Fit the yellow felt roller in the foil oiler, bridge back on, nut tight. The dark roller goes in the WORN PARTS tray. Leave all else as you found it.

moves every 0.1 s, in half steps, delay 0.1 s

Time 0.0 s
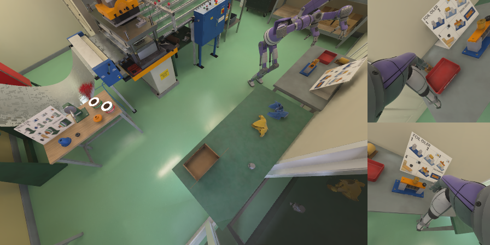C564 R833743604500600500535500406096t515488623i521606624m504606625r487607622e753719622 L925755636500600500465500594096t515512623i521394624m504394625r487393622e959741711

hold
B502498501
B506493505
B512485510
B519477515
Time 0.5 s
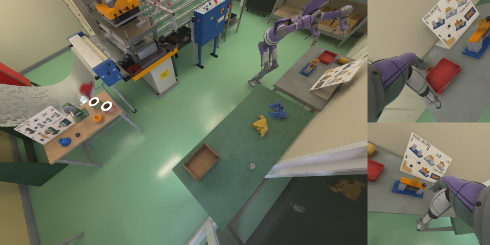C564 R834742602500600500535500407096t515488623i521606624m504606625r487607622e753719620 L925755635500600500464500593096t515512623i521394624m504394625r487393622e958741711

B525472519
B527469521
B529467522
B529466523
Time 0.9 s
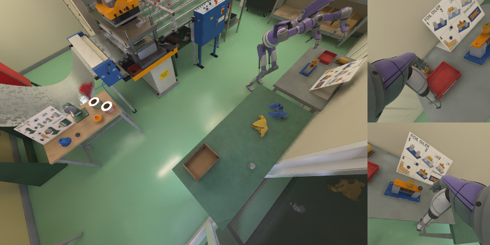C564 R832743588500600500541500409096t515488623i521606624m504606625r487607622e751719604 L922755626500600500459500591096t515512623i521394624m504394625r487393622e952741705

B528468522
B524472519
B520477515
B513484511
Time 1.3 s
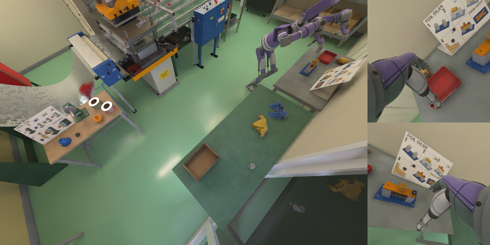C564 R832743574500600500546500411096t515488623i521606624m504606625r487607622e750719584 L919755617500600500454500589096t515512623i521394624m504394625r487393622e944741697

B507492506
hold
hold
hold
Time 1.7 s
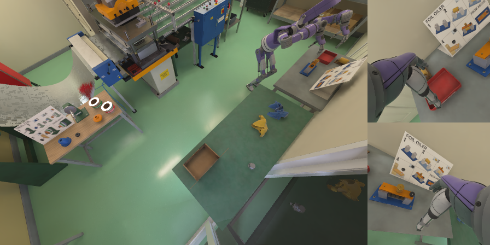C564 R832743570500600500547500412096t515488623i521606624m504606625r487607622e750719577 L919755615500600500453500588096t515512623i521394624m504394625r487393622e942741694

hold
hold
hold
hold
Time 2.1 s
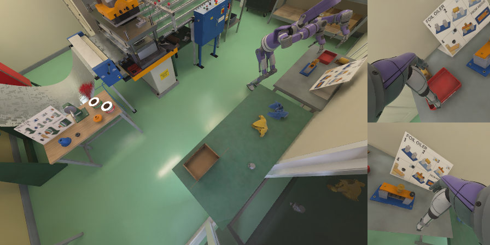C564 R832743571500600500547500412096t515488623i521606624m504606625r487607622e751719578 L919755615500600500453500588096t515512623i521394624m504394625r487393622e942741695

hold
Rr500498500
Ri501500500m501500500r500475500
Ri502500500m502500500r501445484
Ri502500500r502443458
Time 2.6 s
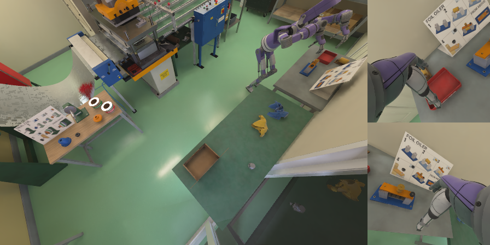C564 R832743571500600500547500412096t515488623i522605624m505606625r487588622e751719578 L919755615500600500453500588096t515512623i521394624m504394625r487393622e942741695

Rr502465447
Rr501491467
Rr501499486
Rr501500496
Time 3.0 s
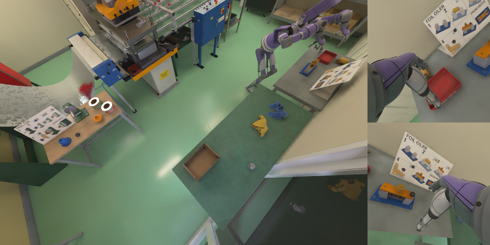C564 R832743571500600500547500412096t515488623i523606624m506606625r490541569e751719578 L919755615500600500453500588096t515512623i521394624m504394625r487393622e942741695

hold
Lr500503501
Li501500500m501500500r500525500
Li502500500m502500500r501555484
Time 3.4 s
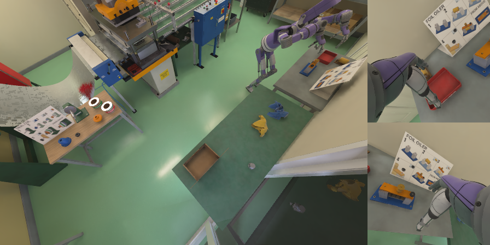C564 R832743571500600500547500412096t515488623i523606624m506606625r490541567e751719578 L919755615500600500453500588096t515512623i521394624m504394625r488396622e942741695

Li502500500r502557458
Lr502535447
Lr501509466
Lr501501486
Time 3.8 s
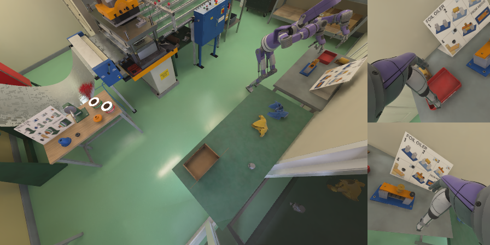C564 R832743571500600500547500412096t515488623i523606624m506606625r490541567e751719578 L919755615500600500453500588096t515512623i523394624m506394625r490460574e942741695

Lr501500496
R503504496500502500500t500503501i500494501m500497500 L496500499t500497501i500506501m500503500
R512518482500508500500t500509501i500488501m500491500 L479504494500494500500t500491501i500512501m500509500r500500499
R524536467500514500500t500512501i500486500m500488500 L456508489500488500500t500488501i501512500m500512500
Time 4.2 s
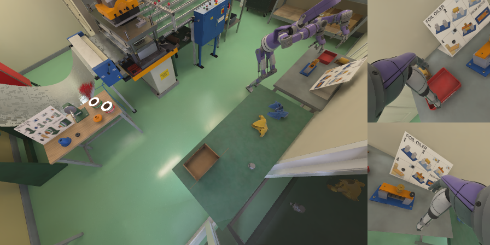C564 R833743570500600500546500411096t515490624i523601625m506604625r490541567e751719578 L918755615500600500452500588096t515510624i523399625m506396625r490459567e942741694

R536554451500520500500t500512500i501488500m500488500 L436512484500482500500t500492500i501505500m500511500
R543564442500524500500t500511500i501488500m500488500 L423514479500480500500t500496500i500502500m500505500e492480418
R545570442500526500500t500512500i500487500m501488500 L419514478500478500500t500494501i500504501m500503500r500500499e486462415
R546574448500524498500t500513500i500495500m501488500 L421514479500478500500t500483501i499510501m500507500r500500497e480452420
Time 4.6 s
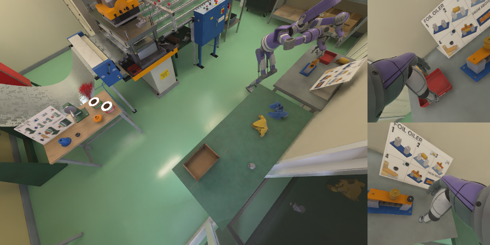C564 R841754560500600500533501405065t515505624i524583625m506588625r490541567e758722574 L905758611500600500441501581077t515500624i524408625m506408625r490460566e941740682

R546580464498516498500t500505500i500496500m500495500 L440512485500484500500t500494500i500502500m500503500r500500499e481456442
R544584480498512500500t500503500m500495500 L459508491502488502500t500504499i500496499m500498500r500500501e483462462
R538574497t500499500i500499500m500499500 L479502494
R525558505t501516498i499492499m500492498r500500498 L494500499500498500500
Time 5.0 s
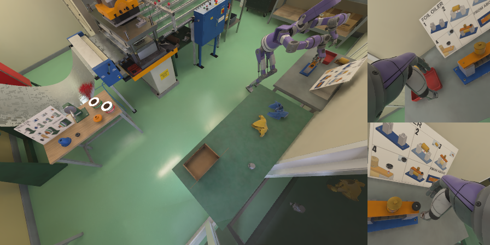C564 R850771553499600500521500402049t515514624i524578625m506579625r490541567e768729570 L893760608500600500433500574069t515494625i524410625m506410625r490460565e937730669

R513550506t500502500i500499500m500498500r500500499
R504542503t500511498i500495499m500494499 L500500500t500501500
R502524502t499495501i500503501m500502501
R500510500
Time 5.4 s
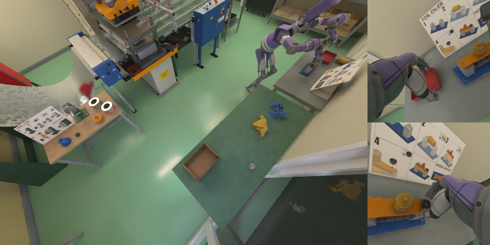C564 R852781554500600500521500402035t515523623i524573625m506573625r490541565e772733569 L893760608500600500432500574074t515497624i524408625m506408625r490459566e937730668

R500502500
Ri500501500
Rm500501500
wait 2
Rt500502500i500498500m500499500
R498502500t500506500i500494500m500495500
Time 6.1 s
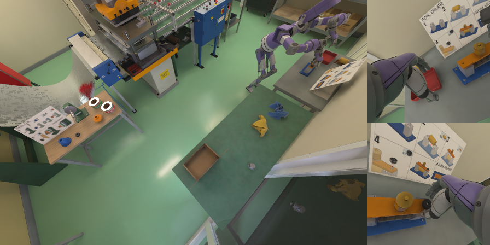C564 R853781554500600500521500402045t515517625i523576626m507577625r490541565e772734569 L893760608500600500432500574074t515498624i524408625m506408625r490459566e937730668

Rm500495500
R498502500502498500500t500506500i500494500m500495500
R500500498t500505500i500494500m500495500
R500500498500498500500t500505500i500494500m500495500
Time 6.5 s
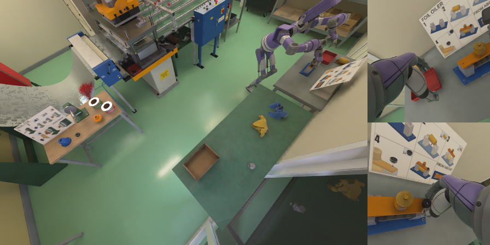C564 R852782554500600501522501402031t515524625i523569626m506571625r490541565e771734569 L893760608500600500432500574074t515498624i524408625m506408625r490459566e937730668

Rt500501500i500493500m500495500
Ri500493500m500495500
R500500500500498500500i500498499m500495500
Rm500494500
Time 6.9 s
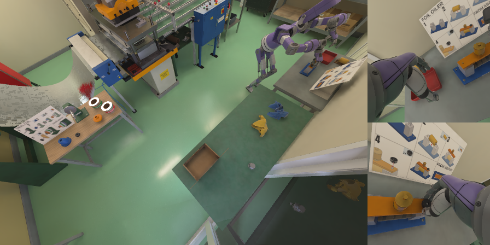C564 R852781554500600500523500403026t515524625i524564627m506565626r490541565e771734569 L893760608500600500432500574074t515498624i524408625m506408625r490459566e937730668

R500500502500498500500t501510498i499493498m500497499
Rt502522494i498486497m499492496r500500498
R500500502500492500500t503532489i497481494m499487493r500500497
R500500502500462500500t502526492i498484495m499489495
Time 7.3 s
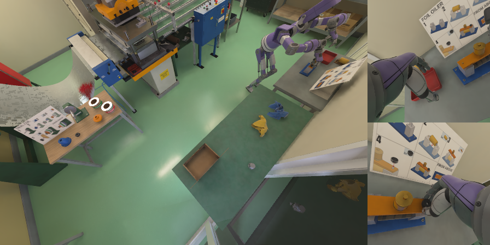C564 R852781554500600500524500403023t515526625i524563626m506563625r490541564e771734569 L893760608500600500432500574074t515498624i524408625m506408625r490459566e937730668

R500500500500428500500r500500497
R498500500500408498500e429514513
R498500500500406498500t503527491m500489495r500500497
R500500500500404500500t504530489i496483494m500487494r500500497
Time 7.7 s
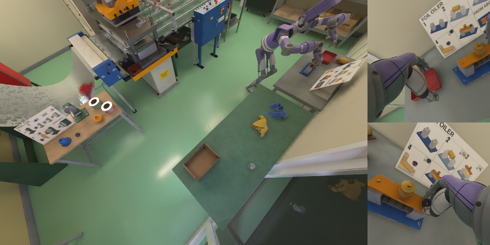C564 R852781554500600500568500427021t515527625i525562626m505563625r490541561e761736570 L893760608500600500432500574074t515498624i524408625m506408625r490459566e937730668

R500500500500410500500t504533487i495481492m500485493
R500498498500442498500t504534486i495480492r499501498
Rt503534486r499501498
hold
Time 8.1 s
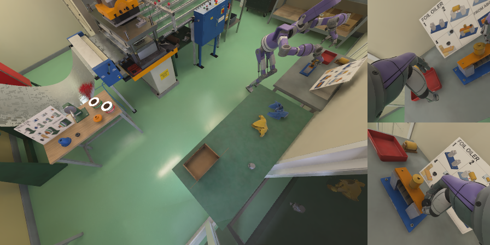C564 R852781554500600500595500470021t516527625i523563626m506562625r490541558e755739572 L893760608500600500432500574074t515498624i524408625m506408625r490459566e937730668

Rr500501499
Rt501526491i498484494m500489495
R498500500t500509498i499494499m500496499
R498500500500502500500t500499500i500501500m500501500r500499501
R498502502500504500500t500499500i499501500m500501500
R498502502500512502500t500498500i499501500m500501500
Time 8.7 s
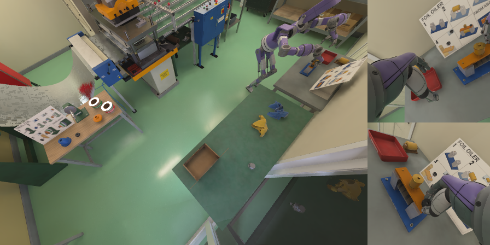C564 R852781554501600500595499469023t517526625i524564627m506564626r490542556e755740572 L893760608500600500432500574074t515498624i524408625m506408625r490459566e937730668

R498502500502542502500t500498500i499501500m500502500
R500502500502574502500t500495499i499506499m500505499r500500501e518476496
R500500500500592500500t499492500i500512498m500511499r500499505
R502498502498594500500i500512498m501511499r500499506
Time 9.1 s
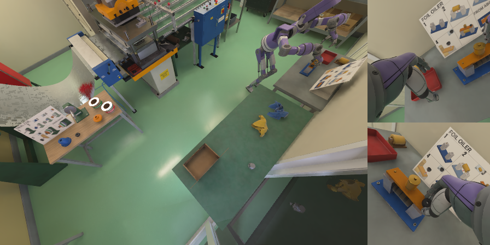C564 R852782554500600501583501444030t517523625i523568627m506567625r490541557e756738571 L893760608500600500432500574074t515498624i524408625m506408625r490459566e937730668

R502500500500594500500t499496500i501506499m501506500r500499506
R502500498500590500500t499499500i501500501
R504500485500558500500i500498501r500500502
R505500473r500500501
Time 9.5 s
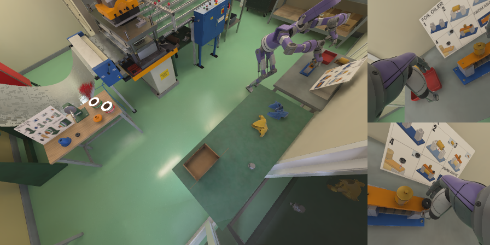C564 R852782554500600501531500405046t516516624i524578625m506577625r490540565e768734569 L893760608500600500432500574074t515498624i524408625m506408625r490459566e937730668

R492500469500504500500
R480500470r500500501
R481500460t499506499
R492502451t499510499
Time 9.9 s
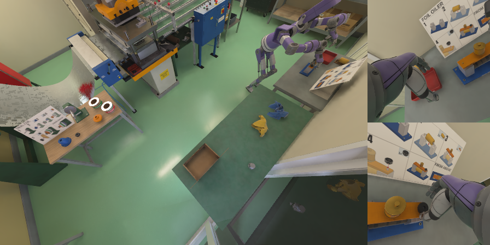C564 R851781549500600500521500402053t516509625i523577626m506577625r490540566e769734569 L893760608500600500432500574074t515498624i524408625m506408625r490459566e937730668

R520500451t501512499
R544500466t502510500
R551500506t501501500
R539500538t500498500
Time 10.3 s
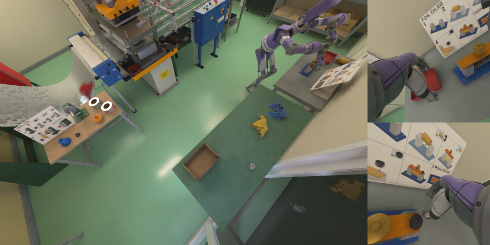C564 R854782540500600501521500402042t515520624i523577626m506577625r490540566e772735569 L893760608500600500432500574074t515498624i524408625m506408625r490459566e937730668

R512498549t500496500
R487498542
R469500528t499496501
R462502515t496495501
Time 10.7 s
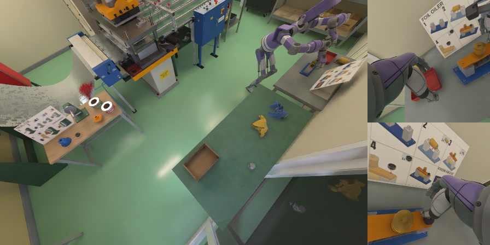C564 R858781548501600500521500402041t519521624i523577626m506577625r490540566e776734569 L893760608500600500432500574074t515498624i524408625m506408625r490459566e937730668

R462502499t493495501
R463502478t490498500e466498504
R473502459t490503499e474498503
R490500449t492509499e490500501
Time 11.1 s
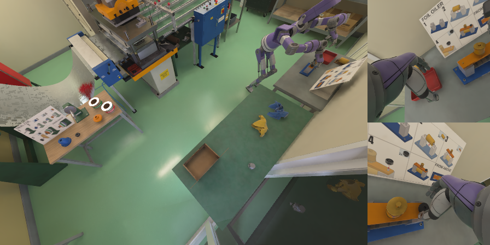C564 R851781549501600500521500402054t518508625i523577626m506577625r490540566e769734569 L893760608500600500432500574074t515498624i524408625m506408625r490459566e937730668

R518502451t497511499e518502496
R542500469t501506500
R549500506t504501500
R539498536t504499500
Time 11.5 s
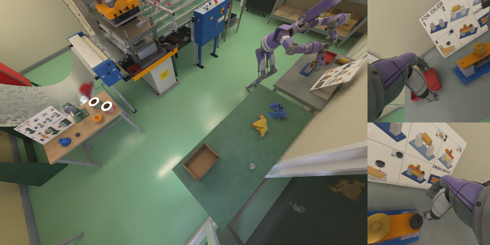C564 R854781541500600501521501402044t510518624i523577626m506577625r490540566e772734569 L893760608500600500432500574074t515498624i524408625m506408625r490459566e937730668

R512500547t503499500
R487500544
R469500530t500495501
R462502517t496493501
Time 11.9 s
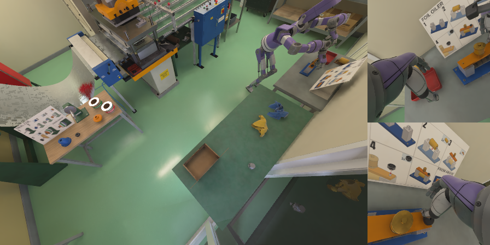C564 R858781548501600500521500402040t518522624i523577626m507577625r490540566e776734569 L893760608500600500432500574074t515498624i524408625m506408625r490459566e937730668

R459502497t493493501
R461502479t490496500
R473500459t489502499
R490500449t492508499
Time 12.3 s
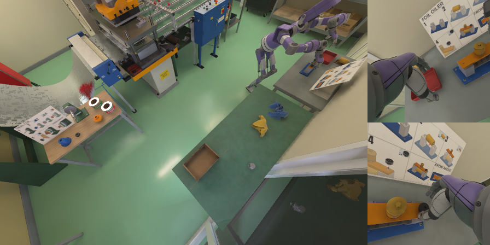C564 R851781549501600500521500402054t518508625i523577626m507577625r490540566e769734569 L893760608500600500432500574074t515498624i524408625m506408625r490459566e937730668

R518500451t497510499
R542500469t501506500
R549500504t504502500
R539500538
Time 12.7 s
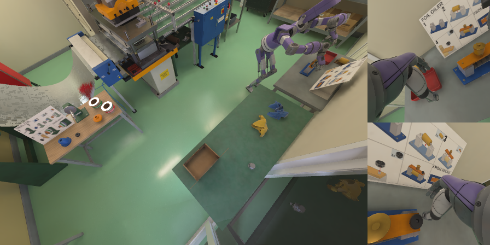C564 R854781540500600501521500402046t511517624i523577626m507577625r490540566e772735569 L893760608500600500432500574074t515498624i524408625m506408625r490459566e937730668

R512500549t503500500
R487500544
R469500528t499495501
R462500517t497494501
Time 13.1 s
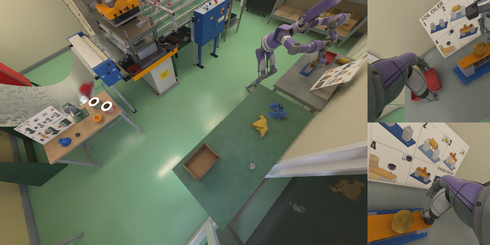C564 R858781548501600500521500402041t518521624i523577626m507577625r490540566e776734569 L893760608500600500432500574074t515498624i524408625m506408625r490459566e937730668

R459500497t493494501e462496505
R463502478t490498500e464498504
R473502459t490503499e474500503
R490500449t493508499
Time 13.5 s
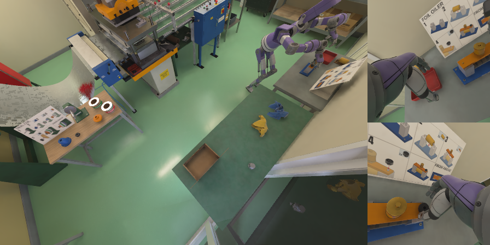C564 R851781549501600500521500402054t518508625i523577626m507577625r490540566e769734569 L893760608500600500432500574074t515498624i524408625m506408625r490459566e937730668

R518498451t498510499
R542500469t501507500
R549500504t503502500
R539500536t504500500
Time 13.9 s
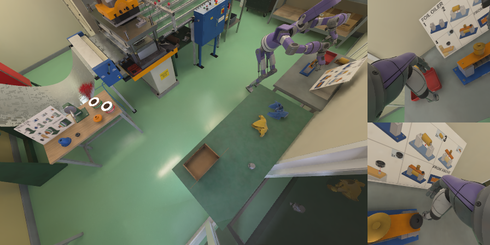C564 R854781541500600501521501402045t511517624i523577626m507577625r490540566e772734569 L893760608500600500432500574074t515498624i524408625m506408625r490459566e937730668

R512500547t503499500
R487500542t502497501
R469500530t499494501
R462500521t496493501
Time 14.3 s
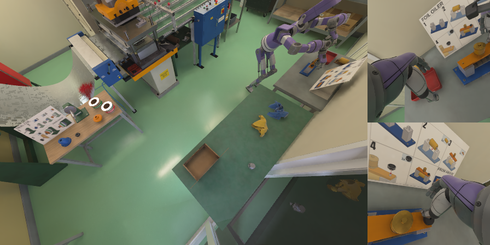C564 R858781548501600500522500402040t519522624i523577626m507577625r490540566e776734569 L893760608500600500432500574074t515498624i524408625m506408625r490459566e937730668

R468502522t494494500
R479500525t491497500
R490500519t495500500
Rt500502500
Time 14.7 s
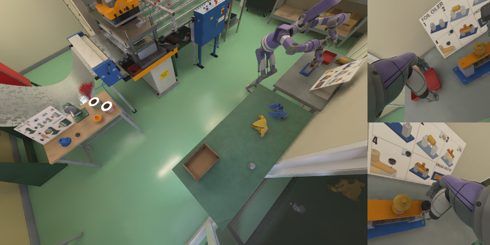C564 R852781553501600500521500402048t515514625i523577626m507577625r490540566e771734569 L893760608500600500432500574074t515498624i524408625m506408625r490459566e937730668

R500500502t502503500
hold
hold
R504500485
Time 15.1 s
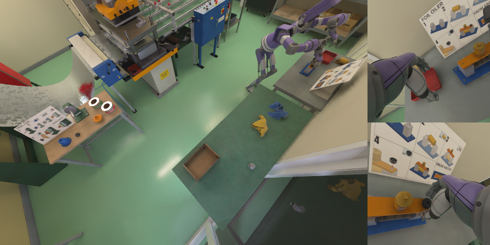C564 R852781555501600500521500402046t515516625i523577626m507577625r490540566e771734569 L893760608500600500432500574074t515498624i524408625m506408625r490459566e937730668

R504502469
R494502466
R480500468
R479500460t499507499
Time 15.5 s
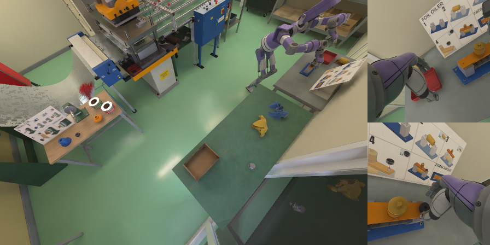C564 R852781550500600501522500402052t516510625i523577626m507577625r490540566e771734569 L893760608500600500432500574074t515498624i524408625m506408625r490459566e937730668

R490502451t499510499
R518502451t501512499
R544500466t502510499
R551500506t501501500
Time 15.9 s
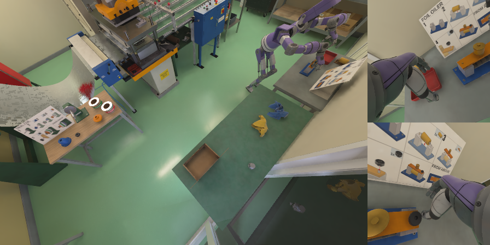C564 R852781541500600501521501402043t514519624i523577626m507577625r490540566e769735569 L893760608500600500432500574074t515498624i524408625m506408625r490459566e937730668

R541500537t500498501e540490497
R512500549t500496501
R487498542
R469500528
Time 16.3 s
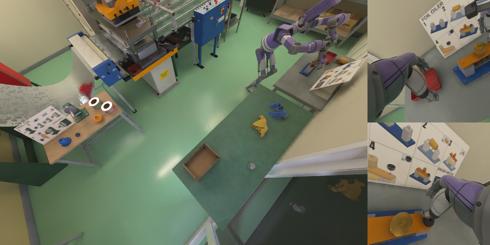C564 R858781547501600500521500402041t518521624i523577626m507577625r490540566e777734569 L893760608500600500432500574074t515498624i524408625m506408625r490459566e937730668

R462500517t496495500
R461500497t493496500
R463500478t490498499
R473500459t490503499
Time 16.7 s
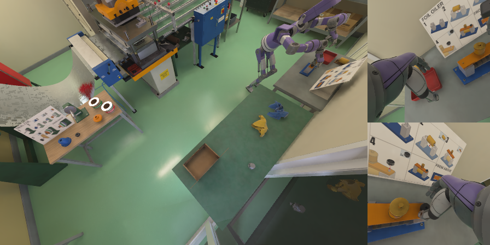C564 R852781550501600500521500402052t520510625i523577626m507577625r490540566e771734569 L893760609500600500432500574074t515498624i524408625m506408625r490459566e937730668

R490500449t492508499
R518500451t497510500
R542500469t501506500
R549500504t504502500
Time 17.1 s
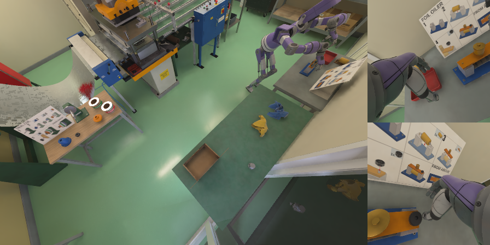C564 R852781541500600501521500402045t510517624i523577626m507577625r490540566e769734569 L893760608500600500432500574074t515498624i524408625m506408625r490459566e937730668

R539500536t504499500
R514500549
R487500544t502497501
R470500532t500495501
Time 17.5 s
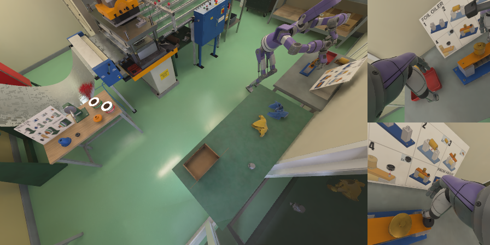C564 R859781547501600500521500402041t517522624i523577626m507577625r490540566e777734569 L893760608500600500432500574074t515498624i524408625m506408625r490459566e937730668

R460500517t497493501
R461502497t493494500
R463502478t490498500
R473502459t491503500
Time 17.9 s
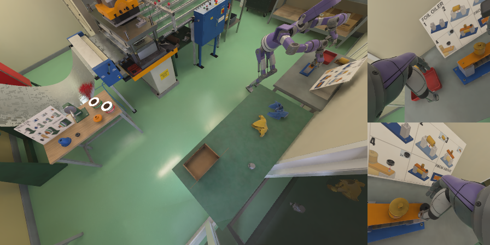C564 R852781550501600500521500402053t519509625i523577626m507577625r490540566e771734569 L893760608500600500432500574074t515498624i524408625m506408625r490459566e937730668

R490500449t493508499
R518500451t498510499e518496496
R542500469t501507499e544494495
R549500504t503502500e548494496
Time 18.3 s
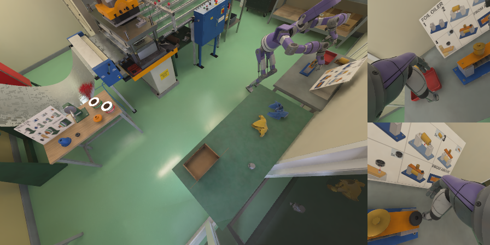C564 R852781541500600501521500402046t511516624i523577626m507577625r490540566e769735569 L893760608500600500432500574074t515498624i524408625m506408625r490459566e937730668

R539498536t504500501
R512498547
R485500542
R469500530t499495500
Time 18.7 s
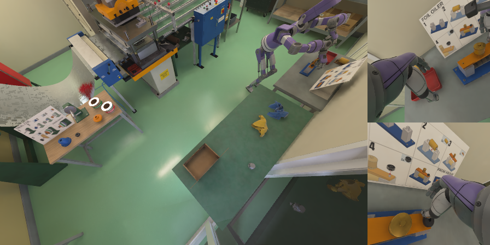C564 R858781547501600500521500402040t518522624i523577626m507577625r490540566e777733569 L893760608500600500432500574074t515498624i524408625m506408625r490459566e937730668

R462502517t496493500
R461502497t493494500
R463502478t490497500
R473500459t490503499
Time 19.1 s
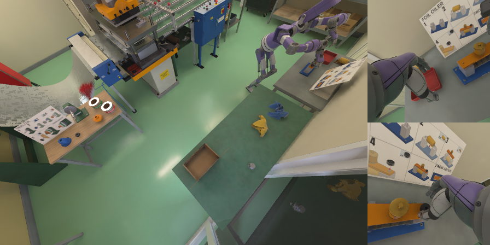C564 R852781550501600500521500402053t520509625i523577626m507577625r490540566e771734569 L893760608500600500432500574074t515498624i524408625m506408625r490459566e937730668

R488500449t492508499
R518500451t497510499
R542500467t501506500
R549500504t504502501
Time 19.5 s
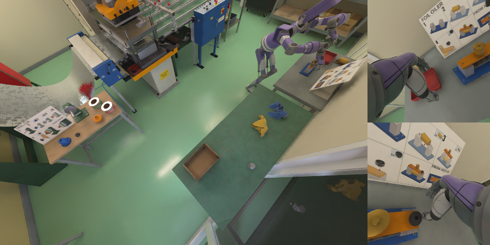C564 R852781541500600501521500402046t510516624i523577626m507577625r490540566e769734569 L893760608500600500432500574074t515498624i524408625m506408625r490459566e937730668

R539500538t504500501
R514500549
R487500544t502497500
R467500530t500495500
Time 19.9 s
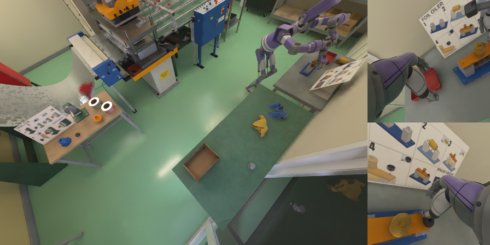C564 R859780547501600500521500402041t517521624i523577626m507577625r490540566e777734569 L893760608500600500432500574074t515498624i524408625m506408625r490459566e937730668

R460500517t497493500
R461502497t494495500
R465502478t490498500
R475502459t490503500
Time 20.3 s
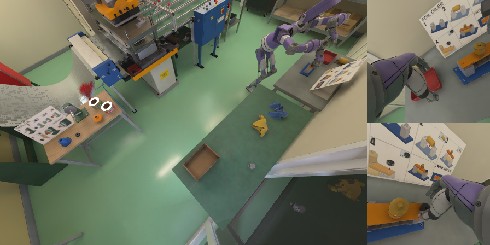C564 R852780550501600500521500402053t520509625i523577626m507577625r490540566e771734569 L893760608500600500432500574074t515498624i524408625m506408625r490459566e937730668

R488500449t493508500e490498501
R516500454t499509500e518496496
R542500469t502504500e544496495
R551500504t504501500e550498496
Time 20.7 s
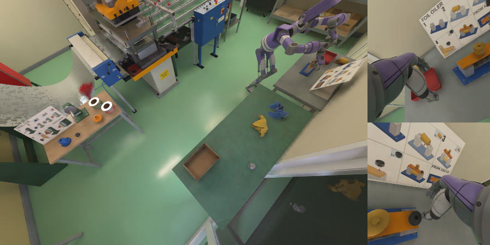C564 R852781541500600501521500402046t511516624i523577626m507577625r490540566e769734569 L893760608500600500432500574074t515498624i524408625m506408625r490459566e937729668

R539498536t504500500e538494499
R512498549
R487500544
R469500530t499498500
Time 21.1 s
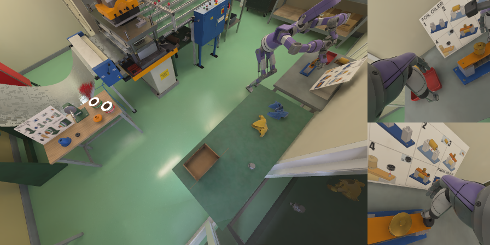C564 R858780548501600500521500402044t517518624i523577626m507577625r490540566e777733569 L893760608500600500432500574074t515498624i524408625m506408625r490459566e937730668

R464500519t497498500
R472500518t495500500
R483500524t495503500
R493500521
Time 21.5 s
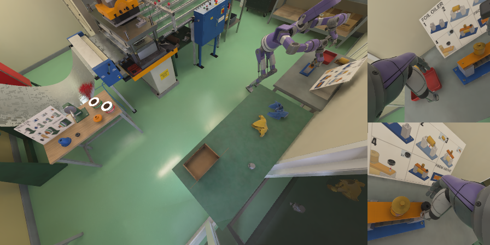C564 R853780553501600500521500402047t515515625i523577626m507577625r490540566e771733569 L893760608500600500432500574074t515498624i524408625m506408625r490459566e937730668

Rt500501500
Rt501501500
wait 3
Rt501506500i500494500m500496501
hold
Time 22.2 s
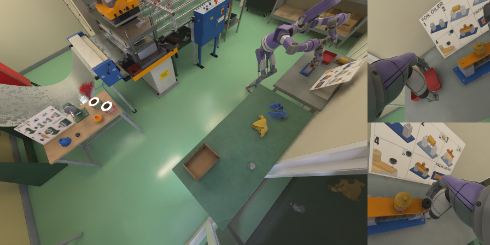C564 R852780555501600500521500402045t514517625i523576626m507577625r490540566e771733569 L893760608500600500432500574074t515498624i524408625m506408625r490459566e937730668

R500502500500498500500t500505500i500494500m500495500
Rt500505500i500494500m500494500
R500500500500498500500t500505500i500494500m500494500
R500500500500498500500t500505500i500493500m500494500
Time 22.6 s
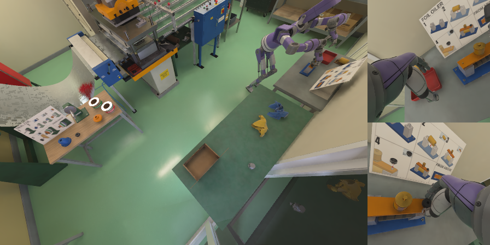C564 R852780555501600500522500403030t515524625i523568626m506570626r490540566e771733569 L893760608500600500432500574074t515498624i524408625m506408625r490459566e937730668

R500500500500492500500t500505500i500493500m500494500
R500500500500482500500t500500499i500499499m500494499
R500500500500446500500t501506499i500496499m500498499
R500500502500408500500t501513497i499493498m500496498r500500498
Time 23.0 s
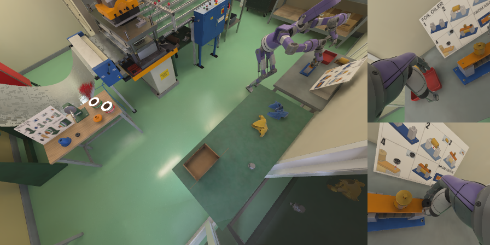C564 R852780554500600500532500405025t515525625i524565626m507565626r490540566e769733569 L893760608500600500432500574074t515498624i524408625m506408625r490459566e937730668

R498500502500392500500t502518495i499490497m499494497r500500497
R498498500500394500500t502519494i498489496m499492496
R500482498500428498500t502518495r500500497e471500508
R498464498r500500497
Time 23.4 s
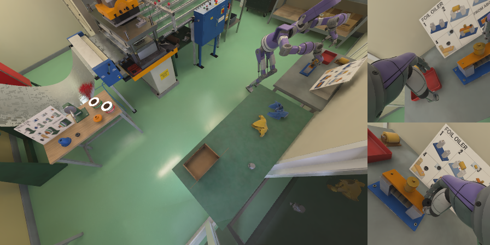C564 R852780555499600500587501450022t515528624i524564626m506565625r490540563e757737571 L893760608500600500432500574074t515498624i524408625m506408625r490459566e937730668

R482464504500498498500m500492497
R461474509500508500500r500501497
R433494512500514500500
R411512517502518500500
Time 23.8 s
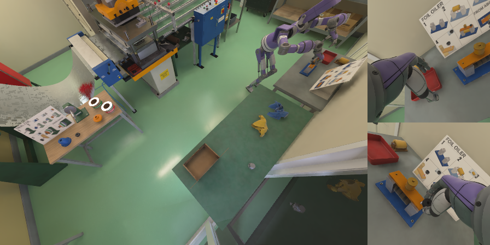C564 R847774556500600500588499453022t515527624i524564625m506565625r490541559e752735573 L893760608500600500432500574074t515498624i524408625m506408625r490459566e937730668

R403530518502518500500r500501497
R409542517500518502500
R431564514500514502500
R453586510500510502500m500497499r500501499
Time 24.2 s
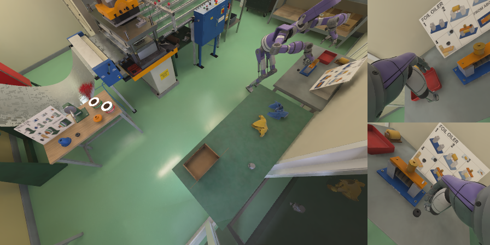C564 R828781559501600500581499441000t516542621i522555623m506558622r490542556e735739581 L893760608500600500432500574074t515498624i524408625m506408625r490459566e937730668

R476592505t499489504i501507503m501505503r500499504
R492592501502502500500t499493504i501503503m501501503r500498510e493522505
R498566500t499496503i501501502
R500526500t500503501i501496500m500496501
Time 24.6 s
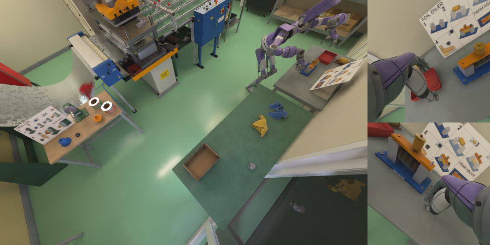C564 R823799560500600501579500439008t515536624i523559625m507560625r490540563e729745586 L893760608500600500432500574074t515498624i524408625m506408625r490459566e937730668

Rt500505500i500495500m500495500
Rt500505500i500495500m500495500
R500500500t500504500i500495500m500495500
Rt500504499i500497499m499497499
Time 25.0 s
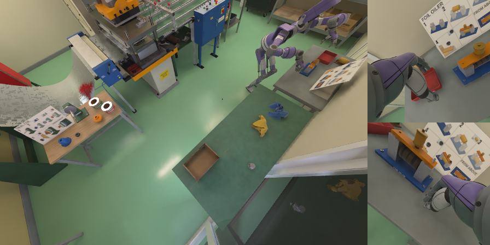C564 R823801560500600501579500439000t515541624i524553626m507554625r490540566e729746586 L893760608500600500432500574074t515498624i524408625m506408625r490459566e937730668

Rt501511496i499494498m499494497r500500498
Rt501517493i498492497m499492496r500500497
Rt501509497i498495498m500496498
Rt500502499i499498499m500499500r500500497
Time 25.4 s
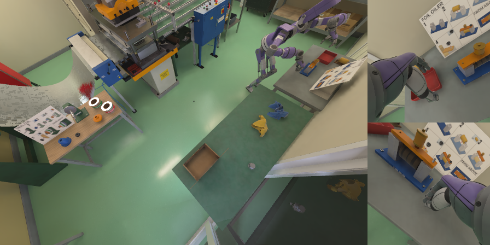C564 R823801560500600501579500439000t515544623i524551625m506551624r490540563e729746586 L893760608500600500432500574074t515498624i524408625m506408625r490459566e937730668

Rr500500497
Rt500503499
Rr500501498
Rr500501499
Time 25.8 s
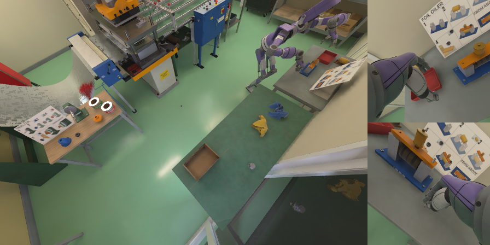C564 R823801560500600501579500439000t515543624i524551625m506551625r490540560e729746586 L893760608500600500432500574074t515498624i524408625m506408625r490459566e937730668

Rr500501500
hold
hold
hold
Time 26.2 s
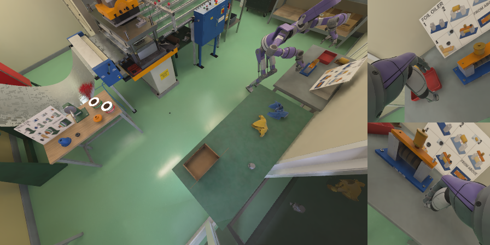C564 R823801560500600501579500439000t515543624i524551625m506551625r490542560e729746586 L893760608500600500432500574074t515498624i524408625m506408625r490459566e937730668

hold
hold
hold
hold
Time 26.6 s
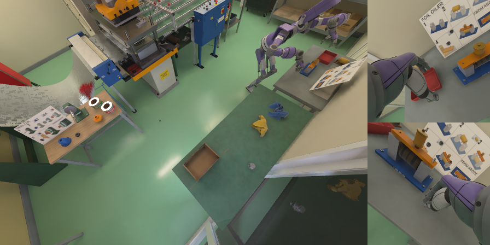C564 R823801560500600501579500439000t515543624i524551625m506551625r490542560e729746586 L893760608500600500432500574074t515498624i524408625m506408625r490459566e937730668

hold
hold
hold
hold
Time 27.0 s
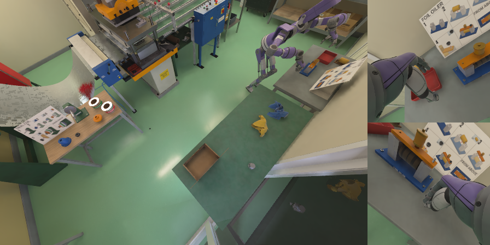C564 R823801560500600501579500439000t515543624i524551625m506551625r490542560e729746586 L893760608500600500432500574074t515498624i524408625m506408625r490459566e937730668

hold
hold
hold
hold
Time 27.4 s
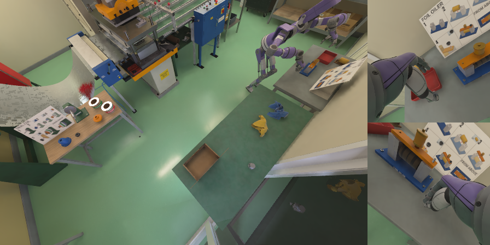C564 R823801560500600501579500439000t515543624i524551625m506551625r490542560e729746586 L893760608500600500432500574074t515498624i524408625m506408625r490459566e937730668

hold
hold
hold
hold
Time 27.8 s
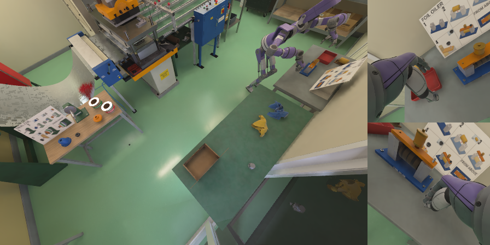C564 R823801560500600501579500439000t515543624i524551625m506551625r490542560e729746586 L893760608500600500432500574074t515498624i524408625m506408625r490459566e937730668

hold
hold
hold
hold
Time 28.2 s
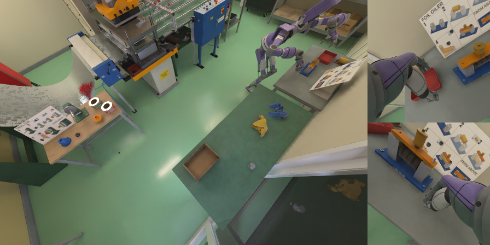C564 R823801560500600501579500439000t515543624i524551625m506551625r490542560e729746586 L893760608500600500432500574074t515498624i524408625m506408625r490459566e937730668

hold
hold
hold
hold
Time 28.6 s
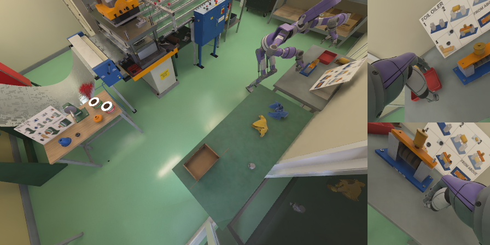C564 R823801560500600501579500439000t515543624i524551625m506551625r490542560e729746586 L893760608500600500432500574074t515498624i524408625m506408625r490459566e937730668

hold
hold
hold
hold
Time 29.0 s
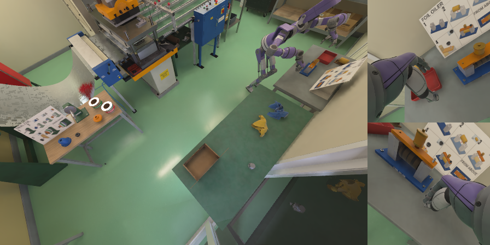C564 R823801560500600501579500439000t515543624i524551625m506551625r490542560e729746586 L893760608500600500432500574074t515498624i524408625m506408625r490459566e937730668

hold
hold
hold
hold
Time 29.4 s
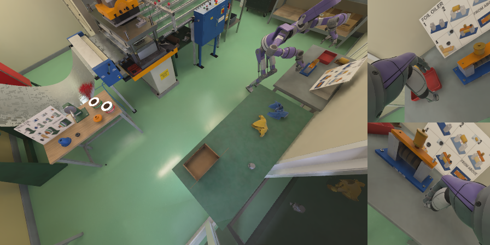C564 R823801560500600501579500439000t515543624i524551625m506551625r490542560e729746586 L893760608500600500432500574074t515498624i524408625m506408625r490459566e937730668

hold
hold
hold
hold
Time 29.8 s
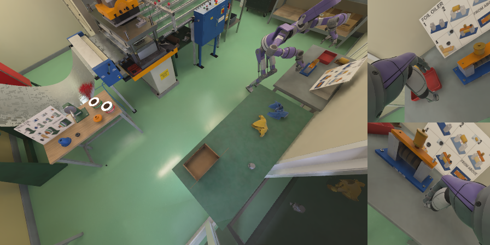C564 R823801560500600501579500439000t515543624i524551625m506551625r490542560e729746586 L893760608500600500432500574074t515498624i524408625m506408625r490459566e937730668

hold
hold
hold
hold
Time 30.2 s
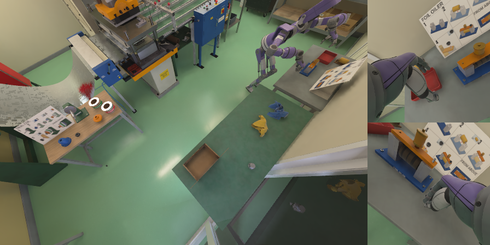C564 R823801560500600501579500439000t515543624i524551625m506551625r490542560e729746586 L893760608500600500432500574074t515498624i524408625m506408625r490459566e937730668

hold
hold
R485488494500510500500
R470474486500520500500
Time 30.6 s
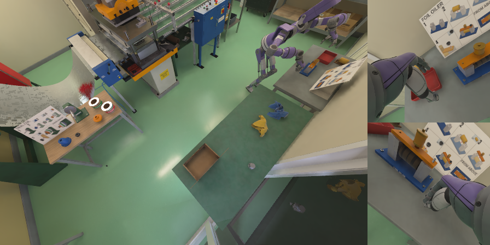C564 R823801560500600501579500439000t515543624i524551625m506551625r490542560e729746586 L893760608500600500432500574074t515498624i524408625m506408625r490459566e937730668

R455460477500528500500
R446456474500532500500
R439458479500536502500
R434464484498538502500
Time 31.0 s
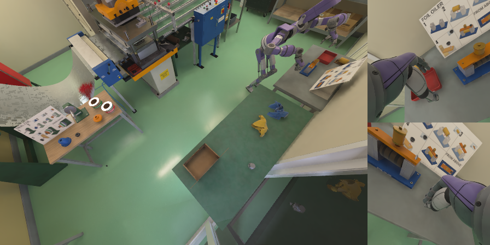C564 R814793555501600501564500424000t515543624i524551625m506551625r490542560e724744590 L893760608500600500432500574074t515498624i524408625m506408625r490459566e937730668

R429474493498536502500
R423482499500536500500
R418488504500536500500
R416490506500536500500
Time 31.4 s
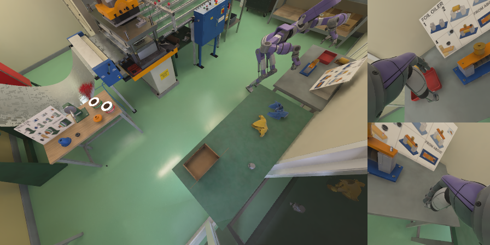C564 R798787554501600500542500409000t515543624i524551625m506551625r490542560e717744599 L893760608500600500432500574074t515498624i524408625m506408625r490459566e937730668

R412494507500536502500
R412494509500536502500
R414492508500536500500e469508560
R418494508502536500500e477512555
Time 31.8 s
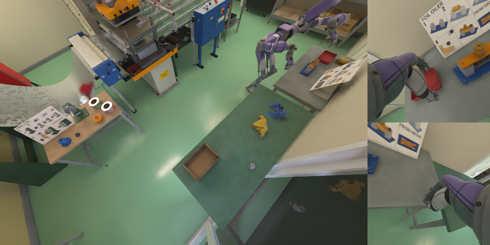C564 R780786556500600500517500401000t515543624i524551625m506551625r490542560e708744612 L893760608500600500432500574074t515498624i524408625m506408625r490459566e937730668

R428494505502530500500e482512549
R442496505500524502500
R466496502500514502500
R486498502
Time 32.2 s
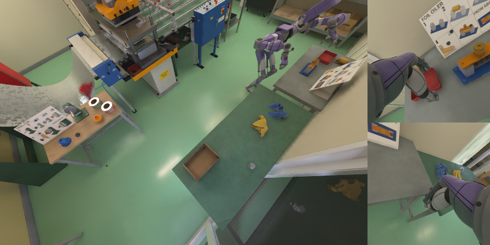C564 R766785557500600500497500400000t515543624i524551625m506551625r490542560e704747623 L893760608500600500432500574074t515498624i524408625m506408625r490459566e937730668

R496500499500502500500
hold
hold
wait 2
Re500482502 Le500500500
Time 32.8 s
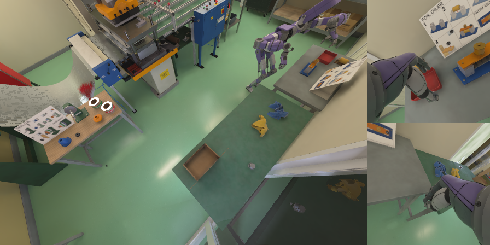C564 R765785557500600500495500400000t515543624i524551625m506551625r490542560e704747624 L893760608500600500432500574074t515498624i524408625m506408625r490459566e937730668

Re497470506
Re500466504
Re500468504
Re502464504
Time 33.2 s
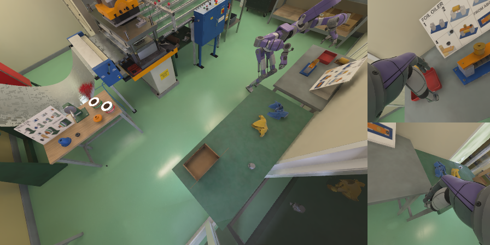C564 R765785557500600500495500400000t515543624i524551625m506551625r490542560e704742625 L893760608500600500432500574074t515498624i524408625m506408625r490459566e937730668

Re501464506
Re504462503
Re504464503
Re506460503
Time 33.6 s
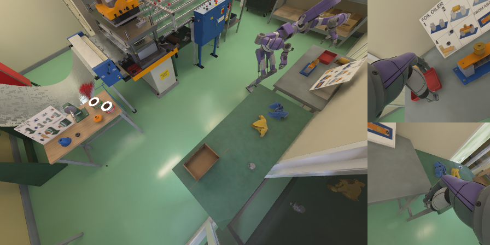C564 R765785557500600500495500400000t515543624i524551625m506551625r490542560e704734625 L893760608500600500432500574074t515498624i524408625m506408625r490459566e937730668

Re507458505
Re511452505
Re515446504
Re517442504
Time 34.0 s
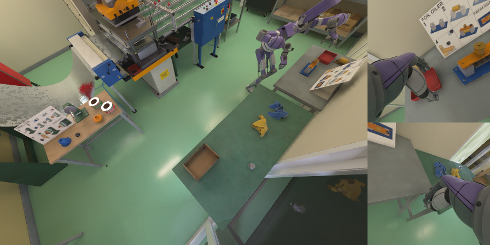C564 R765785557500600500495500400000t515543624i524551625m506551625r490542560e706726626 L893760608500600500432500574074t515498624i524408625m506408625r490459566e937730668

Re521442504
Re525440503
Re529436503
Re534434500
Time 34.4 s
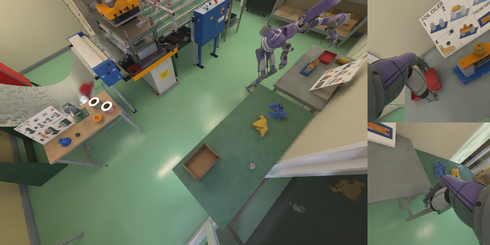C564 R765785557500600500495500400000t515543624i524551625m506551625r490542560e710714627 L893760608500600500432500574074t515498624i524408625m506408625r490459566e937730668

R500498500500508500500e534444494
R500500500500524500500e522474481
R502500500500550500500
R500500500500580500500
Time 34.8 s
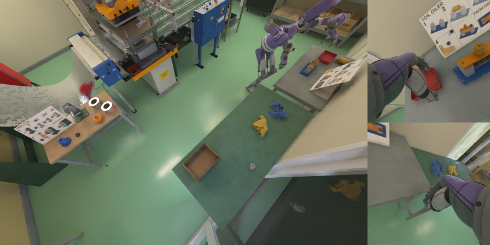C564 R765785557500600500484500401000t515543624i524551625m506551625r490542560e716703625 L893760608500600500432500574074t515498624i524408625m506408625r490459566e937730668

R500500500500602500500e530526404
R500502500500612500500e552510399
R500502500500612500500e574484410
R500500500500610502500e588466427
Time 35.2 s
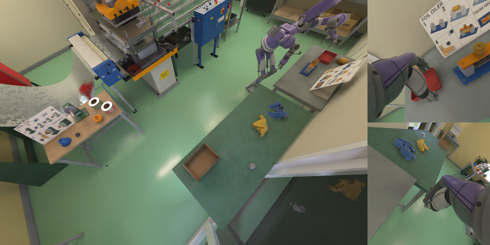C564 R765785557500600500422501437000t515543624i524551625m506551625r490542560e722707608 L893760608500600500432500574074t515498624i524408625m506408625r490459566e937730668

R502500500500610500500
R502500500500614500500
R500500500500612500500
R500500500500610500500
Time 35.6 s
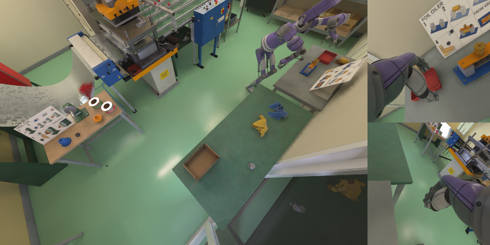C564 R765785557500600500401500512000t515543624i524551625m506551625r490542560e738702595 L893760608500600500432500574074t515498624i524408625m506408625r490459566e937730668

R500500500500594500500
R500500500500556500500
hold
hold
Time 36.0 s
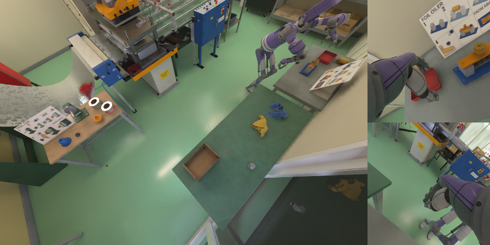C564 R765785557500600500422500562000t515543624i524551625m506551625r490542560e743703590 L893760608500600500432500574074t515498624i524408625m506408625r490459566e937730668

hold
hold
R500500500500520500500
R500500500500542500500
R500502500500568500500
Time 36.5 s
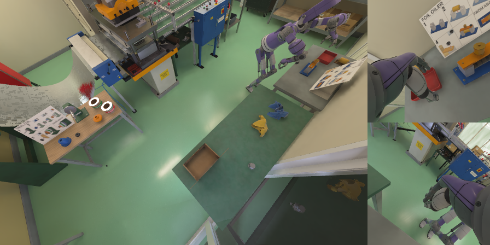C564 R766785557500600500425500566000t515543624i524551625m506551625r490542560e743704590 L893760608500600500432500574074t515498624i524408625m506408625r490459566e937730668

R500502500500590500500
R500500498500600500500
R500500498500596500500
R498500500500562498500
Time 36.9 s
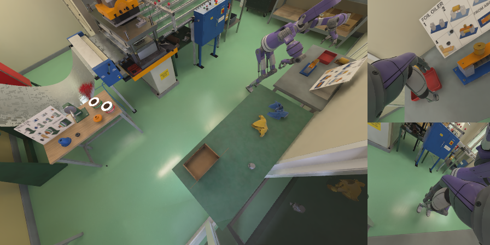C564 R766785557500600500474500596000t515543624i524551625m506551625r490542560e742706589 L893760608500600500432500574074t515498624i524408625m506408625r490459566e937730668

R498500500500526500500
R500500500500504500500
R502500500500500500500
hold
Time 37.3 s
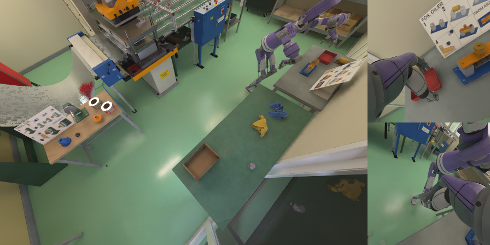C564 R765785557500600500502500600000t515543624i524551625m506551625r490542560e739708590 L893760608500600500432500574074t515498624i524408625m506408625r490459566e937730668

hold
R500500502500476500500
R500500500500450500500
R500500500500428500500
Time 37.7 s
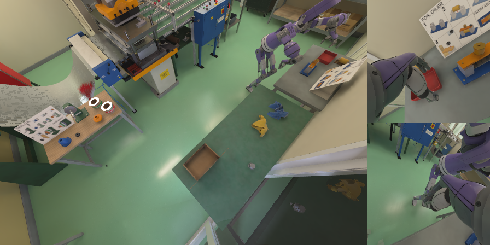C564 R765785557500600500491500600000t515543624i524551625m506551625r490542560e739707590 L893760608500600500432500574074t515498624i524408625m506408625r490459566e937730668

R500500500500416500500
R500500500500408500500
R500500500500406500500
R500498500500406500500
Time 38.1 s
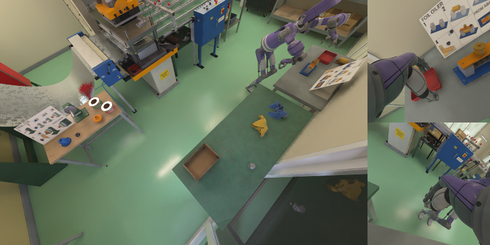C564 R765785557500600500436500577000t515543624i524551625m506551625r490542560e743705589 L893760608500600500432500574074t515498624i524408625m506408625r490459566e937730668

R502498500498406500500
R500500500498406500500
R500500500500408500500
R500500500500410502500
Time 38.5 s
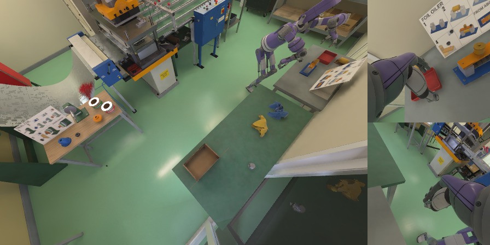C564 R765785557500600500402500519000t515543624i524551625m506551625r490542560e741702593 L893760608500600500432500574074t515498624i524408625m506408625r490459566e937730668

R500500500500414500500
R500500500500444500500
R500500500500478500500
hold
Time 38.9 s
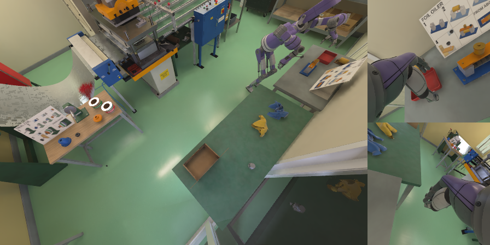C564 R766785557500600500405500469000t515543624i524551625m506551625r490542560e733703599 L893760608500600500432500574074t515498624i524408625m506408625r490459566e937730668

hold
hold
hold
B500499499
B500498496
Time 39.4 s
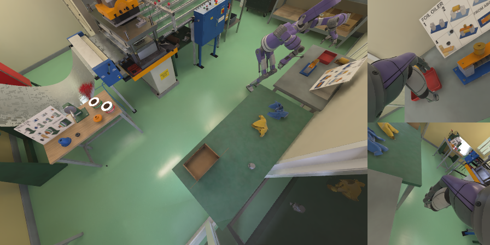C564 R766785557500600500405500469000t515543624i524551625m506551625r490542560e732703599 L893760608500600500432500574074t515498624i524408625m506408625r490459566e937730668

R498500500 B500495491
B500492486
B500488482
B500485477
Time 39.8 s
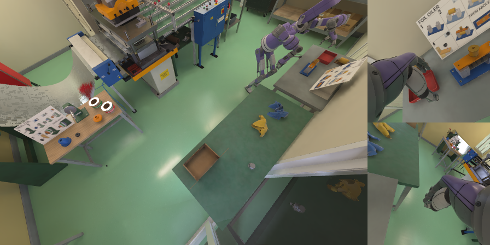C564 R760785557500600500404500472000t515543624i524551625m506551625r490542560e729703600 L889760605500600500435500576074t515498624i524408625m506408625r490459566e935730664

B500482472
B500480468
B500478464
B500476461
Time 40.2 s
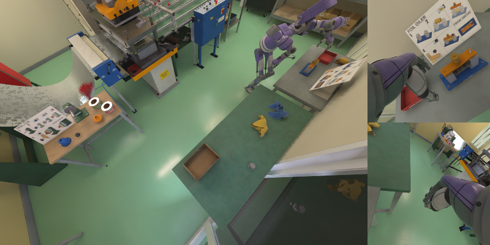C564 R742785559500600500402500480000t515543624i524551625m506551625r490542560e716703603 L875760595500600500441500581074t515498624i524408625m506408625r490459566e926730651

B500473456
B499471453
B499468449
B499467447
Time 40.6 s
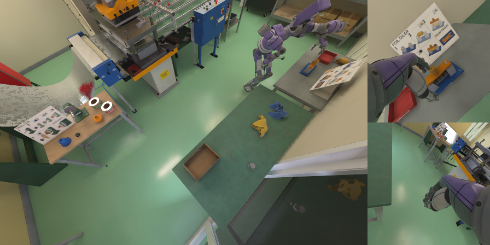C564 R716785564500600500400500493000t515543624i524551625m506551625r490542560e697703611 L852760583500600500452500588074t515498624i524408625m506408625r490459566e912730633

B499465444
B499463440
B499462439
B499462438
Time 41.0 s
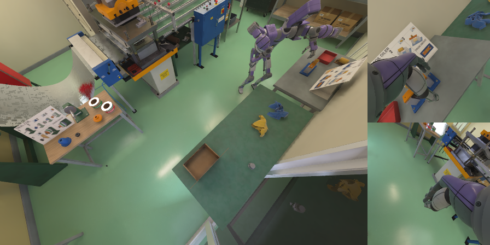C564 R684785575500600500400500510000t515543624i524551625m506551625r490542560e673703625 L821760571500600500467500594074t515498624i524408625m506408625r490459566e888730611

B498460435
B498459434
B498458432
B498457431
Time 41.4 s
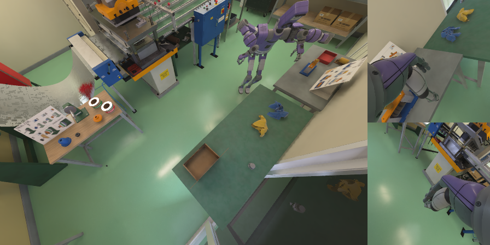C564 R650785594500600500404500528000t515543624i524551625m506551625r490542560e649703645 L785760565500600500485500599074t515498624i524408625m506408625r490459566e859730592

B498458432
B499458432
B499459434
B499459434
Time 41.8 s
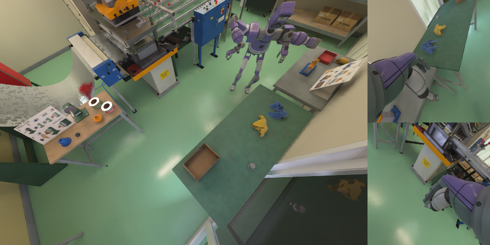C564 R619785620500600500411500546000t515543624i524551625m506551625r490542560e628703670 L746760566500600500505500600074t515498624i524408625m506408625r490459566e823730578

B498460434
B498461437
B498462439
B499464442
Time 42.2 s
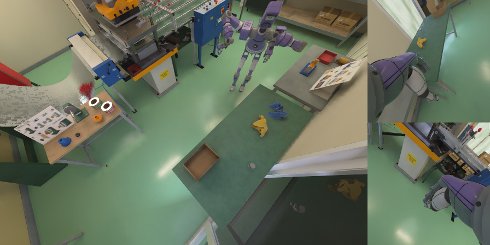C564 R595785651500600500422500562000t515543624i524551625m506551625r490542560e613703699 L709760574500600500524500597074t515498624i524408625m506408625r490459566e787730571

B499465443
B499466446
B499468449
B500471452
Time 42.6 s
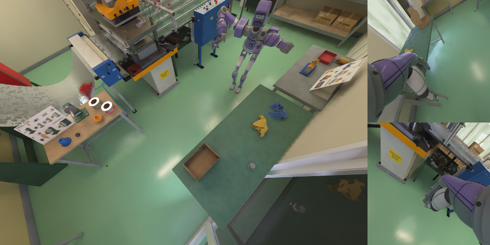C564 R580785680500600500432500574000t515543624i524551625m506551625r490542560e605703725 L679760586500600500539500592074t515498624i524408625m506408625r490459566e755730570

B500473456
B500475459
B500477463
B500480468
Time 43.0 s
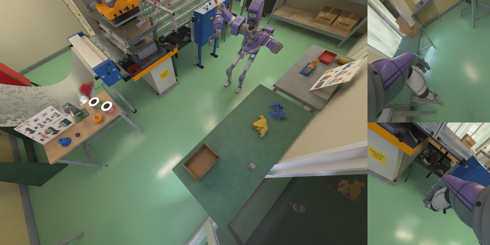C564 R571785704500600500442500582000t515543624i524551625m506551625r490542560e601703746 L658760598500600500550500587074t515498624i524408625m506408625r490459566e730730573

B500483473
B500486477
B500489482
B500491486
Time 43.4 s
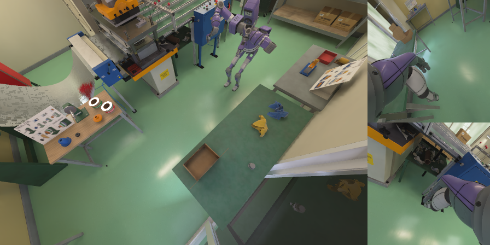C564 R567785720500600500449500586000t515543624i524551625m506551625r490542560e600703760 L646760607500600500556500583074t515498624i524408625m506408625r490459566e715730577

B500494491
B500497496
hold
hold
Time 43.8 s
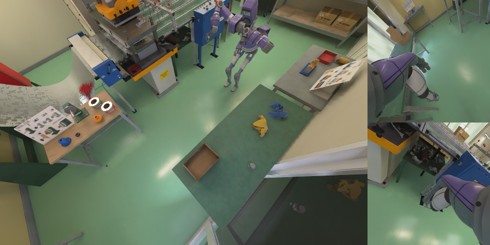C564 R566785724500600500451500587000t515543624i524551625m506551625r490542560e600703765 L642760610500600500558500581074t515498624i524408625m506408625r490459566e709730579

hold
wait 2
R500502498498500500500
R503510494494504499500
R506522487485508496500
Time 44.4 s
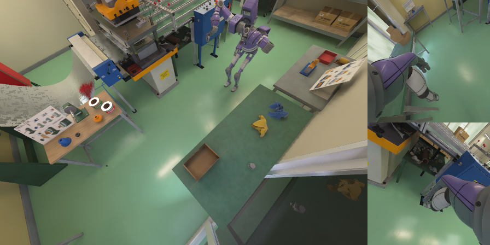C564 R566785724500600500451500587000t515543624i524551625m506551625r490542560e600703765 L642760610500600500558500581074t515498624i524408625m506408625r490459566e709730579

R512532480475512491500e496522517
R516542470464516488500e497528525
R521550459456522487500e495538529
R526554446448530484500e494552531
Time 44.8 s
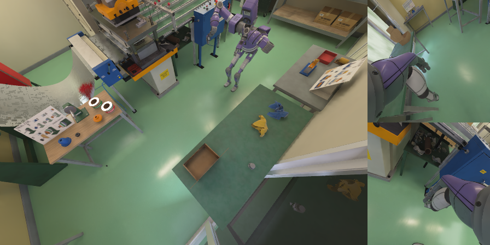C564 R568791719505598483458517589000t515543624i524551625m506551625r490542560e599707768 L642760610500600500558500581074t515498624i524408625m506408625r490459566e709730579

R528554434441538479500e494562537
R529550422434546474500e497568541
R529542412428552469500e499580540
R527530404423560463500e503592540
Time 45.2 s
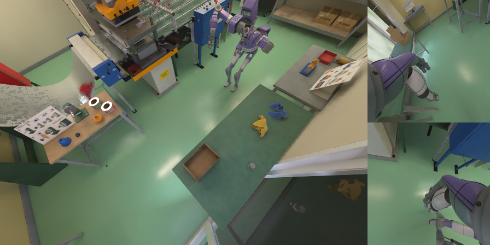C564 R574801705508583444486556581000t515543624i524551625m506551625r490542560e598719775 L642760610500600500558500581074t515498624i524408625m506408625r490459566e709730579

R518516401422568459500e506598535
R508502402421574451500e512604531
R495490408420580443500
R478482418420586435500e523620519
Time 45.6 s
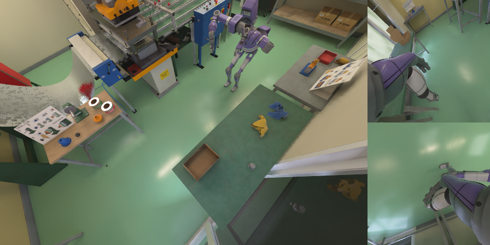C564 R578804683490541409537586534000t515543624i524551625m506551625r490542560e599738783 L642760610500600500558500581074t515498624i524408625m506408625r490459566e709730579

R464480434421586429500e530622514
R452486452420590421500e537626506
R442496471424588419500
R438512489425588411500
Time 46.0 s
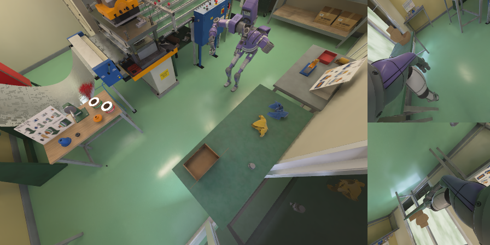C564 R569799669444506418572553455000t515543624i524551625m506551625r490542560e604762786 L642760610500600500558500581074t515498624i524408625m506408625r490459566e709730579

R438530508426586408500
R444554523428588408500e563618470
R454574534433586412500e566608462
R465592541437584413500e569602453
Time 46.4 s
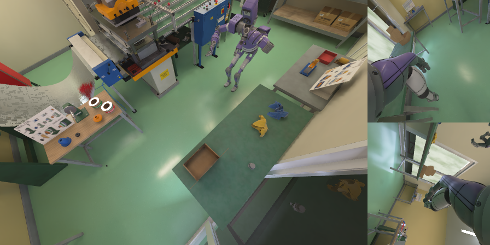C564 R555805671412523459536477410000t515543624i524551625m506551625r490542560e615786782 L642760610500600500558500581074t515498624i524408625m506408625r490459566e709730579

R479602543446580420500e568590447
R496616547454578423500e568580443
R511618543463572428500e565568442
R527620541469566431500
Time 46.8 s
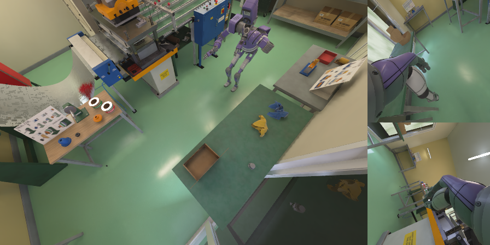C564 R551827681424564491460443428000t515543624i524551625m506551625r490542560e629805772 L642760610500600500558500581074t515498624i524408625m506408625r490459566e709730579

R540614531476560434500
R551606524483550440500
R558592513487542445500
R561578507490534451500e545526452
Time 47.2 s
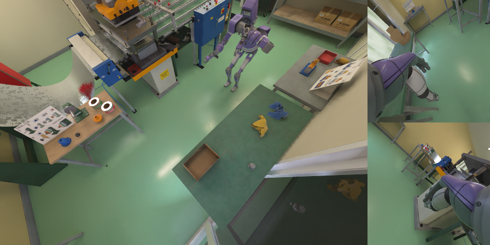C564 R560852689461592502414464465000t515543624i524551625m506551625r490542560e640815760 L642760610500600500558500581074t515498624i524408625m506408625r490459566e709730579

R561564501493528459500
R554550497494522465500
R542536497495516472500
R528522497496510482500
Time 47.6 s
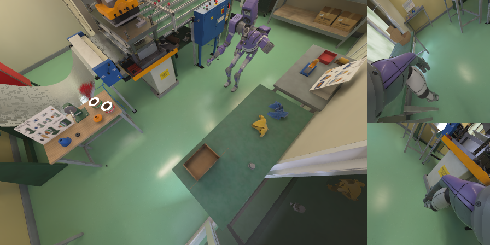C564 R573866689491600501401491486000t515543624i524551625m506551625r490542560e649819752 L642760610500600500558500581074t515498624i524408625m506408625r490459566e709730579

R514512498499506492500
R506504499
hold
hold
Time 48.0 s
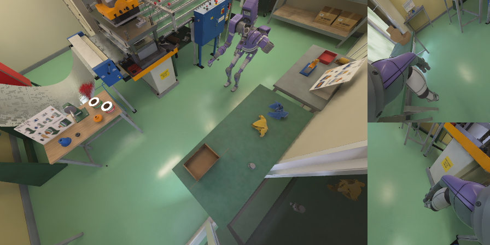C564 R578869689500600500400500492000t515543624i524551625m506551625r490542560e650820750 L642760610500600500558500581074t515498624i524408625m506408625r490459566e709730579

hold
B501500500
B504500500
B508500500
B512501500
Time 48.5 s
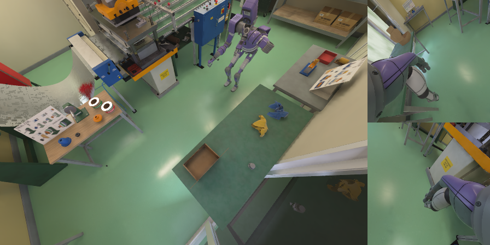C564 R577869688499600500400499491000t515543624i524551625m506551625r490542560e650820750 L642760609500600500558500581074t515498624i524408625m506408625r490459566e709730579

B516501500
B519501500
B523500501
B526500501
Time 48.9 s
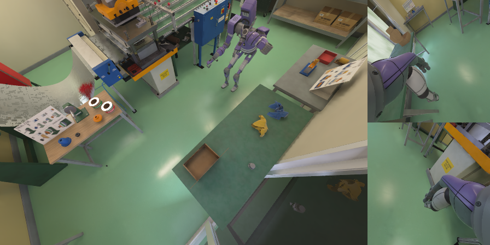C564 R572869683499600500400499491000t515543624i524551625m506551625r490542560e645820746 L637760605500600500558500581074t515498624i524408625m506408625r490459566e705730574

B530501500
B534501500
B537501500
B539501501
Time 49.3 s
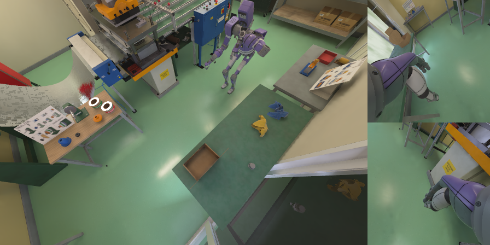C564 R562869675499600500400499491000t515543624i524551625m506551625r490542560e636820737 L627760596500600500558500581074t515498624i524408625m506408625r490459566e695730566

B543501501
B547501501
B549502500
B552502500
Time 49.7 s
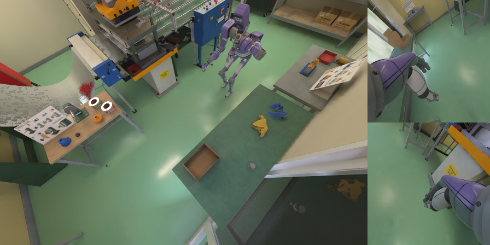C564 R548869662500600500400500491000t515543624i524551625m506551625r490542560e623820726 L613760584500600500558500581074t515498624i524408625m506408625r490459566e683730555

B555502500
B558501501
B560501501
B564502501
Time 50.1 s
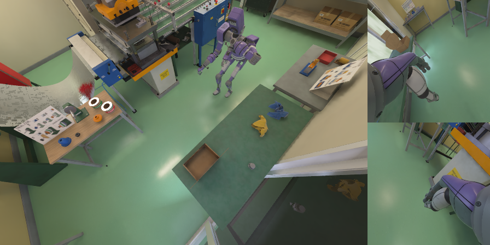C564 R531869647499600500400499491000t515543624i524551625m506551625r490542560e606820711 L597760568500600500558500582074t515498624i524408625m506408625r490459566e666730540

B566502501
B566502501
B568502500
B570502500
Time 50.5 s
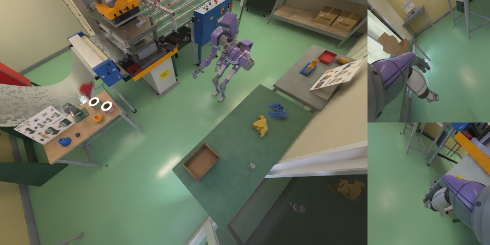C564 R511869628500600500400500491000t515543624i524551625m506551625r490542560e586820692 L576760549500600500558500582074t515498624i524408625m506408625r490459566e646730522

B572502501
B574502501
B576502501
B577502501
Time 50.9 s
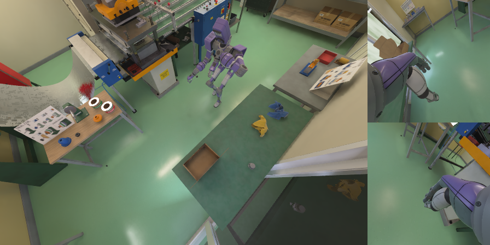C564 R489869608500600500400500491000t515543624i524551625m506551625r490542560e564820672 L554760529500600500558500582074t515498624i524408625m506408625r490459566e624730502

B578502501
B579502501
B579502501
B580502501
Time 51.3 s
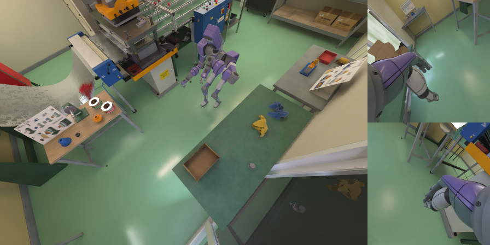C564 R464869585500600500400500490000t515543624i524551625m506551625r490542560e539820650 L530760507500600500557500582074t515498624i524408625m506408625r490459566e601730480

B580502501
B580503501
B579503501
B579502500
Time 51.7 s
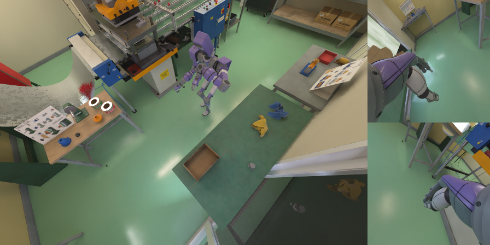C564 R440869562500600500401500490000t515543624i524551625m506551625r490542560e514820628 L505760484500600500557500582074t515498624i524408625m506408625r490459566e576730457

B580502500
B580502501
B580502501
B577502501
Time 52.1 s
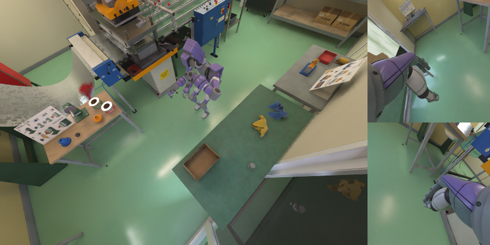C564 R415870540500600500401500490000t515543624i524551625m506551625r490542560e490820605 L481760462500600500557500582074t515498624i524408625m506408625r490459566e552730435

B577502501
B576502501
B574502501
B572502501
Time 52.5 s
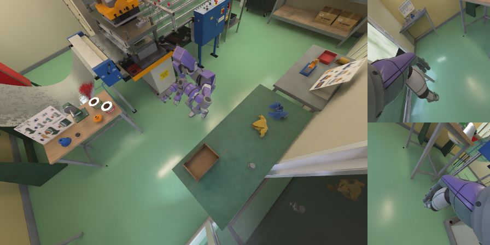C564 R392869518500600500401500490000t515543624i524551625m506551625r490542560e466820583 L458760440500600500557500582074t515498624i524408625m506408625r490459566e529730414

B569502501
B569502500
B567502500
B565502501
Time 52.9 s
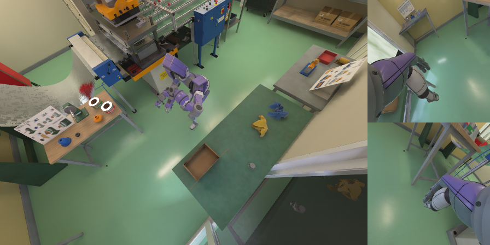C564 R371869498500600500401500489000t515543624i524551625m506551625r490542560e445820564 L437760421500600500557500582074t515498624i524408625m506408625r490459566e508730394

B563502501
B560502501
B558502500
B554501501
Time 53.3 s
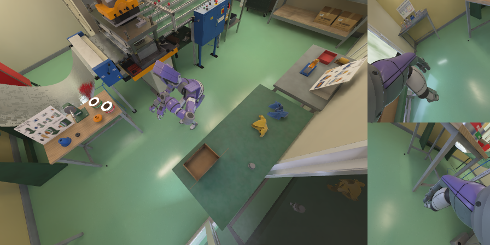C564 R352869480500600500401500489000t515543624i524551625m506551625r490542560e425820545 L418760403500600500556500583074t515498624i524408625m506408625r490459566e488730376

B552501501
B549501501
B545501500
B542501500
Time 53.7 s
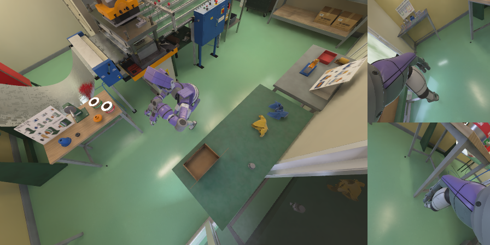C564 R336870466500600500401500489000t515543624i524551625m506551625r490542560e409820530 L403760388500600500556500583074t515498624i524408625m506408625r490459566e473730361

B539501500
B536501500
B533501501
B529501501
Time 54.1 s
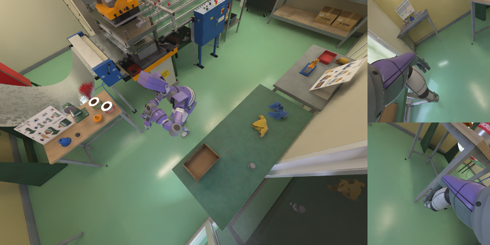C564 R325869455500600500401500489000t515543624i524551625m506551625r490542560e397820519 L391760377500600500556500583074t515498624i524408625m506408625r490459566e461730350

B526501500
B522501500
B518501500
B514500500
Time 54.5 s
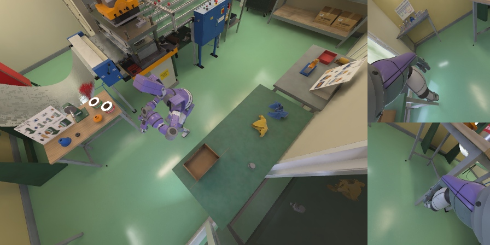C564 R317869447500600500401500489000t515543624i524551625m506551625r490542560e389820511 L384760370500600500556500583074t515498624i524408625m506408625r490459566e453730342

B511500500
B507500500
B504500500
hold
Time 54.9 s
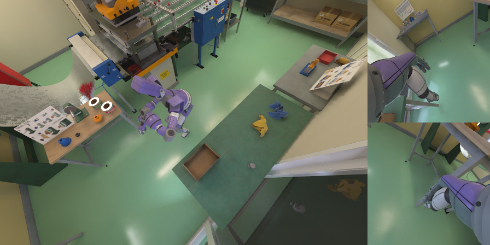C564 R314869445500600500401500489000t515543624i524551625m506551625r490542560e385820508 L381760367500600500556500583074t515498624i524408625m506408625r490459566e449730339

hold
hold
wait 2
B503500500
B507500500
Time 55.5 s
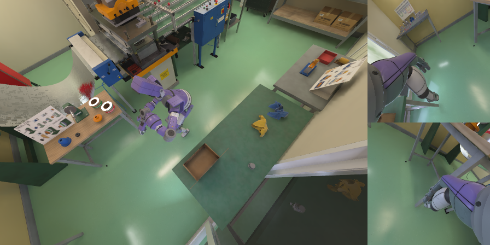C564 R314869445500600500401500489000t515543624i524551625m506551625r490542560e385820508 L381760367500600500556500583074t515498624i524408625m506408625r490459566e449730338

B512500500
B516500500
B520500500
B525500500
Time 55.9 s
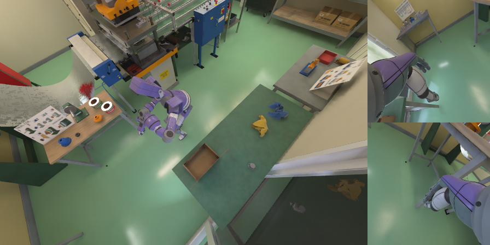C564 R311869442499600500401499489000t515543624i524551625m506551625r490542560e382820505 L378760365500600500556500583074t515498624i524408625m506408625r490459566e446730336

B529500500
B533501499
B537501499
B540500500
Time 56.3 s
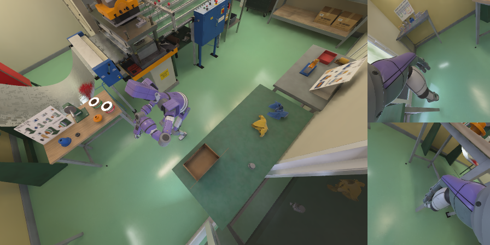C564 R302869434499600500401499489000t515543624i524551625m506551625r490542560e373820497 L369760357500600500556500583074t515498624i524408625m506408625r490459566e437730328

B545500500
B549500500
B551501499
B555501499
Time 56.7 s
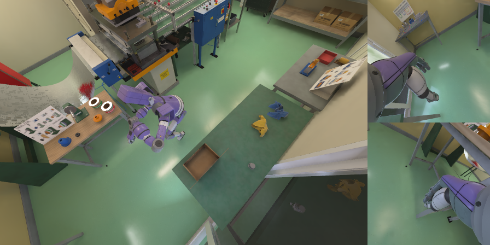C564 R289869422500600500401500489000t515543624i524551625m506551625r490542560e360820485 L355760345500600500556500583074t515498624i524408625m506408625r490459566e423730316

B558500499
B562500500
B564500500
B566501500
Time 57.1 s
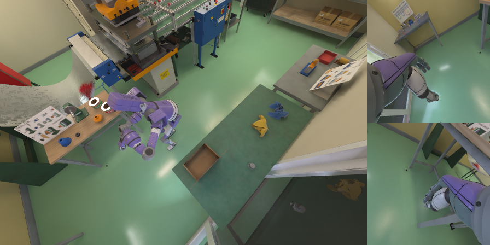C564 R271869406499600500401499489000t515543624i524551625m506551625r490542560e342820469 L337760329500600500556500583074t515498624i524408625m506408625r490459566e405730300

B569501499
B572501499
B574500499
B575500500
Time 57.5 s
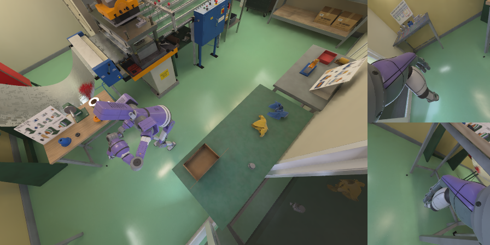C564 R250869388499600500401499489000t515543624i524551625m506551625r490542560e321820450 L316760310500600500557500582074t515498624i524408625m506408625r490459566e384730281

B575501499
B576501499
B577501499
B578500500
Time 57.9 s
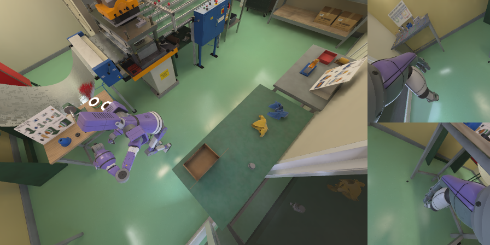C564 R226869367500600500401500490000t515543624i524551625m506551625r490542560e298820430 L292760289500600500557500582074t515498624i524408625m506408625r490459566e360730260

B580500500
B579501499
B579501499
B580501499
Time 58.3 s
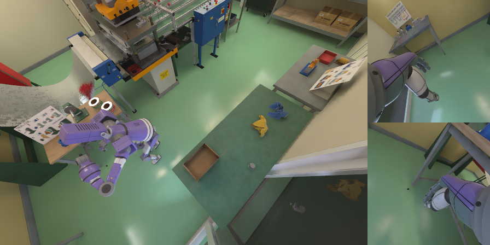C564 R202869345500600500401500490000t515543624i524551625m506551625r490542560e273820408 L267760268500600500557500582074t515498624i524408625m506408625r490459566e336730238

B579500500
B579501499
B576501499
B575501499
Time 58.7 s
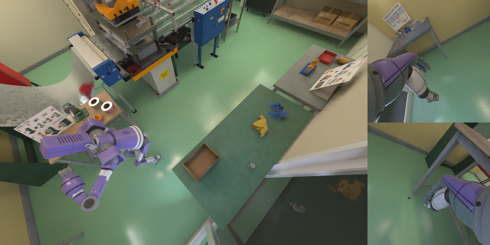C564 R177869324500600500401500490000t515543624i524551625m506551625r490542560e249820386 L243760246500600500557500582074t515498624i524408625m506408625r490459566e311730216

B574500500
B572500500
B569500499
B566501499
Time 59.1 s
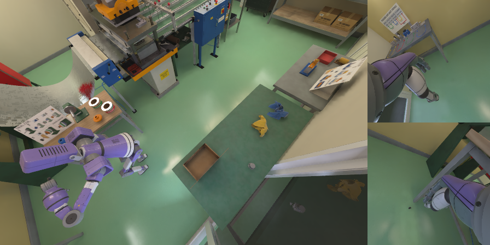C564 R153869304500600500401500490000t515543624i524551625m506551625r490542560e225820366 L219760225500600500557500582074t515498624i524408625m506408625r490459566e287730196

B565501499
B562501500
B560500500
B557500500
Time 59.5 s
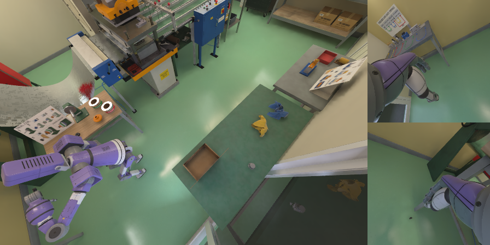C564 R133869286500600500400500490000t515543624i524551625m506551625r490542560e205820348 L199760208500600500557500582074t515498624i524408625m506408625r490459566e267730178

B553500499
B550501499
B546501499
B543500500
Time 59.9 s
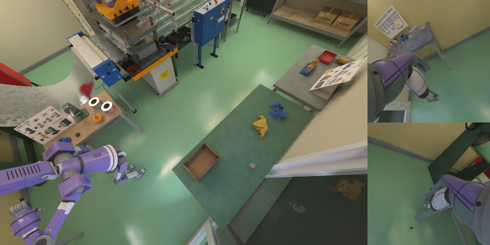C564 R116869272500600500400500490000t515543624i524551625m506551625r490542560e188820334 L182760193500600500557500582074t515498624i524408625m506408625r490459566e249730163

B538500500
B535500500
B531500500
B527500500
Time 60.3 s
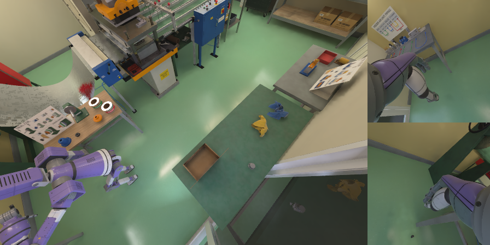C564 R104869261500600500400500490000t515543624i524551625m506551625r490542560e176820323 L169760183500600500557500582074t515498624i524408625m506408625r490459566e237730152

B522501500
B517501499
B513500500
B509500500
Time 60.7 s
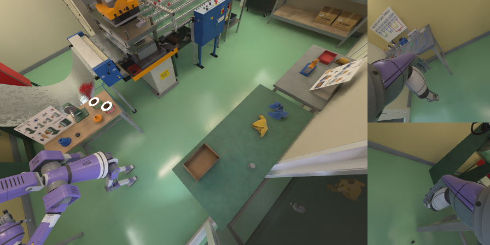C564 R097869254500600500400500491000t515543624i524551625m506551625r490542560e169820316 L162760176500600500557500582074t515498624i524408625m506408625r490459566e230730146

hold
hold
hold
hold
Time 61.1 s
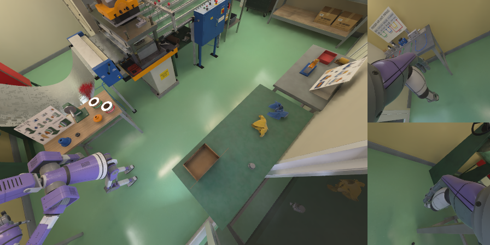C564 R095869253500600500400500491000t515543624i524551625m506551625r490542560e167820315 L160760174500600500557500582074t515498624i524408625m506408625r490459566e228730144

hold
hold
hold
hold
R500502500 L500502500
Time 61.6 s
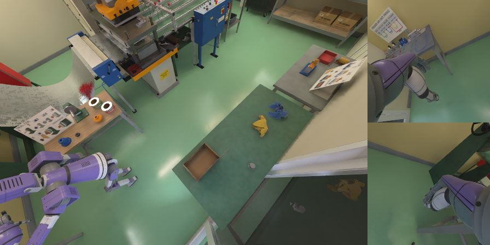C564 R095869253500600500400500491000t515543624i524551625m506551625r490542560e167820315 L161760175500600500558500582074t515498624i524408625m506408625r490459566e228730144

R500510500e500508500 L500510500e494518499
R502518502e500516500 L500518500e489534495
R502526502e500524500 L500526500e487544496
R500530500e500530500 L498530500e487546496
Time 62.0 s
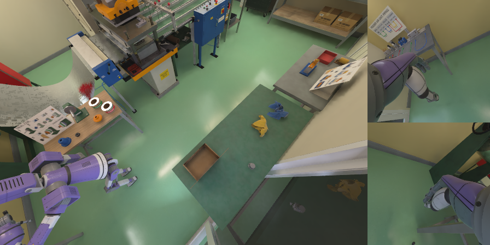C564 R095872253500600500400500491000t515543624i524551625m506551625r490542560e167821315 L160763175500600500557500582074t515498624i524408625m506408625r490459566e227733144

R500538500500500500500e500536500 L500538500e485554496
R500544500e500540498 L500546500e487560494
R500552500e500542498 L500552500e489560493
R500554500500500500500e500542498 L498554500e491554495
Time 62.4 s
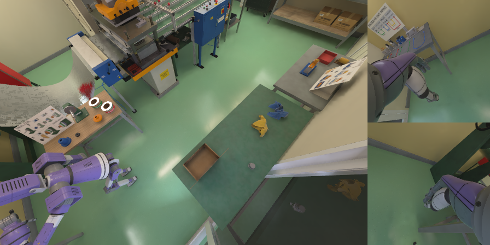C564 R096881253500600500400500491000t515543624i524551625m506551625r490542560e168828315 L160771175500600500558500582074t515498624i524408625m506408625r490459566e225744143

R500550500e500542498 L500550500e493548495
R500548500e500542498 L500548498e495544495
R500544500e500540500 L500544498e495540495
R500544500e500540500 L500544500502500498500e495540495
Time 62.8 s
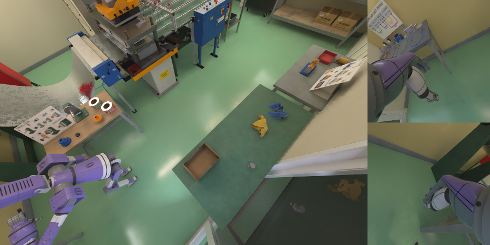C564 R096891253500600500400500491000t515543624i524551625m506551625r490542560e168837315 L160782174500600500557500582074t515498624i524408625m506408625r490459566e223755142

R500544500e500540500 L500546500e495540495
R500542500e500540500 L500542500e495538495
R500544500e500542498 L500544500e495538495
R500544500e498544500 L500542500e495540493
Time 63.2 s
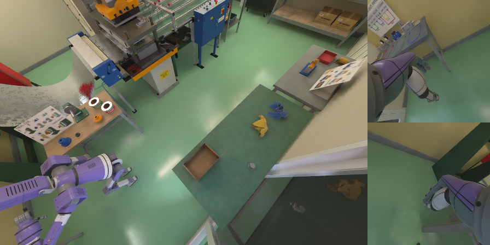C564 R096901253500600500400500491000t515543624i524551625m506551625r490542560e168845315 L160791174501600500557499582074t515498624i524408625m506408625r490459566e222763141

R500542500e498544500 L498544500e493540493
R500548500e498546498 L498548500e493542493
R500546500e498546498 L500546500e493540493
R500546500e498546498 L500546498e495540493
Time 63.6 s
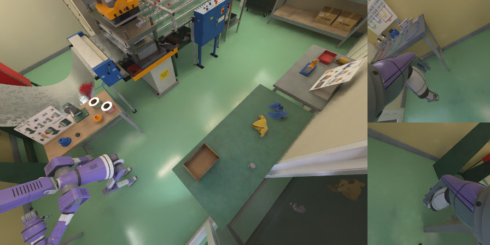C564 R096910253500600500400500491000t515543624i524551625m506551625r490542560e167855315 L160801174501600500558499582074t515498624i524408625m506408625r490459566e221772139

R500544500e498544500 L500544498e493540493
R500546500e498546498 L500546500e493540493
R500542498e498546500 L500542500e491538493
R500546500e498546500 L500546500e491540493
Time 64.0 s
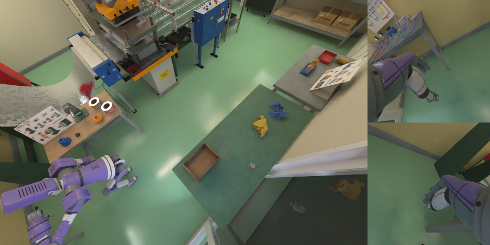C564 R096920253500600500400500491000t515543624i524551625m506551625r490542560e167864315 L160810174501600500557499582074t515498624i524408625m506408625r490459566e220780138

R500542500e498544500 L500542500e491538493
R500542500e498544500 L498546498e491540493
R500546500e498546498 L496552497502500498500e491548491
R498544500e498544498 L493558493e489554489
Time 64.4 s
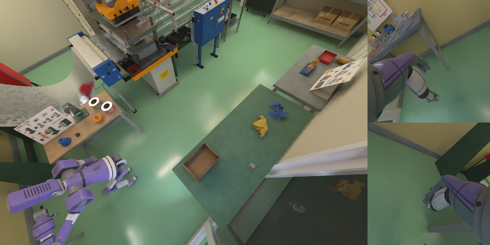C564 R096929253500600500400500491000t515543624i524551625m506551625r490542560e167874315 L160820174501600500557499582074t515498624i524408625m506408625r490459566e218788136

R498542500e498544500 L491558493502500498500e489554489
R500542500e498544500 L491560493504500498500e489556489
R500542500e498544500 L491556493503500496500e487556490
R500544498e498542500 L491558491503500496500e487556490
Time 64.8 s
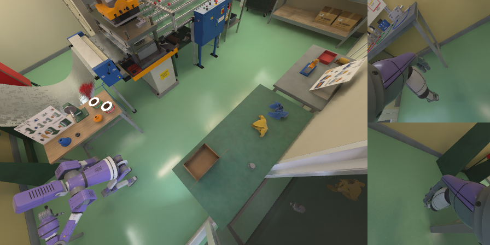C564 R095938253500600500400500491000t515543624i524551625m506551625r490542560e167883315 L158832173503600503557496582074t515498624i524408625m506408625r490459566e215799134

R498542500e498540500 L491552493e489550491
R500540500e500540500 L493550493502500498500e491548491
R500540500e500538500 L493546495e491546491
R500540498e500536498 L493542495502500498500e491542493
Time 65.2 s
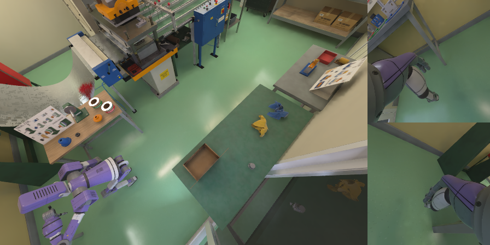C564 R095946253500600500400500491000t515543624i524551625m506551625r490542560e166891315 L157843171505600504557494582074t515498624i524408625m506408625r490459566e213810132

R500538500e500534500 L493536495e491538493
R500530500e500530502 L496526497e493530495
R500522500e500520502 L498518498e496520497
R500516500e500512500 L498510500e498512498
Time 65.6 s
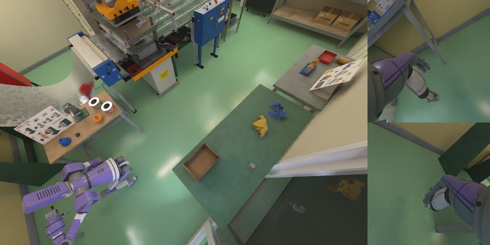C564 R095953253500600500400500491000t515543624i524551625m506551625r490542560e166898315 L156850170506600505557493582074t515498624i524408625m506408625r490459566e211818131

hold
R500504500 L500502500
hold
hold
hold
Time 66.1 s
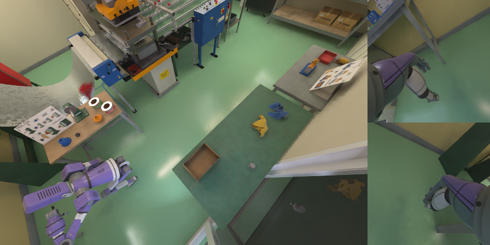C564 R095955253500600500400500491000t515543624i524551625m506551625r490542560e166900315 L155851170506600505557493582074t515498624i524408625m506408625r490459566e211820130

Rt501503499i500499500
Rt500493502i502511503m500497497r500500501
Rt500477504i500526504m499488479r500499502
Rt498463503i495541501m499488462r500499504
Rt500461499i493538497m500496461r500499504
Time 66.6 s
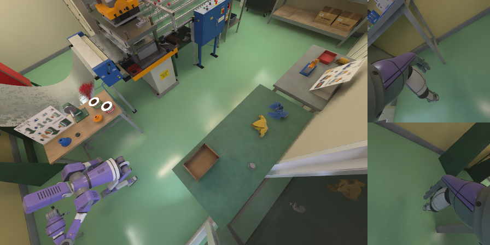C564 R095955253500600500400500491013t515528627i525571629m505541610r490541562e166900315 L155851170506600505557493582074t515498624i524408625m506408625r490459566e211820130

Rt501471496i495525495m501505474r500500504
Rt501480496i495513496
Rm501502496
hold
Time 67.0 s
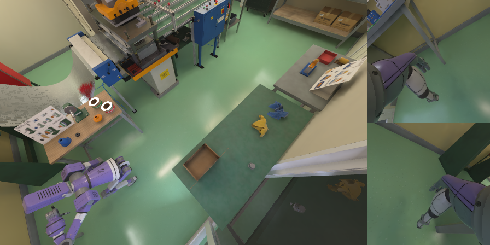C564 R095955253500600500400500491068t515490624i517603625m506543575r490541566e166900315 L155851170506600505557493582074t515498624i524408625m506408625r490459566e211820130

R503504506498502500500t500506501i499495501m500500499
R511514521494512501500t499513501i499489501
R521524538492522499500t500515501i500488501
R528534551488532497500t500512500i500488500e550482514
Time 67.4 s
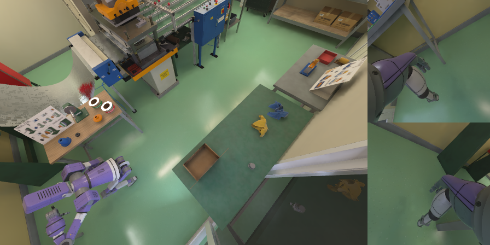C564 R097957256500600498400500496056t515498624i515595625m506543574r490541566e168899316 L155851170506600505557493582074t515498624i524408625m506408625r490459566e211820130

R533538558486536498500t500512500i500488500e543476523
R536540562486538498500t500512500i500489500e538474528
R536540562486538500500t500505500i500496500e530474529
R534542562486538498500t500503500i500495500e522474530
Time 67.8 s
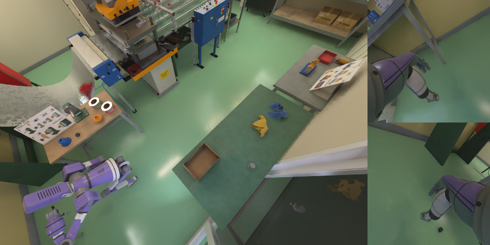C564 R103964267500599488402502521034t515513625i515581626m506543574r490541566e178895320 L155851170506600505557493582074t515498624i524408625m506408625r490459566e211820130

R534540560486538498500t500502500e525476521
R534540560486538498500t500503500e524478517
R538542562486538498500t500504500i500496500m500500499r500500499e524480513
R536542562486538498500t500499500i500499500m500501500r500499500e518480516
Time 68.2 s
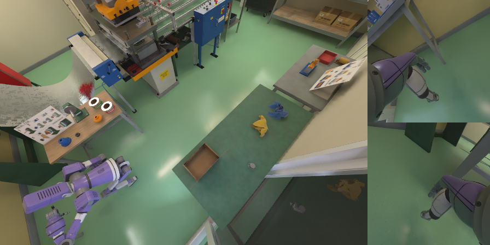C564 R110973280496597478412507546030t515516625i515577626m506543574r490541566e183890325 L155851170506600505557493582074t515498624i524408625m506408625r490459566e211820130

R532546567484538498500t500499500m500500501e506482519
R525558573486536500500t500499500i500501500m500500501e502488514
R516570581488532499500t500501500e498502498
R500578581492524499500e486516488
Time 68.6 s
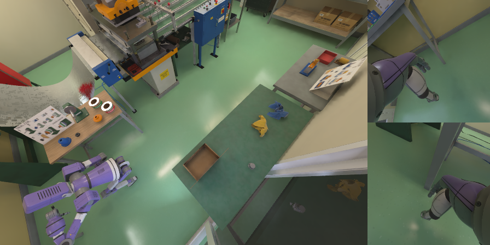C564 R116984294490595469426514566030t515516625i515577626m506544575r490540566e185887328 L155851170506600505557493582074t515498624i524408625m506408625r490459566e211820130

R485584578494514499500
R473586576
R471586572500502500500
R471574562502502500500
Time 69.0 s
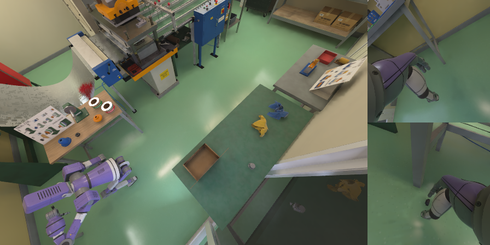C564 R112999310488593466433518572029t515516625i515577626m506544575r490540566e179892324 L155851170506600505557493582074t515498624i524408625m506408625r490459566e211820130

R481556545
R489532526
R499514510
hold
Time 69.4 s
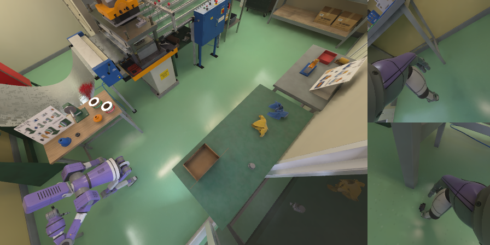C564 R109999317488593466433517572029t515516625i515577626m506544575r490540566e170899316 L155851170506600505557493582074t515498624i524408625m506408625r490459566e211820130

R500500502
hold
hold
hold
R494520499500496500500i500499500
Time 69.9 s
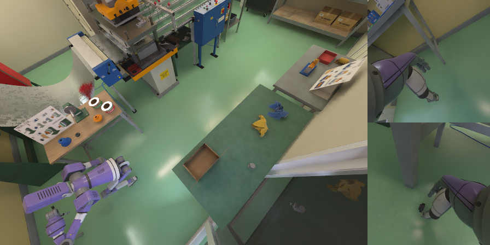C564 R109999318488593467433517572029t515516625i515577626m506544575r490540566e170899316 L155851170506600505557493582074t515498624i524408625m506408625r490459566e211820130

R489538495500492500500t500506499i500495499m500500499r500501499
R491542491t500502500i500498500r500501500
R499536488t500505500i500495500
R503524488t500499500i500501500
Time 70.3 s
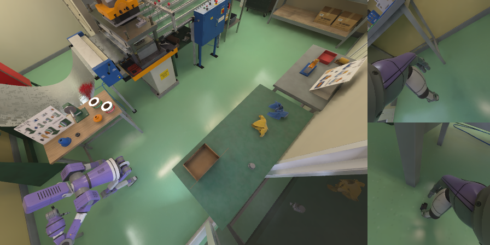C564 R107999317489593466431517570024t515520624i515574625m506544574r490540566e164904306 L155851170506600505557493582074t515498624i524408625m506408625r490459566e211820130

R503512492t500499500m500500501
R500504500
hold
hold
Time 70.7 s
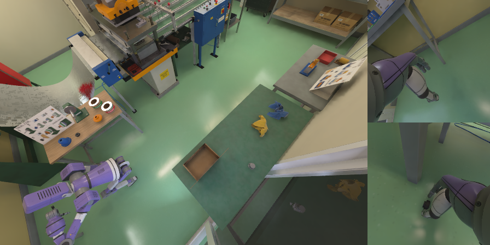C564 R108999315489593466431517570025t515519624i515575625m506543574r490541566e160907298 L155851170506600505557493582074t515498624i524408625m506408625r490459566e211820130

hold
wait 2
R502500502t500503500i499498500
R504500501t500505500i499496500
Ri500496500
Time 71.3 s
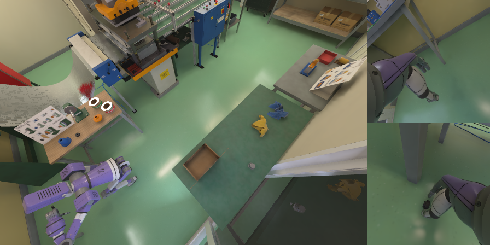C564 R108999315489594466431517570023t515521624i515574625m506543575r490541566e160907298 L155851170506600505557493582074t515498624i524408625m506408625r490459566e211820130

Rt500504500i500496500
Rt500504500i500496500
Rt500504500i500496500
Rt500504500i500496500
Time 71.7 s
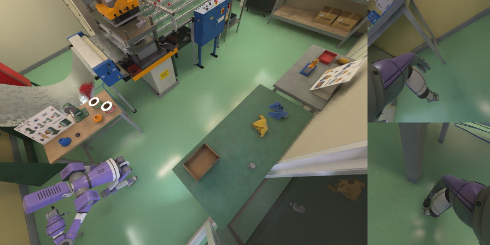C564 R108999315489594466431517570016t515526624i515569625m506543575r490541566e160907298 L155851170506600505557493582074t515498624i524408625m506408625r490459566e211820130

Rt500501500i500499500
Rt500504499i500495499m500500499r500500499
Rt500509498i501491498m500500497r500500497
Rt501511497i502489497
Rm500500497r500500497
Rt501512497i501489497m500500497r500500497
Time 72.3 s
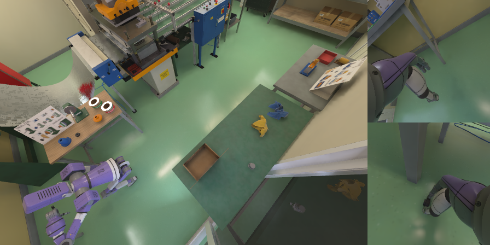C564 R108999315489594466431517570013t515528624i516567625m506543572r490541563e160907298 L155851170506600505557493582074t515498624i524408625m506408625r490459566e211820130

Rm500500497
R498496502m500500497r500501497
R497484504
R497472504m500500497r500501497
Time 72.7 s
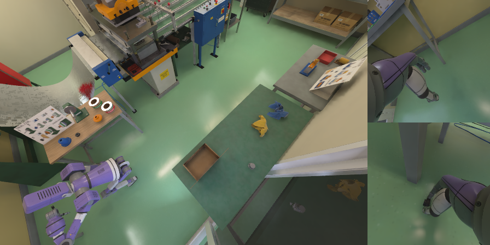C564 R108999316489594466431517570013t515528624i515567625m506544568r490541560e161906299 L155851170506600505557493582074t515498624i524408625m506408625r490459566e211820130

R503464496500498500500e540470576
R509460489502496500500m500500497r500501497e537466570
R515452476506492499500e542464561
R521440459510484501500e551462554
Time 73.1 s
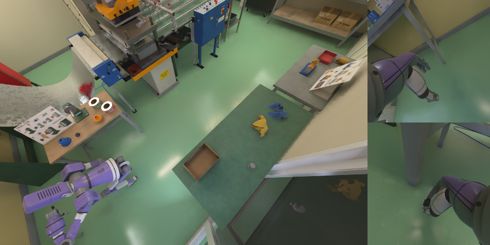C564 R108999315490594468430516569013t515528624i515567625m506544564r490543556e168901313 L155851170506600505557493582074t515498624i524408625m506408625r490459566e211820130

R529428444516478502500m500501499e558460543
R532422434521474504500e556462533
R526422430521472504500
R513420426519468504500
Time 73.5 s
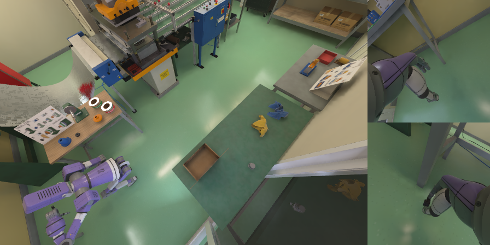C564 R115997304493597479420507559013t515528624i515567625m506544563r490543556e179893322 L155851170506600505557493582074t515498624i524408625m506408625r490459566e211820130

R500420421517466504500
R488424421514466502500
R476426418512464501500
R466430422510464501500
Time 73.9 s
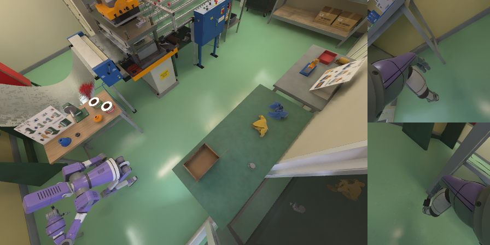C564 R115981288495599489408500539013t515528624i515567625m506545563r490543556e183888326 L155851170506600505557493582074t515498624i524408625m506408625r490459566e211820130

R458434423508464499500
R458436423508464499500
R456436423508464499500
R456434421508466499500
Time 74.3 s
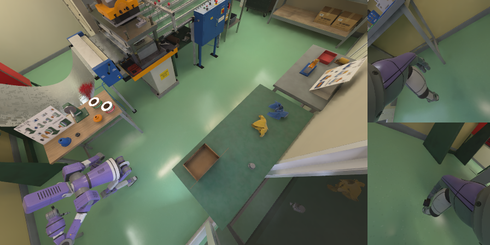C564 R107967272498600494401498514013t515528624i515567625m506545563r490543556e174890329 L155851170506600505557493582074t515498624i524408625m506408625r490459566e211820130

R461440426508468499500e425516493
R466450438506472499500
R477464457504480498500
R487480477502490498500
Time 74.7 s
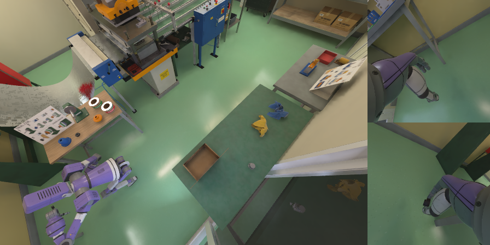C564 R100956258499600500400499492013t515528624i515567625m506545563r490543556e160893328 L155851170506600505557493582074t515498624i524408625m506408625r490459566e211820130

hold
hold
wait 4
R500498500 L500498500
R500494500e512500497 L500494500e500496500
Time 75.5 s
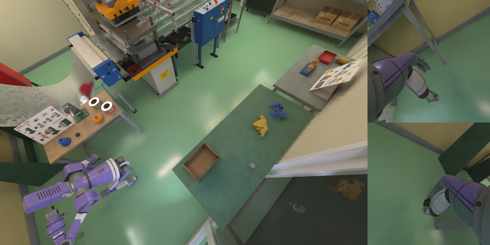C564 R099954257500600500400500490013t515528624i515567625m506545563r490543556e156894327 L155851170506600505557493582074t515498624i524408625m506408625r490459566e211820130

R500486500e521496491 L500486500e502488502
R500478500e525492489 L500478500e502480504
R500472500e523486491 L500470500e504474503
R500464500e521478491 L500464502e505468505
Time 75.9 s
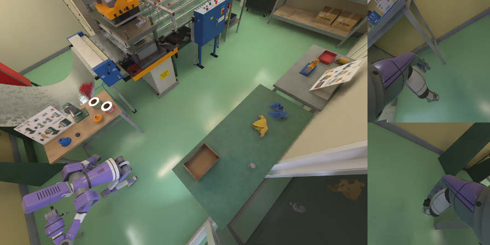C564 R099952256500600500400500490013t515528624i515567625m506545563r490543556e160893325 L155848170506600505557493582074t515498624i524408625m506408625r490459566e211817131

R500454500e521470491 L502454502e507458507
R500448500e521468491 L502448502e507456507
R500440498498500502500e519466492 L500442500e507454509
R500442498e517464492 L500444500e505454509
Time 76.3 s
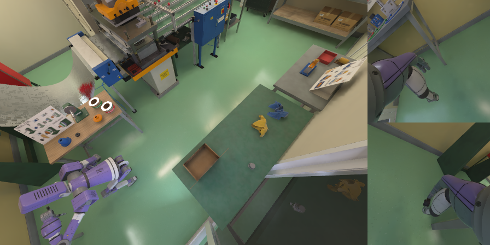C564 R099943257500600500400500490013t515528624i515567625m506545563r490543556e164887324 L156839171506600505557493582074t515498624i524408625m506408625r490459566e212809132

R500452500e513464492 L500450500e507458509
R500458500e511464491 L500456500498500502500e507462507
R500456500e511464491 L500456500e507462507
R500458498e509464491 L502458500e507464507
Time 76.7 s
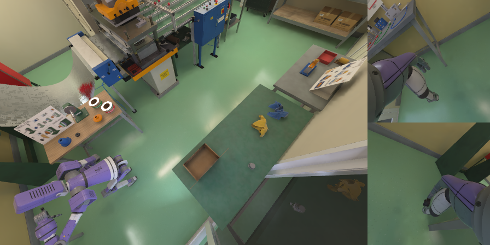C564 R099932256499600499401499490013t515528624i515567625m506545563r490543556e167880322 L156828171506600504557493582074t515498624i524408625m506408625r490459566e214800134

R498456500e509462493 L500456500e507462507
R498458500e509460493 L500458500e507462509
R500456500e509460493 L500458500e507462509
R500456498e509460493 L500458500e507462509
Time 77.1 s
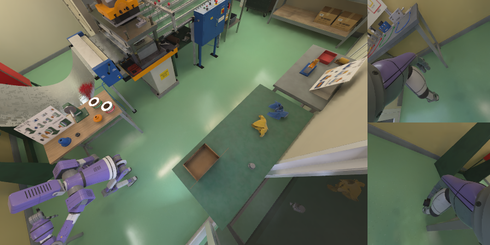C564 R099923256499600499400499490013t515528624i515567625m506545563r490543556e169872320 L156819171505600504557494582074t515498624i524408625m506408625r490459566e215792136

R500458500e507460493 L500458500e507462509
R500460500e507460493 L500460500e509462509
R500456500e509460493 L500456500e507460509
R500458500e507460493 L500456500e507462507
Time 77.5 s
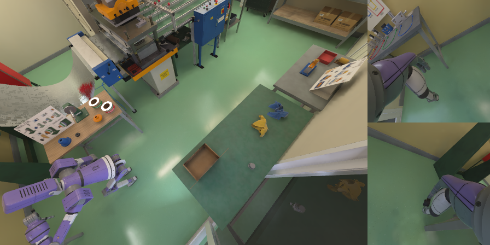C564 R099914256499600499400499490013t515528624i515567625m506545563r490543556e171864319 L156810171505600504557494582074t515498624i524408625m506408625r490459566e217784137

R500458500e507460493 L500458500e505462507
R500460500e507460493 L500462500e507464507
R500460500e507460493 L500460500e505464507
R500458500e507460493 L500456500e505462507
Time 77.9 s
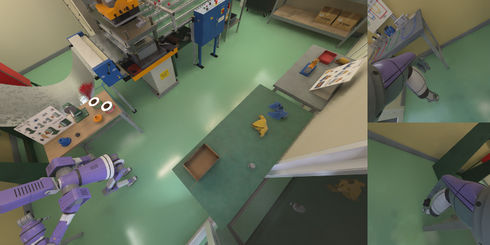C564 R099905256499600499401499490013t515528624i515567625m506545563r490543556e172855318 L156801171505600504557494582074t515498624i524408625m506408625r490459566e218777139

R500458500e505460493 L500458500e505462507
R500456500e505460493 L500458500e505462507
R500458500e507462493 L498458500e503464506
R500460500e507462493 L498460498e503464506
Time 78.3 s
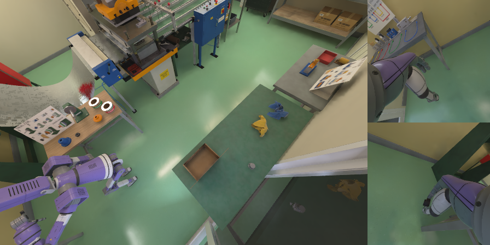C564 R099896256499600499401499490013t515528624i515567625m506545563r490543556e174847316 L156792171505600504557494582074t515498624i524408625m506408625r490459566e219769140

R500458500e507462493 L500458498e503464506
R500458500e505462493 L500458500e503464506
R500458500e505462493 L500458500e503462506
R500460500e507462493 L500458500e503460506
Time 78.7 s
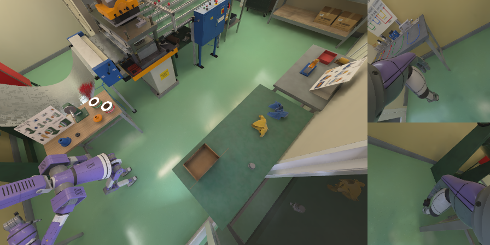C564 R098887256499600499401499490013t515528624i515567625m506545563r490543556e175839315 L156784170505600504557494582074t515498624i524408625m506408625r490459566e220761142

R500458500e507464491 L500460500e503462506
R500456500e507462491 L500458500e503460506
R500456502e507462491 L500458500e503460506
R502458500e509462491 L500458500e502460504
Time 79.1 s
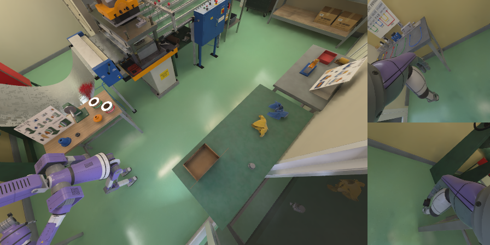C564 R098879256499600499401499490013t515528624i515567625m506545563r490543556e176831313 L156775170505600504557494582074t515498624i524408625m506408625r490459566e220753143

R502462500e509462489 L500462498e502462504
R500470500e509462489 L500468498502500500500e504464503
R500478502502500498500e509472489 L500478500e502474504
R502484502e509484489 L500486500e500484502
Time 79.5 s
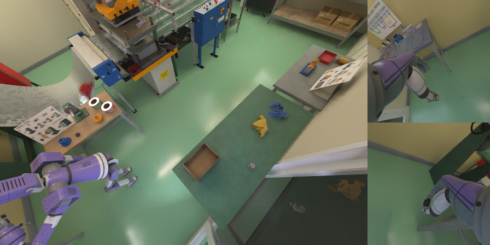C564 R099871256499600499401499490013t515528624i515567625m506545563r490543556e178824312 L156767170505600504557493582074t515498624i524408625m506408625r490459566e221746144

Re509494491 L500494500500500498500
hold
hold
hold
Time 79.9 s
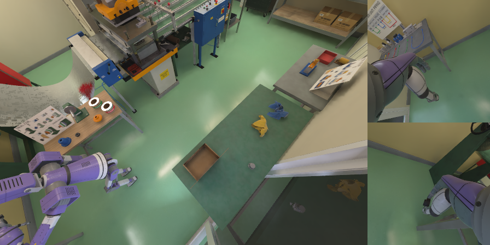C564 R099869256500600500400500490013t515528624i515567625m506545563r490543556e180821310 L156766170506600505557492582074t515498624i524408625m506408625r490459566e221743144

hold
hold
B497500500
B493500500
B489500500
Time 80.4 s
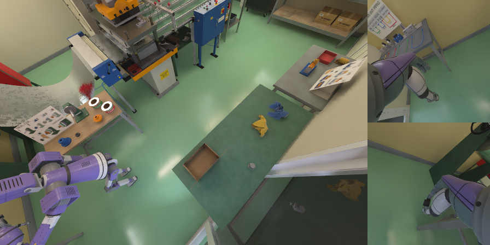C564 R099869257500600500400500490013t515528624i515567625m506545563r490543556e180821310 L156766170506600505557492582074t515498624i524408625m506408625r490459566e221743144

Rt500512497 B485500500
R500500500 B481500501
L500500500 B477500501
B473500501
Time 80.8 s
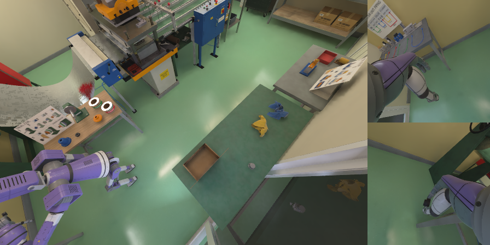C564 R104869261500600500401500490013t514528624i515567625m506545563r490543556e185821314 L161766175506600505557492582074t515498624i524408625m506408625r490459566e226743148

B469499500
B466499501
B462500501
B458500501
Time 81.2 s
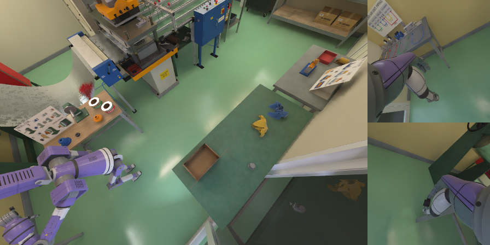C564 R114869269500600500401500490013t514528624i515567625m506545563r490543556e194821322 L171766183506600505557492582074t515498624i524408625m506408625r490459566e235743156

B455500501
B452499501
B449499501
B446500501
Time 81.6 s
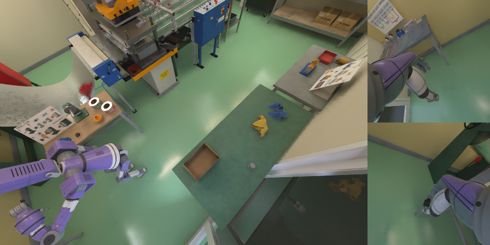C564 R129869282500600500401500489013t514528624i515567625m506545563r490543556e207821334 L186765196506600505557492582074t515498624i524408625m506408625r490459566e250743168

B442500501
B439500502
B437499502
B434499502
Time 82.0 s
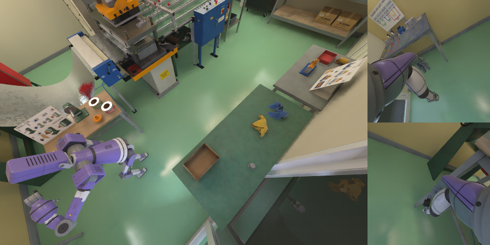C564 R147869297500600500401500489013t514528624i515567625m506545563r490543556e225821349 L204766211506600505556492582074t515498624i524408625m506408625r490459566e268743184

B432499501
B429500501
B429500501
B427499502
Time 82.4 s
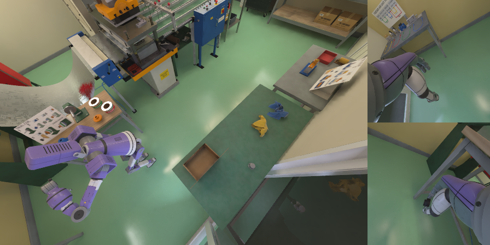C564 R168869316500600500401500489013t514528624i515567625m506545563r490543556e246821368 L226765230506600505556492582074t515498624i524408625m506408625r490459566e289743202

B426499502
B423499502
B423499502
B422499502
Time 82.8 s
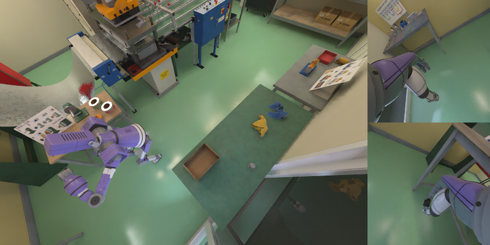C564 R192869336500600500401500488013t514528624i515567625m506545563r490543556e268821388 L250765251506600505556492583074t515498624i524408625m506408625r490459566e313743223

B422500502
B420500502
B420499502
B421499501
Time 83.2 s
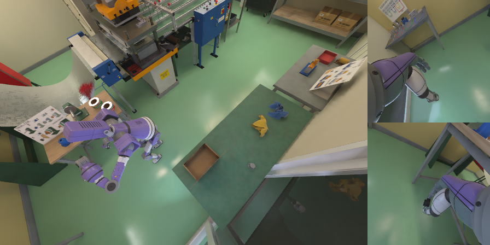C564 R216869357500600500401500488013t514528624i515567625m506545563r490543556e293821410 L275765273506600505555493583074t515498624i524408625m506408625r490459566e338743245

B421499501
B421499502
B421499502
B420500502
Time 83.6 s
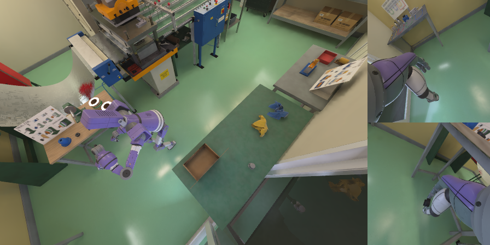C564 R240869379500600500401500487013t514528624i515567625m506545563r490543556e316821432 L299766294506600505555492583074t515498624i524408625m506408625r490459566e363743267

B423500502
B425499502
Rt502512497i502490498 B426499502
B426499501
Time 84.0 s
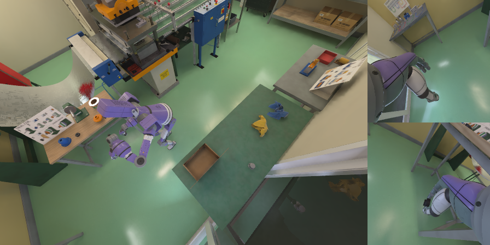C564 R264869400500600500401500487013t514528624i515567625m506545563r490543556e340821454 L323766316506600505554492584074t515498624i524408625m506408625r490459566e387743289

B428499501
B429499502
B431500502
B436500502
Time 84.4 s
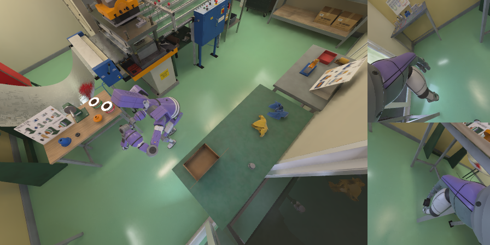C564 R286869420500600500401500486013t515528624i516568625m506545563r490543556e362821474 L346765336506600505554493584074t515498624i524408625m506408625r490459566e410743310

B437500501
B440499501
B443499501
B446499501
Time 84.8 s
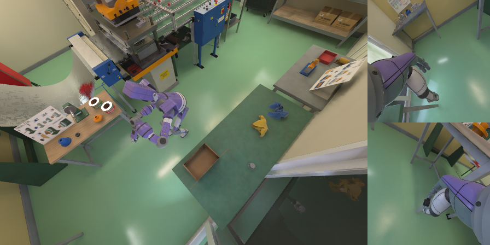C564 R305869438500600500401500486013t515528624i516568625m506545563r490543556e381821492 L365765354506600505554493584074t515498624i524408625m506408625r490459566e429743328

B448500501
B452500501
B455500501
B459500501
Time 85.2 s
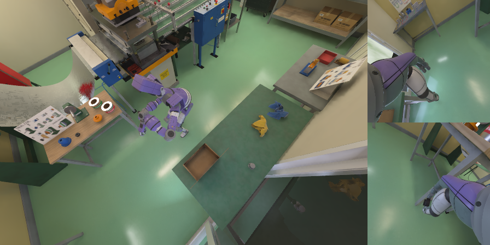C564 R320869452500600500401500485013t515528624i516568625m506545563r490543556e397821507 L381765368506600505553493584074t515498624i524408625m506408625r490459566e446743343

B462499501
B465499501
B469500501
B473500501
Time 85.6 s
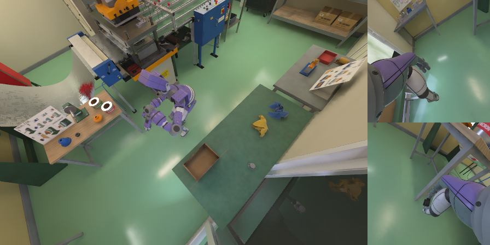C564 R331869462500600500401500485013t515528624i516568625m506545563r490543556e408821518 L392765379506600505553493584074t515498624i524408625m506408625r490459566e457743355

B477500501
B482500500
B485500500
B489500500
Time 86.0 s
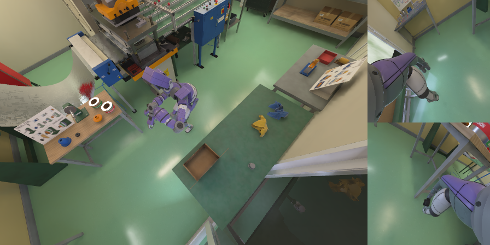C564 R338869468500600500401500485013t515528624i516568625m506545563r490543556e415821525 L399765385506600505553493584074t515498624i524408625m506408625r490459566e465743361

B493500500
hold
B498500500
B495500500
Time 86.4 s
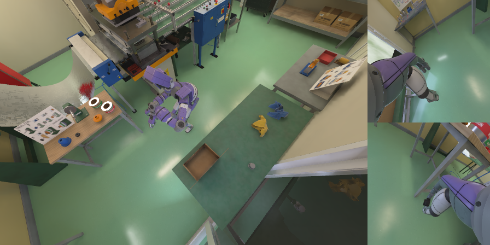C564 R340869470500600500401500485013t515528624i516568625m506545563r490543556e418821527 L400765387506600505553493584074t515498624i524408625m506408625r490459566e467743364

B490500500
B485500500
B481499501
Rt503511497 B477499501
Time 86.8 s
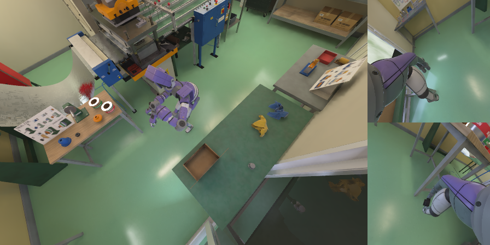C564 R343869473500600500401500485013t515528624i516568625m506545563r490543556e420821529 L403765389506600505553492584074t515498624i524408625m506408625r490459566e470743366

B474500500
B470500500
B466500500
B462499500
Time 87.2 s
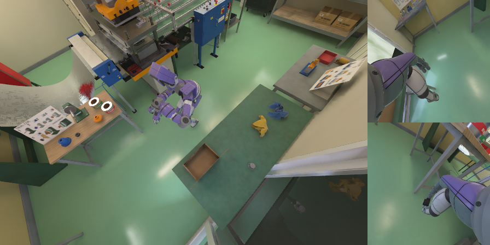C564 R351869480500600500401500485013t517528624i516568625m506545563r490543556e428821537 L412766397506600505553492585074t515498624i524408625m506408625r490459566e477743373

Rt500511497i501489497 B458499500
B455499500
B451500500
B448500501
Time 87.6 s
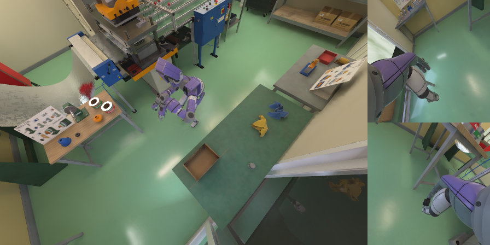C564 R363869493500600500401500485013t517528624i515567625m506545563r490543556e440821549 L424766410506600505553492585074t515498624i524408625m506408625r490459566e490743385

B445499501
B443499500
B440499500
Rt499511497 B437499500
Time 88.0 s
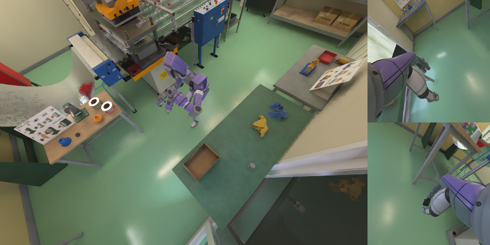C564 R380869509500600500401500485013t517528624i515567625m506545563r490543556e456821565 L441765426506600505553493585074t515498624i524408625m506408625r490459566e506743401

B434499501
B431499501
B429499501
B427499500
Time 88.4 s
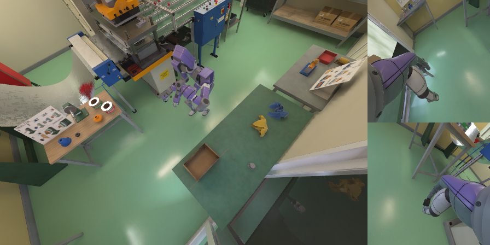C564 R400869528500600500401500484013t516528624i515568625m506545563r490543556e475821583 L461766445506600505553492585074t515498624i524408625m506408625r490459566e525743420

B427499500
B426499500
B423499500
B422499501
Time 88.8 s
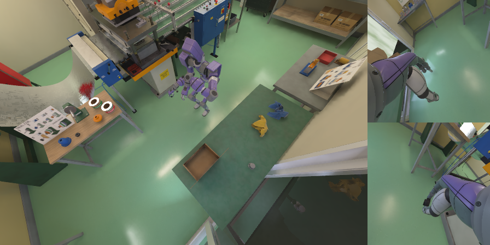C564 R422869550500600500401500484013t516528624i515568625m506545563r490543556e497821605 L483766467506600505553492585074t515498624i524408625m506408625r490459566e547743442

B421499501
B420499501
B419499500
B421499500
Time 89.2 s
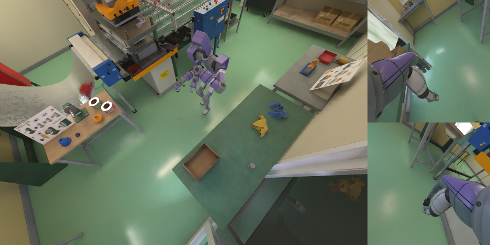C564 R445869573500600500401500484013t516528624i515568625m506545563r490543556e520821628 L507765490506600505552492585074t515498624i524408625m506408625r490459566e571743465

B421499500
B422499501
B420499501
B421499501
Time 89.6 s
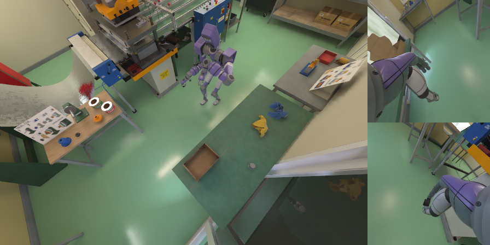C564 R469869596500600500401500484013t516528624i515568625m506545563r490543556e544821651 L530766513506600505552492585074t515498624i524408625m506408625r490459566e594743488

B423499500
B424499500
B424499500
B427499501
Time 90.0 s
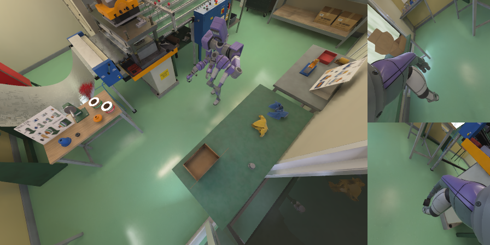C564 R492869618500600500401500484013t516528624i515568625m506545563r490543556e567821674 L553765536506600505552493585074t515498624i524408625m506408625r490459566e618743511

B427499501
B431499500
B433499500
B436499500
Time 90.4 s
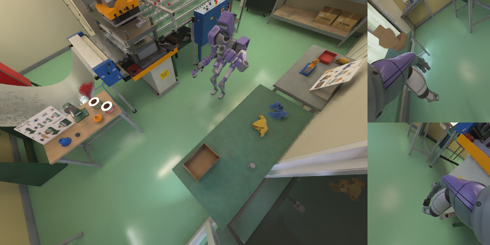C564 R513869639500600500401500484013t516528624i515568625m506545563r490543556e588821695 L575765557506600505552493585074t515498624i524408625m506408625r490459566e639743532

B437499501
B441500500
B443500500
B446499500
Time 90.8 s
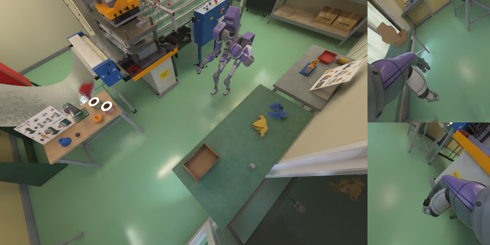C564 R531869657500600500401500484013t516528624i515568625m506545563r490543556e606821713 L593765575506600505552493585074t515498624i524408625m506408625r490459566e658743550

B450499501
B452499501
B456500500
B460500500
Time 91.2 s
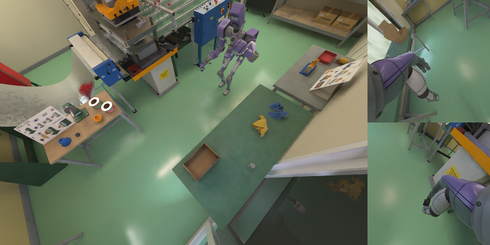C564 R546869672500600500401500484013t516528624i515568625m506545563r490543556e621821728 L608765589506600505552493585074t515498624i524408625m506408625r490459566e673743566

B464499500
Rt499510497i502488497 B468499500
B472500500
B475500500
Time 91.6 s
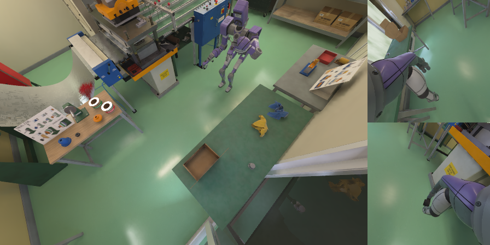C564 R556869682500600500401500484013t515528624i515567625m506545563r490543556e632821739 L618765600506600505552493585074t515498624i524408625m506408625r490459566e684743576

B479500500
B483500500
Rt502512497i501489497 B488500500
B492499500
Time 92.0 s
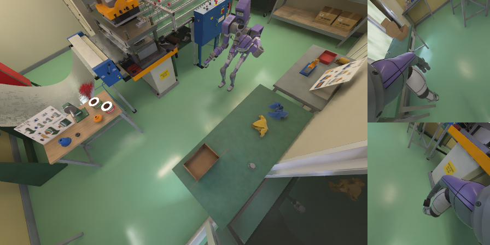C564 R562869688500600500401500484013t514528624i516567625m506545563r490543556e639821746 L624765606506600505552493585074t515498624i524408625m506408625r490459566e691743583

hold
hold
hold
hold
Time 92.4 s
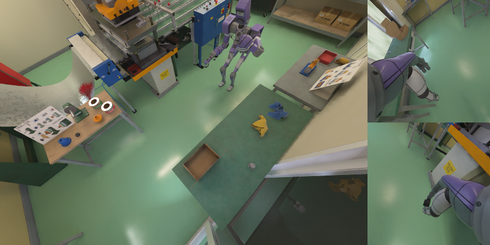C564 R563869689500600500401500484013t514528624i515567625m506545563r490543556e640821747 L625765606506600505552493585074t515498624i524408625m506408625r490459566e692743584

hold
hold
hold
R489478491505492505500e470498516 L504496503498500502500
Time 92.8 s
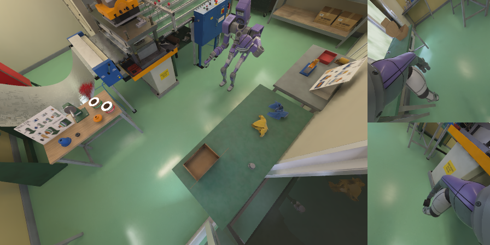C564 R563869689500600500401500484013t514528624i515567625m506545563r490543556e640821747 L625765606506600505552493585074t515498624i524408625m506408625r490459566e692743584

R478456483512484513500e439496528 L511490509e510486499
R467438476516478518500e430494521 L518482516497500504500e516472500
R462428472517474520500 L520480518495500505500e518466500
R462424470517472520500 L522482515495500505500e520468500
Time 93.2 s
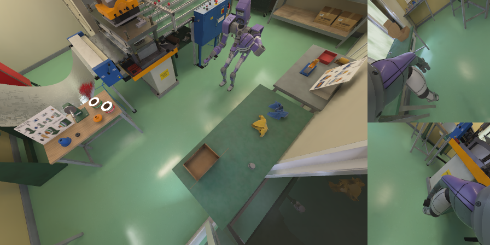C564 R557860685490599508404492472013t514528624i515567625m506545563r490543556e631821751 L627763609503600503552496585074t515498624i524408625m506408625r490459566e694741584

R462424470519472520500 L520484514497500504500e516474500
R460424471519472522500e463498492 L516486512499500504500e516478502
R462426472519474522500e440490489 L509488509498502502500e512480503
R465426474519474522500 L505494505
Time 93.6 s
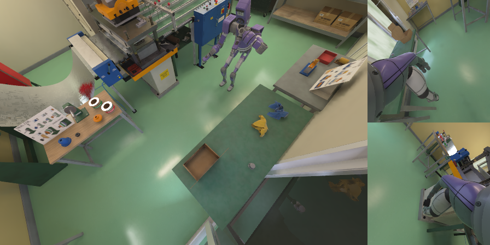C564 R549844680472595516414483452013t514528624i515567625m506545563r490543556e620820749 L631760611500600500552500585074t515498624i524408625m506408625r490459566e697735585

R465426476521472522500 L502498502
R469424478519472522500
R474424483519472522500
R478426487519472522500
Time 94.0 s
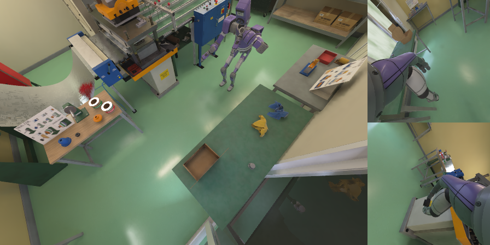C564 R541828675454586522428479434013t514528624i515567625m506545563r490543556e606816747 L631759612500600500553500585074t515498624i524408625m506408625r490459566e698733585

R481428490519472522500t502512497
R485430494519472520500
R490430497519472520500
R492430501519474522500
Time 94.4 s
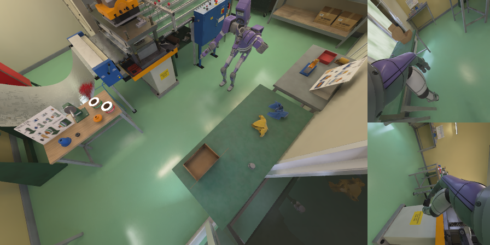C564 R537812673437574522447479418013t515528624i515567625m506545563r490543556e596811749 L631759612500600500553500585074t515498624i524408625m506408625r490459566e698733585

R494430503519474522500
R496430502519472520500e455454530
R495428505519472522500e454448532
R495428505519472522500
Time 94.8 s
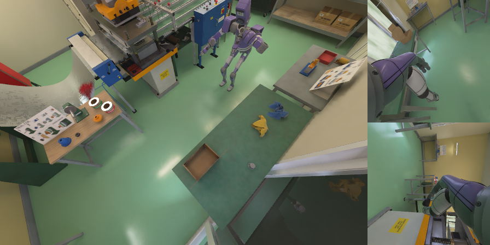C564 R536797673422561517467485407013t515528624i515567625m506545563r490543556e587803754 L631759612500600500553500585074t515498624i524408625m506408625r490459566e698733585

R495432505517474520500
R494442503514478516500
R496458502512482513500
R498478500507490507500
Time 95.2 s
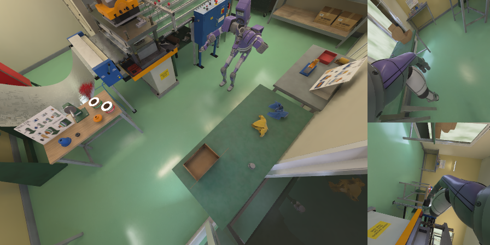C564 R534784674413548509485493401013t515528624i515567625m506545563r490543556e579793760 L631759612500600500553500585074t515498624i524408625m506408625r490459566e698733585

R498492500
hold
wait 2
B500501502
B500504505
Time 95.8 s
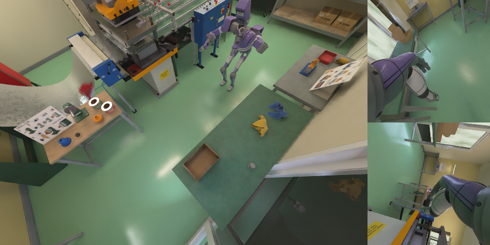C564 R534782674411546508488494401013t515528624i515567625m506545563r490543556e578790761 L631759612500600500553500585074t515498624i524408625m506408625r490459566e698733585

B500506508
B500509512
B501512515
B501515519
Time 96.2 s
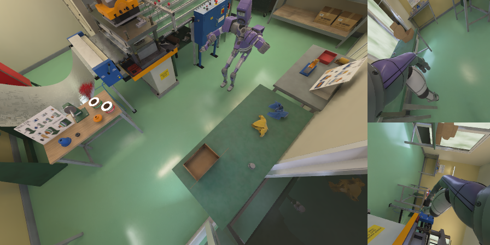C564 R537782668411546505491494401013t515528624i515567625m506545563r490543556e578790757 L636759608500600500550500586074t515498624i524408625m506408625r490459566e702733583

B500517522
B500519525
B500521528
B500524532
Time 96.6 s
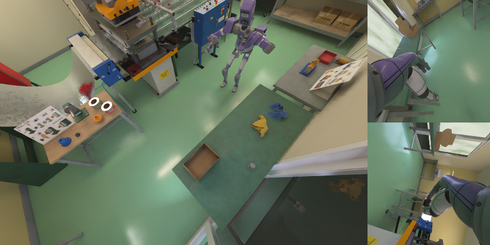C564 R545782653411546500498494400013t515528624i515567625m506545563r490543556e580790746 L648759600500600500545500589074t515498624i524408625m506408625r490459566e715733580

B500526534
B500528537
B500530540
B500532542
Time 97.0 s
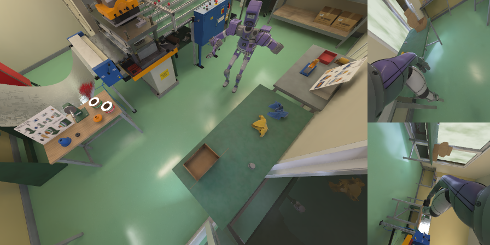C564 R559782632412546491508494400013t515528624i515567625m506545563r490543556e585790729 L667759589500600500535500594074t515498624i524408625m506408625r490459566e735733576

B500534545
R502498500 B500534546
B500536548
B499538550
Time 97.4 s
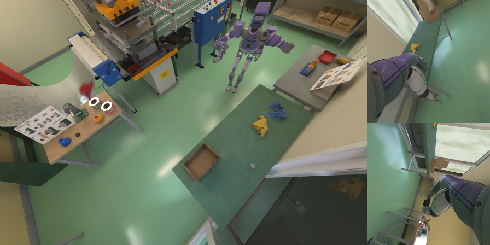C564 R580782607413546479521494402013t515528624i515567625m506545563r490543556e593790706 L693759579500600500523500597074t515498624i524408625m506408625r490459566e761733575

B499539551
B499540554
B500541554
B500541554
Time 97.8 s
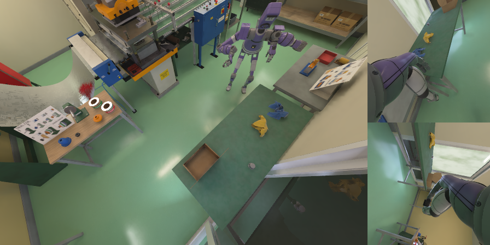C564 R609782582418546466535494406013t515528624i515567625m506545563r490543556e606790682 L724759571500600500508500600074t515498624i524408625m506408625r490459566e792733577

B499542554
B499542556
B499542555
B500541555
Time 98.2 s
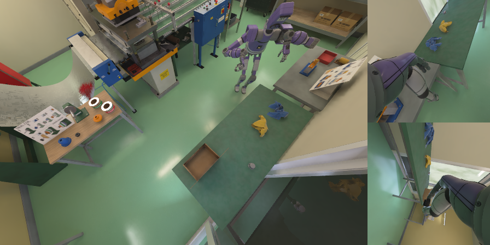C564 R644782560424546454549494413013t515528624i515567625m506545563r490543556e624790659 L759759567500600500492500600074t515498624i524408625m506408625r490459566e825733584

B500541554
B499542556
B499542555
B499541554
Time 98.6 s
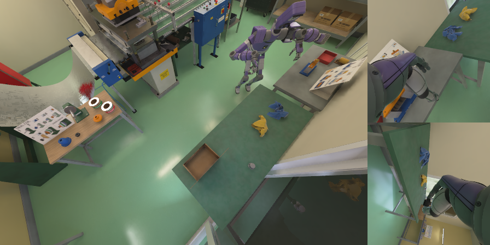C564 R680782544432546442563494422013t515528624i515567625m506545563r490543556e646790639 L793759569500600500476500597074t515498624i524408625m506408625r490459566e855733596

B500539552
B500538551
B500537549
B499535547
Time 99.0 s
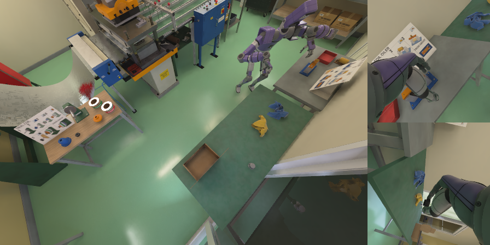C564 R717782534442546433573494432013t515528624i515567625m506545563r490543556e669790622 L824759576500600500462500593074t515498624i524408625m506408625r490459566e883733613

B499534546
B500532542
B500531541
B500529538
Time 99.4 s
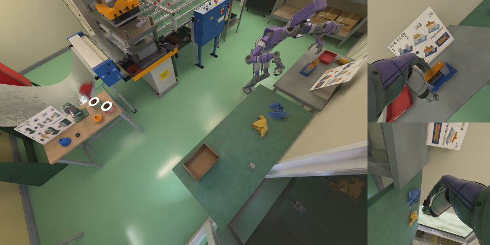C564 R749782531451546426582494442013t515528624i515567625m506545563r490543556e691790612 L850759586500600500450500587074t515498624i524408625m506408625r490459566e904733630

B500527535
B500525532
B500522530
B500519526
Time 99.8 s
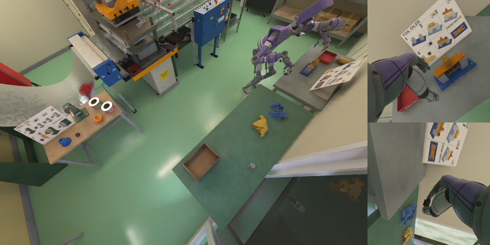C564 R775782531458546421587494451013t515528624i515567625m506545563r490543556e709790605 L870759596500600500442500581074t515498624i524408625m506408625r490459566e919733646

B501517523
B501515520
B500513516
B500510513
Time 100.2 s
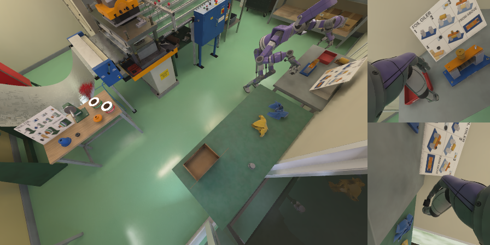C564 R791782532464546419590494457013t515528624i515567625m506545563r490543556e722790602 L882759603500600500437500578074t515498624i524408625m506408625r490459566e928733657

B500507509
B500504506
hold
hold
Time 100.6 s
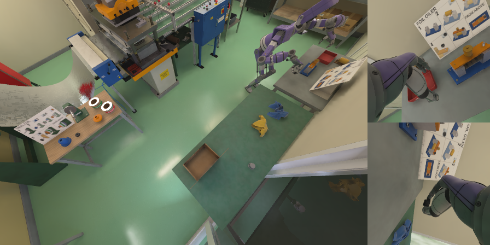C564 R797782533466546418591494459013t515528624i515567625m506545563r490543556e727790601 L886759607500600500435500576074t515498624i524408625m506408625r490459566e932733662

hold
R506524499
R514548498498498500500
R520566498
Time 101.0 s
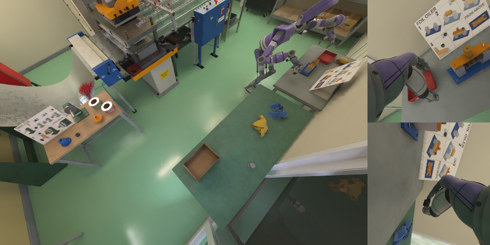C564 R797785532466546418591494459013t515528624i515567625m506545563r490543556e727791602 L886759607500600500435500576074t515498624i524408625m506408625r490459566e932733662

R522568495498496502500
R522570495
R518564498498498500500
R514550500
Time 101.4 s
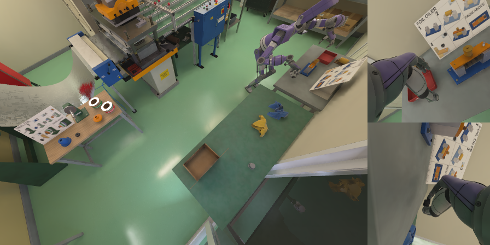C564 R802799532467544417592495461013t515528624i515567625m506545563r490543556e729797607 L886759607500600500435500576074t515498624i524408625m506408625r490459566e932733662

R508530499
R502522500500498500500
R500518500
R500510500
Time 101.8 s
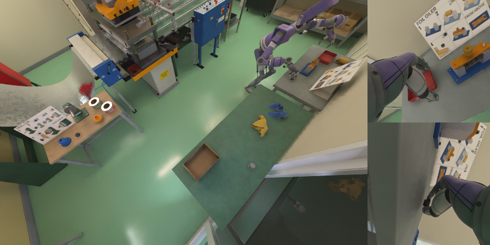C564 R803805532468544416592494462013t515528624i515567625m506545563r490543556e731801610 L886759607500600500435500576074t515498624i524408625m506408625r490459566e932733662

R500506500
hold
hold
hold
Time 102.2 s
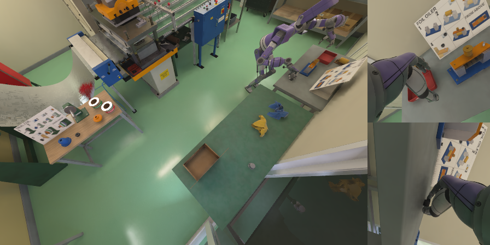C564 R803807532468544416592494462013t515528624i515567625m506545563r490543556e730801611 L886759607500600500435500576074t515498624i524408625m506408625r490459566e932733662

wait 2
Rt500506499i501495499
R500502500500498500500t499500500i500499500
Rt500499500i500501500
Rt500499500i500502500
Rt500498500i500502500
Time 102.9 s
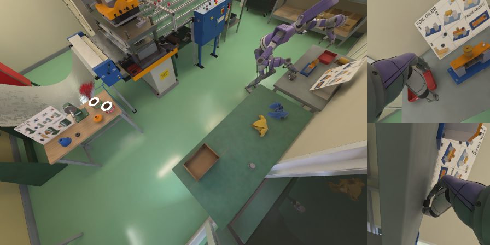C564 R803807532469544416593494463016t515526624i515568625m506545563r490543556e730801611 L886759607500600500435500576074t515498624i524408625m506408625r490459566e932733662

R500496500t500497500i500503500
R500476500504502500500t500493500i500506500m500499504r500499504
R502454500508504499500i500504500m500500506r500499505
R504446500518506496500i500503500m500500506r500499505
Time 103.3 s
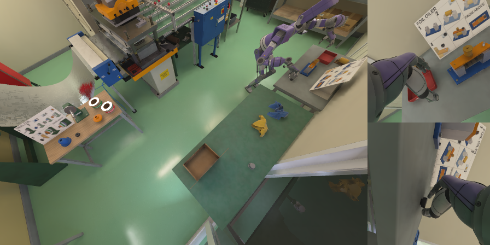C564 R803804532468545417592495462023t515521624i515574625m506544566r490542558e730800610 L886759607500600500435500576074t515498624i524408625m506408625r490459566e932733662

R506452501527508493500m500500506r500499505
R506454503533508490500m500499505r500499505
R506458503531508490500
R506464501525506493500
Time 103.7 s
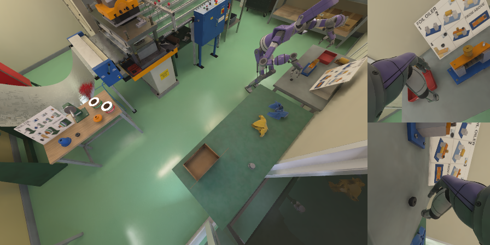C564 R804794532467562429590498456026t515519624i515575625m506543573r490541565e736797601 L886759607500600500435500576074t515498624i524408625m506408625r490459566e932733662

R504474501519504494500
R502486500512502497500r500500501
R500496500
hold
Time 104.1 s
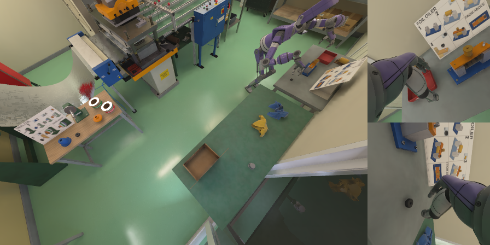C564 R805790533467571437589500454026t515519624i515575625m506543574r490541566e741795594 L886759607500600500435500576074t515498624i524408625m506408625r490459566e932733662

hold
Rt500499500i500502500m500500501
Rt500492501i501509501m499501512
Rt500482501i504519501m498514534
Rt500475499i507525499m499544546
Rt500478498i506520498m501557535
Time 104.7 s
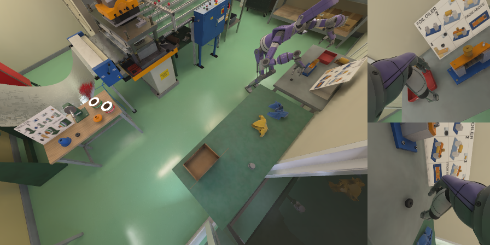C564 R805790533467571437589500454041t515510625i516586627m505545591r490541566e741795594 L886759607500600500435500576074t515498624i524408625m506408625r490459566e932733662

Ri505510498m502543514
Rm501523501
hold
Rm500504500
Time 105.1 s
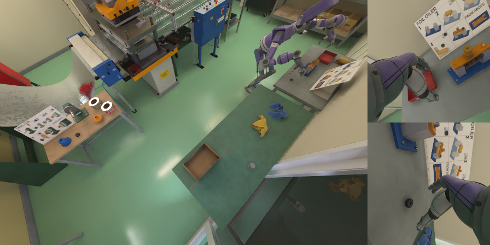C564 R805790533467571437589500454096t515489623i523604625m506602625r490541566e741795594 L886759607500600500435500576074t515498624i524408625m506408625r490459566e932733662

R509492505504502498500t500509501i500496500m500493500
R526478513511506493500t500515501i500490500m500487500
R543462521519512488500t500515501i500491500m500488500
R558448527524516483500t500512500i500494499m500488500
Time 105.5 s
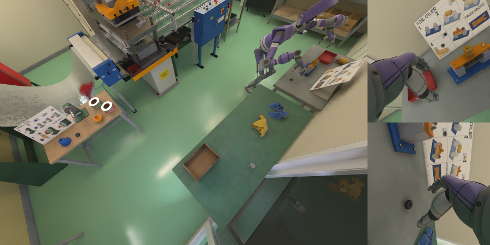C564 R807789534468573440588500452086t515497624i524598627m506598625r490541566e744795592 L886759607500600500435500576074t515498624i524408625m506408625r490459566e932733662

R564440530528516478500t500512500i500492499m500488500
R566438532530516478500t500506500i500490500m500489500e586454447
R566440532530516478500t500505500i500489500m500495500e564434446
R564444532528516480500i500495500m500497500e538416447
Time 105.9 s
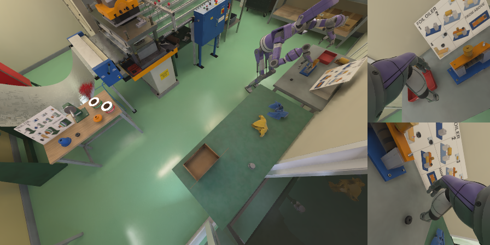C564 R820778541473587459582498442058t515512624i524586625m506583625r490541566e764789582 L886759607500600500435500576074t515498624i524408625m506408625r490459566e932733662

R569448536528516478500t501500500i500500499m500499500e528410452
R575450539528518478500t501507499i500497499m500495499r500500499e532414462
R586460544527516476500t500502500i500498500m500499500r500499500e543430475
R592476547523512477500t500510499i500494500m500495499r500500498e546446484
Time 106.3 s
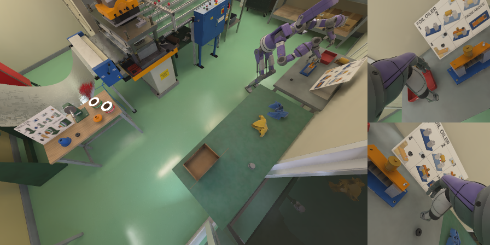C564 R835767549483596480574499433050t515514624i524580625m506579625r490541566e772772572 L886759607500600500435500576074t515498624i524408625m506408625r490459566e932733662

R595490551522510479500t499497501i500500501m500502501r500500501e543454489
R595500553518508482500t500496500r500500501e539458493
R588512548514506484500e532464496
R567530536509504489500t500498500e518476498
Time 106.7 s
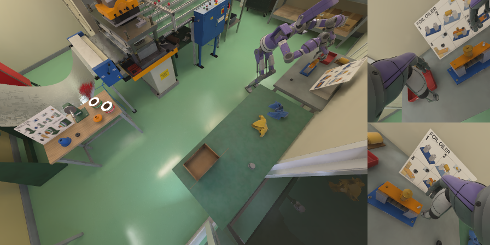C564 R855764560495600496568500427047t515516625i524578626m506579625r490540566e781761569 L886759607500600500435500576074t515498624i524408625m506408625r490459566e932733662

R545536525e508486499
R522522511e502496500
R506510503
hold
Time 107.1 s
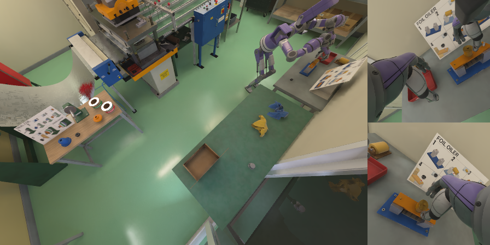C564 R865769566500600500567500426050t515514624i524579626m506580626r490540566e784757569 L886759606500600500435500576074t515498624i524408625m506408625r490459566e932733662

hold
R500500500
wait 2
R500510500t500505500i500494500m500495500 Lt500497500i500502500m500501500
R500522500 Lt500490501i500506501m500505500r500500499
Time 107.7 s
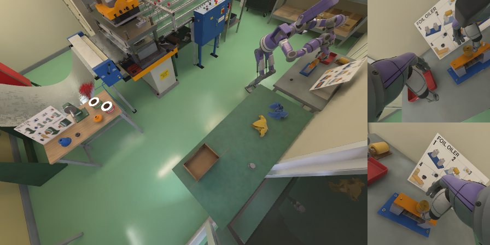C564 R865770566500600500567500426050t515514624i524579626m506580626r490540566e784758569 L886759607500600500435500576074t515498624i524408625m506408625r490459566e932733662

R500530498t500505500i500494500m500494500 Lt500496500i500503500m500502500r500501500
R502530498t500504500i500493500m500494500 Lt500502500i501500500
R502528500t500504500i500493500m500494500 Li500498500r500500501
R500522502t500504500i500493500m500494500
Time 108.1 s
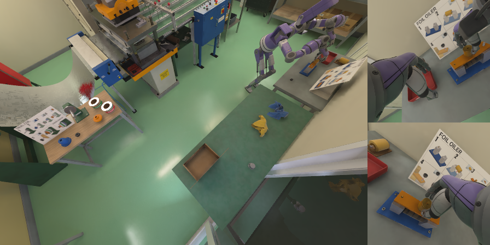C564 R865775566500600500567500426037t515520625i524571626m506572626r490540566e783761569 L886759607500600500435500576066t515493625i524412625m506411625r490460566e932733662

R500512500t500505500i500493500m500494500
Rt500505500i500498500m500494500
Rt500500499i500499499m500494500
Rt500506498i499494498m500498498r500500499
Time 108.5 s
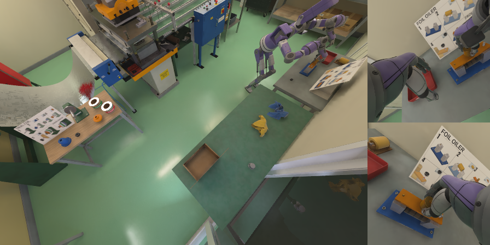C564 R865778566500600500567500426027t515523625i524565626m506565626r490540566e782762570 L886759607500600500435500576070t515496625i524411626m506411625r490460567e932733662

Rt501515497i499489498m500495497r500500497
Rt501519496i499489498m500493497
Rr500500497
Ri498490496m500493497r500500497
R500500500t501518495
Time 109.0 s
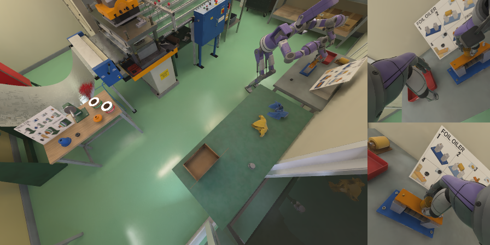C564 R865778566500600500567500426025t516524624i525563626m506564625r490540563e782763570 L886759607500600500435500576070t515496625i524411626m506411625r490460567e932733662

R500494500t501520495i498489496m500492497r500500497
R500472500
R498450498t501521494i498488496r500501497
R481442494t502524493i497487496m500490496
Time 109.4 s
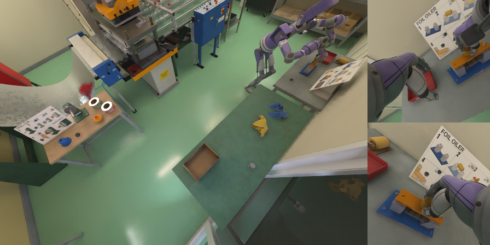C564 R865776566500600500567500426024t516524624i525563626m506564625r490540560e783762570 L886759606500600500435500576070t515496625i524411626m506411625r490460567e932733662

R462448489r500501498e467458490
R431468478r500501498e426462489
R408486469e401484496 L496502497
R393498465e392504505 L479514478e489488477
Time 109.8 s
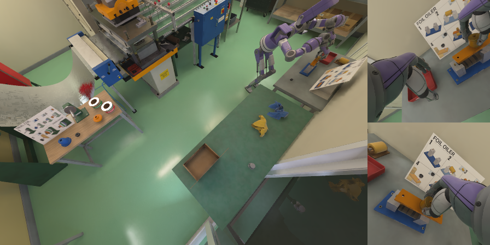C564 R858766564500600500567500426024t515525624i524563626m507564625r490542557e776754568 L886759607500600500435500576070t515496625i524411626m506411625r490460567e932733662

R393498463e391506513 L458528455500498500500e476472455
R393500463 L442540435e460460434
R395498465 L434546423500496500500e449452426
R395498467 L437548413e442468420
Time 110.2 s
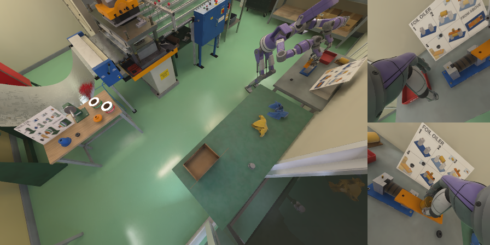C564 R836767556500600500567500426024t515525624i524563626m507564625r490542556e753755570 L878764598500600501434500575070t515496625i524411626m506411625r490460567e927728654

R399498466 L444546406498498500500e440496419
R416500472 L459544398498498500500e447516428
R439498479 L471542397e450524438
R467498490 L484548417e462526454
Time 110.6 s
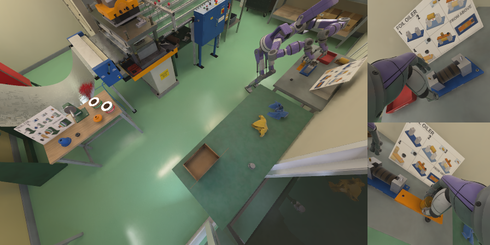C564 R815767549500600500567500426024t515525624i524563626m507564625r490542556e734754578 L867774579500600501433499574070t515496625i524411626m506411625r490460567e915726637

L491550447
R500496500 L499536474
L501518492
hold
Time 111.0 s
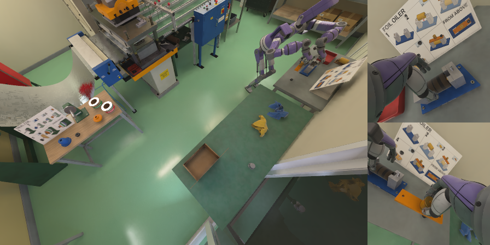C564 R811767548500600500567500426024t515525624i524563626m507564625r490542556e730754581 L865783567500600501433499574070t515496625i524411626m506411625r490460567e909731630

hold
hold
L500510500t500496500i500504500m500505500
L500522500
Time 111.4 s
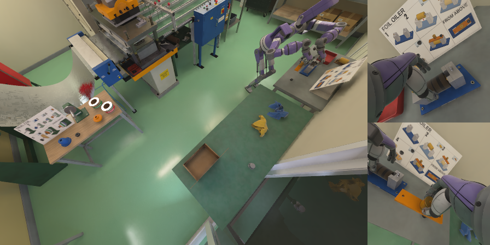C564 R811766548500600500567500426024t515525624i524563626m507564625r490542556e730754581 L865784566500600500433500574070t515496625i524411626m506411625r490460567e909731630

Rt504524493r500501500 L500532500t500496500i500504500m500505500
L500536500t500496500i500504500m500505500
L502536500i500504500m501505500
L502534500t500496500i500504500m501505500
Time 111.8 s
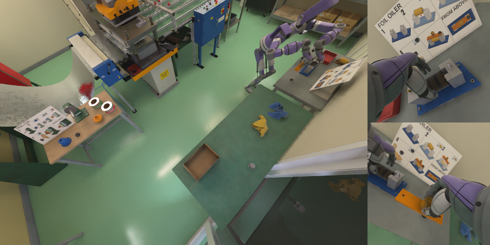C564 R811766548500600500567500426024t516525624i524563626m507564625r490543556e730754581 L865789566500600500433500574060t515491625i524416626m506417625r490460567e909735629

L502526498t500496500i500505500m500505500
L500522500t500496500i500505500m500505500
Lt500496500i500505500m500501500
Lt500501500i500506500m500499500
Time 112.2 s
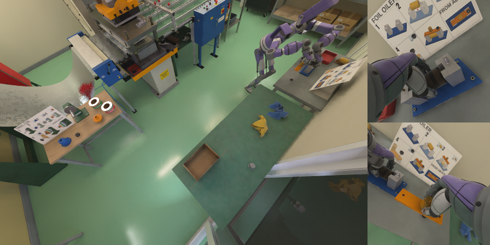C564 R811766548500600500567500426024t516525624i524563626m507564625r490543556e730754581 L865795566500600500433500574050t515487625i524422626m506422625r490460567e909738629

Lt500494499i500503499m500504499r500500499
Lt501486498i499506499m500509498r500500497
Lt501479496i499510498m499511497
L500500500r500500497
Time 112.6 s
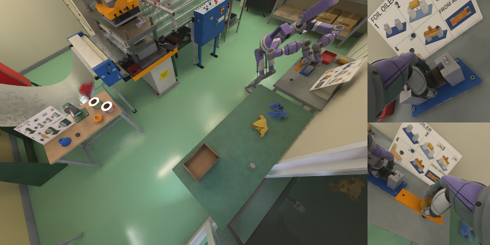C564 R811766548500600500567500426024t516525624i524563626m507564625r490543556e730754581 L865796566500600500433500574047t515486624i524423625m507423625r490460565e909738629

L500498500t501479496i499512498m499511497r500500497
L500492500r500500497
L500470500r500500497e500480502
L500444500e501464506
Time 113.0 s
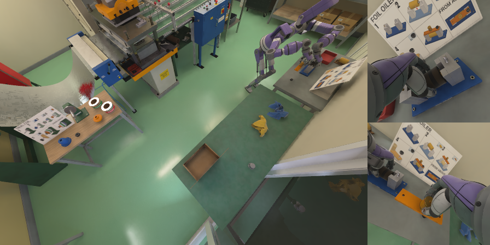C564 R811766548500600500567500426024t516525624i524563626m507564625r490543556e730754581 L865795566500600500433500574046t515485624i524423625m506423625r490460561e909738629

L500422500r500499497e499456508
L500408500e499450510
L507414505e502454514
L520418512r500499498
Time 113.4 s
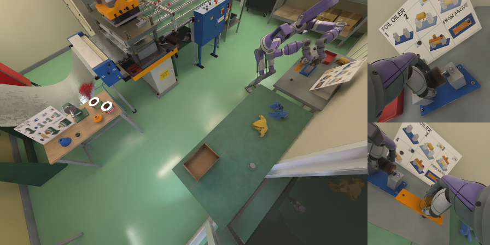C564 R811766548500600500567500426024t516525624i524563626m507564625r490543556e730754580 L865781566500600500433500574046t515485624i523424625m506423625r490459558e909730630

L548448530
L574476547
L590500557500502500500
L590508559e569512588
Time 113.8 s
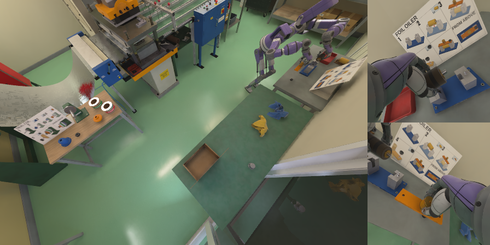C564 R811766548500600500567500426024t516525624i524563626m507564625r490543556e730754580 L874770572500600500433500574046t515485624i523424625m506423625r490458556e916725639

L588510560e559512589
L588508560e556516598
L588510558500502500500e549520601
L590510557
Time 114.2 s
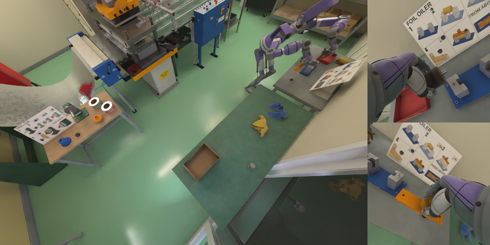C564 R811766548500600500567500426024t516525624i524563626m507564625r490543556e730754581 L893772584500600500433500575046t515485624i523424625m506423625r490458556e929729658

L590508559
L590510561502500500500
L590508559
L590512557
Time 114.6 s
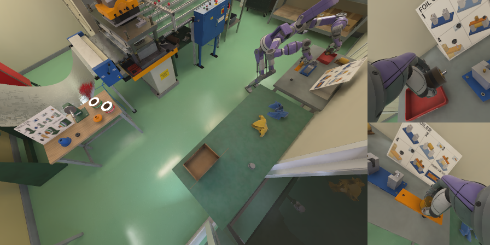C564 R811766548500600500567500426024t516525624i524563626m507564625r490543556e730754581 L911774596500600500434500575046t515485624i523424625m506423625r490458556e936734679

L583526554500502500500
L573544550
L546560531
L518560512
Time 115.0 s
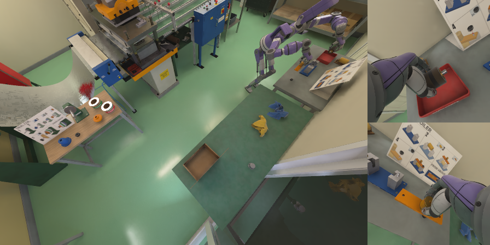C564 R811766548500600500567500426024t516525624i524563626m507564625r490543556e730754581 L929780608500600500435500576046t515485624i523424625m506423625r490458556e936740698

L500540500
L498518498
hold
hold
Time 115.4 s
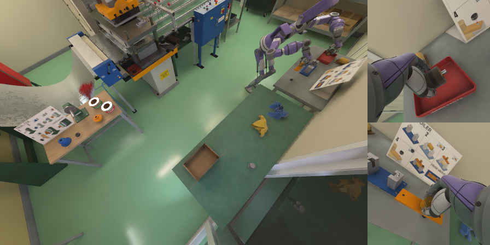C564 R811766548500600500567500426024t516525624i524563626m507564625r490543556e730754581 L931788609500600500435500576046t515485624i523424625m506423625r490458556e936743701

hold
L500524500e502498502
L500550500
L500554500
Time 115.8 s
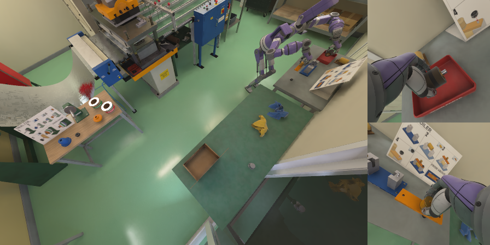C564 R811766548500600500567500426024t516525624i524563626m507564625r490543556e730754580 L931792609500600500435500576046t515485624i523424625m506423625r490458556e936743701

L498548502
L500534502
L500524500
Rt502524493 L500512500
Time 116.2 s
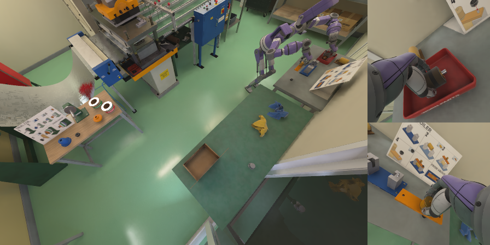C564 R811766548500600500567500426024t516525624i524563626m507564625r490543556e730754580 L931801609500600500435500576046t515485624i523424625m506423625r490458556e936745701

hold
hold
Lt502484498i499509499m500508499r500499500
L500500500500498500500t501495500i500503500m500503500
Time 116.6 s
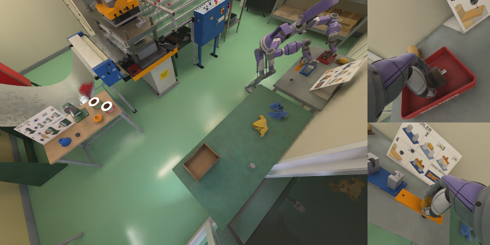C564 R811766548500600500567500426024t516525624i524563626m507564625r490543556e730754580 L931802609500600500435500576046t515485624i523424625m506423625r490458556e936745700

Lt500501500i500499500m500499500r500501500
Li500499500r500501500
Lt500501500i500498500m500498500
L500494502t500502500i500498500m500497500
L500468502t500505500i500494500m500494500r500500502
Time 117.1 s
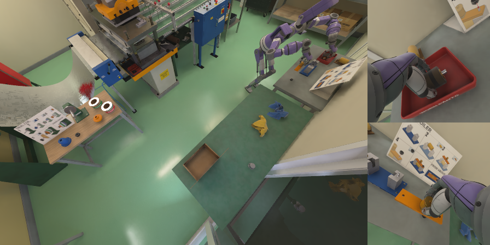C564 R811766548500600500567500426024t516525624i524563626m507564625r490543556e730754580 L931802609500600500434500575050t515487624i523422626m506422625r490458556e936745700

L502438500500502500500t500510500i500489500m500489500r500501505
L503416496500508498500t500508500r500501507
L509412493500516498500
L516442486500526496500t500501500r500501505
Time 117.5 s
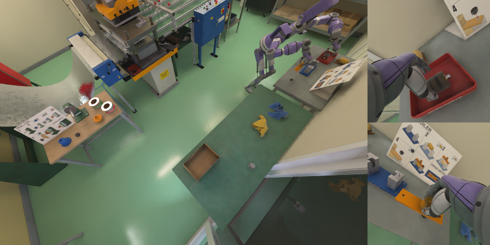C564 R811766548500600500567500426024t516525624i524563626m507564625r490543556e730754580 L931791609501600500436501577069t515496624i524412626m506411625r490459561e936743701

L524476481499534494500
L528496480499538492500r500500502
L528500480499538492500
L528500480499538494500e502496498
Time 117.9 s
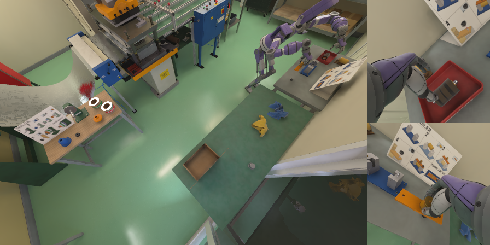C564 R811766548500600500567500426024t516525624i524563626m507564625r490543556e730754580 L936783605504600499455503589072t515497624i524410626m506410625r490460566e936742702

L528500478499540494500e503496494
L528500478499540492500e503496490
L526502479499538492500e503500488
L526500479499538492500e502500484
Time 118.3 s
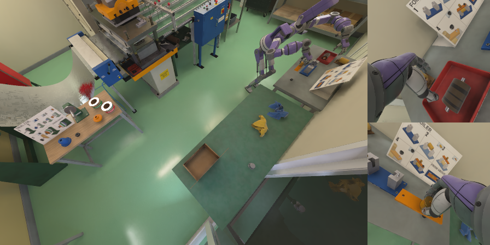C564 R811767548500600500567500426024t516525624i524563626m507564625r490543556e730754581 L941783601508600497481504598072t515497624i524410626m506410625r490460566e936742701

L526500481499540492500e504500479
L528500480499540492500e503498475
L528500480499540492500
L528500480499538494500
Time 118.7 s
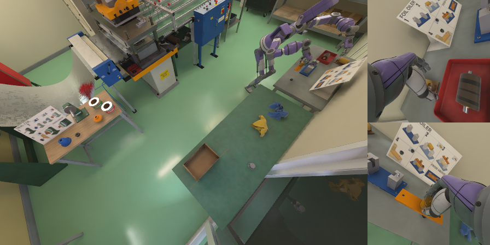C564 R811766548500600500567500426024t516525624i524563626m507564625r490543556e730754580 L947783596512599494510505599072t515497624i524410626m506410625r490460566e937741696

L526500481499538494500
L526500479499538492500
L528500480499540490500
L528500480499540492500
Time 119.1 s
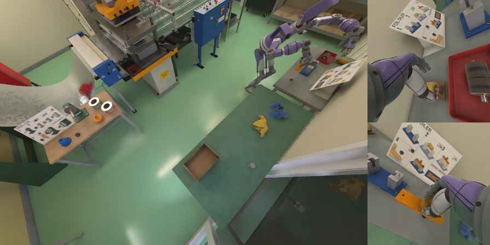C564 R811766548500600500567500426024t516525624i524563626m507564625r490543556e730754580 L953783592514598490537504593072t515497624i524410626m506410625r490460566e937742689

L528500480501540492500
L528500478501540492500
L528502478499538492500
L524518483499530494500
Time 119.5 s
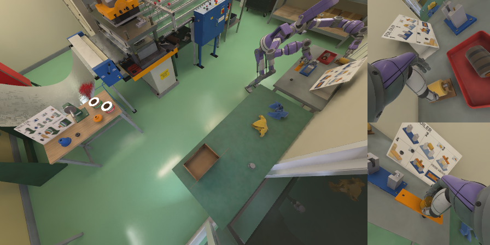C564 R811766548500600500567500426024t516525624i524563626m507564625r490543556e730754580 L958783588516598485562502579072t515497624i524410626m506410625r490460566e936743677

L518530486500520496500
L513526490
L505512495
L502502500500500498500
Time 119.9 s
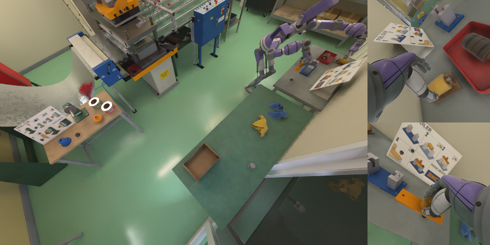C564 R811766548500600500567500426024t516525624i524563626m507564625r490543556e730754580 L962788584516597482574501568072t515497624i524410626m506410625r490460566e934745667

hold
L500500500
hold
hold
hold
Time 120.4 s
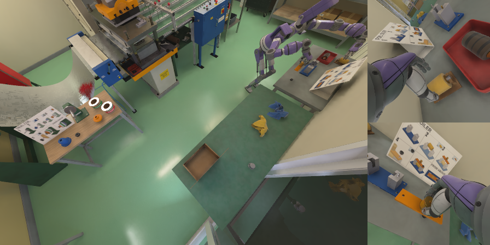C564 R811766548500600500567500426024t516525624i524563626m507564625r490543556e730754580 L963788584516597482574500568072t515497624i524410626m506410625r490460566e934745667

hold
L502510500t500498500i500502500m500503500
L504522498t500495500i500504500m500505500
L505532493500502500500i500504500m500505500
L507536493t500496500i500504500m500505500
L507538493500502500500t500496500i500504500m500505500e493510479
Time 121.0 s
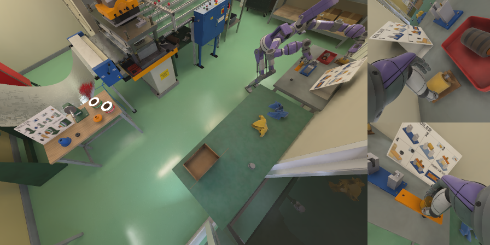C564 R811766548500600500567500426024t516525624i524563626m507564625r490543556e730754580 L963792584516597482574500567064t515493624i523414626m506414625r490460566e933747665

L507536493500502500500t500496500i500505500m500505500
L505528495t500496500i500505500m500505500
L504522498t500496500i500505500m500505500
Lt500496500i500505500m500505500
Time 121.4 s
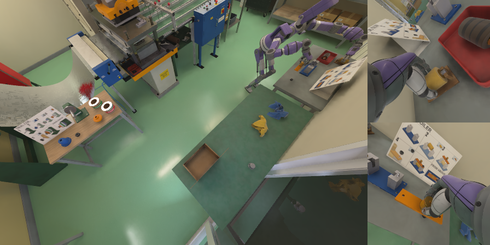C564 R811766548500600500567500426024t516525624i524563626m507564625r490543556e730754580 L964799582516597482575500566053t515489624i523419626m506421625r490460566e932749661

L500504500t500501500i500505500m500505500
L500502500t500500499i500501500m500501500
Lt501491499i500502499m500503499r500500499
Lt501482498i500505499m500506498r500500497
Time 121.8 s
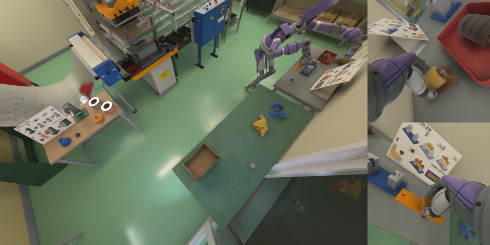C564 R811766548500600500567500426024t516525624i524563626m507564625r490543556e730754580 L965800582516597482575500566050t515489624i523424626m506424626r490460566e932750660

L500500500t501478497i499509498m500509497
Lm500510497r500500497
L498492500t501479497i499511499m500511498r500500497
L496466500500498500500r500500497
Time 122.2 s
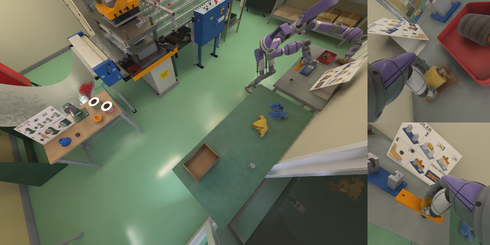C564 R811766548500600500567500426024t516525624i524563626m507564625r490543556e730754580 L965800582516597482575500566046t515486624i523424625m506424625r490460563e932750660

L493438505500494500500m500511497r500500497
L475416513500484500500
L456412521500472500500r500499497e525458588
L438424522500466500500e519462590
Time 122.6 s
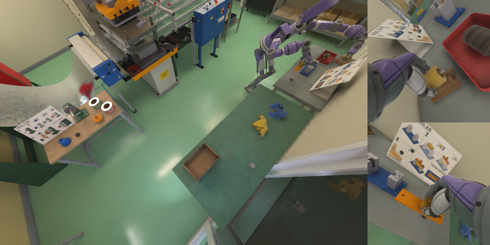C564 R811766548500600500567500426024t516525624i524563626m507564625r490543556e730754580 L963790583517597483571500570046t515486624i524424626m506425625r490460559e934745667

L425442513498462502500e511470577
L416460504498462502500t502478496r500499499
L409470499500462502500
L407478497500462502500
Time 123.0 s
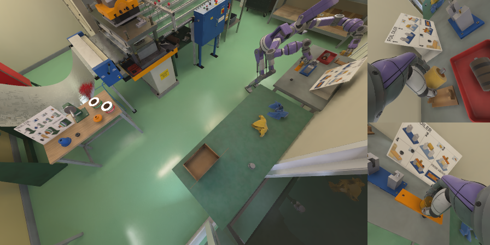C564 R811766548500600500567500426024t516525624i524563626m507564625r490543556e730754580 L949777586522597488550500587046t515486624i524424626m506425625r490458556e937738683

L407480495500460502500
L409482495500460502500
L408482491500462502500
L406484487500460502500e491468457
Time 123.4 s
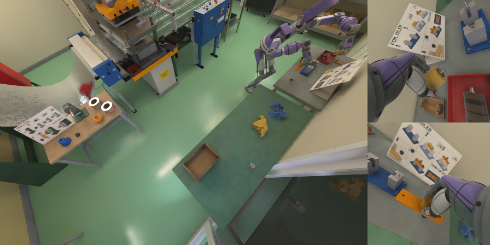C564 R811766548500600500567500426024t516525624i524563626m507564625r490543556e730754580 L930773586524597494524500597046t515486624i524424626m506425625r490458556e936735684

L405486483500460502500
L411490481500460500500
L410492477500460500500
L408496471500460502500
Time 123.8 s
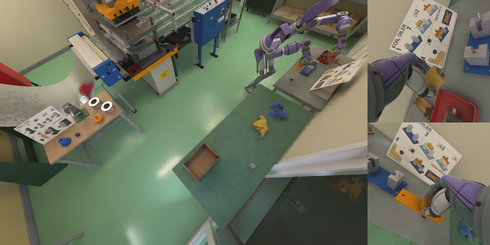C564 R811766548500600500567500426024t516525624i524563626m507564625r490543556e730754580 L911770583525597501496500600046t516486624i524424626m506425625r490458556e934729673

L409498467500460502500e451464399
L409498465500460500500e439466395
L407498465500460500500e429468396
L407500465500462500500
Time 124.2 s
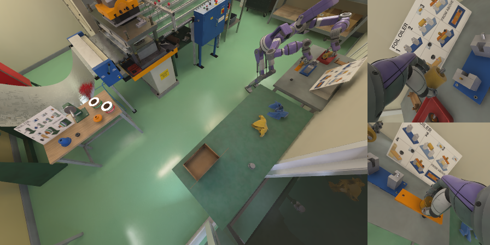C564 R811766548500600500567500426024t516525624i524563626m507564625r490543556e730754580 L892770576523597508468500595046t516486624i524424626m506425625r490458556e924722652

L411500467500462500500
L411504465500460500500
L413512466500462500500e404496423
L437534476498474500500
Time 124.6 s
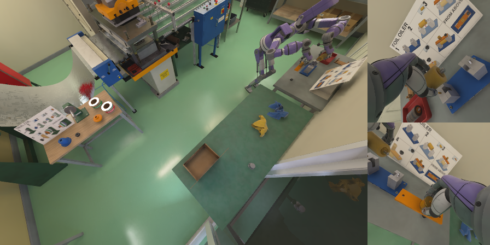C564 R811766548500600500567500426024t516525624i524563626m507564625r490543556e730754580 L873770569520597514443500582046t516486624i524424626m506425625r490458556e907719633

L471554490498488500500
L494546499500496500500
L500522500
hold
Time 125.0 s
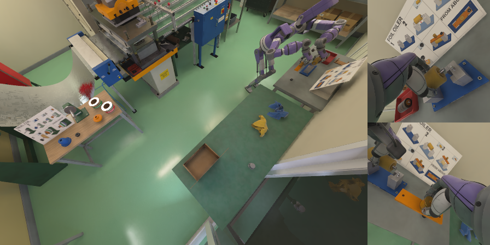C564 R811766548500600500567500426024t516525624i524563626m507564625r490543556e730754580 L865779566518597516433500574046t516486624i524424626m506425625r490458556e898723624

hold
L500498502
hold
hold
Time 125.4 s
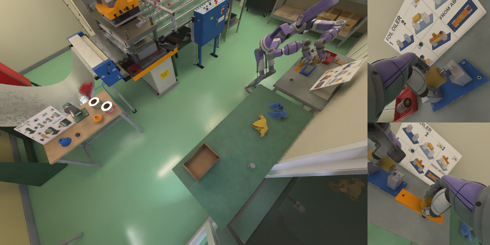C564 R811766548500600500567500426024t516525624i524563626m507564625r490543556e730754580 L865779566518597516433500574046t516486624i524424626m506425625r490458556e898723624

hold
L502516498
L504536498
L504548498
L500546500
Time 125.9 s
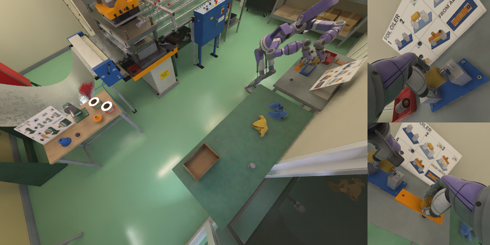C564 R811766548500600500567500426024t516525624i524563626m507564625r490543556e730754580 L865783566518597516433500574046t516486624i524424626m506425625r490458556e898725624

L500542500
L500536500e497516494
L500528500e495510495
L498522500e498510496
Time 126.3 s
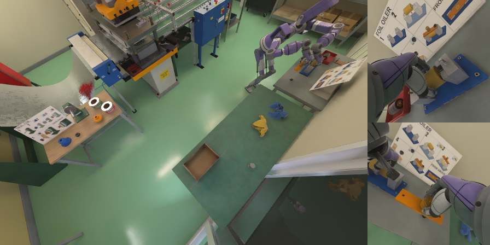C564 R811766548500600500567500426024t516525624i524563626m507564625r490543556e730754580 L865792566518597516433500574046t515486624i524424626m506425625r490458556e898730623

L498512500500500500500e498504498
L500506502
hold
L500500500
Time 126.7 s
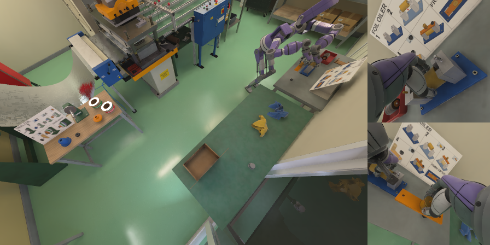C564 R811767548500600500567500426024t516525624i524563626m507564625r490543556e730754580 L865795566518597517433500574046t515486624i524424626m506425625r490458556e898731622

Rt504524492i498487496m499489495 L500500500
hold
hold
hold
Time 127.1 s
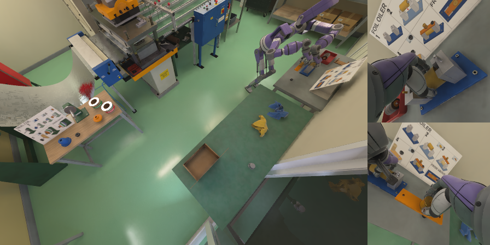C564 R811766548500600500567500426024t517525624i525564626m506564625r490543556e730754580 L865795566518597517433500574046t515486624i524424626m506425625r490458556e898731622

hold
Rt501523493m499490496 L500498502
hold
hold
hold
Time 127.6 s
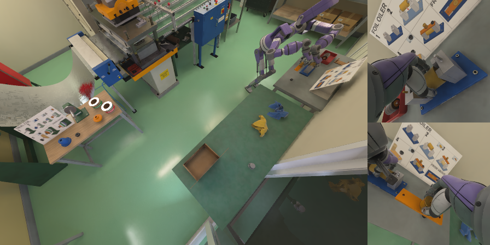C564 R811766548500600500567500426024t516525624i525564626m505564625r490543556e730754580 L865795566518597517433500574046t515486624i524424626m507425625r490458556e898731622

Rt502520494i498488496m501492496 L500500500500498500500t500489499i500505499m500505499
Rt502518495i498489496m501493497 Lt501500500i500501500m500501500
Rt501517496i498490497 Lt500501500i500499500m500499500
Rt501516496 Lt500501500i500498500m500499500
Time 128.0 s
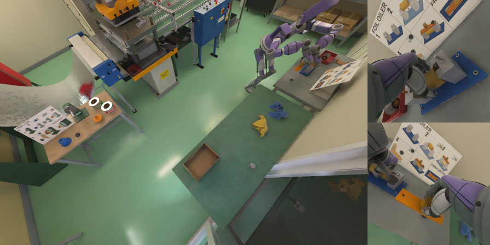C564 R811766548500600500567500426024t516525624i525564626m506564625r490543556e730754580 L865795566518597517432500574049t515487625i524424626m507424626r490458556e898731622

Rt501515496i498491497m500494498 L500498502t500501500i500498500m500498500
L500494502t500502500i500497500m500497500
L500470500t500507500i500491500m500491500r500501504
Rt501514497i498491498 L500442500t500505500r500501505
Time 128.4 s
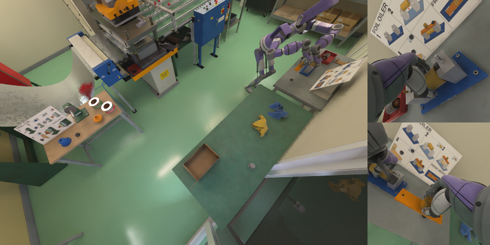C564 R811766548500600500567500426025t516525624i525564626m506565625r490543556e730754580 L865794566518597517432500574054t515489625i524420626m507420626r490458556e898731622

L500414502i500495500r500501505
R504498501 L505402509m500499500r500501505e506450519
R525498509 L520412534497502504500t500499500r500501505e533452538
R552498516 L540430560493502507500e562462559
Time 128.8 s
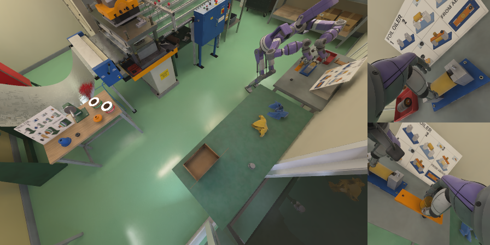C564 R812766548500600500567500426025t516524624i525564626m506564625r490543556e730754580 L866777567518597516433500574065t515493625i524413626m507414626r490460563e898724625

R579498522500498500500 L554454578491500509500e578474575
R594498527 L559468587491500511500
R602500530500498500500 L560474591491500511500
R600498530 L560478591491498511500
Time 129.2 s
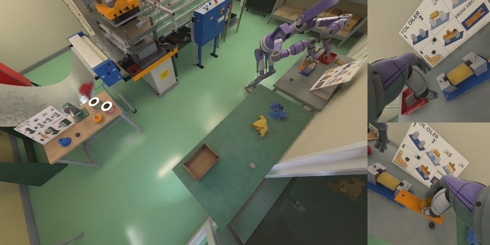C564 R828766553500600500568500426025t516524624i525564626m506564625r490543556e744755574 L877767583511599509433501574064t515493625i524413626m507414626r490460566e914718640

R600498530500498500500 L560478593491498511500
R602498530 L560478591492500513500e563516623
R603500532 L552480580493500511500e548514615
R595506533 L540484564495500509500
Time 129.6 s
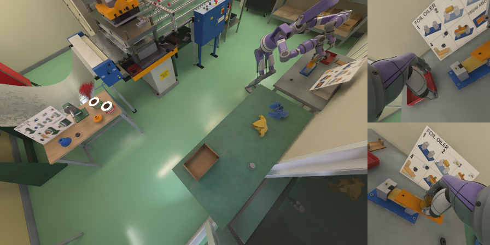C564 R849767559500600500568501427025t516524624i525564626m506564625r490543556e765755568 L888763602503600502433501574064t515493625i524413626m507414626r490460566e929720663

R581512532498498498500 L523490538
R560518529 L510496515
R532514518 L502498502
R511506507 L500498500500500500500
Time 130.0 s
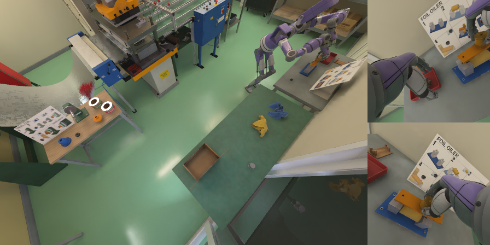C564 R865770565500600500569500428025t516524624i525564626m506564625r490543556e781755568 L893761609500600500433500574064t515493625i524413626m507414626r490460566e933723676

R502500502
hold
hold
hold
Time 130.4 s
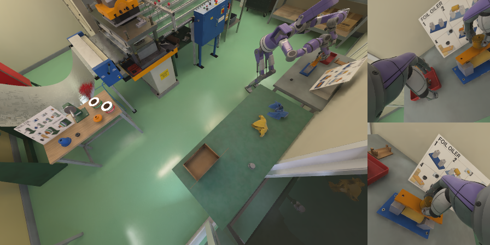C564 R866770566500600500569500428025t516524624i525564626m506564625r490543556e782756569 L893761609500600500433500574064t515493625i524413626m507414626r490460566e933723676

hold
R498500500502506500500
R498502502502510500500
R500504502
R500506502
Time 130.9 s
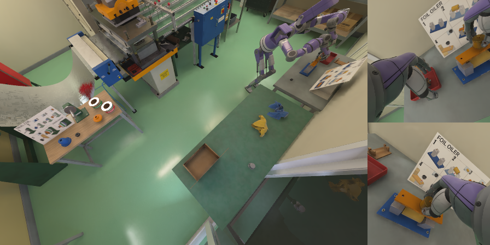C564 R865770566500600500566500425025t516524624i525564626m506564625r490543556e783756569 L893761609500600500433500574064t515493625i524413626m507414626r490460566e933723676

R500508500
R500508500e496498499
R500508500
R500506500 L500500500
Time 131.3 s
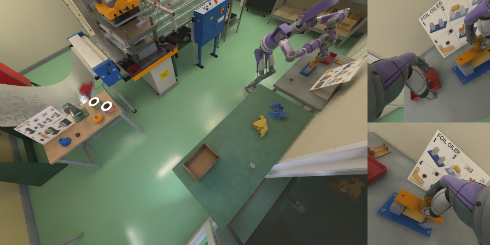C564 R865772566500600500566500425025t516524624i525564626m506564625r490543556e782757569 L893761609500600500433500574064t515493625i524413626m507414626r490460566e933723676

hold
hold
hold
hold
hold
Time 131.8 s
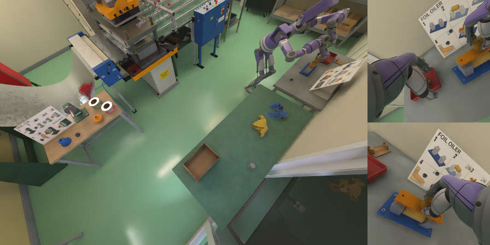C564 R865773566500600500566500425025t516524624i525564626m506564625r490543556e782757569 L893761609500600500433500574064t515493625i524413626m507414626r490460566e933723676

R500500500i498491497m500495498
R500504500500502500500
R500510500
R500512502
R500514500
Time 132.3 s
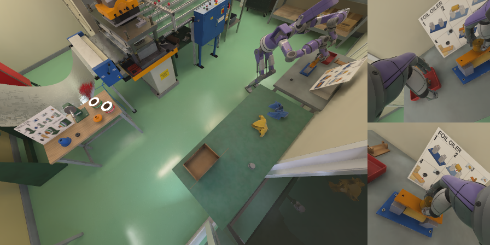C564 R865775566500600500565500424025t516524624i525563626m506564625r490543556e782758569 L893761609500600500433500574064t515493625i524413626m507414626r490460566e933723676

R500514500
R500510500
R500504500
hold
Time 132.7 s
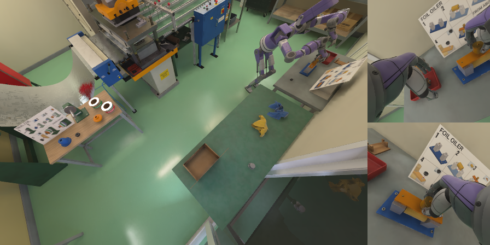C564 R865778566500600500565500424025t516524624i525563626m506564625r490543556e781759569 L893761608500600500433500574064t515493625i524413626m507414626r490460566e933723676

R500500500
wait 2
R500500500500498500500t502511498i498493498m500497499
Rt501504499i499498499m500499499
Rt500499500i500501500m500501500
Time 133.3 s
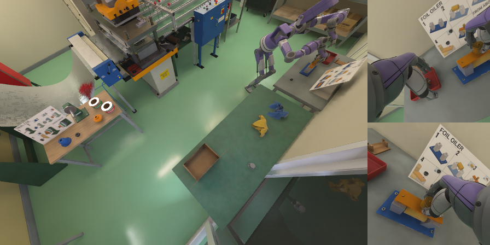C564 R865778566500600500566500424025t516524625i525563626m506564625r490543556e781759569 L893761609500600500433500574064t515493625i524413626m507414626r490460566e933723676

Rt500499500i500501500m500501500
Rt500498500i500502500m500502500
R500494500t500498500i500502500m500503500
R500470500t500495500i500506500m500506500r500499502
R496446499t500491500i500513499m500511500r500499505
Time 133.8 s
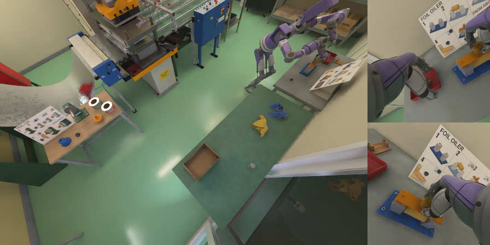C564 R865777566500600500566500425031t516521625i525566626m506567625r490543556e781759569 L893761609500600500433500574064t515493625i524413626m507414626r490460566e933723676

R474436487500496500500i499512499m500510500r500498506
R448444470500492500500t500497500r500498506
R422470455500488500500r500499505
R411498450500486500500e402504502
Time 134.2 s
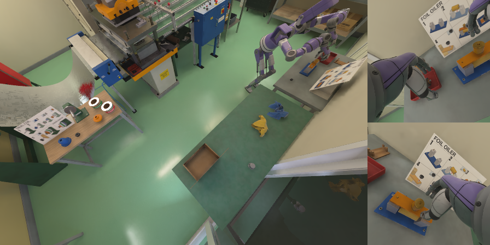C564 R860766563500600500568500427051t515513625i524579625m506579625r490541562e778754568 L893761609500600500433500574064t515493625i524413626m507414626r490460566e933723676

R407512447500484500500
R405514445500484500500
R405514445500484502500
R407514447500484502500
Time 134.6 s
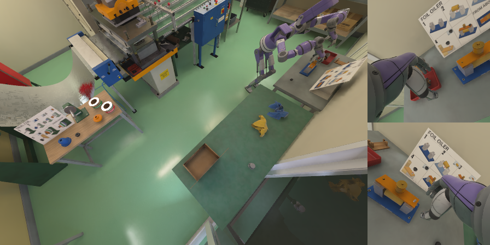C564 R841767552501600500576500435051t515514625i524580625m506579625r490540565e757756570 L893761609500600500433500574064t515493625i524413626m507414626r490460566e933723676

R405514445500484500500
R405514445500484500500
R407516447500484500500
R411524448500486500500
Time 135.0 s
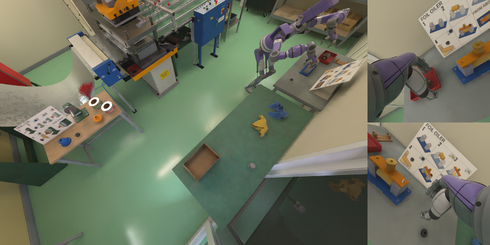C564 R822770541500600500583500444051t515514625i524580625m506579625r490540565e740758576 L892761609500600500433500574064t515493625i524413626m507414626r490460566e933723676

R418544454500486502500
R435566464500488502500e457506529
R459590475
R480602488
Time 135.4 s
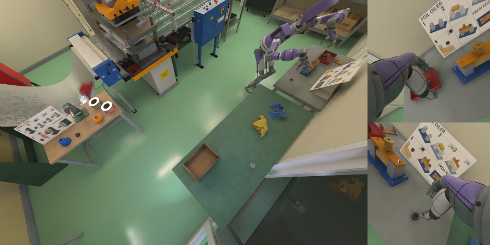C564 R805778531500600500588500452051t515514625i524580625m506579625r490540565e729759582 L893761609500600500433500574064t515493625i524413626m507414626r490460566e933723676

R496592499
R500574500
R500542500498500500500
R500520500
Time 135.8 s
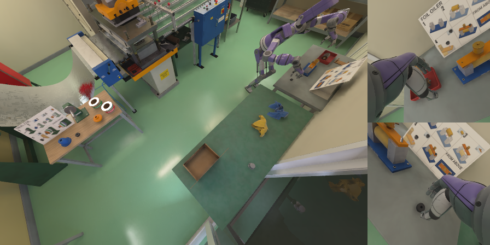C564 R803797530500600500588500453051t515514625i524580625m506579625r490540566e725763586 L893761609500600500433500574064t515493625i524413626m507414626r490460566e933723676

R500504500
hold
hold
hold
R500506500t500504500i500497500m500497500
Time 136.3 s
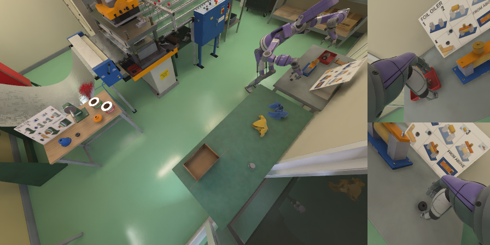C564 R803799530500600500588500453051t515514625i524580625m506579625r490540566e725764586 L893761609500600500433500574064t515493625i524413626m507414626r490460566e933723676

R500512502t500506500i500495500m500495500
R498518502i500495500m500495500
R498520502t499505500i500495500m500495500
R498520502t499504500i500496500m500495500
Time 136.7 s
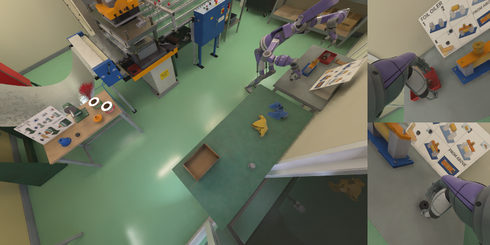C564 R803802530500600500588500453040t516519625i524575625m506574625r490540566e725765587 L893761609500600500433500574064t515493625i524413626m507414626r490460566e933723676

R500520502t500505500i500496500m500495500
R500516500t500505500i500496500m500495500
R500512500t500505500i500496500m500495500
Rt500505500i500496500m500495500
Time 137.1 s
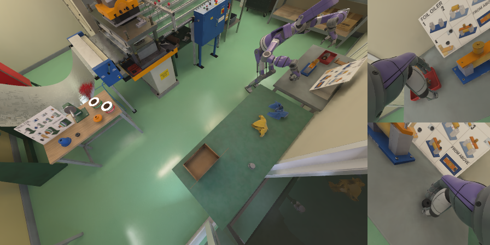C564 R803806530500600500588500453029t515525625i524569625m506568625r490540566e724766587 L893761609500600500433500574064t515493625i524413626m507414626r490460566e933723676

Rt500501500i500496500m501500500
Ri500496500
Ri500498500
Rt500507499i499499500m500496499
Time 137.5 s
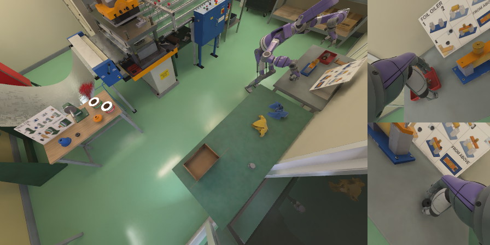C564 R803806530500600500588500453026t515525625i524565625m507567626r490540566e724766588 L893761609500600500433500574064t515493625i524413626m507414626r490460566e933723676

Rt501512497i499498499m499494498r500500497
Rt501510498m499496499
Rt501510498i500497499m500495499r500500497
Rt501509498r500500497
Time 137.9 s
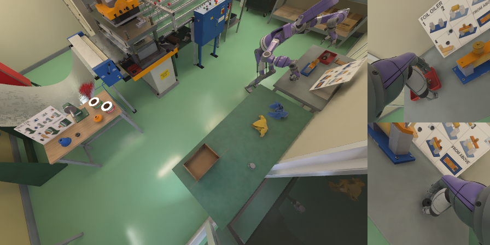C564 R803806530500600500588500453024t515528625i524566625m506567626r490540563e724766588 L893761609500600500433500574064t515493625i524413626m507414626r490460566e933723676

R500498500
Ri499496499r500501497
hold
Rt500508498m499494498r500501497
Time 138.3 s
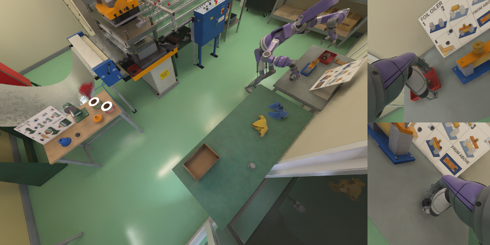C564 R803806530500600500588500453024t515528625i524566625m507567626r490541559e724766588 L893761609500600500433500574064t515493625i524413626m507414626r490460566e933723676

hold
R500494500
R500470500
R500442500
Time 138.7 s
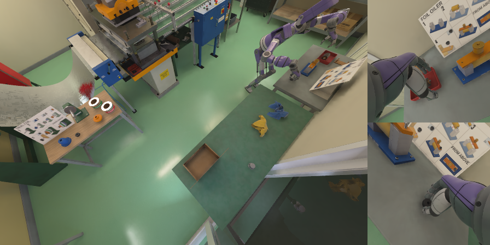C564 R803805530500600500588500453024t515527625i523566625m506566626r490542557e724766588 L893761609500600500433500574064t515493625i524413626m507414626r490460566e933723676

R500414500
R504400501
R517394508500498500500e521470475
R534404516502496500500
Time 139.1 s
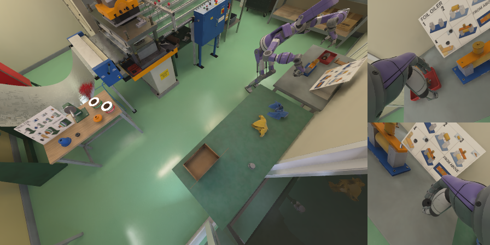C564 R803787531500600500588500453024t515527625i523566625m506566626r490542557e726762585 L893761609500600500433500574064t515493625i524413626m507414626r490460566e933723676

R560428529502494500500
R581458538500492500500
R594484545500490500500
R601494548500490500500
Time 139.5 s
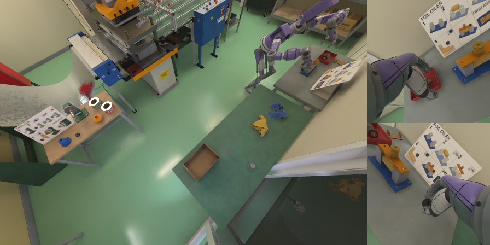C564 R816774537500600500590500457024t515527625i523566625m506566626r490542557e734759579 L893761609500600500433500574064t515493625i524413626m507414626r490460566e933723676

R601500548500490500500
R601500548500490500500t499509498i500497499r500501499
R599502548500490498500e576498477
R596504547500490498500
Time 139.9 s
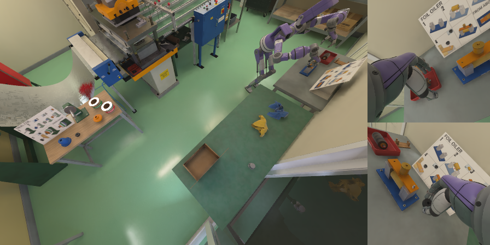C564 R837774547500600500593501464024t515527625i524566625m506566626r490542556e749760572 L893761609500600500433500574064t515493625i524413626m507414626r490460566e933723676

R579512539500490498500
R558518527
R528516513500498500500
R509508505
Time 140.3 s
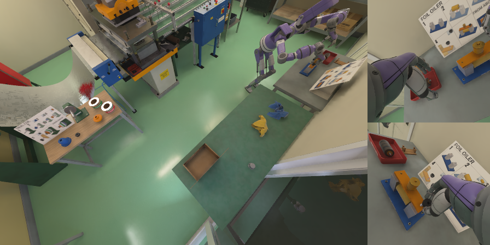C564 R852776554500600500595500469024t514527625i524565625m506566626r490543556e762761570 L893761609500600500433500574064t515493625i524413626m507414626r490460566e933723676

hold
R500502500
hold
hold
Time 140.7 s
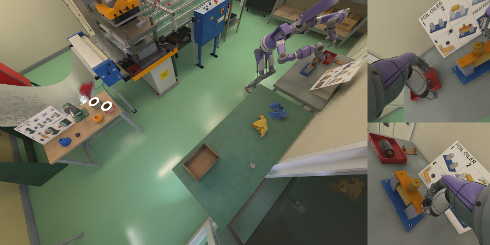C564 R852777554500600500595500469024t514527625i524565625m506566626r490543556e763762570 L893761609500600500433500574064t515493625i524413626m507414626r490460566e933723676

hold
R498500502
R499502504
R498506502
R500512500
R500514500
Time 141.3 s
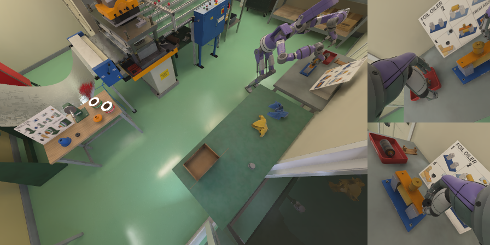C564 R852778555500600500595500469024t514527625i524565625m506566626r490543556e763762570 L893761609500600500433500574064t515493625i524413626m507414626r490460566e933723676

R500516500500506500500
R500510500500536500500
R502504500500570500500
R502500500500588500500
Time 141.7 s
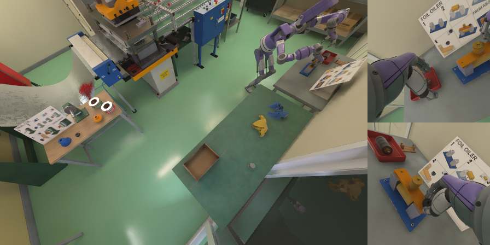C564 R852780555500600500592500460024t514527625i524566625m506566626r490543556e762764570 L893761609500600500433500574064t515493625i524413626m507414626r490460566e933723676

R502500500500594500500m500493497
R502502500500592500500t502511497i499496499e560490495
R502502500500594500500t502512497m500492497e562466492
R500500500500594500500e561440490
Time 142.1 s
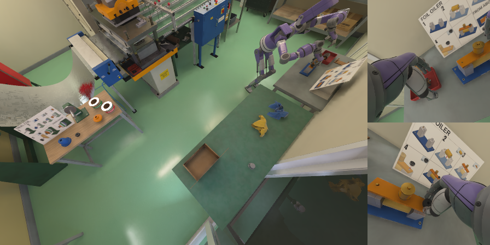C564 R852780555500600500550500413023t514527625i524565625m506566625r490543556e771763569 L893761609500600500433500574064t515493625i524413626m507414626r490460566e933723676

R502500500500592502500e562422492
R502502500500592502500e560400499
R500500500500586500500e557390507
R500500500500558500500e533422508
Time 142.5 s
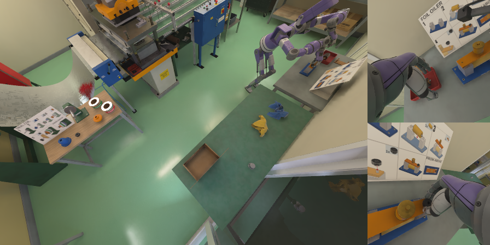C564 R853780555500600500486500401023t514528624i524565625m506566625r490543556e783748568 L893761608500600500433500574064t515493625i524413626m507414626r490460566e933723676

R500500500
hold
R500500500500500498500
Rt501508499i499497500m500494498
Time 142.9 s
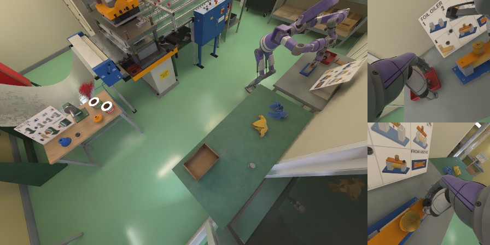C564 R853780555499600500461500408023t514528624i524565625m506566625r490543556e788738569 L893761608500600500433500574064t515493625i524413626m507414626r490460566e933723676

hold
Rt501506499i500498500m500495499
R498500500t500502499i500499499m500498499
R496500500500498500500t500500499i500500499m500501500e496486500
R498502500500496500500t500499500i500501500e494482501
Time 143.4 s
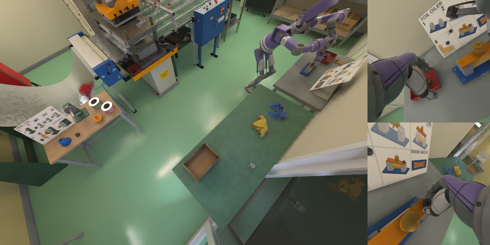C564 R853780555500600500461500408024t514527625i524566625m507567626r490543556e788738569 L893761609500600500433500574064t515493625i524413626m507414626r490460566e933723676

R498500500500488500500t500499500i500502500m500502500e486478500
R500500500500464500500t500498500i500503500m500503500e468478498
R500498500500436500500t500494500i500506500m500506500r500499502
R498498500500422500500t500491500i500509501m500508500r500499505
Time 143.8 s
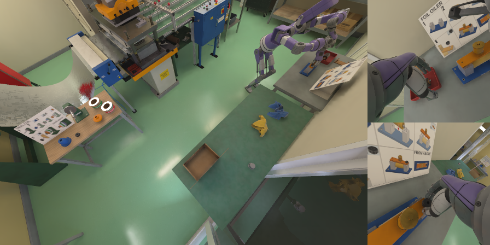C564 R852781555500600500472500404029t515525625i524568625m507569625r490543556e784733569 L893761609500600500433500574064t515493625i524413626m507414626r490460566e933723676

R500500496500426500500t500493500r500499505
R504500483500452500500t500497500i500503500r500499506e455504497
R509500473r500499505e486500498
R519500473e510498501
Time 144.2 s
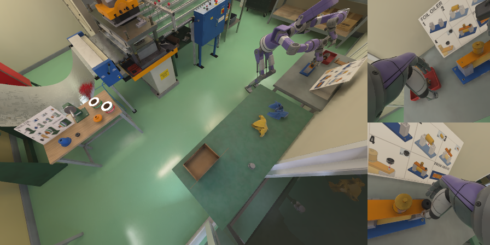C564 R852780553500600500520500402045t514517625i524576626m507577625r490541562e772734568 L892761609500600500433500574064t515493625i524413626m507414626r490460566e933723676

R530500480500500500500i500501500e526500501
R533500472t503507500r500500501e528500501
R527502456t503511499e522500499
R500502448t501513499
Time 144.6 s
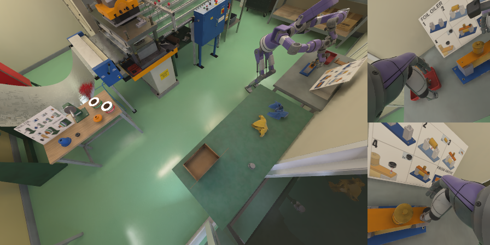C564 R858780549500600500522500402054t515508625i524577625m507577625r490541565e776734568 L893761609500600500433500574064t515493625i524413626m507414626r490460566e933723676

R472500453
R452498484t499500500
R450500518t499497500
R468502538
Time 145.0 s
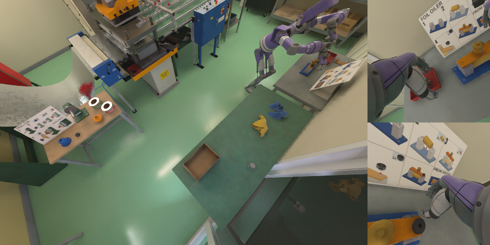C564 R854780541500600500521500402042t516520624i524577625m507577625r490541566e772734568 L892761608500600500433500574064t515493625i524413626m507414626r490460566e933723676

R493502543
R515500540t500497501
R528500531t502495501
R538500515t506495501
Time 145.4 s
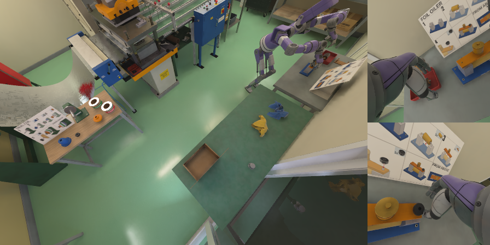C564 R850781548500600499521499402042t510520624i524577625m507577625r490541566e769735568 L892761608500600500433500574064t515493625i524413626m507414626r490460566e933723676

R542500497t510499501e538494499
R539500475t511504501e534494502
R529500458t509509500
R502502447t504512500
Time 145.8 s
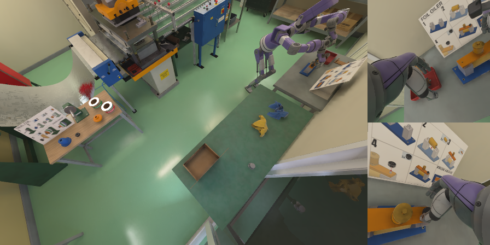C564 R857780549500600500522500402055t516507625i524577625m507577625r490541566e776734568 L893761609500600500433500574064t515493625i524413626m507414626r490460566e933723676

R476500453t500508499
R454500484t496502500
R450500518t495499500
R468500538
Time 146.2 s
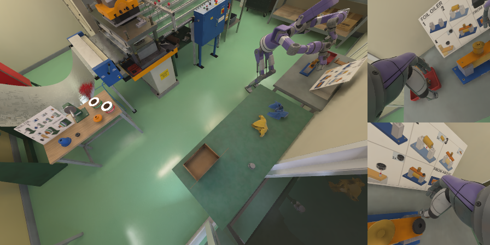C564 R854781541500600500521500402043t519519624i524577625m507577625r490541566e772735568 L893761608500600500433500574064t515493625i524413626m507414626r490460566e933723676

R493500543t498496500e494492501
R517500540e516490500
R530500531t502495500
R538500515t507495501
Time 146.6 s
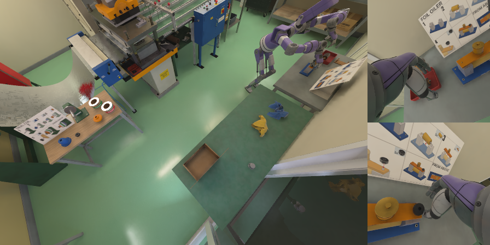C564 R850781548500600499521499402043t509519624i524577625m507577625r490541566e769734568 L892761608500600500433500574064t515493625i524413626m507414626r490460566e933722676

R540500497t510499501
R539500475t510504501
R529500456t508509500
R502500447t503511499
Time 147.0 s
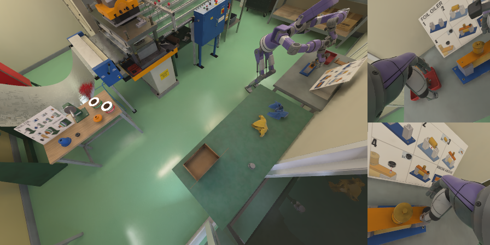C564 R857781549500600500522500402055t516508625i524577625m507577625r490541566e776734568 L893761609500600500433500574064t515493625i524413626m507414626r490460566e933722676

R474500453t500508499
R454500484t497502500e456496499
R450500516t496499500
R468498538
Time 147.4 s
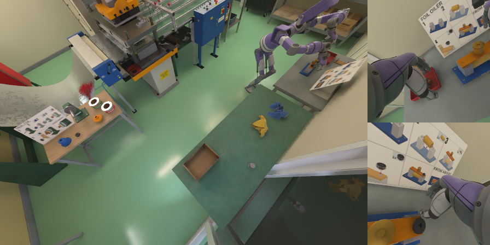C564 R854781541500600500521500402043t519519624i524577625m507577625r490541566e772735568 L893761608500600500433500574064t515493625i524413626m507414626r490460566e933723676

R495500543t498497500
R517502540t500496501
R528502531t502495501
R536500516t507495501
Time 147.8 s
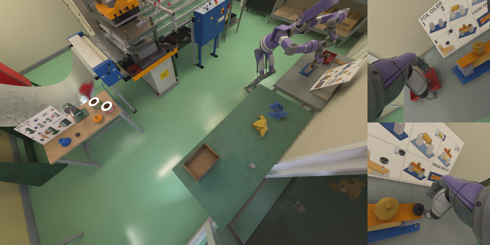C564 R850781548500600499521499402042t509520623i524577625m507577625r490541566e769734568 L892761608500600500433500574064t515493625i524413626m507414626r490460566e933723676

R542500499t510499501
R539500475t511504501
R529500458t508509500
R504500447t504511500e502498500
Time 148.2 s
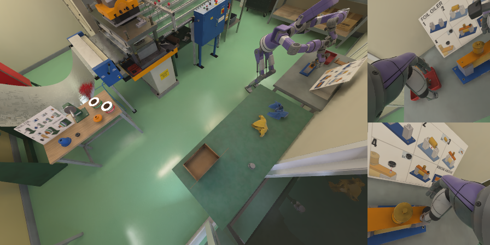C564 R857781549499600500522500402055t516507625i524577625m507577625r490541566e776735568 L893761609500600500433500574064t515493625i524413626m507414626r490460566e933722676

R476500451t500508499e476496499
R453500482t497502500
R450500518t496499500
R468498538t496498500
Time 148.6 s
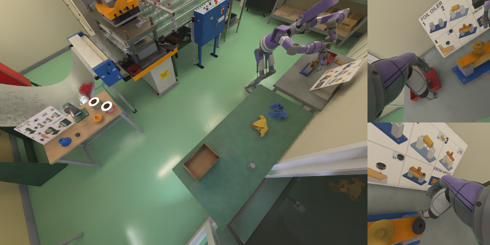C564 R854781541500600500521500402044t519519624i524577625m507577625r490541566e772734568 L893761608500600500433500574064t515493625i524413626m507414626r490460566e933723676

R493500545
R517502540
R526502535t502494501
R520500534t506495501
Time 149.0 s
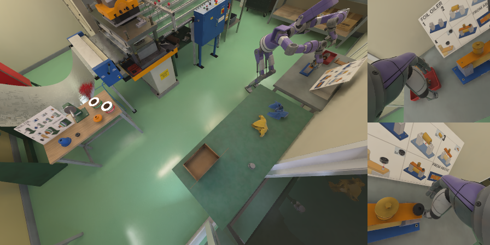C564 R850781548500600499521499402043t509520624i524577625m507577625r490541566e769734568 L892761608500600500433500574064t515493625i524413626m507414626r490460566e933723676

R508500533t509498501
R501500522t506501500
R499500510t501502500
Rt499503500
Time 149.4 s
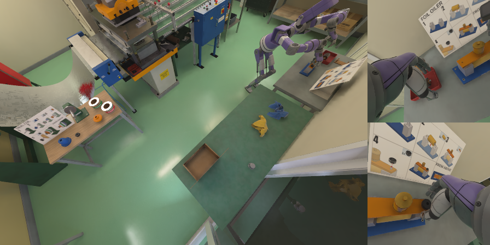C564 R852781554500600499521500402048t516514625i524577625m507577625r490541566e771734568 L893761609500600500433500574064t515493625i524413626m507414626r490460566e933723676

hold
hold
hold
R502500486
R508502471e502496500
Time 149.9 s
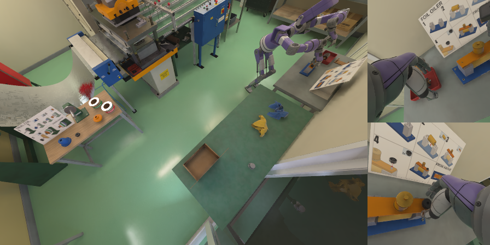C564 R852781555500600500521500402045t516517625i524577625m507577625r490541566e772734568 L893761609500600500433500574064t515493625i524413626m507414626r490460566e933723676

R519502473
R530500478
R533502470t501507499
R525500457t501510499
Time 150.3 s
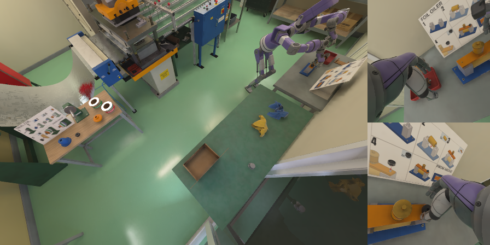C564 R856781550500600500521500402053t514509625i524577625m507577625r490541566e775734568 L892761609500600500433500574064t515493625i524413626m507414626r490460566e933723676

R498500448t499511499
R472500453t498507499
R451500482t499501500
R450500518t500498501e448496500
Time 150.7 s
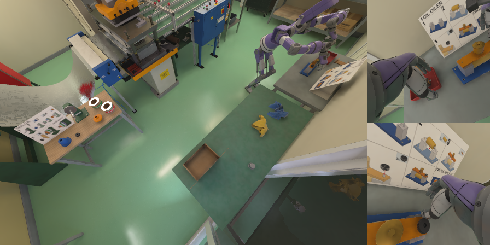C564 R856781541499600500521500402043t515519624i524577625m507577625r490541566e775735568 L893761608500600500433500574064t515493625i524413626m507414626r490460566e933723676

R469500540t500497501e466492502
R493500545t500498500
R515502538t501497500
R528502531
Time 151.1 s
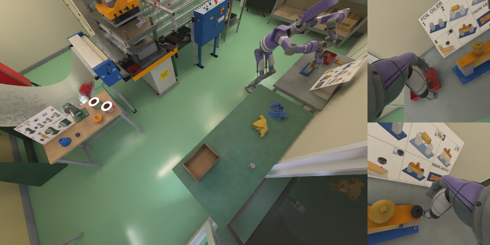C564 R849781546500600499521499402042t513520624i524577625m507577625r490541566e768734568 L892761608500600500433500574064t515493625i524413626m507414626r490460566e933723676

R538500515t507495501
R542500499t511499501
R539500475t512505501
R529500458t508509500
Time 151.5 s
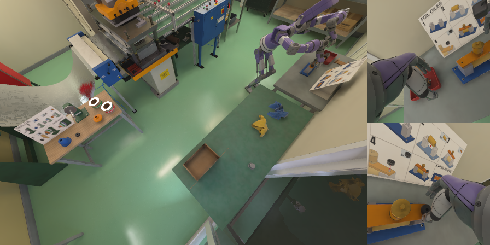C564 R855781550500600500522500402054t512508624i524577625m507577625r490541566e774734568 L892761609500600500433500574064t515493625i524413626m507414626r490460566e933723676

R502500447t503511499
R474500455t499506499e476500499
R453500482t496501500e452496500
R450500518t496499500
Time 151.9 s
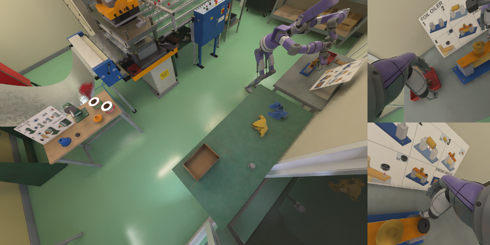C564 R856781541499600500521500402044t520518624i524577625m507577625r490541566e775735568 L893761608500600500433500574064t515493625i524413626m507414626r490460566e933723676

R468502538
R493500545t499498500
R515500540t500496501
R528500531
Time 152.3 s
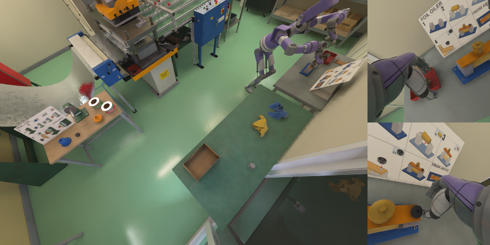C564 R849781546500600499521499402041t513521624i524577625m507577625r490541566e768735568 L892761608500600500433500574064t515493625i524413626m507414626r490460566e933723676

R538500515t506495501
R544500497t509499501
R539500475t511504500
R529500458t509509500e524498501
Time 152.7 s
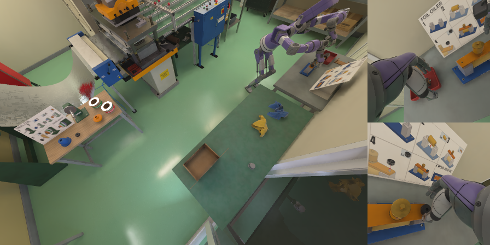C564 R855781550499600500522500402055t511508625i524577625m507577625r490541566e774735568 L892761609500600500433500574064t515493625i524413626m507414626r490460566e933722676

R502500447t504511500e500498500
R476500453t500508500e474502499
R454500484t496502500e453500498
R450500516
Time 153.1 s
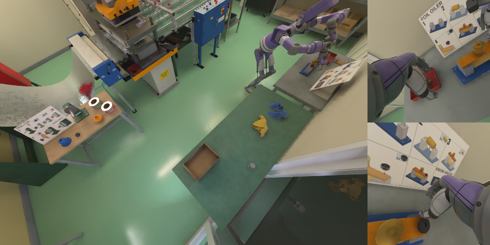C564 R856781541499600500521500402045t520518625i524577625m507577625r490541566e775735568 L893761609500600500433500574064t515493625i524413626m507414626r490460566e933723676

R468500538t497498500
R493500545t498497500
R517500540t500495500
R530500531
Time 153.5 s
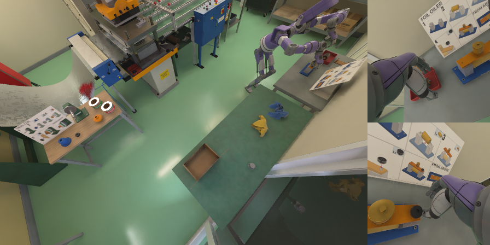C564 R849781546500600499521499402042t513520624i524577625m507577625r490541566e768735568 L892761608500600500433500574064t515493625i524413626m507414626r490460566e933723676

R538500515t506495501
R542500499t510499501
R539500475t511504501
R529500458t509509500
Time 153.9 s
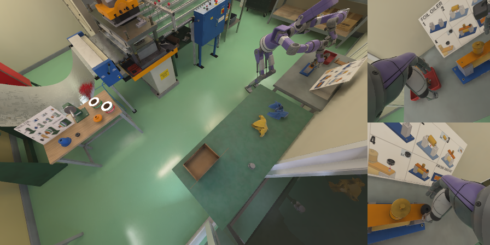C564 R855781550499600500522500402054t511508624i524577625m507577625r490541566e774735568 L892761609500600500433500574064t515493625i524413626m507414626r490460566e933723676

R502500447t504512499e498498500
R476502453t500509499
R453500482t497502500
R450502518t496499500
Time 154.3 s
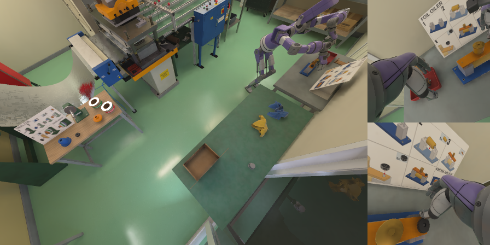C564 R856781541500600500521500402044t520518624i524577625m507577625r490541566e775735568 L893761608500600500433500574064t515493625i524413626m507414626r490460566e933723676

R468498538t496498500
R493500545
R517502540t500495501
R530502531t502494501
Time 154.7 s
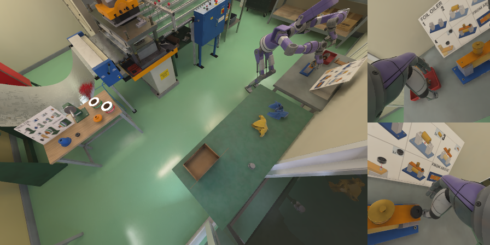C564 R849781546500600499521499402041t513521624i524577625m507577625r490541566e768735568 L892761608500600500433500574064t515493625i524413626m507414626r490460566e933723676

R538500515t506494501e536492500
R542500497t510499501
R539500475t511504501
R529500458t509509500
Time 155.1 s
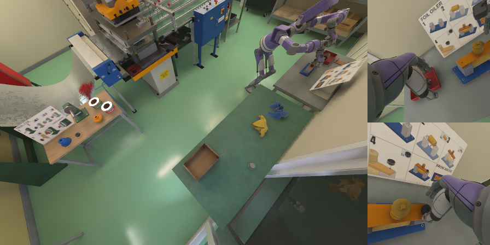C564 R855781550500600500522500402055t511507624i524577625m507577625r490541566e774734568 L892761609500600500433500574064t515493625i524413626m507414626r490460566e933723676

R502500449t504511500
R474500453t500508500
R453500482t497502500
R450500516t496500500e448494500
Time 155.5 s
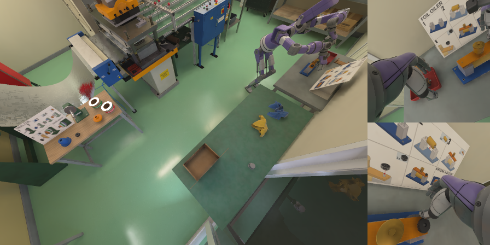C564 R856782541499600500521500402045t520517625i524577625m507577625r490541566e775735568 L893761608500600500433500574064t515493625i524413626m507414626r490460566e933723676

R468500538t496499500
R493500545t498497500
R517500542t500496500
R526500535t502495500
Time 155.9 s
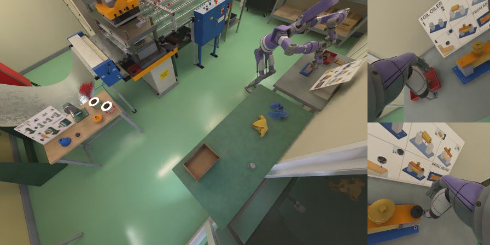C564 R849782546500600499521499402042t513521624i524577625m507577625r490541566e768735568 L892761608500600500433500574064t515493625i524413626m507414626r490460566e933723676

R520500534t507495501
R508500535t510498501
R501500522t507500500
Rt501502500
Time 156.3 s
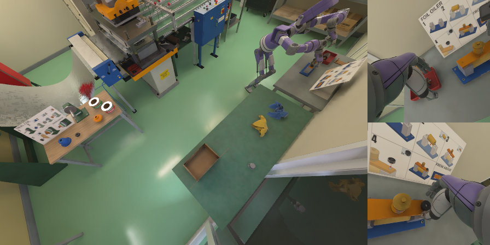C564 R852782553500600499521499402047t515515625i524577625m507577625r490541566e771734568 L893761609500600500433500574064t515493625i524413626m507414626r490460566e933723676

R500500502t498502500
hold
hold
hold
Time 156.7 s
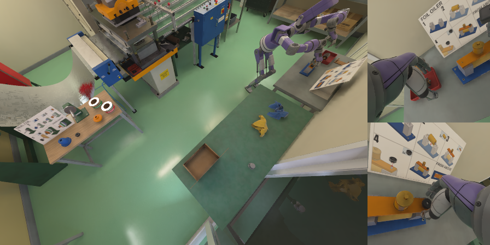C564 R852782555500600500521500402046t515516625i524577625m507577625r490541566e772734568 L893761609500600500433500574064t515493625i524413626m507414626r490460566e933723676

R500500500502462500500t500503500i500497500m500497500
R500500500502422500500t500505500i500495500m500495500e434506504
R496500499500402500500t500505500i500495500m500495500
R498500498500402498500t500505500i500495500m500495500
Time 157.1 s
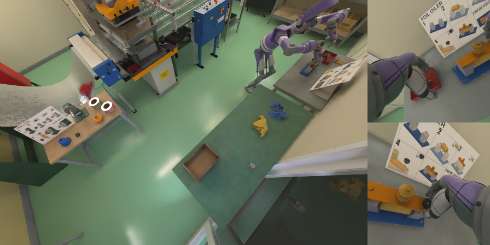C564 R852782555499600500553501415038t515520625i524573625m507573625r490541566e765735568 L893761609500600500433500574064t515493625i524413626m507414626r490460566e933723676

R500502498500402498500t500505500i500495500m500495500
R500498498500408498500t500505500i500495500m500495500
R500498498500440498500t500505500i500495500m500494500
Rt500505500i500495500m500494500
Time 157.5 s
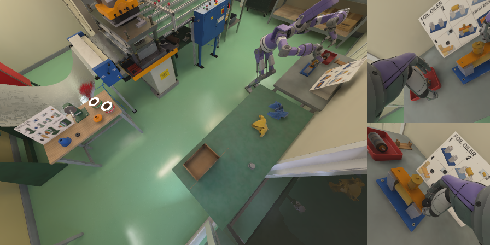C564 R852782554500600500594500465027t515526625i524567625m507567626r490541566e755739569 L893761609500600500433500574064t515493625i524413626m507414626r490460566e933722676

Rt499501500i500499500m500499500
R500500500500502500500t500514496i499494498m499494497r500500499
Rt502527490i498488496m499488494r500500497
R500500500500508500500t503536485i498483494m499483492
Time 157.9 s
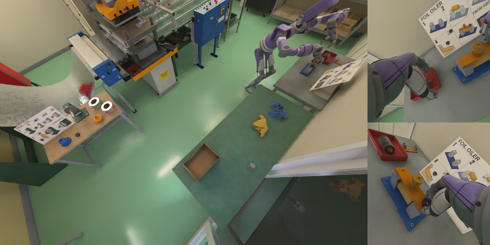C564 R852782554500600500595500469023t516527625i524565625m506565625r490541565e755740569 L893761609500600500433500574064t515493625i524413626m507414626r490460566e933722676

R500500500500540500500r500500497
R502500500500576500500i497482494m499483493r500500497e520498496
R502500500500600500500
R502500500500610500500t506534485r500501497
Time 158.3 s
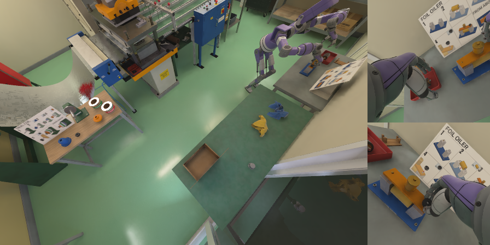C564 R852782555500600500578500438020t513529624i524564625m505564625r490541561e756740569 L893761609500600500433500574064t515493625i524413626m507414626r490460566e933722676

R500500498500616500500e584476492
R500500498500612500500e597468498
R498498498498584500500t511534485m500482492r500501497
hold
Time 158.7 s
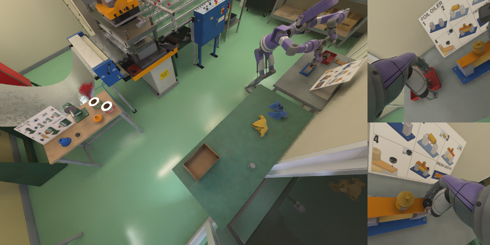C564 R853782555500600500511500401019t507530623i524562625m505565626r490542559e772736568 L893761609500600500433500574064t515493625i524413626m507414626r490460566e933723676

R496498499500510502500t516534485i497486494m500481491
hold
Rt517534485r500501499
R496498499500504500500
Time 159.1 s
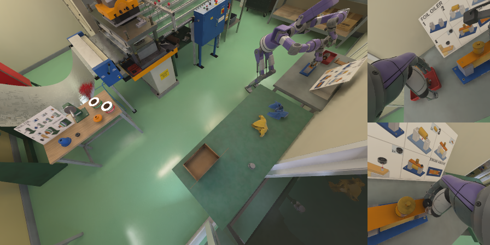C564 R853782555500600500503500400019t507529623i525562625m505565626r490543556e777735568 L893761609500600500433500574064t515493625i524413626m507414626r490460566e933723676

R496500499502534500500t518534485i496485494e529484503
R498500500502576500500e566452516
R498498498500574500500e565448518
R496498500500540500500t518535485
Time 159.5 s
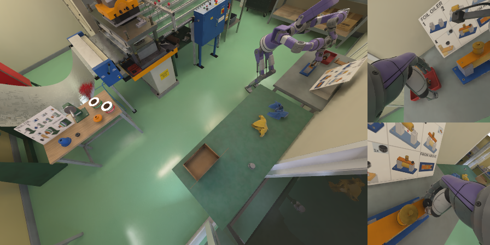C564 R853782555500600500471500404020t508529623i525562625m505566626r490543555e783731569 L893761608500600500433500574064t515493625i524413626m507414626r490460566e933722676

hold
Rt520535484i496483493
Rt517532486i497483494m500487494
Rt507515496i498492498m500495498e502494502
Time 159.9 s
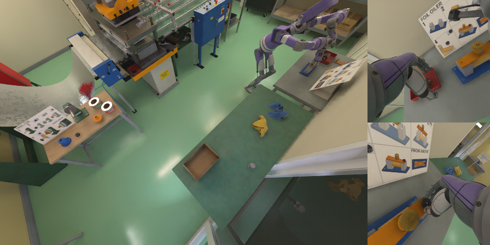C564 R852782555500600500463500407019t511529624i524564625m505562624r490543555e787727570 L892761609500600500433500574064t515493625i524413626m507414626r490460566e933723676

R504498500500500500500t499500500i500499500m500501500e502486504
Rt499499500i500501500m500502500e505482505
Rt500499500i500502500m500502500
Rt501499500i500502500m500502500e502488504
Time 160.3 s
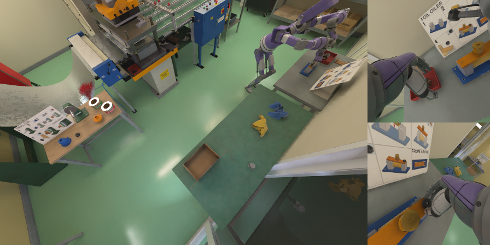C564 R852782555500600499463499407023t508527624i524566625m504565625r490543555e787725571 L892761609500600500433500574064t515493625i524413626m507414626r490460566e933723676

R500498500t501497500i500504500m500503500
R500478500t504490500i500509500m501510500r500498504e499472508
R498454500t505486500i499514500m501515500r500497506e496454515
R482434500500492500500t504486500i499515500m501516500r500498507e473450513
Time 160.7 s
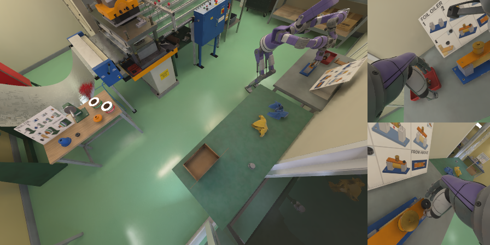C564 R852779554500600500462500407038t511520624i524573625m505572625r490542558e787722572 L893761608500600500433500574064t515493625i524413626m507414626r490460566e933723676

R460432501500482500500i500509500m501509500r500499506
R437444498502472500500t501496500i500503500r500500504
R425464499502466500500t501499500r500500503
R423480499500464500500
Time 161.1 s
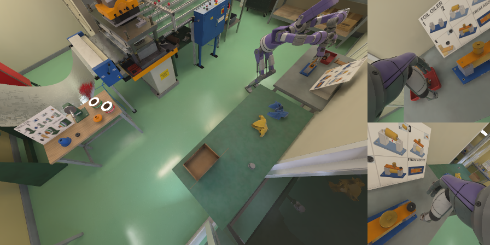C564 R843766554500600500476500403060t514509624i524584625m506584625r490540565e776714574 L893761609500600500433500574064t515493625i524413626m507414626r490460566e933723676

R423482499500464500500
R433484498500468502500
R449488498500476502500
R472494499500486500500
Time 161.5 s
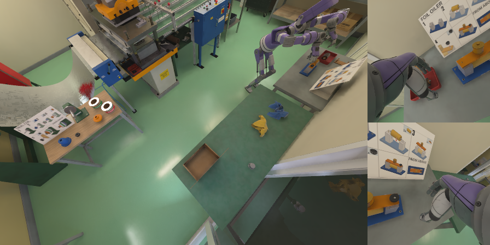C564 R828763554500600500501500400060t515509624i524584625m506584625r490540566e754716575 L892761609500600500433500574064t515493625i524413626m507414626r490460566e933723676

R488498499
R498500500
hold
hold
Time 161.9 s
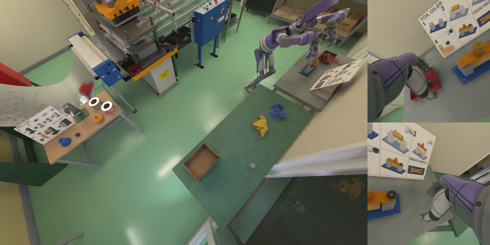C564 R826762554500600500505500400060t515509624i524584625m506584625r490540566e748718576 L893761609500600500433500574064t515493625i524413626m507414626r490460566e933723676

hold
hold
hold
hold
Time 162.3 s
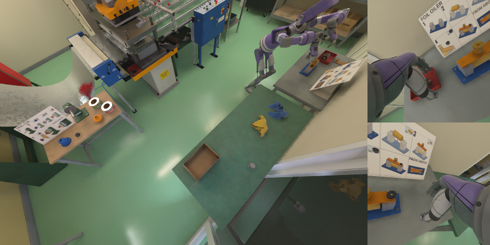C564 R826762554500600500504500400060t515509624i524584625m506584625r490540566e748717576 L893761609500600500433500574064t515493625i524413626m507414626r490460566e933723676

hold
hold
hold
hold
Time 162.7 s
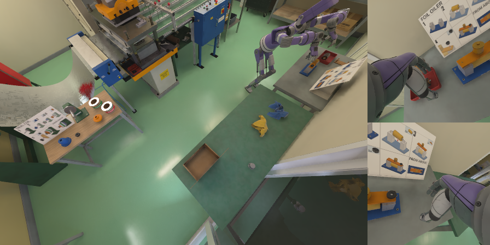C564 R826762554500600500504500400060t515509624i524584625m506584625r490540566e748717576 L893761609500600500433500574064t515493625i524413626m507414626r490460566e933723676

done
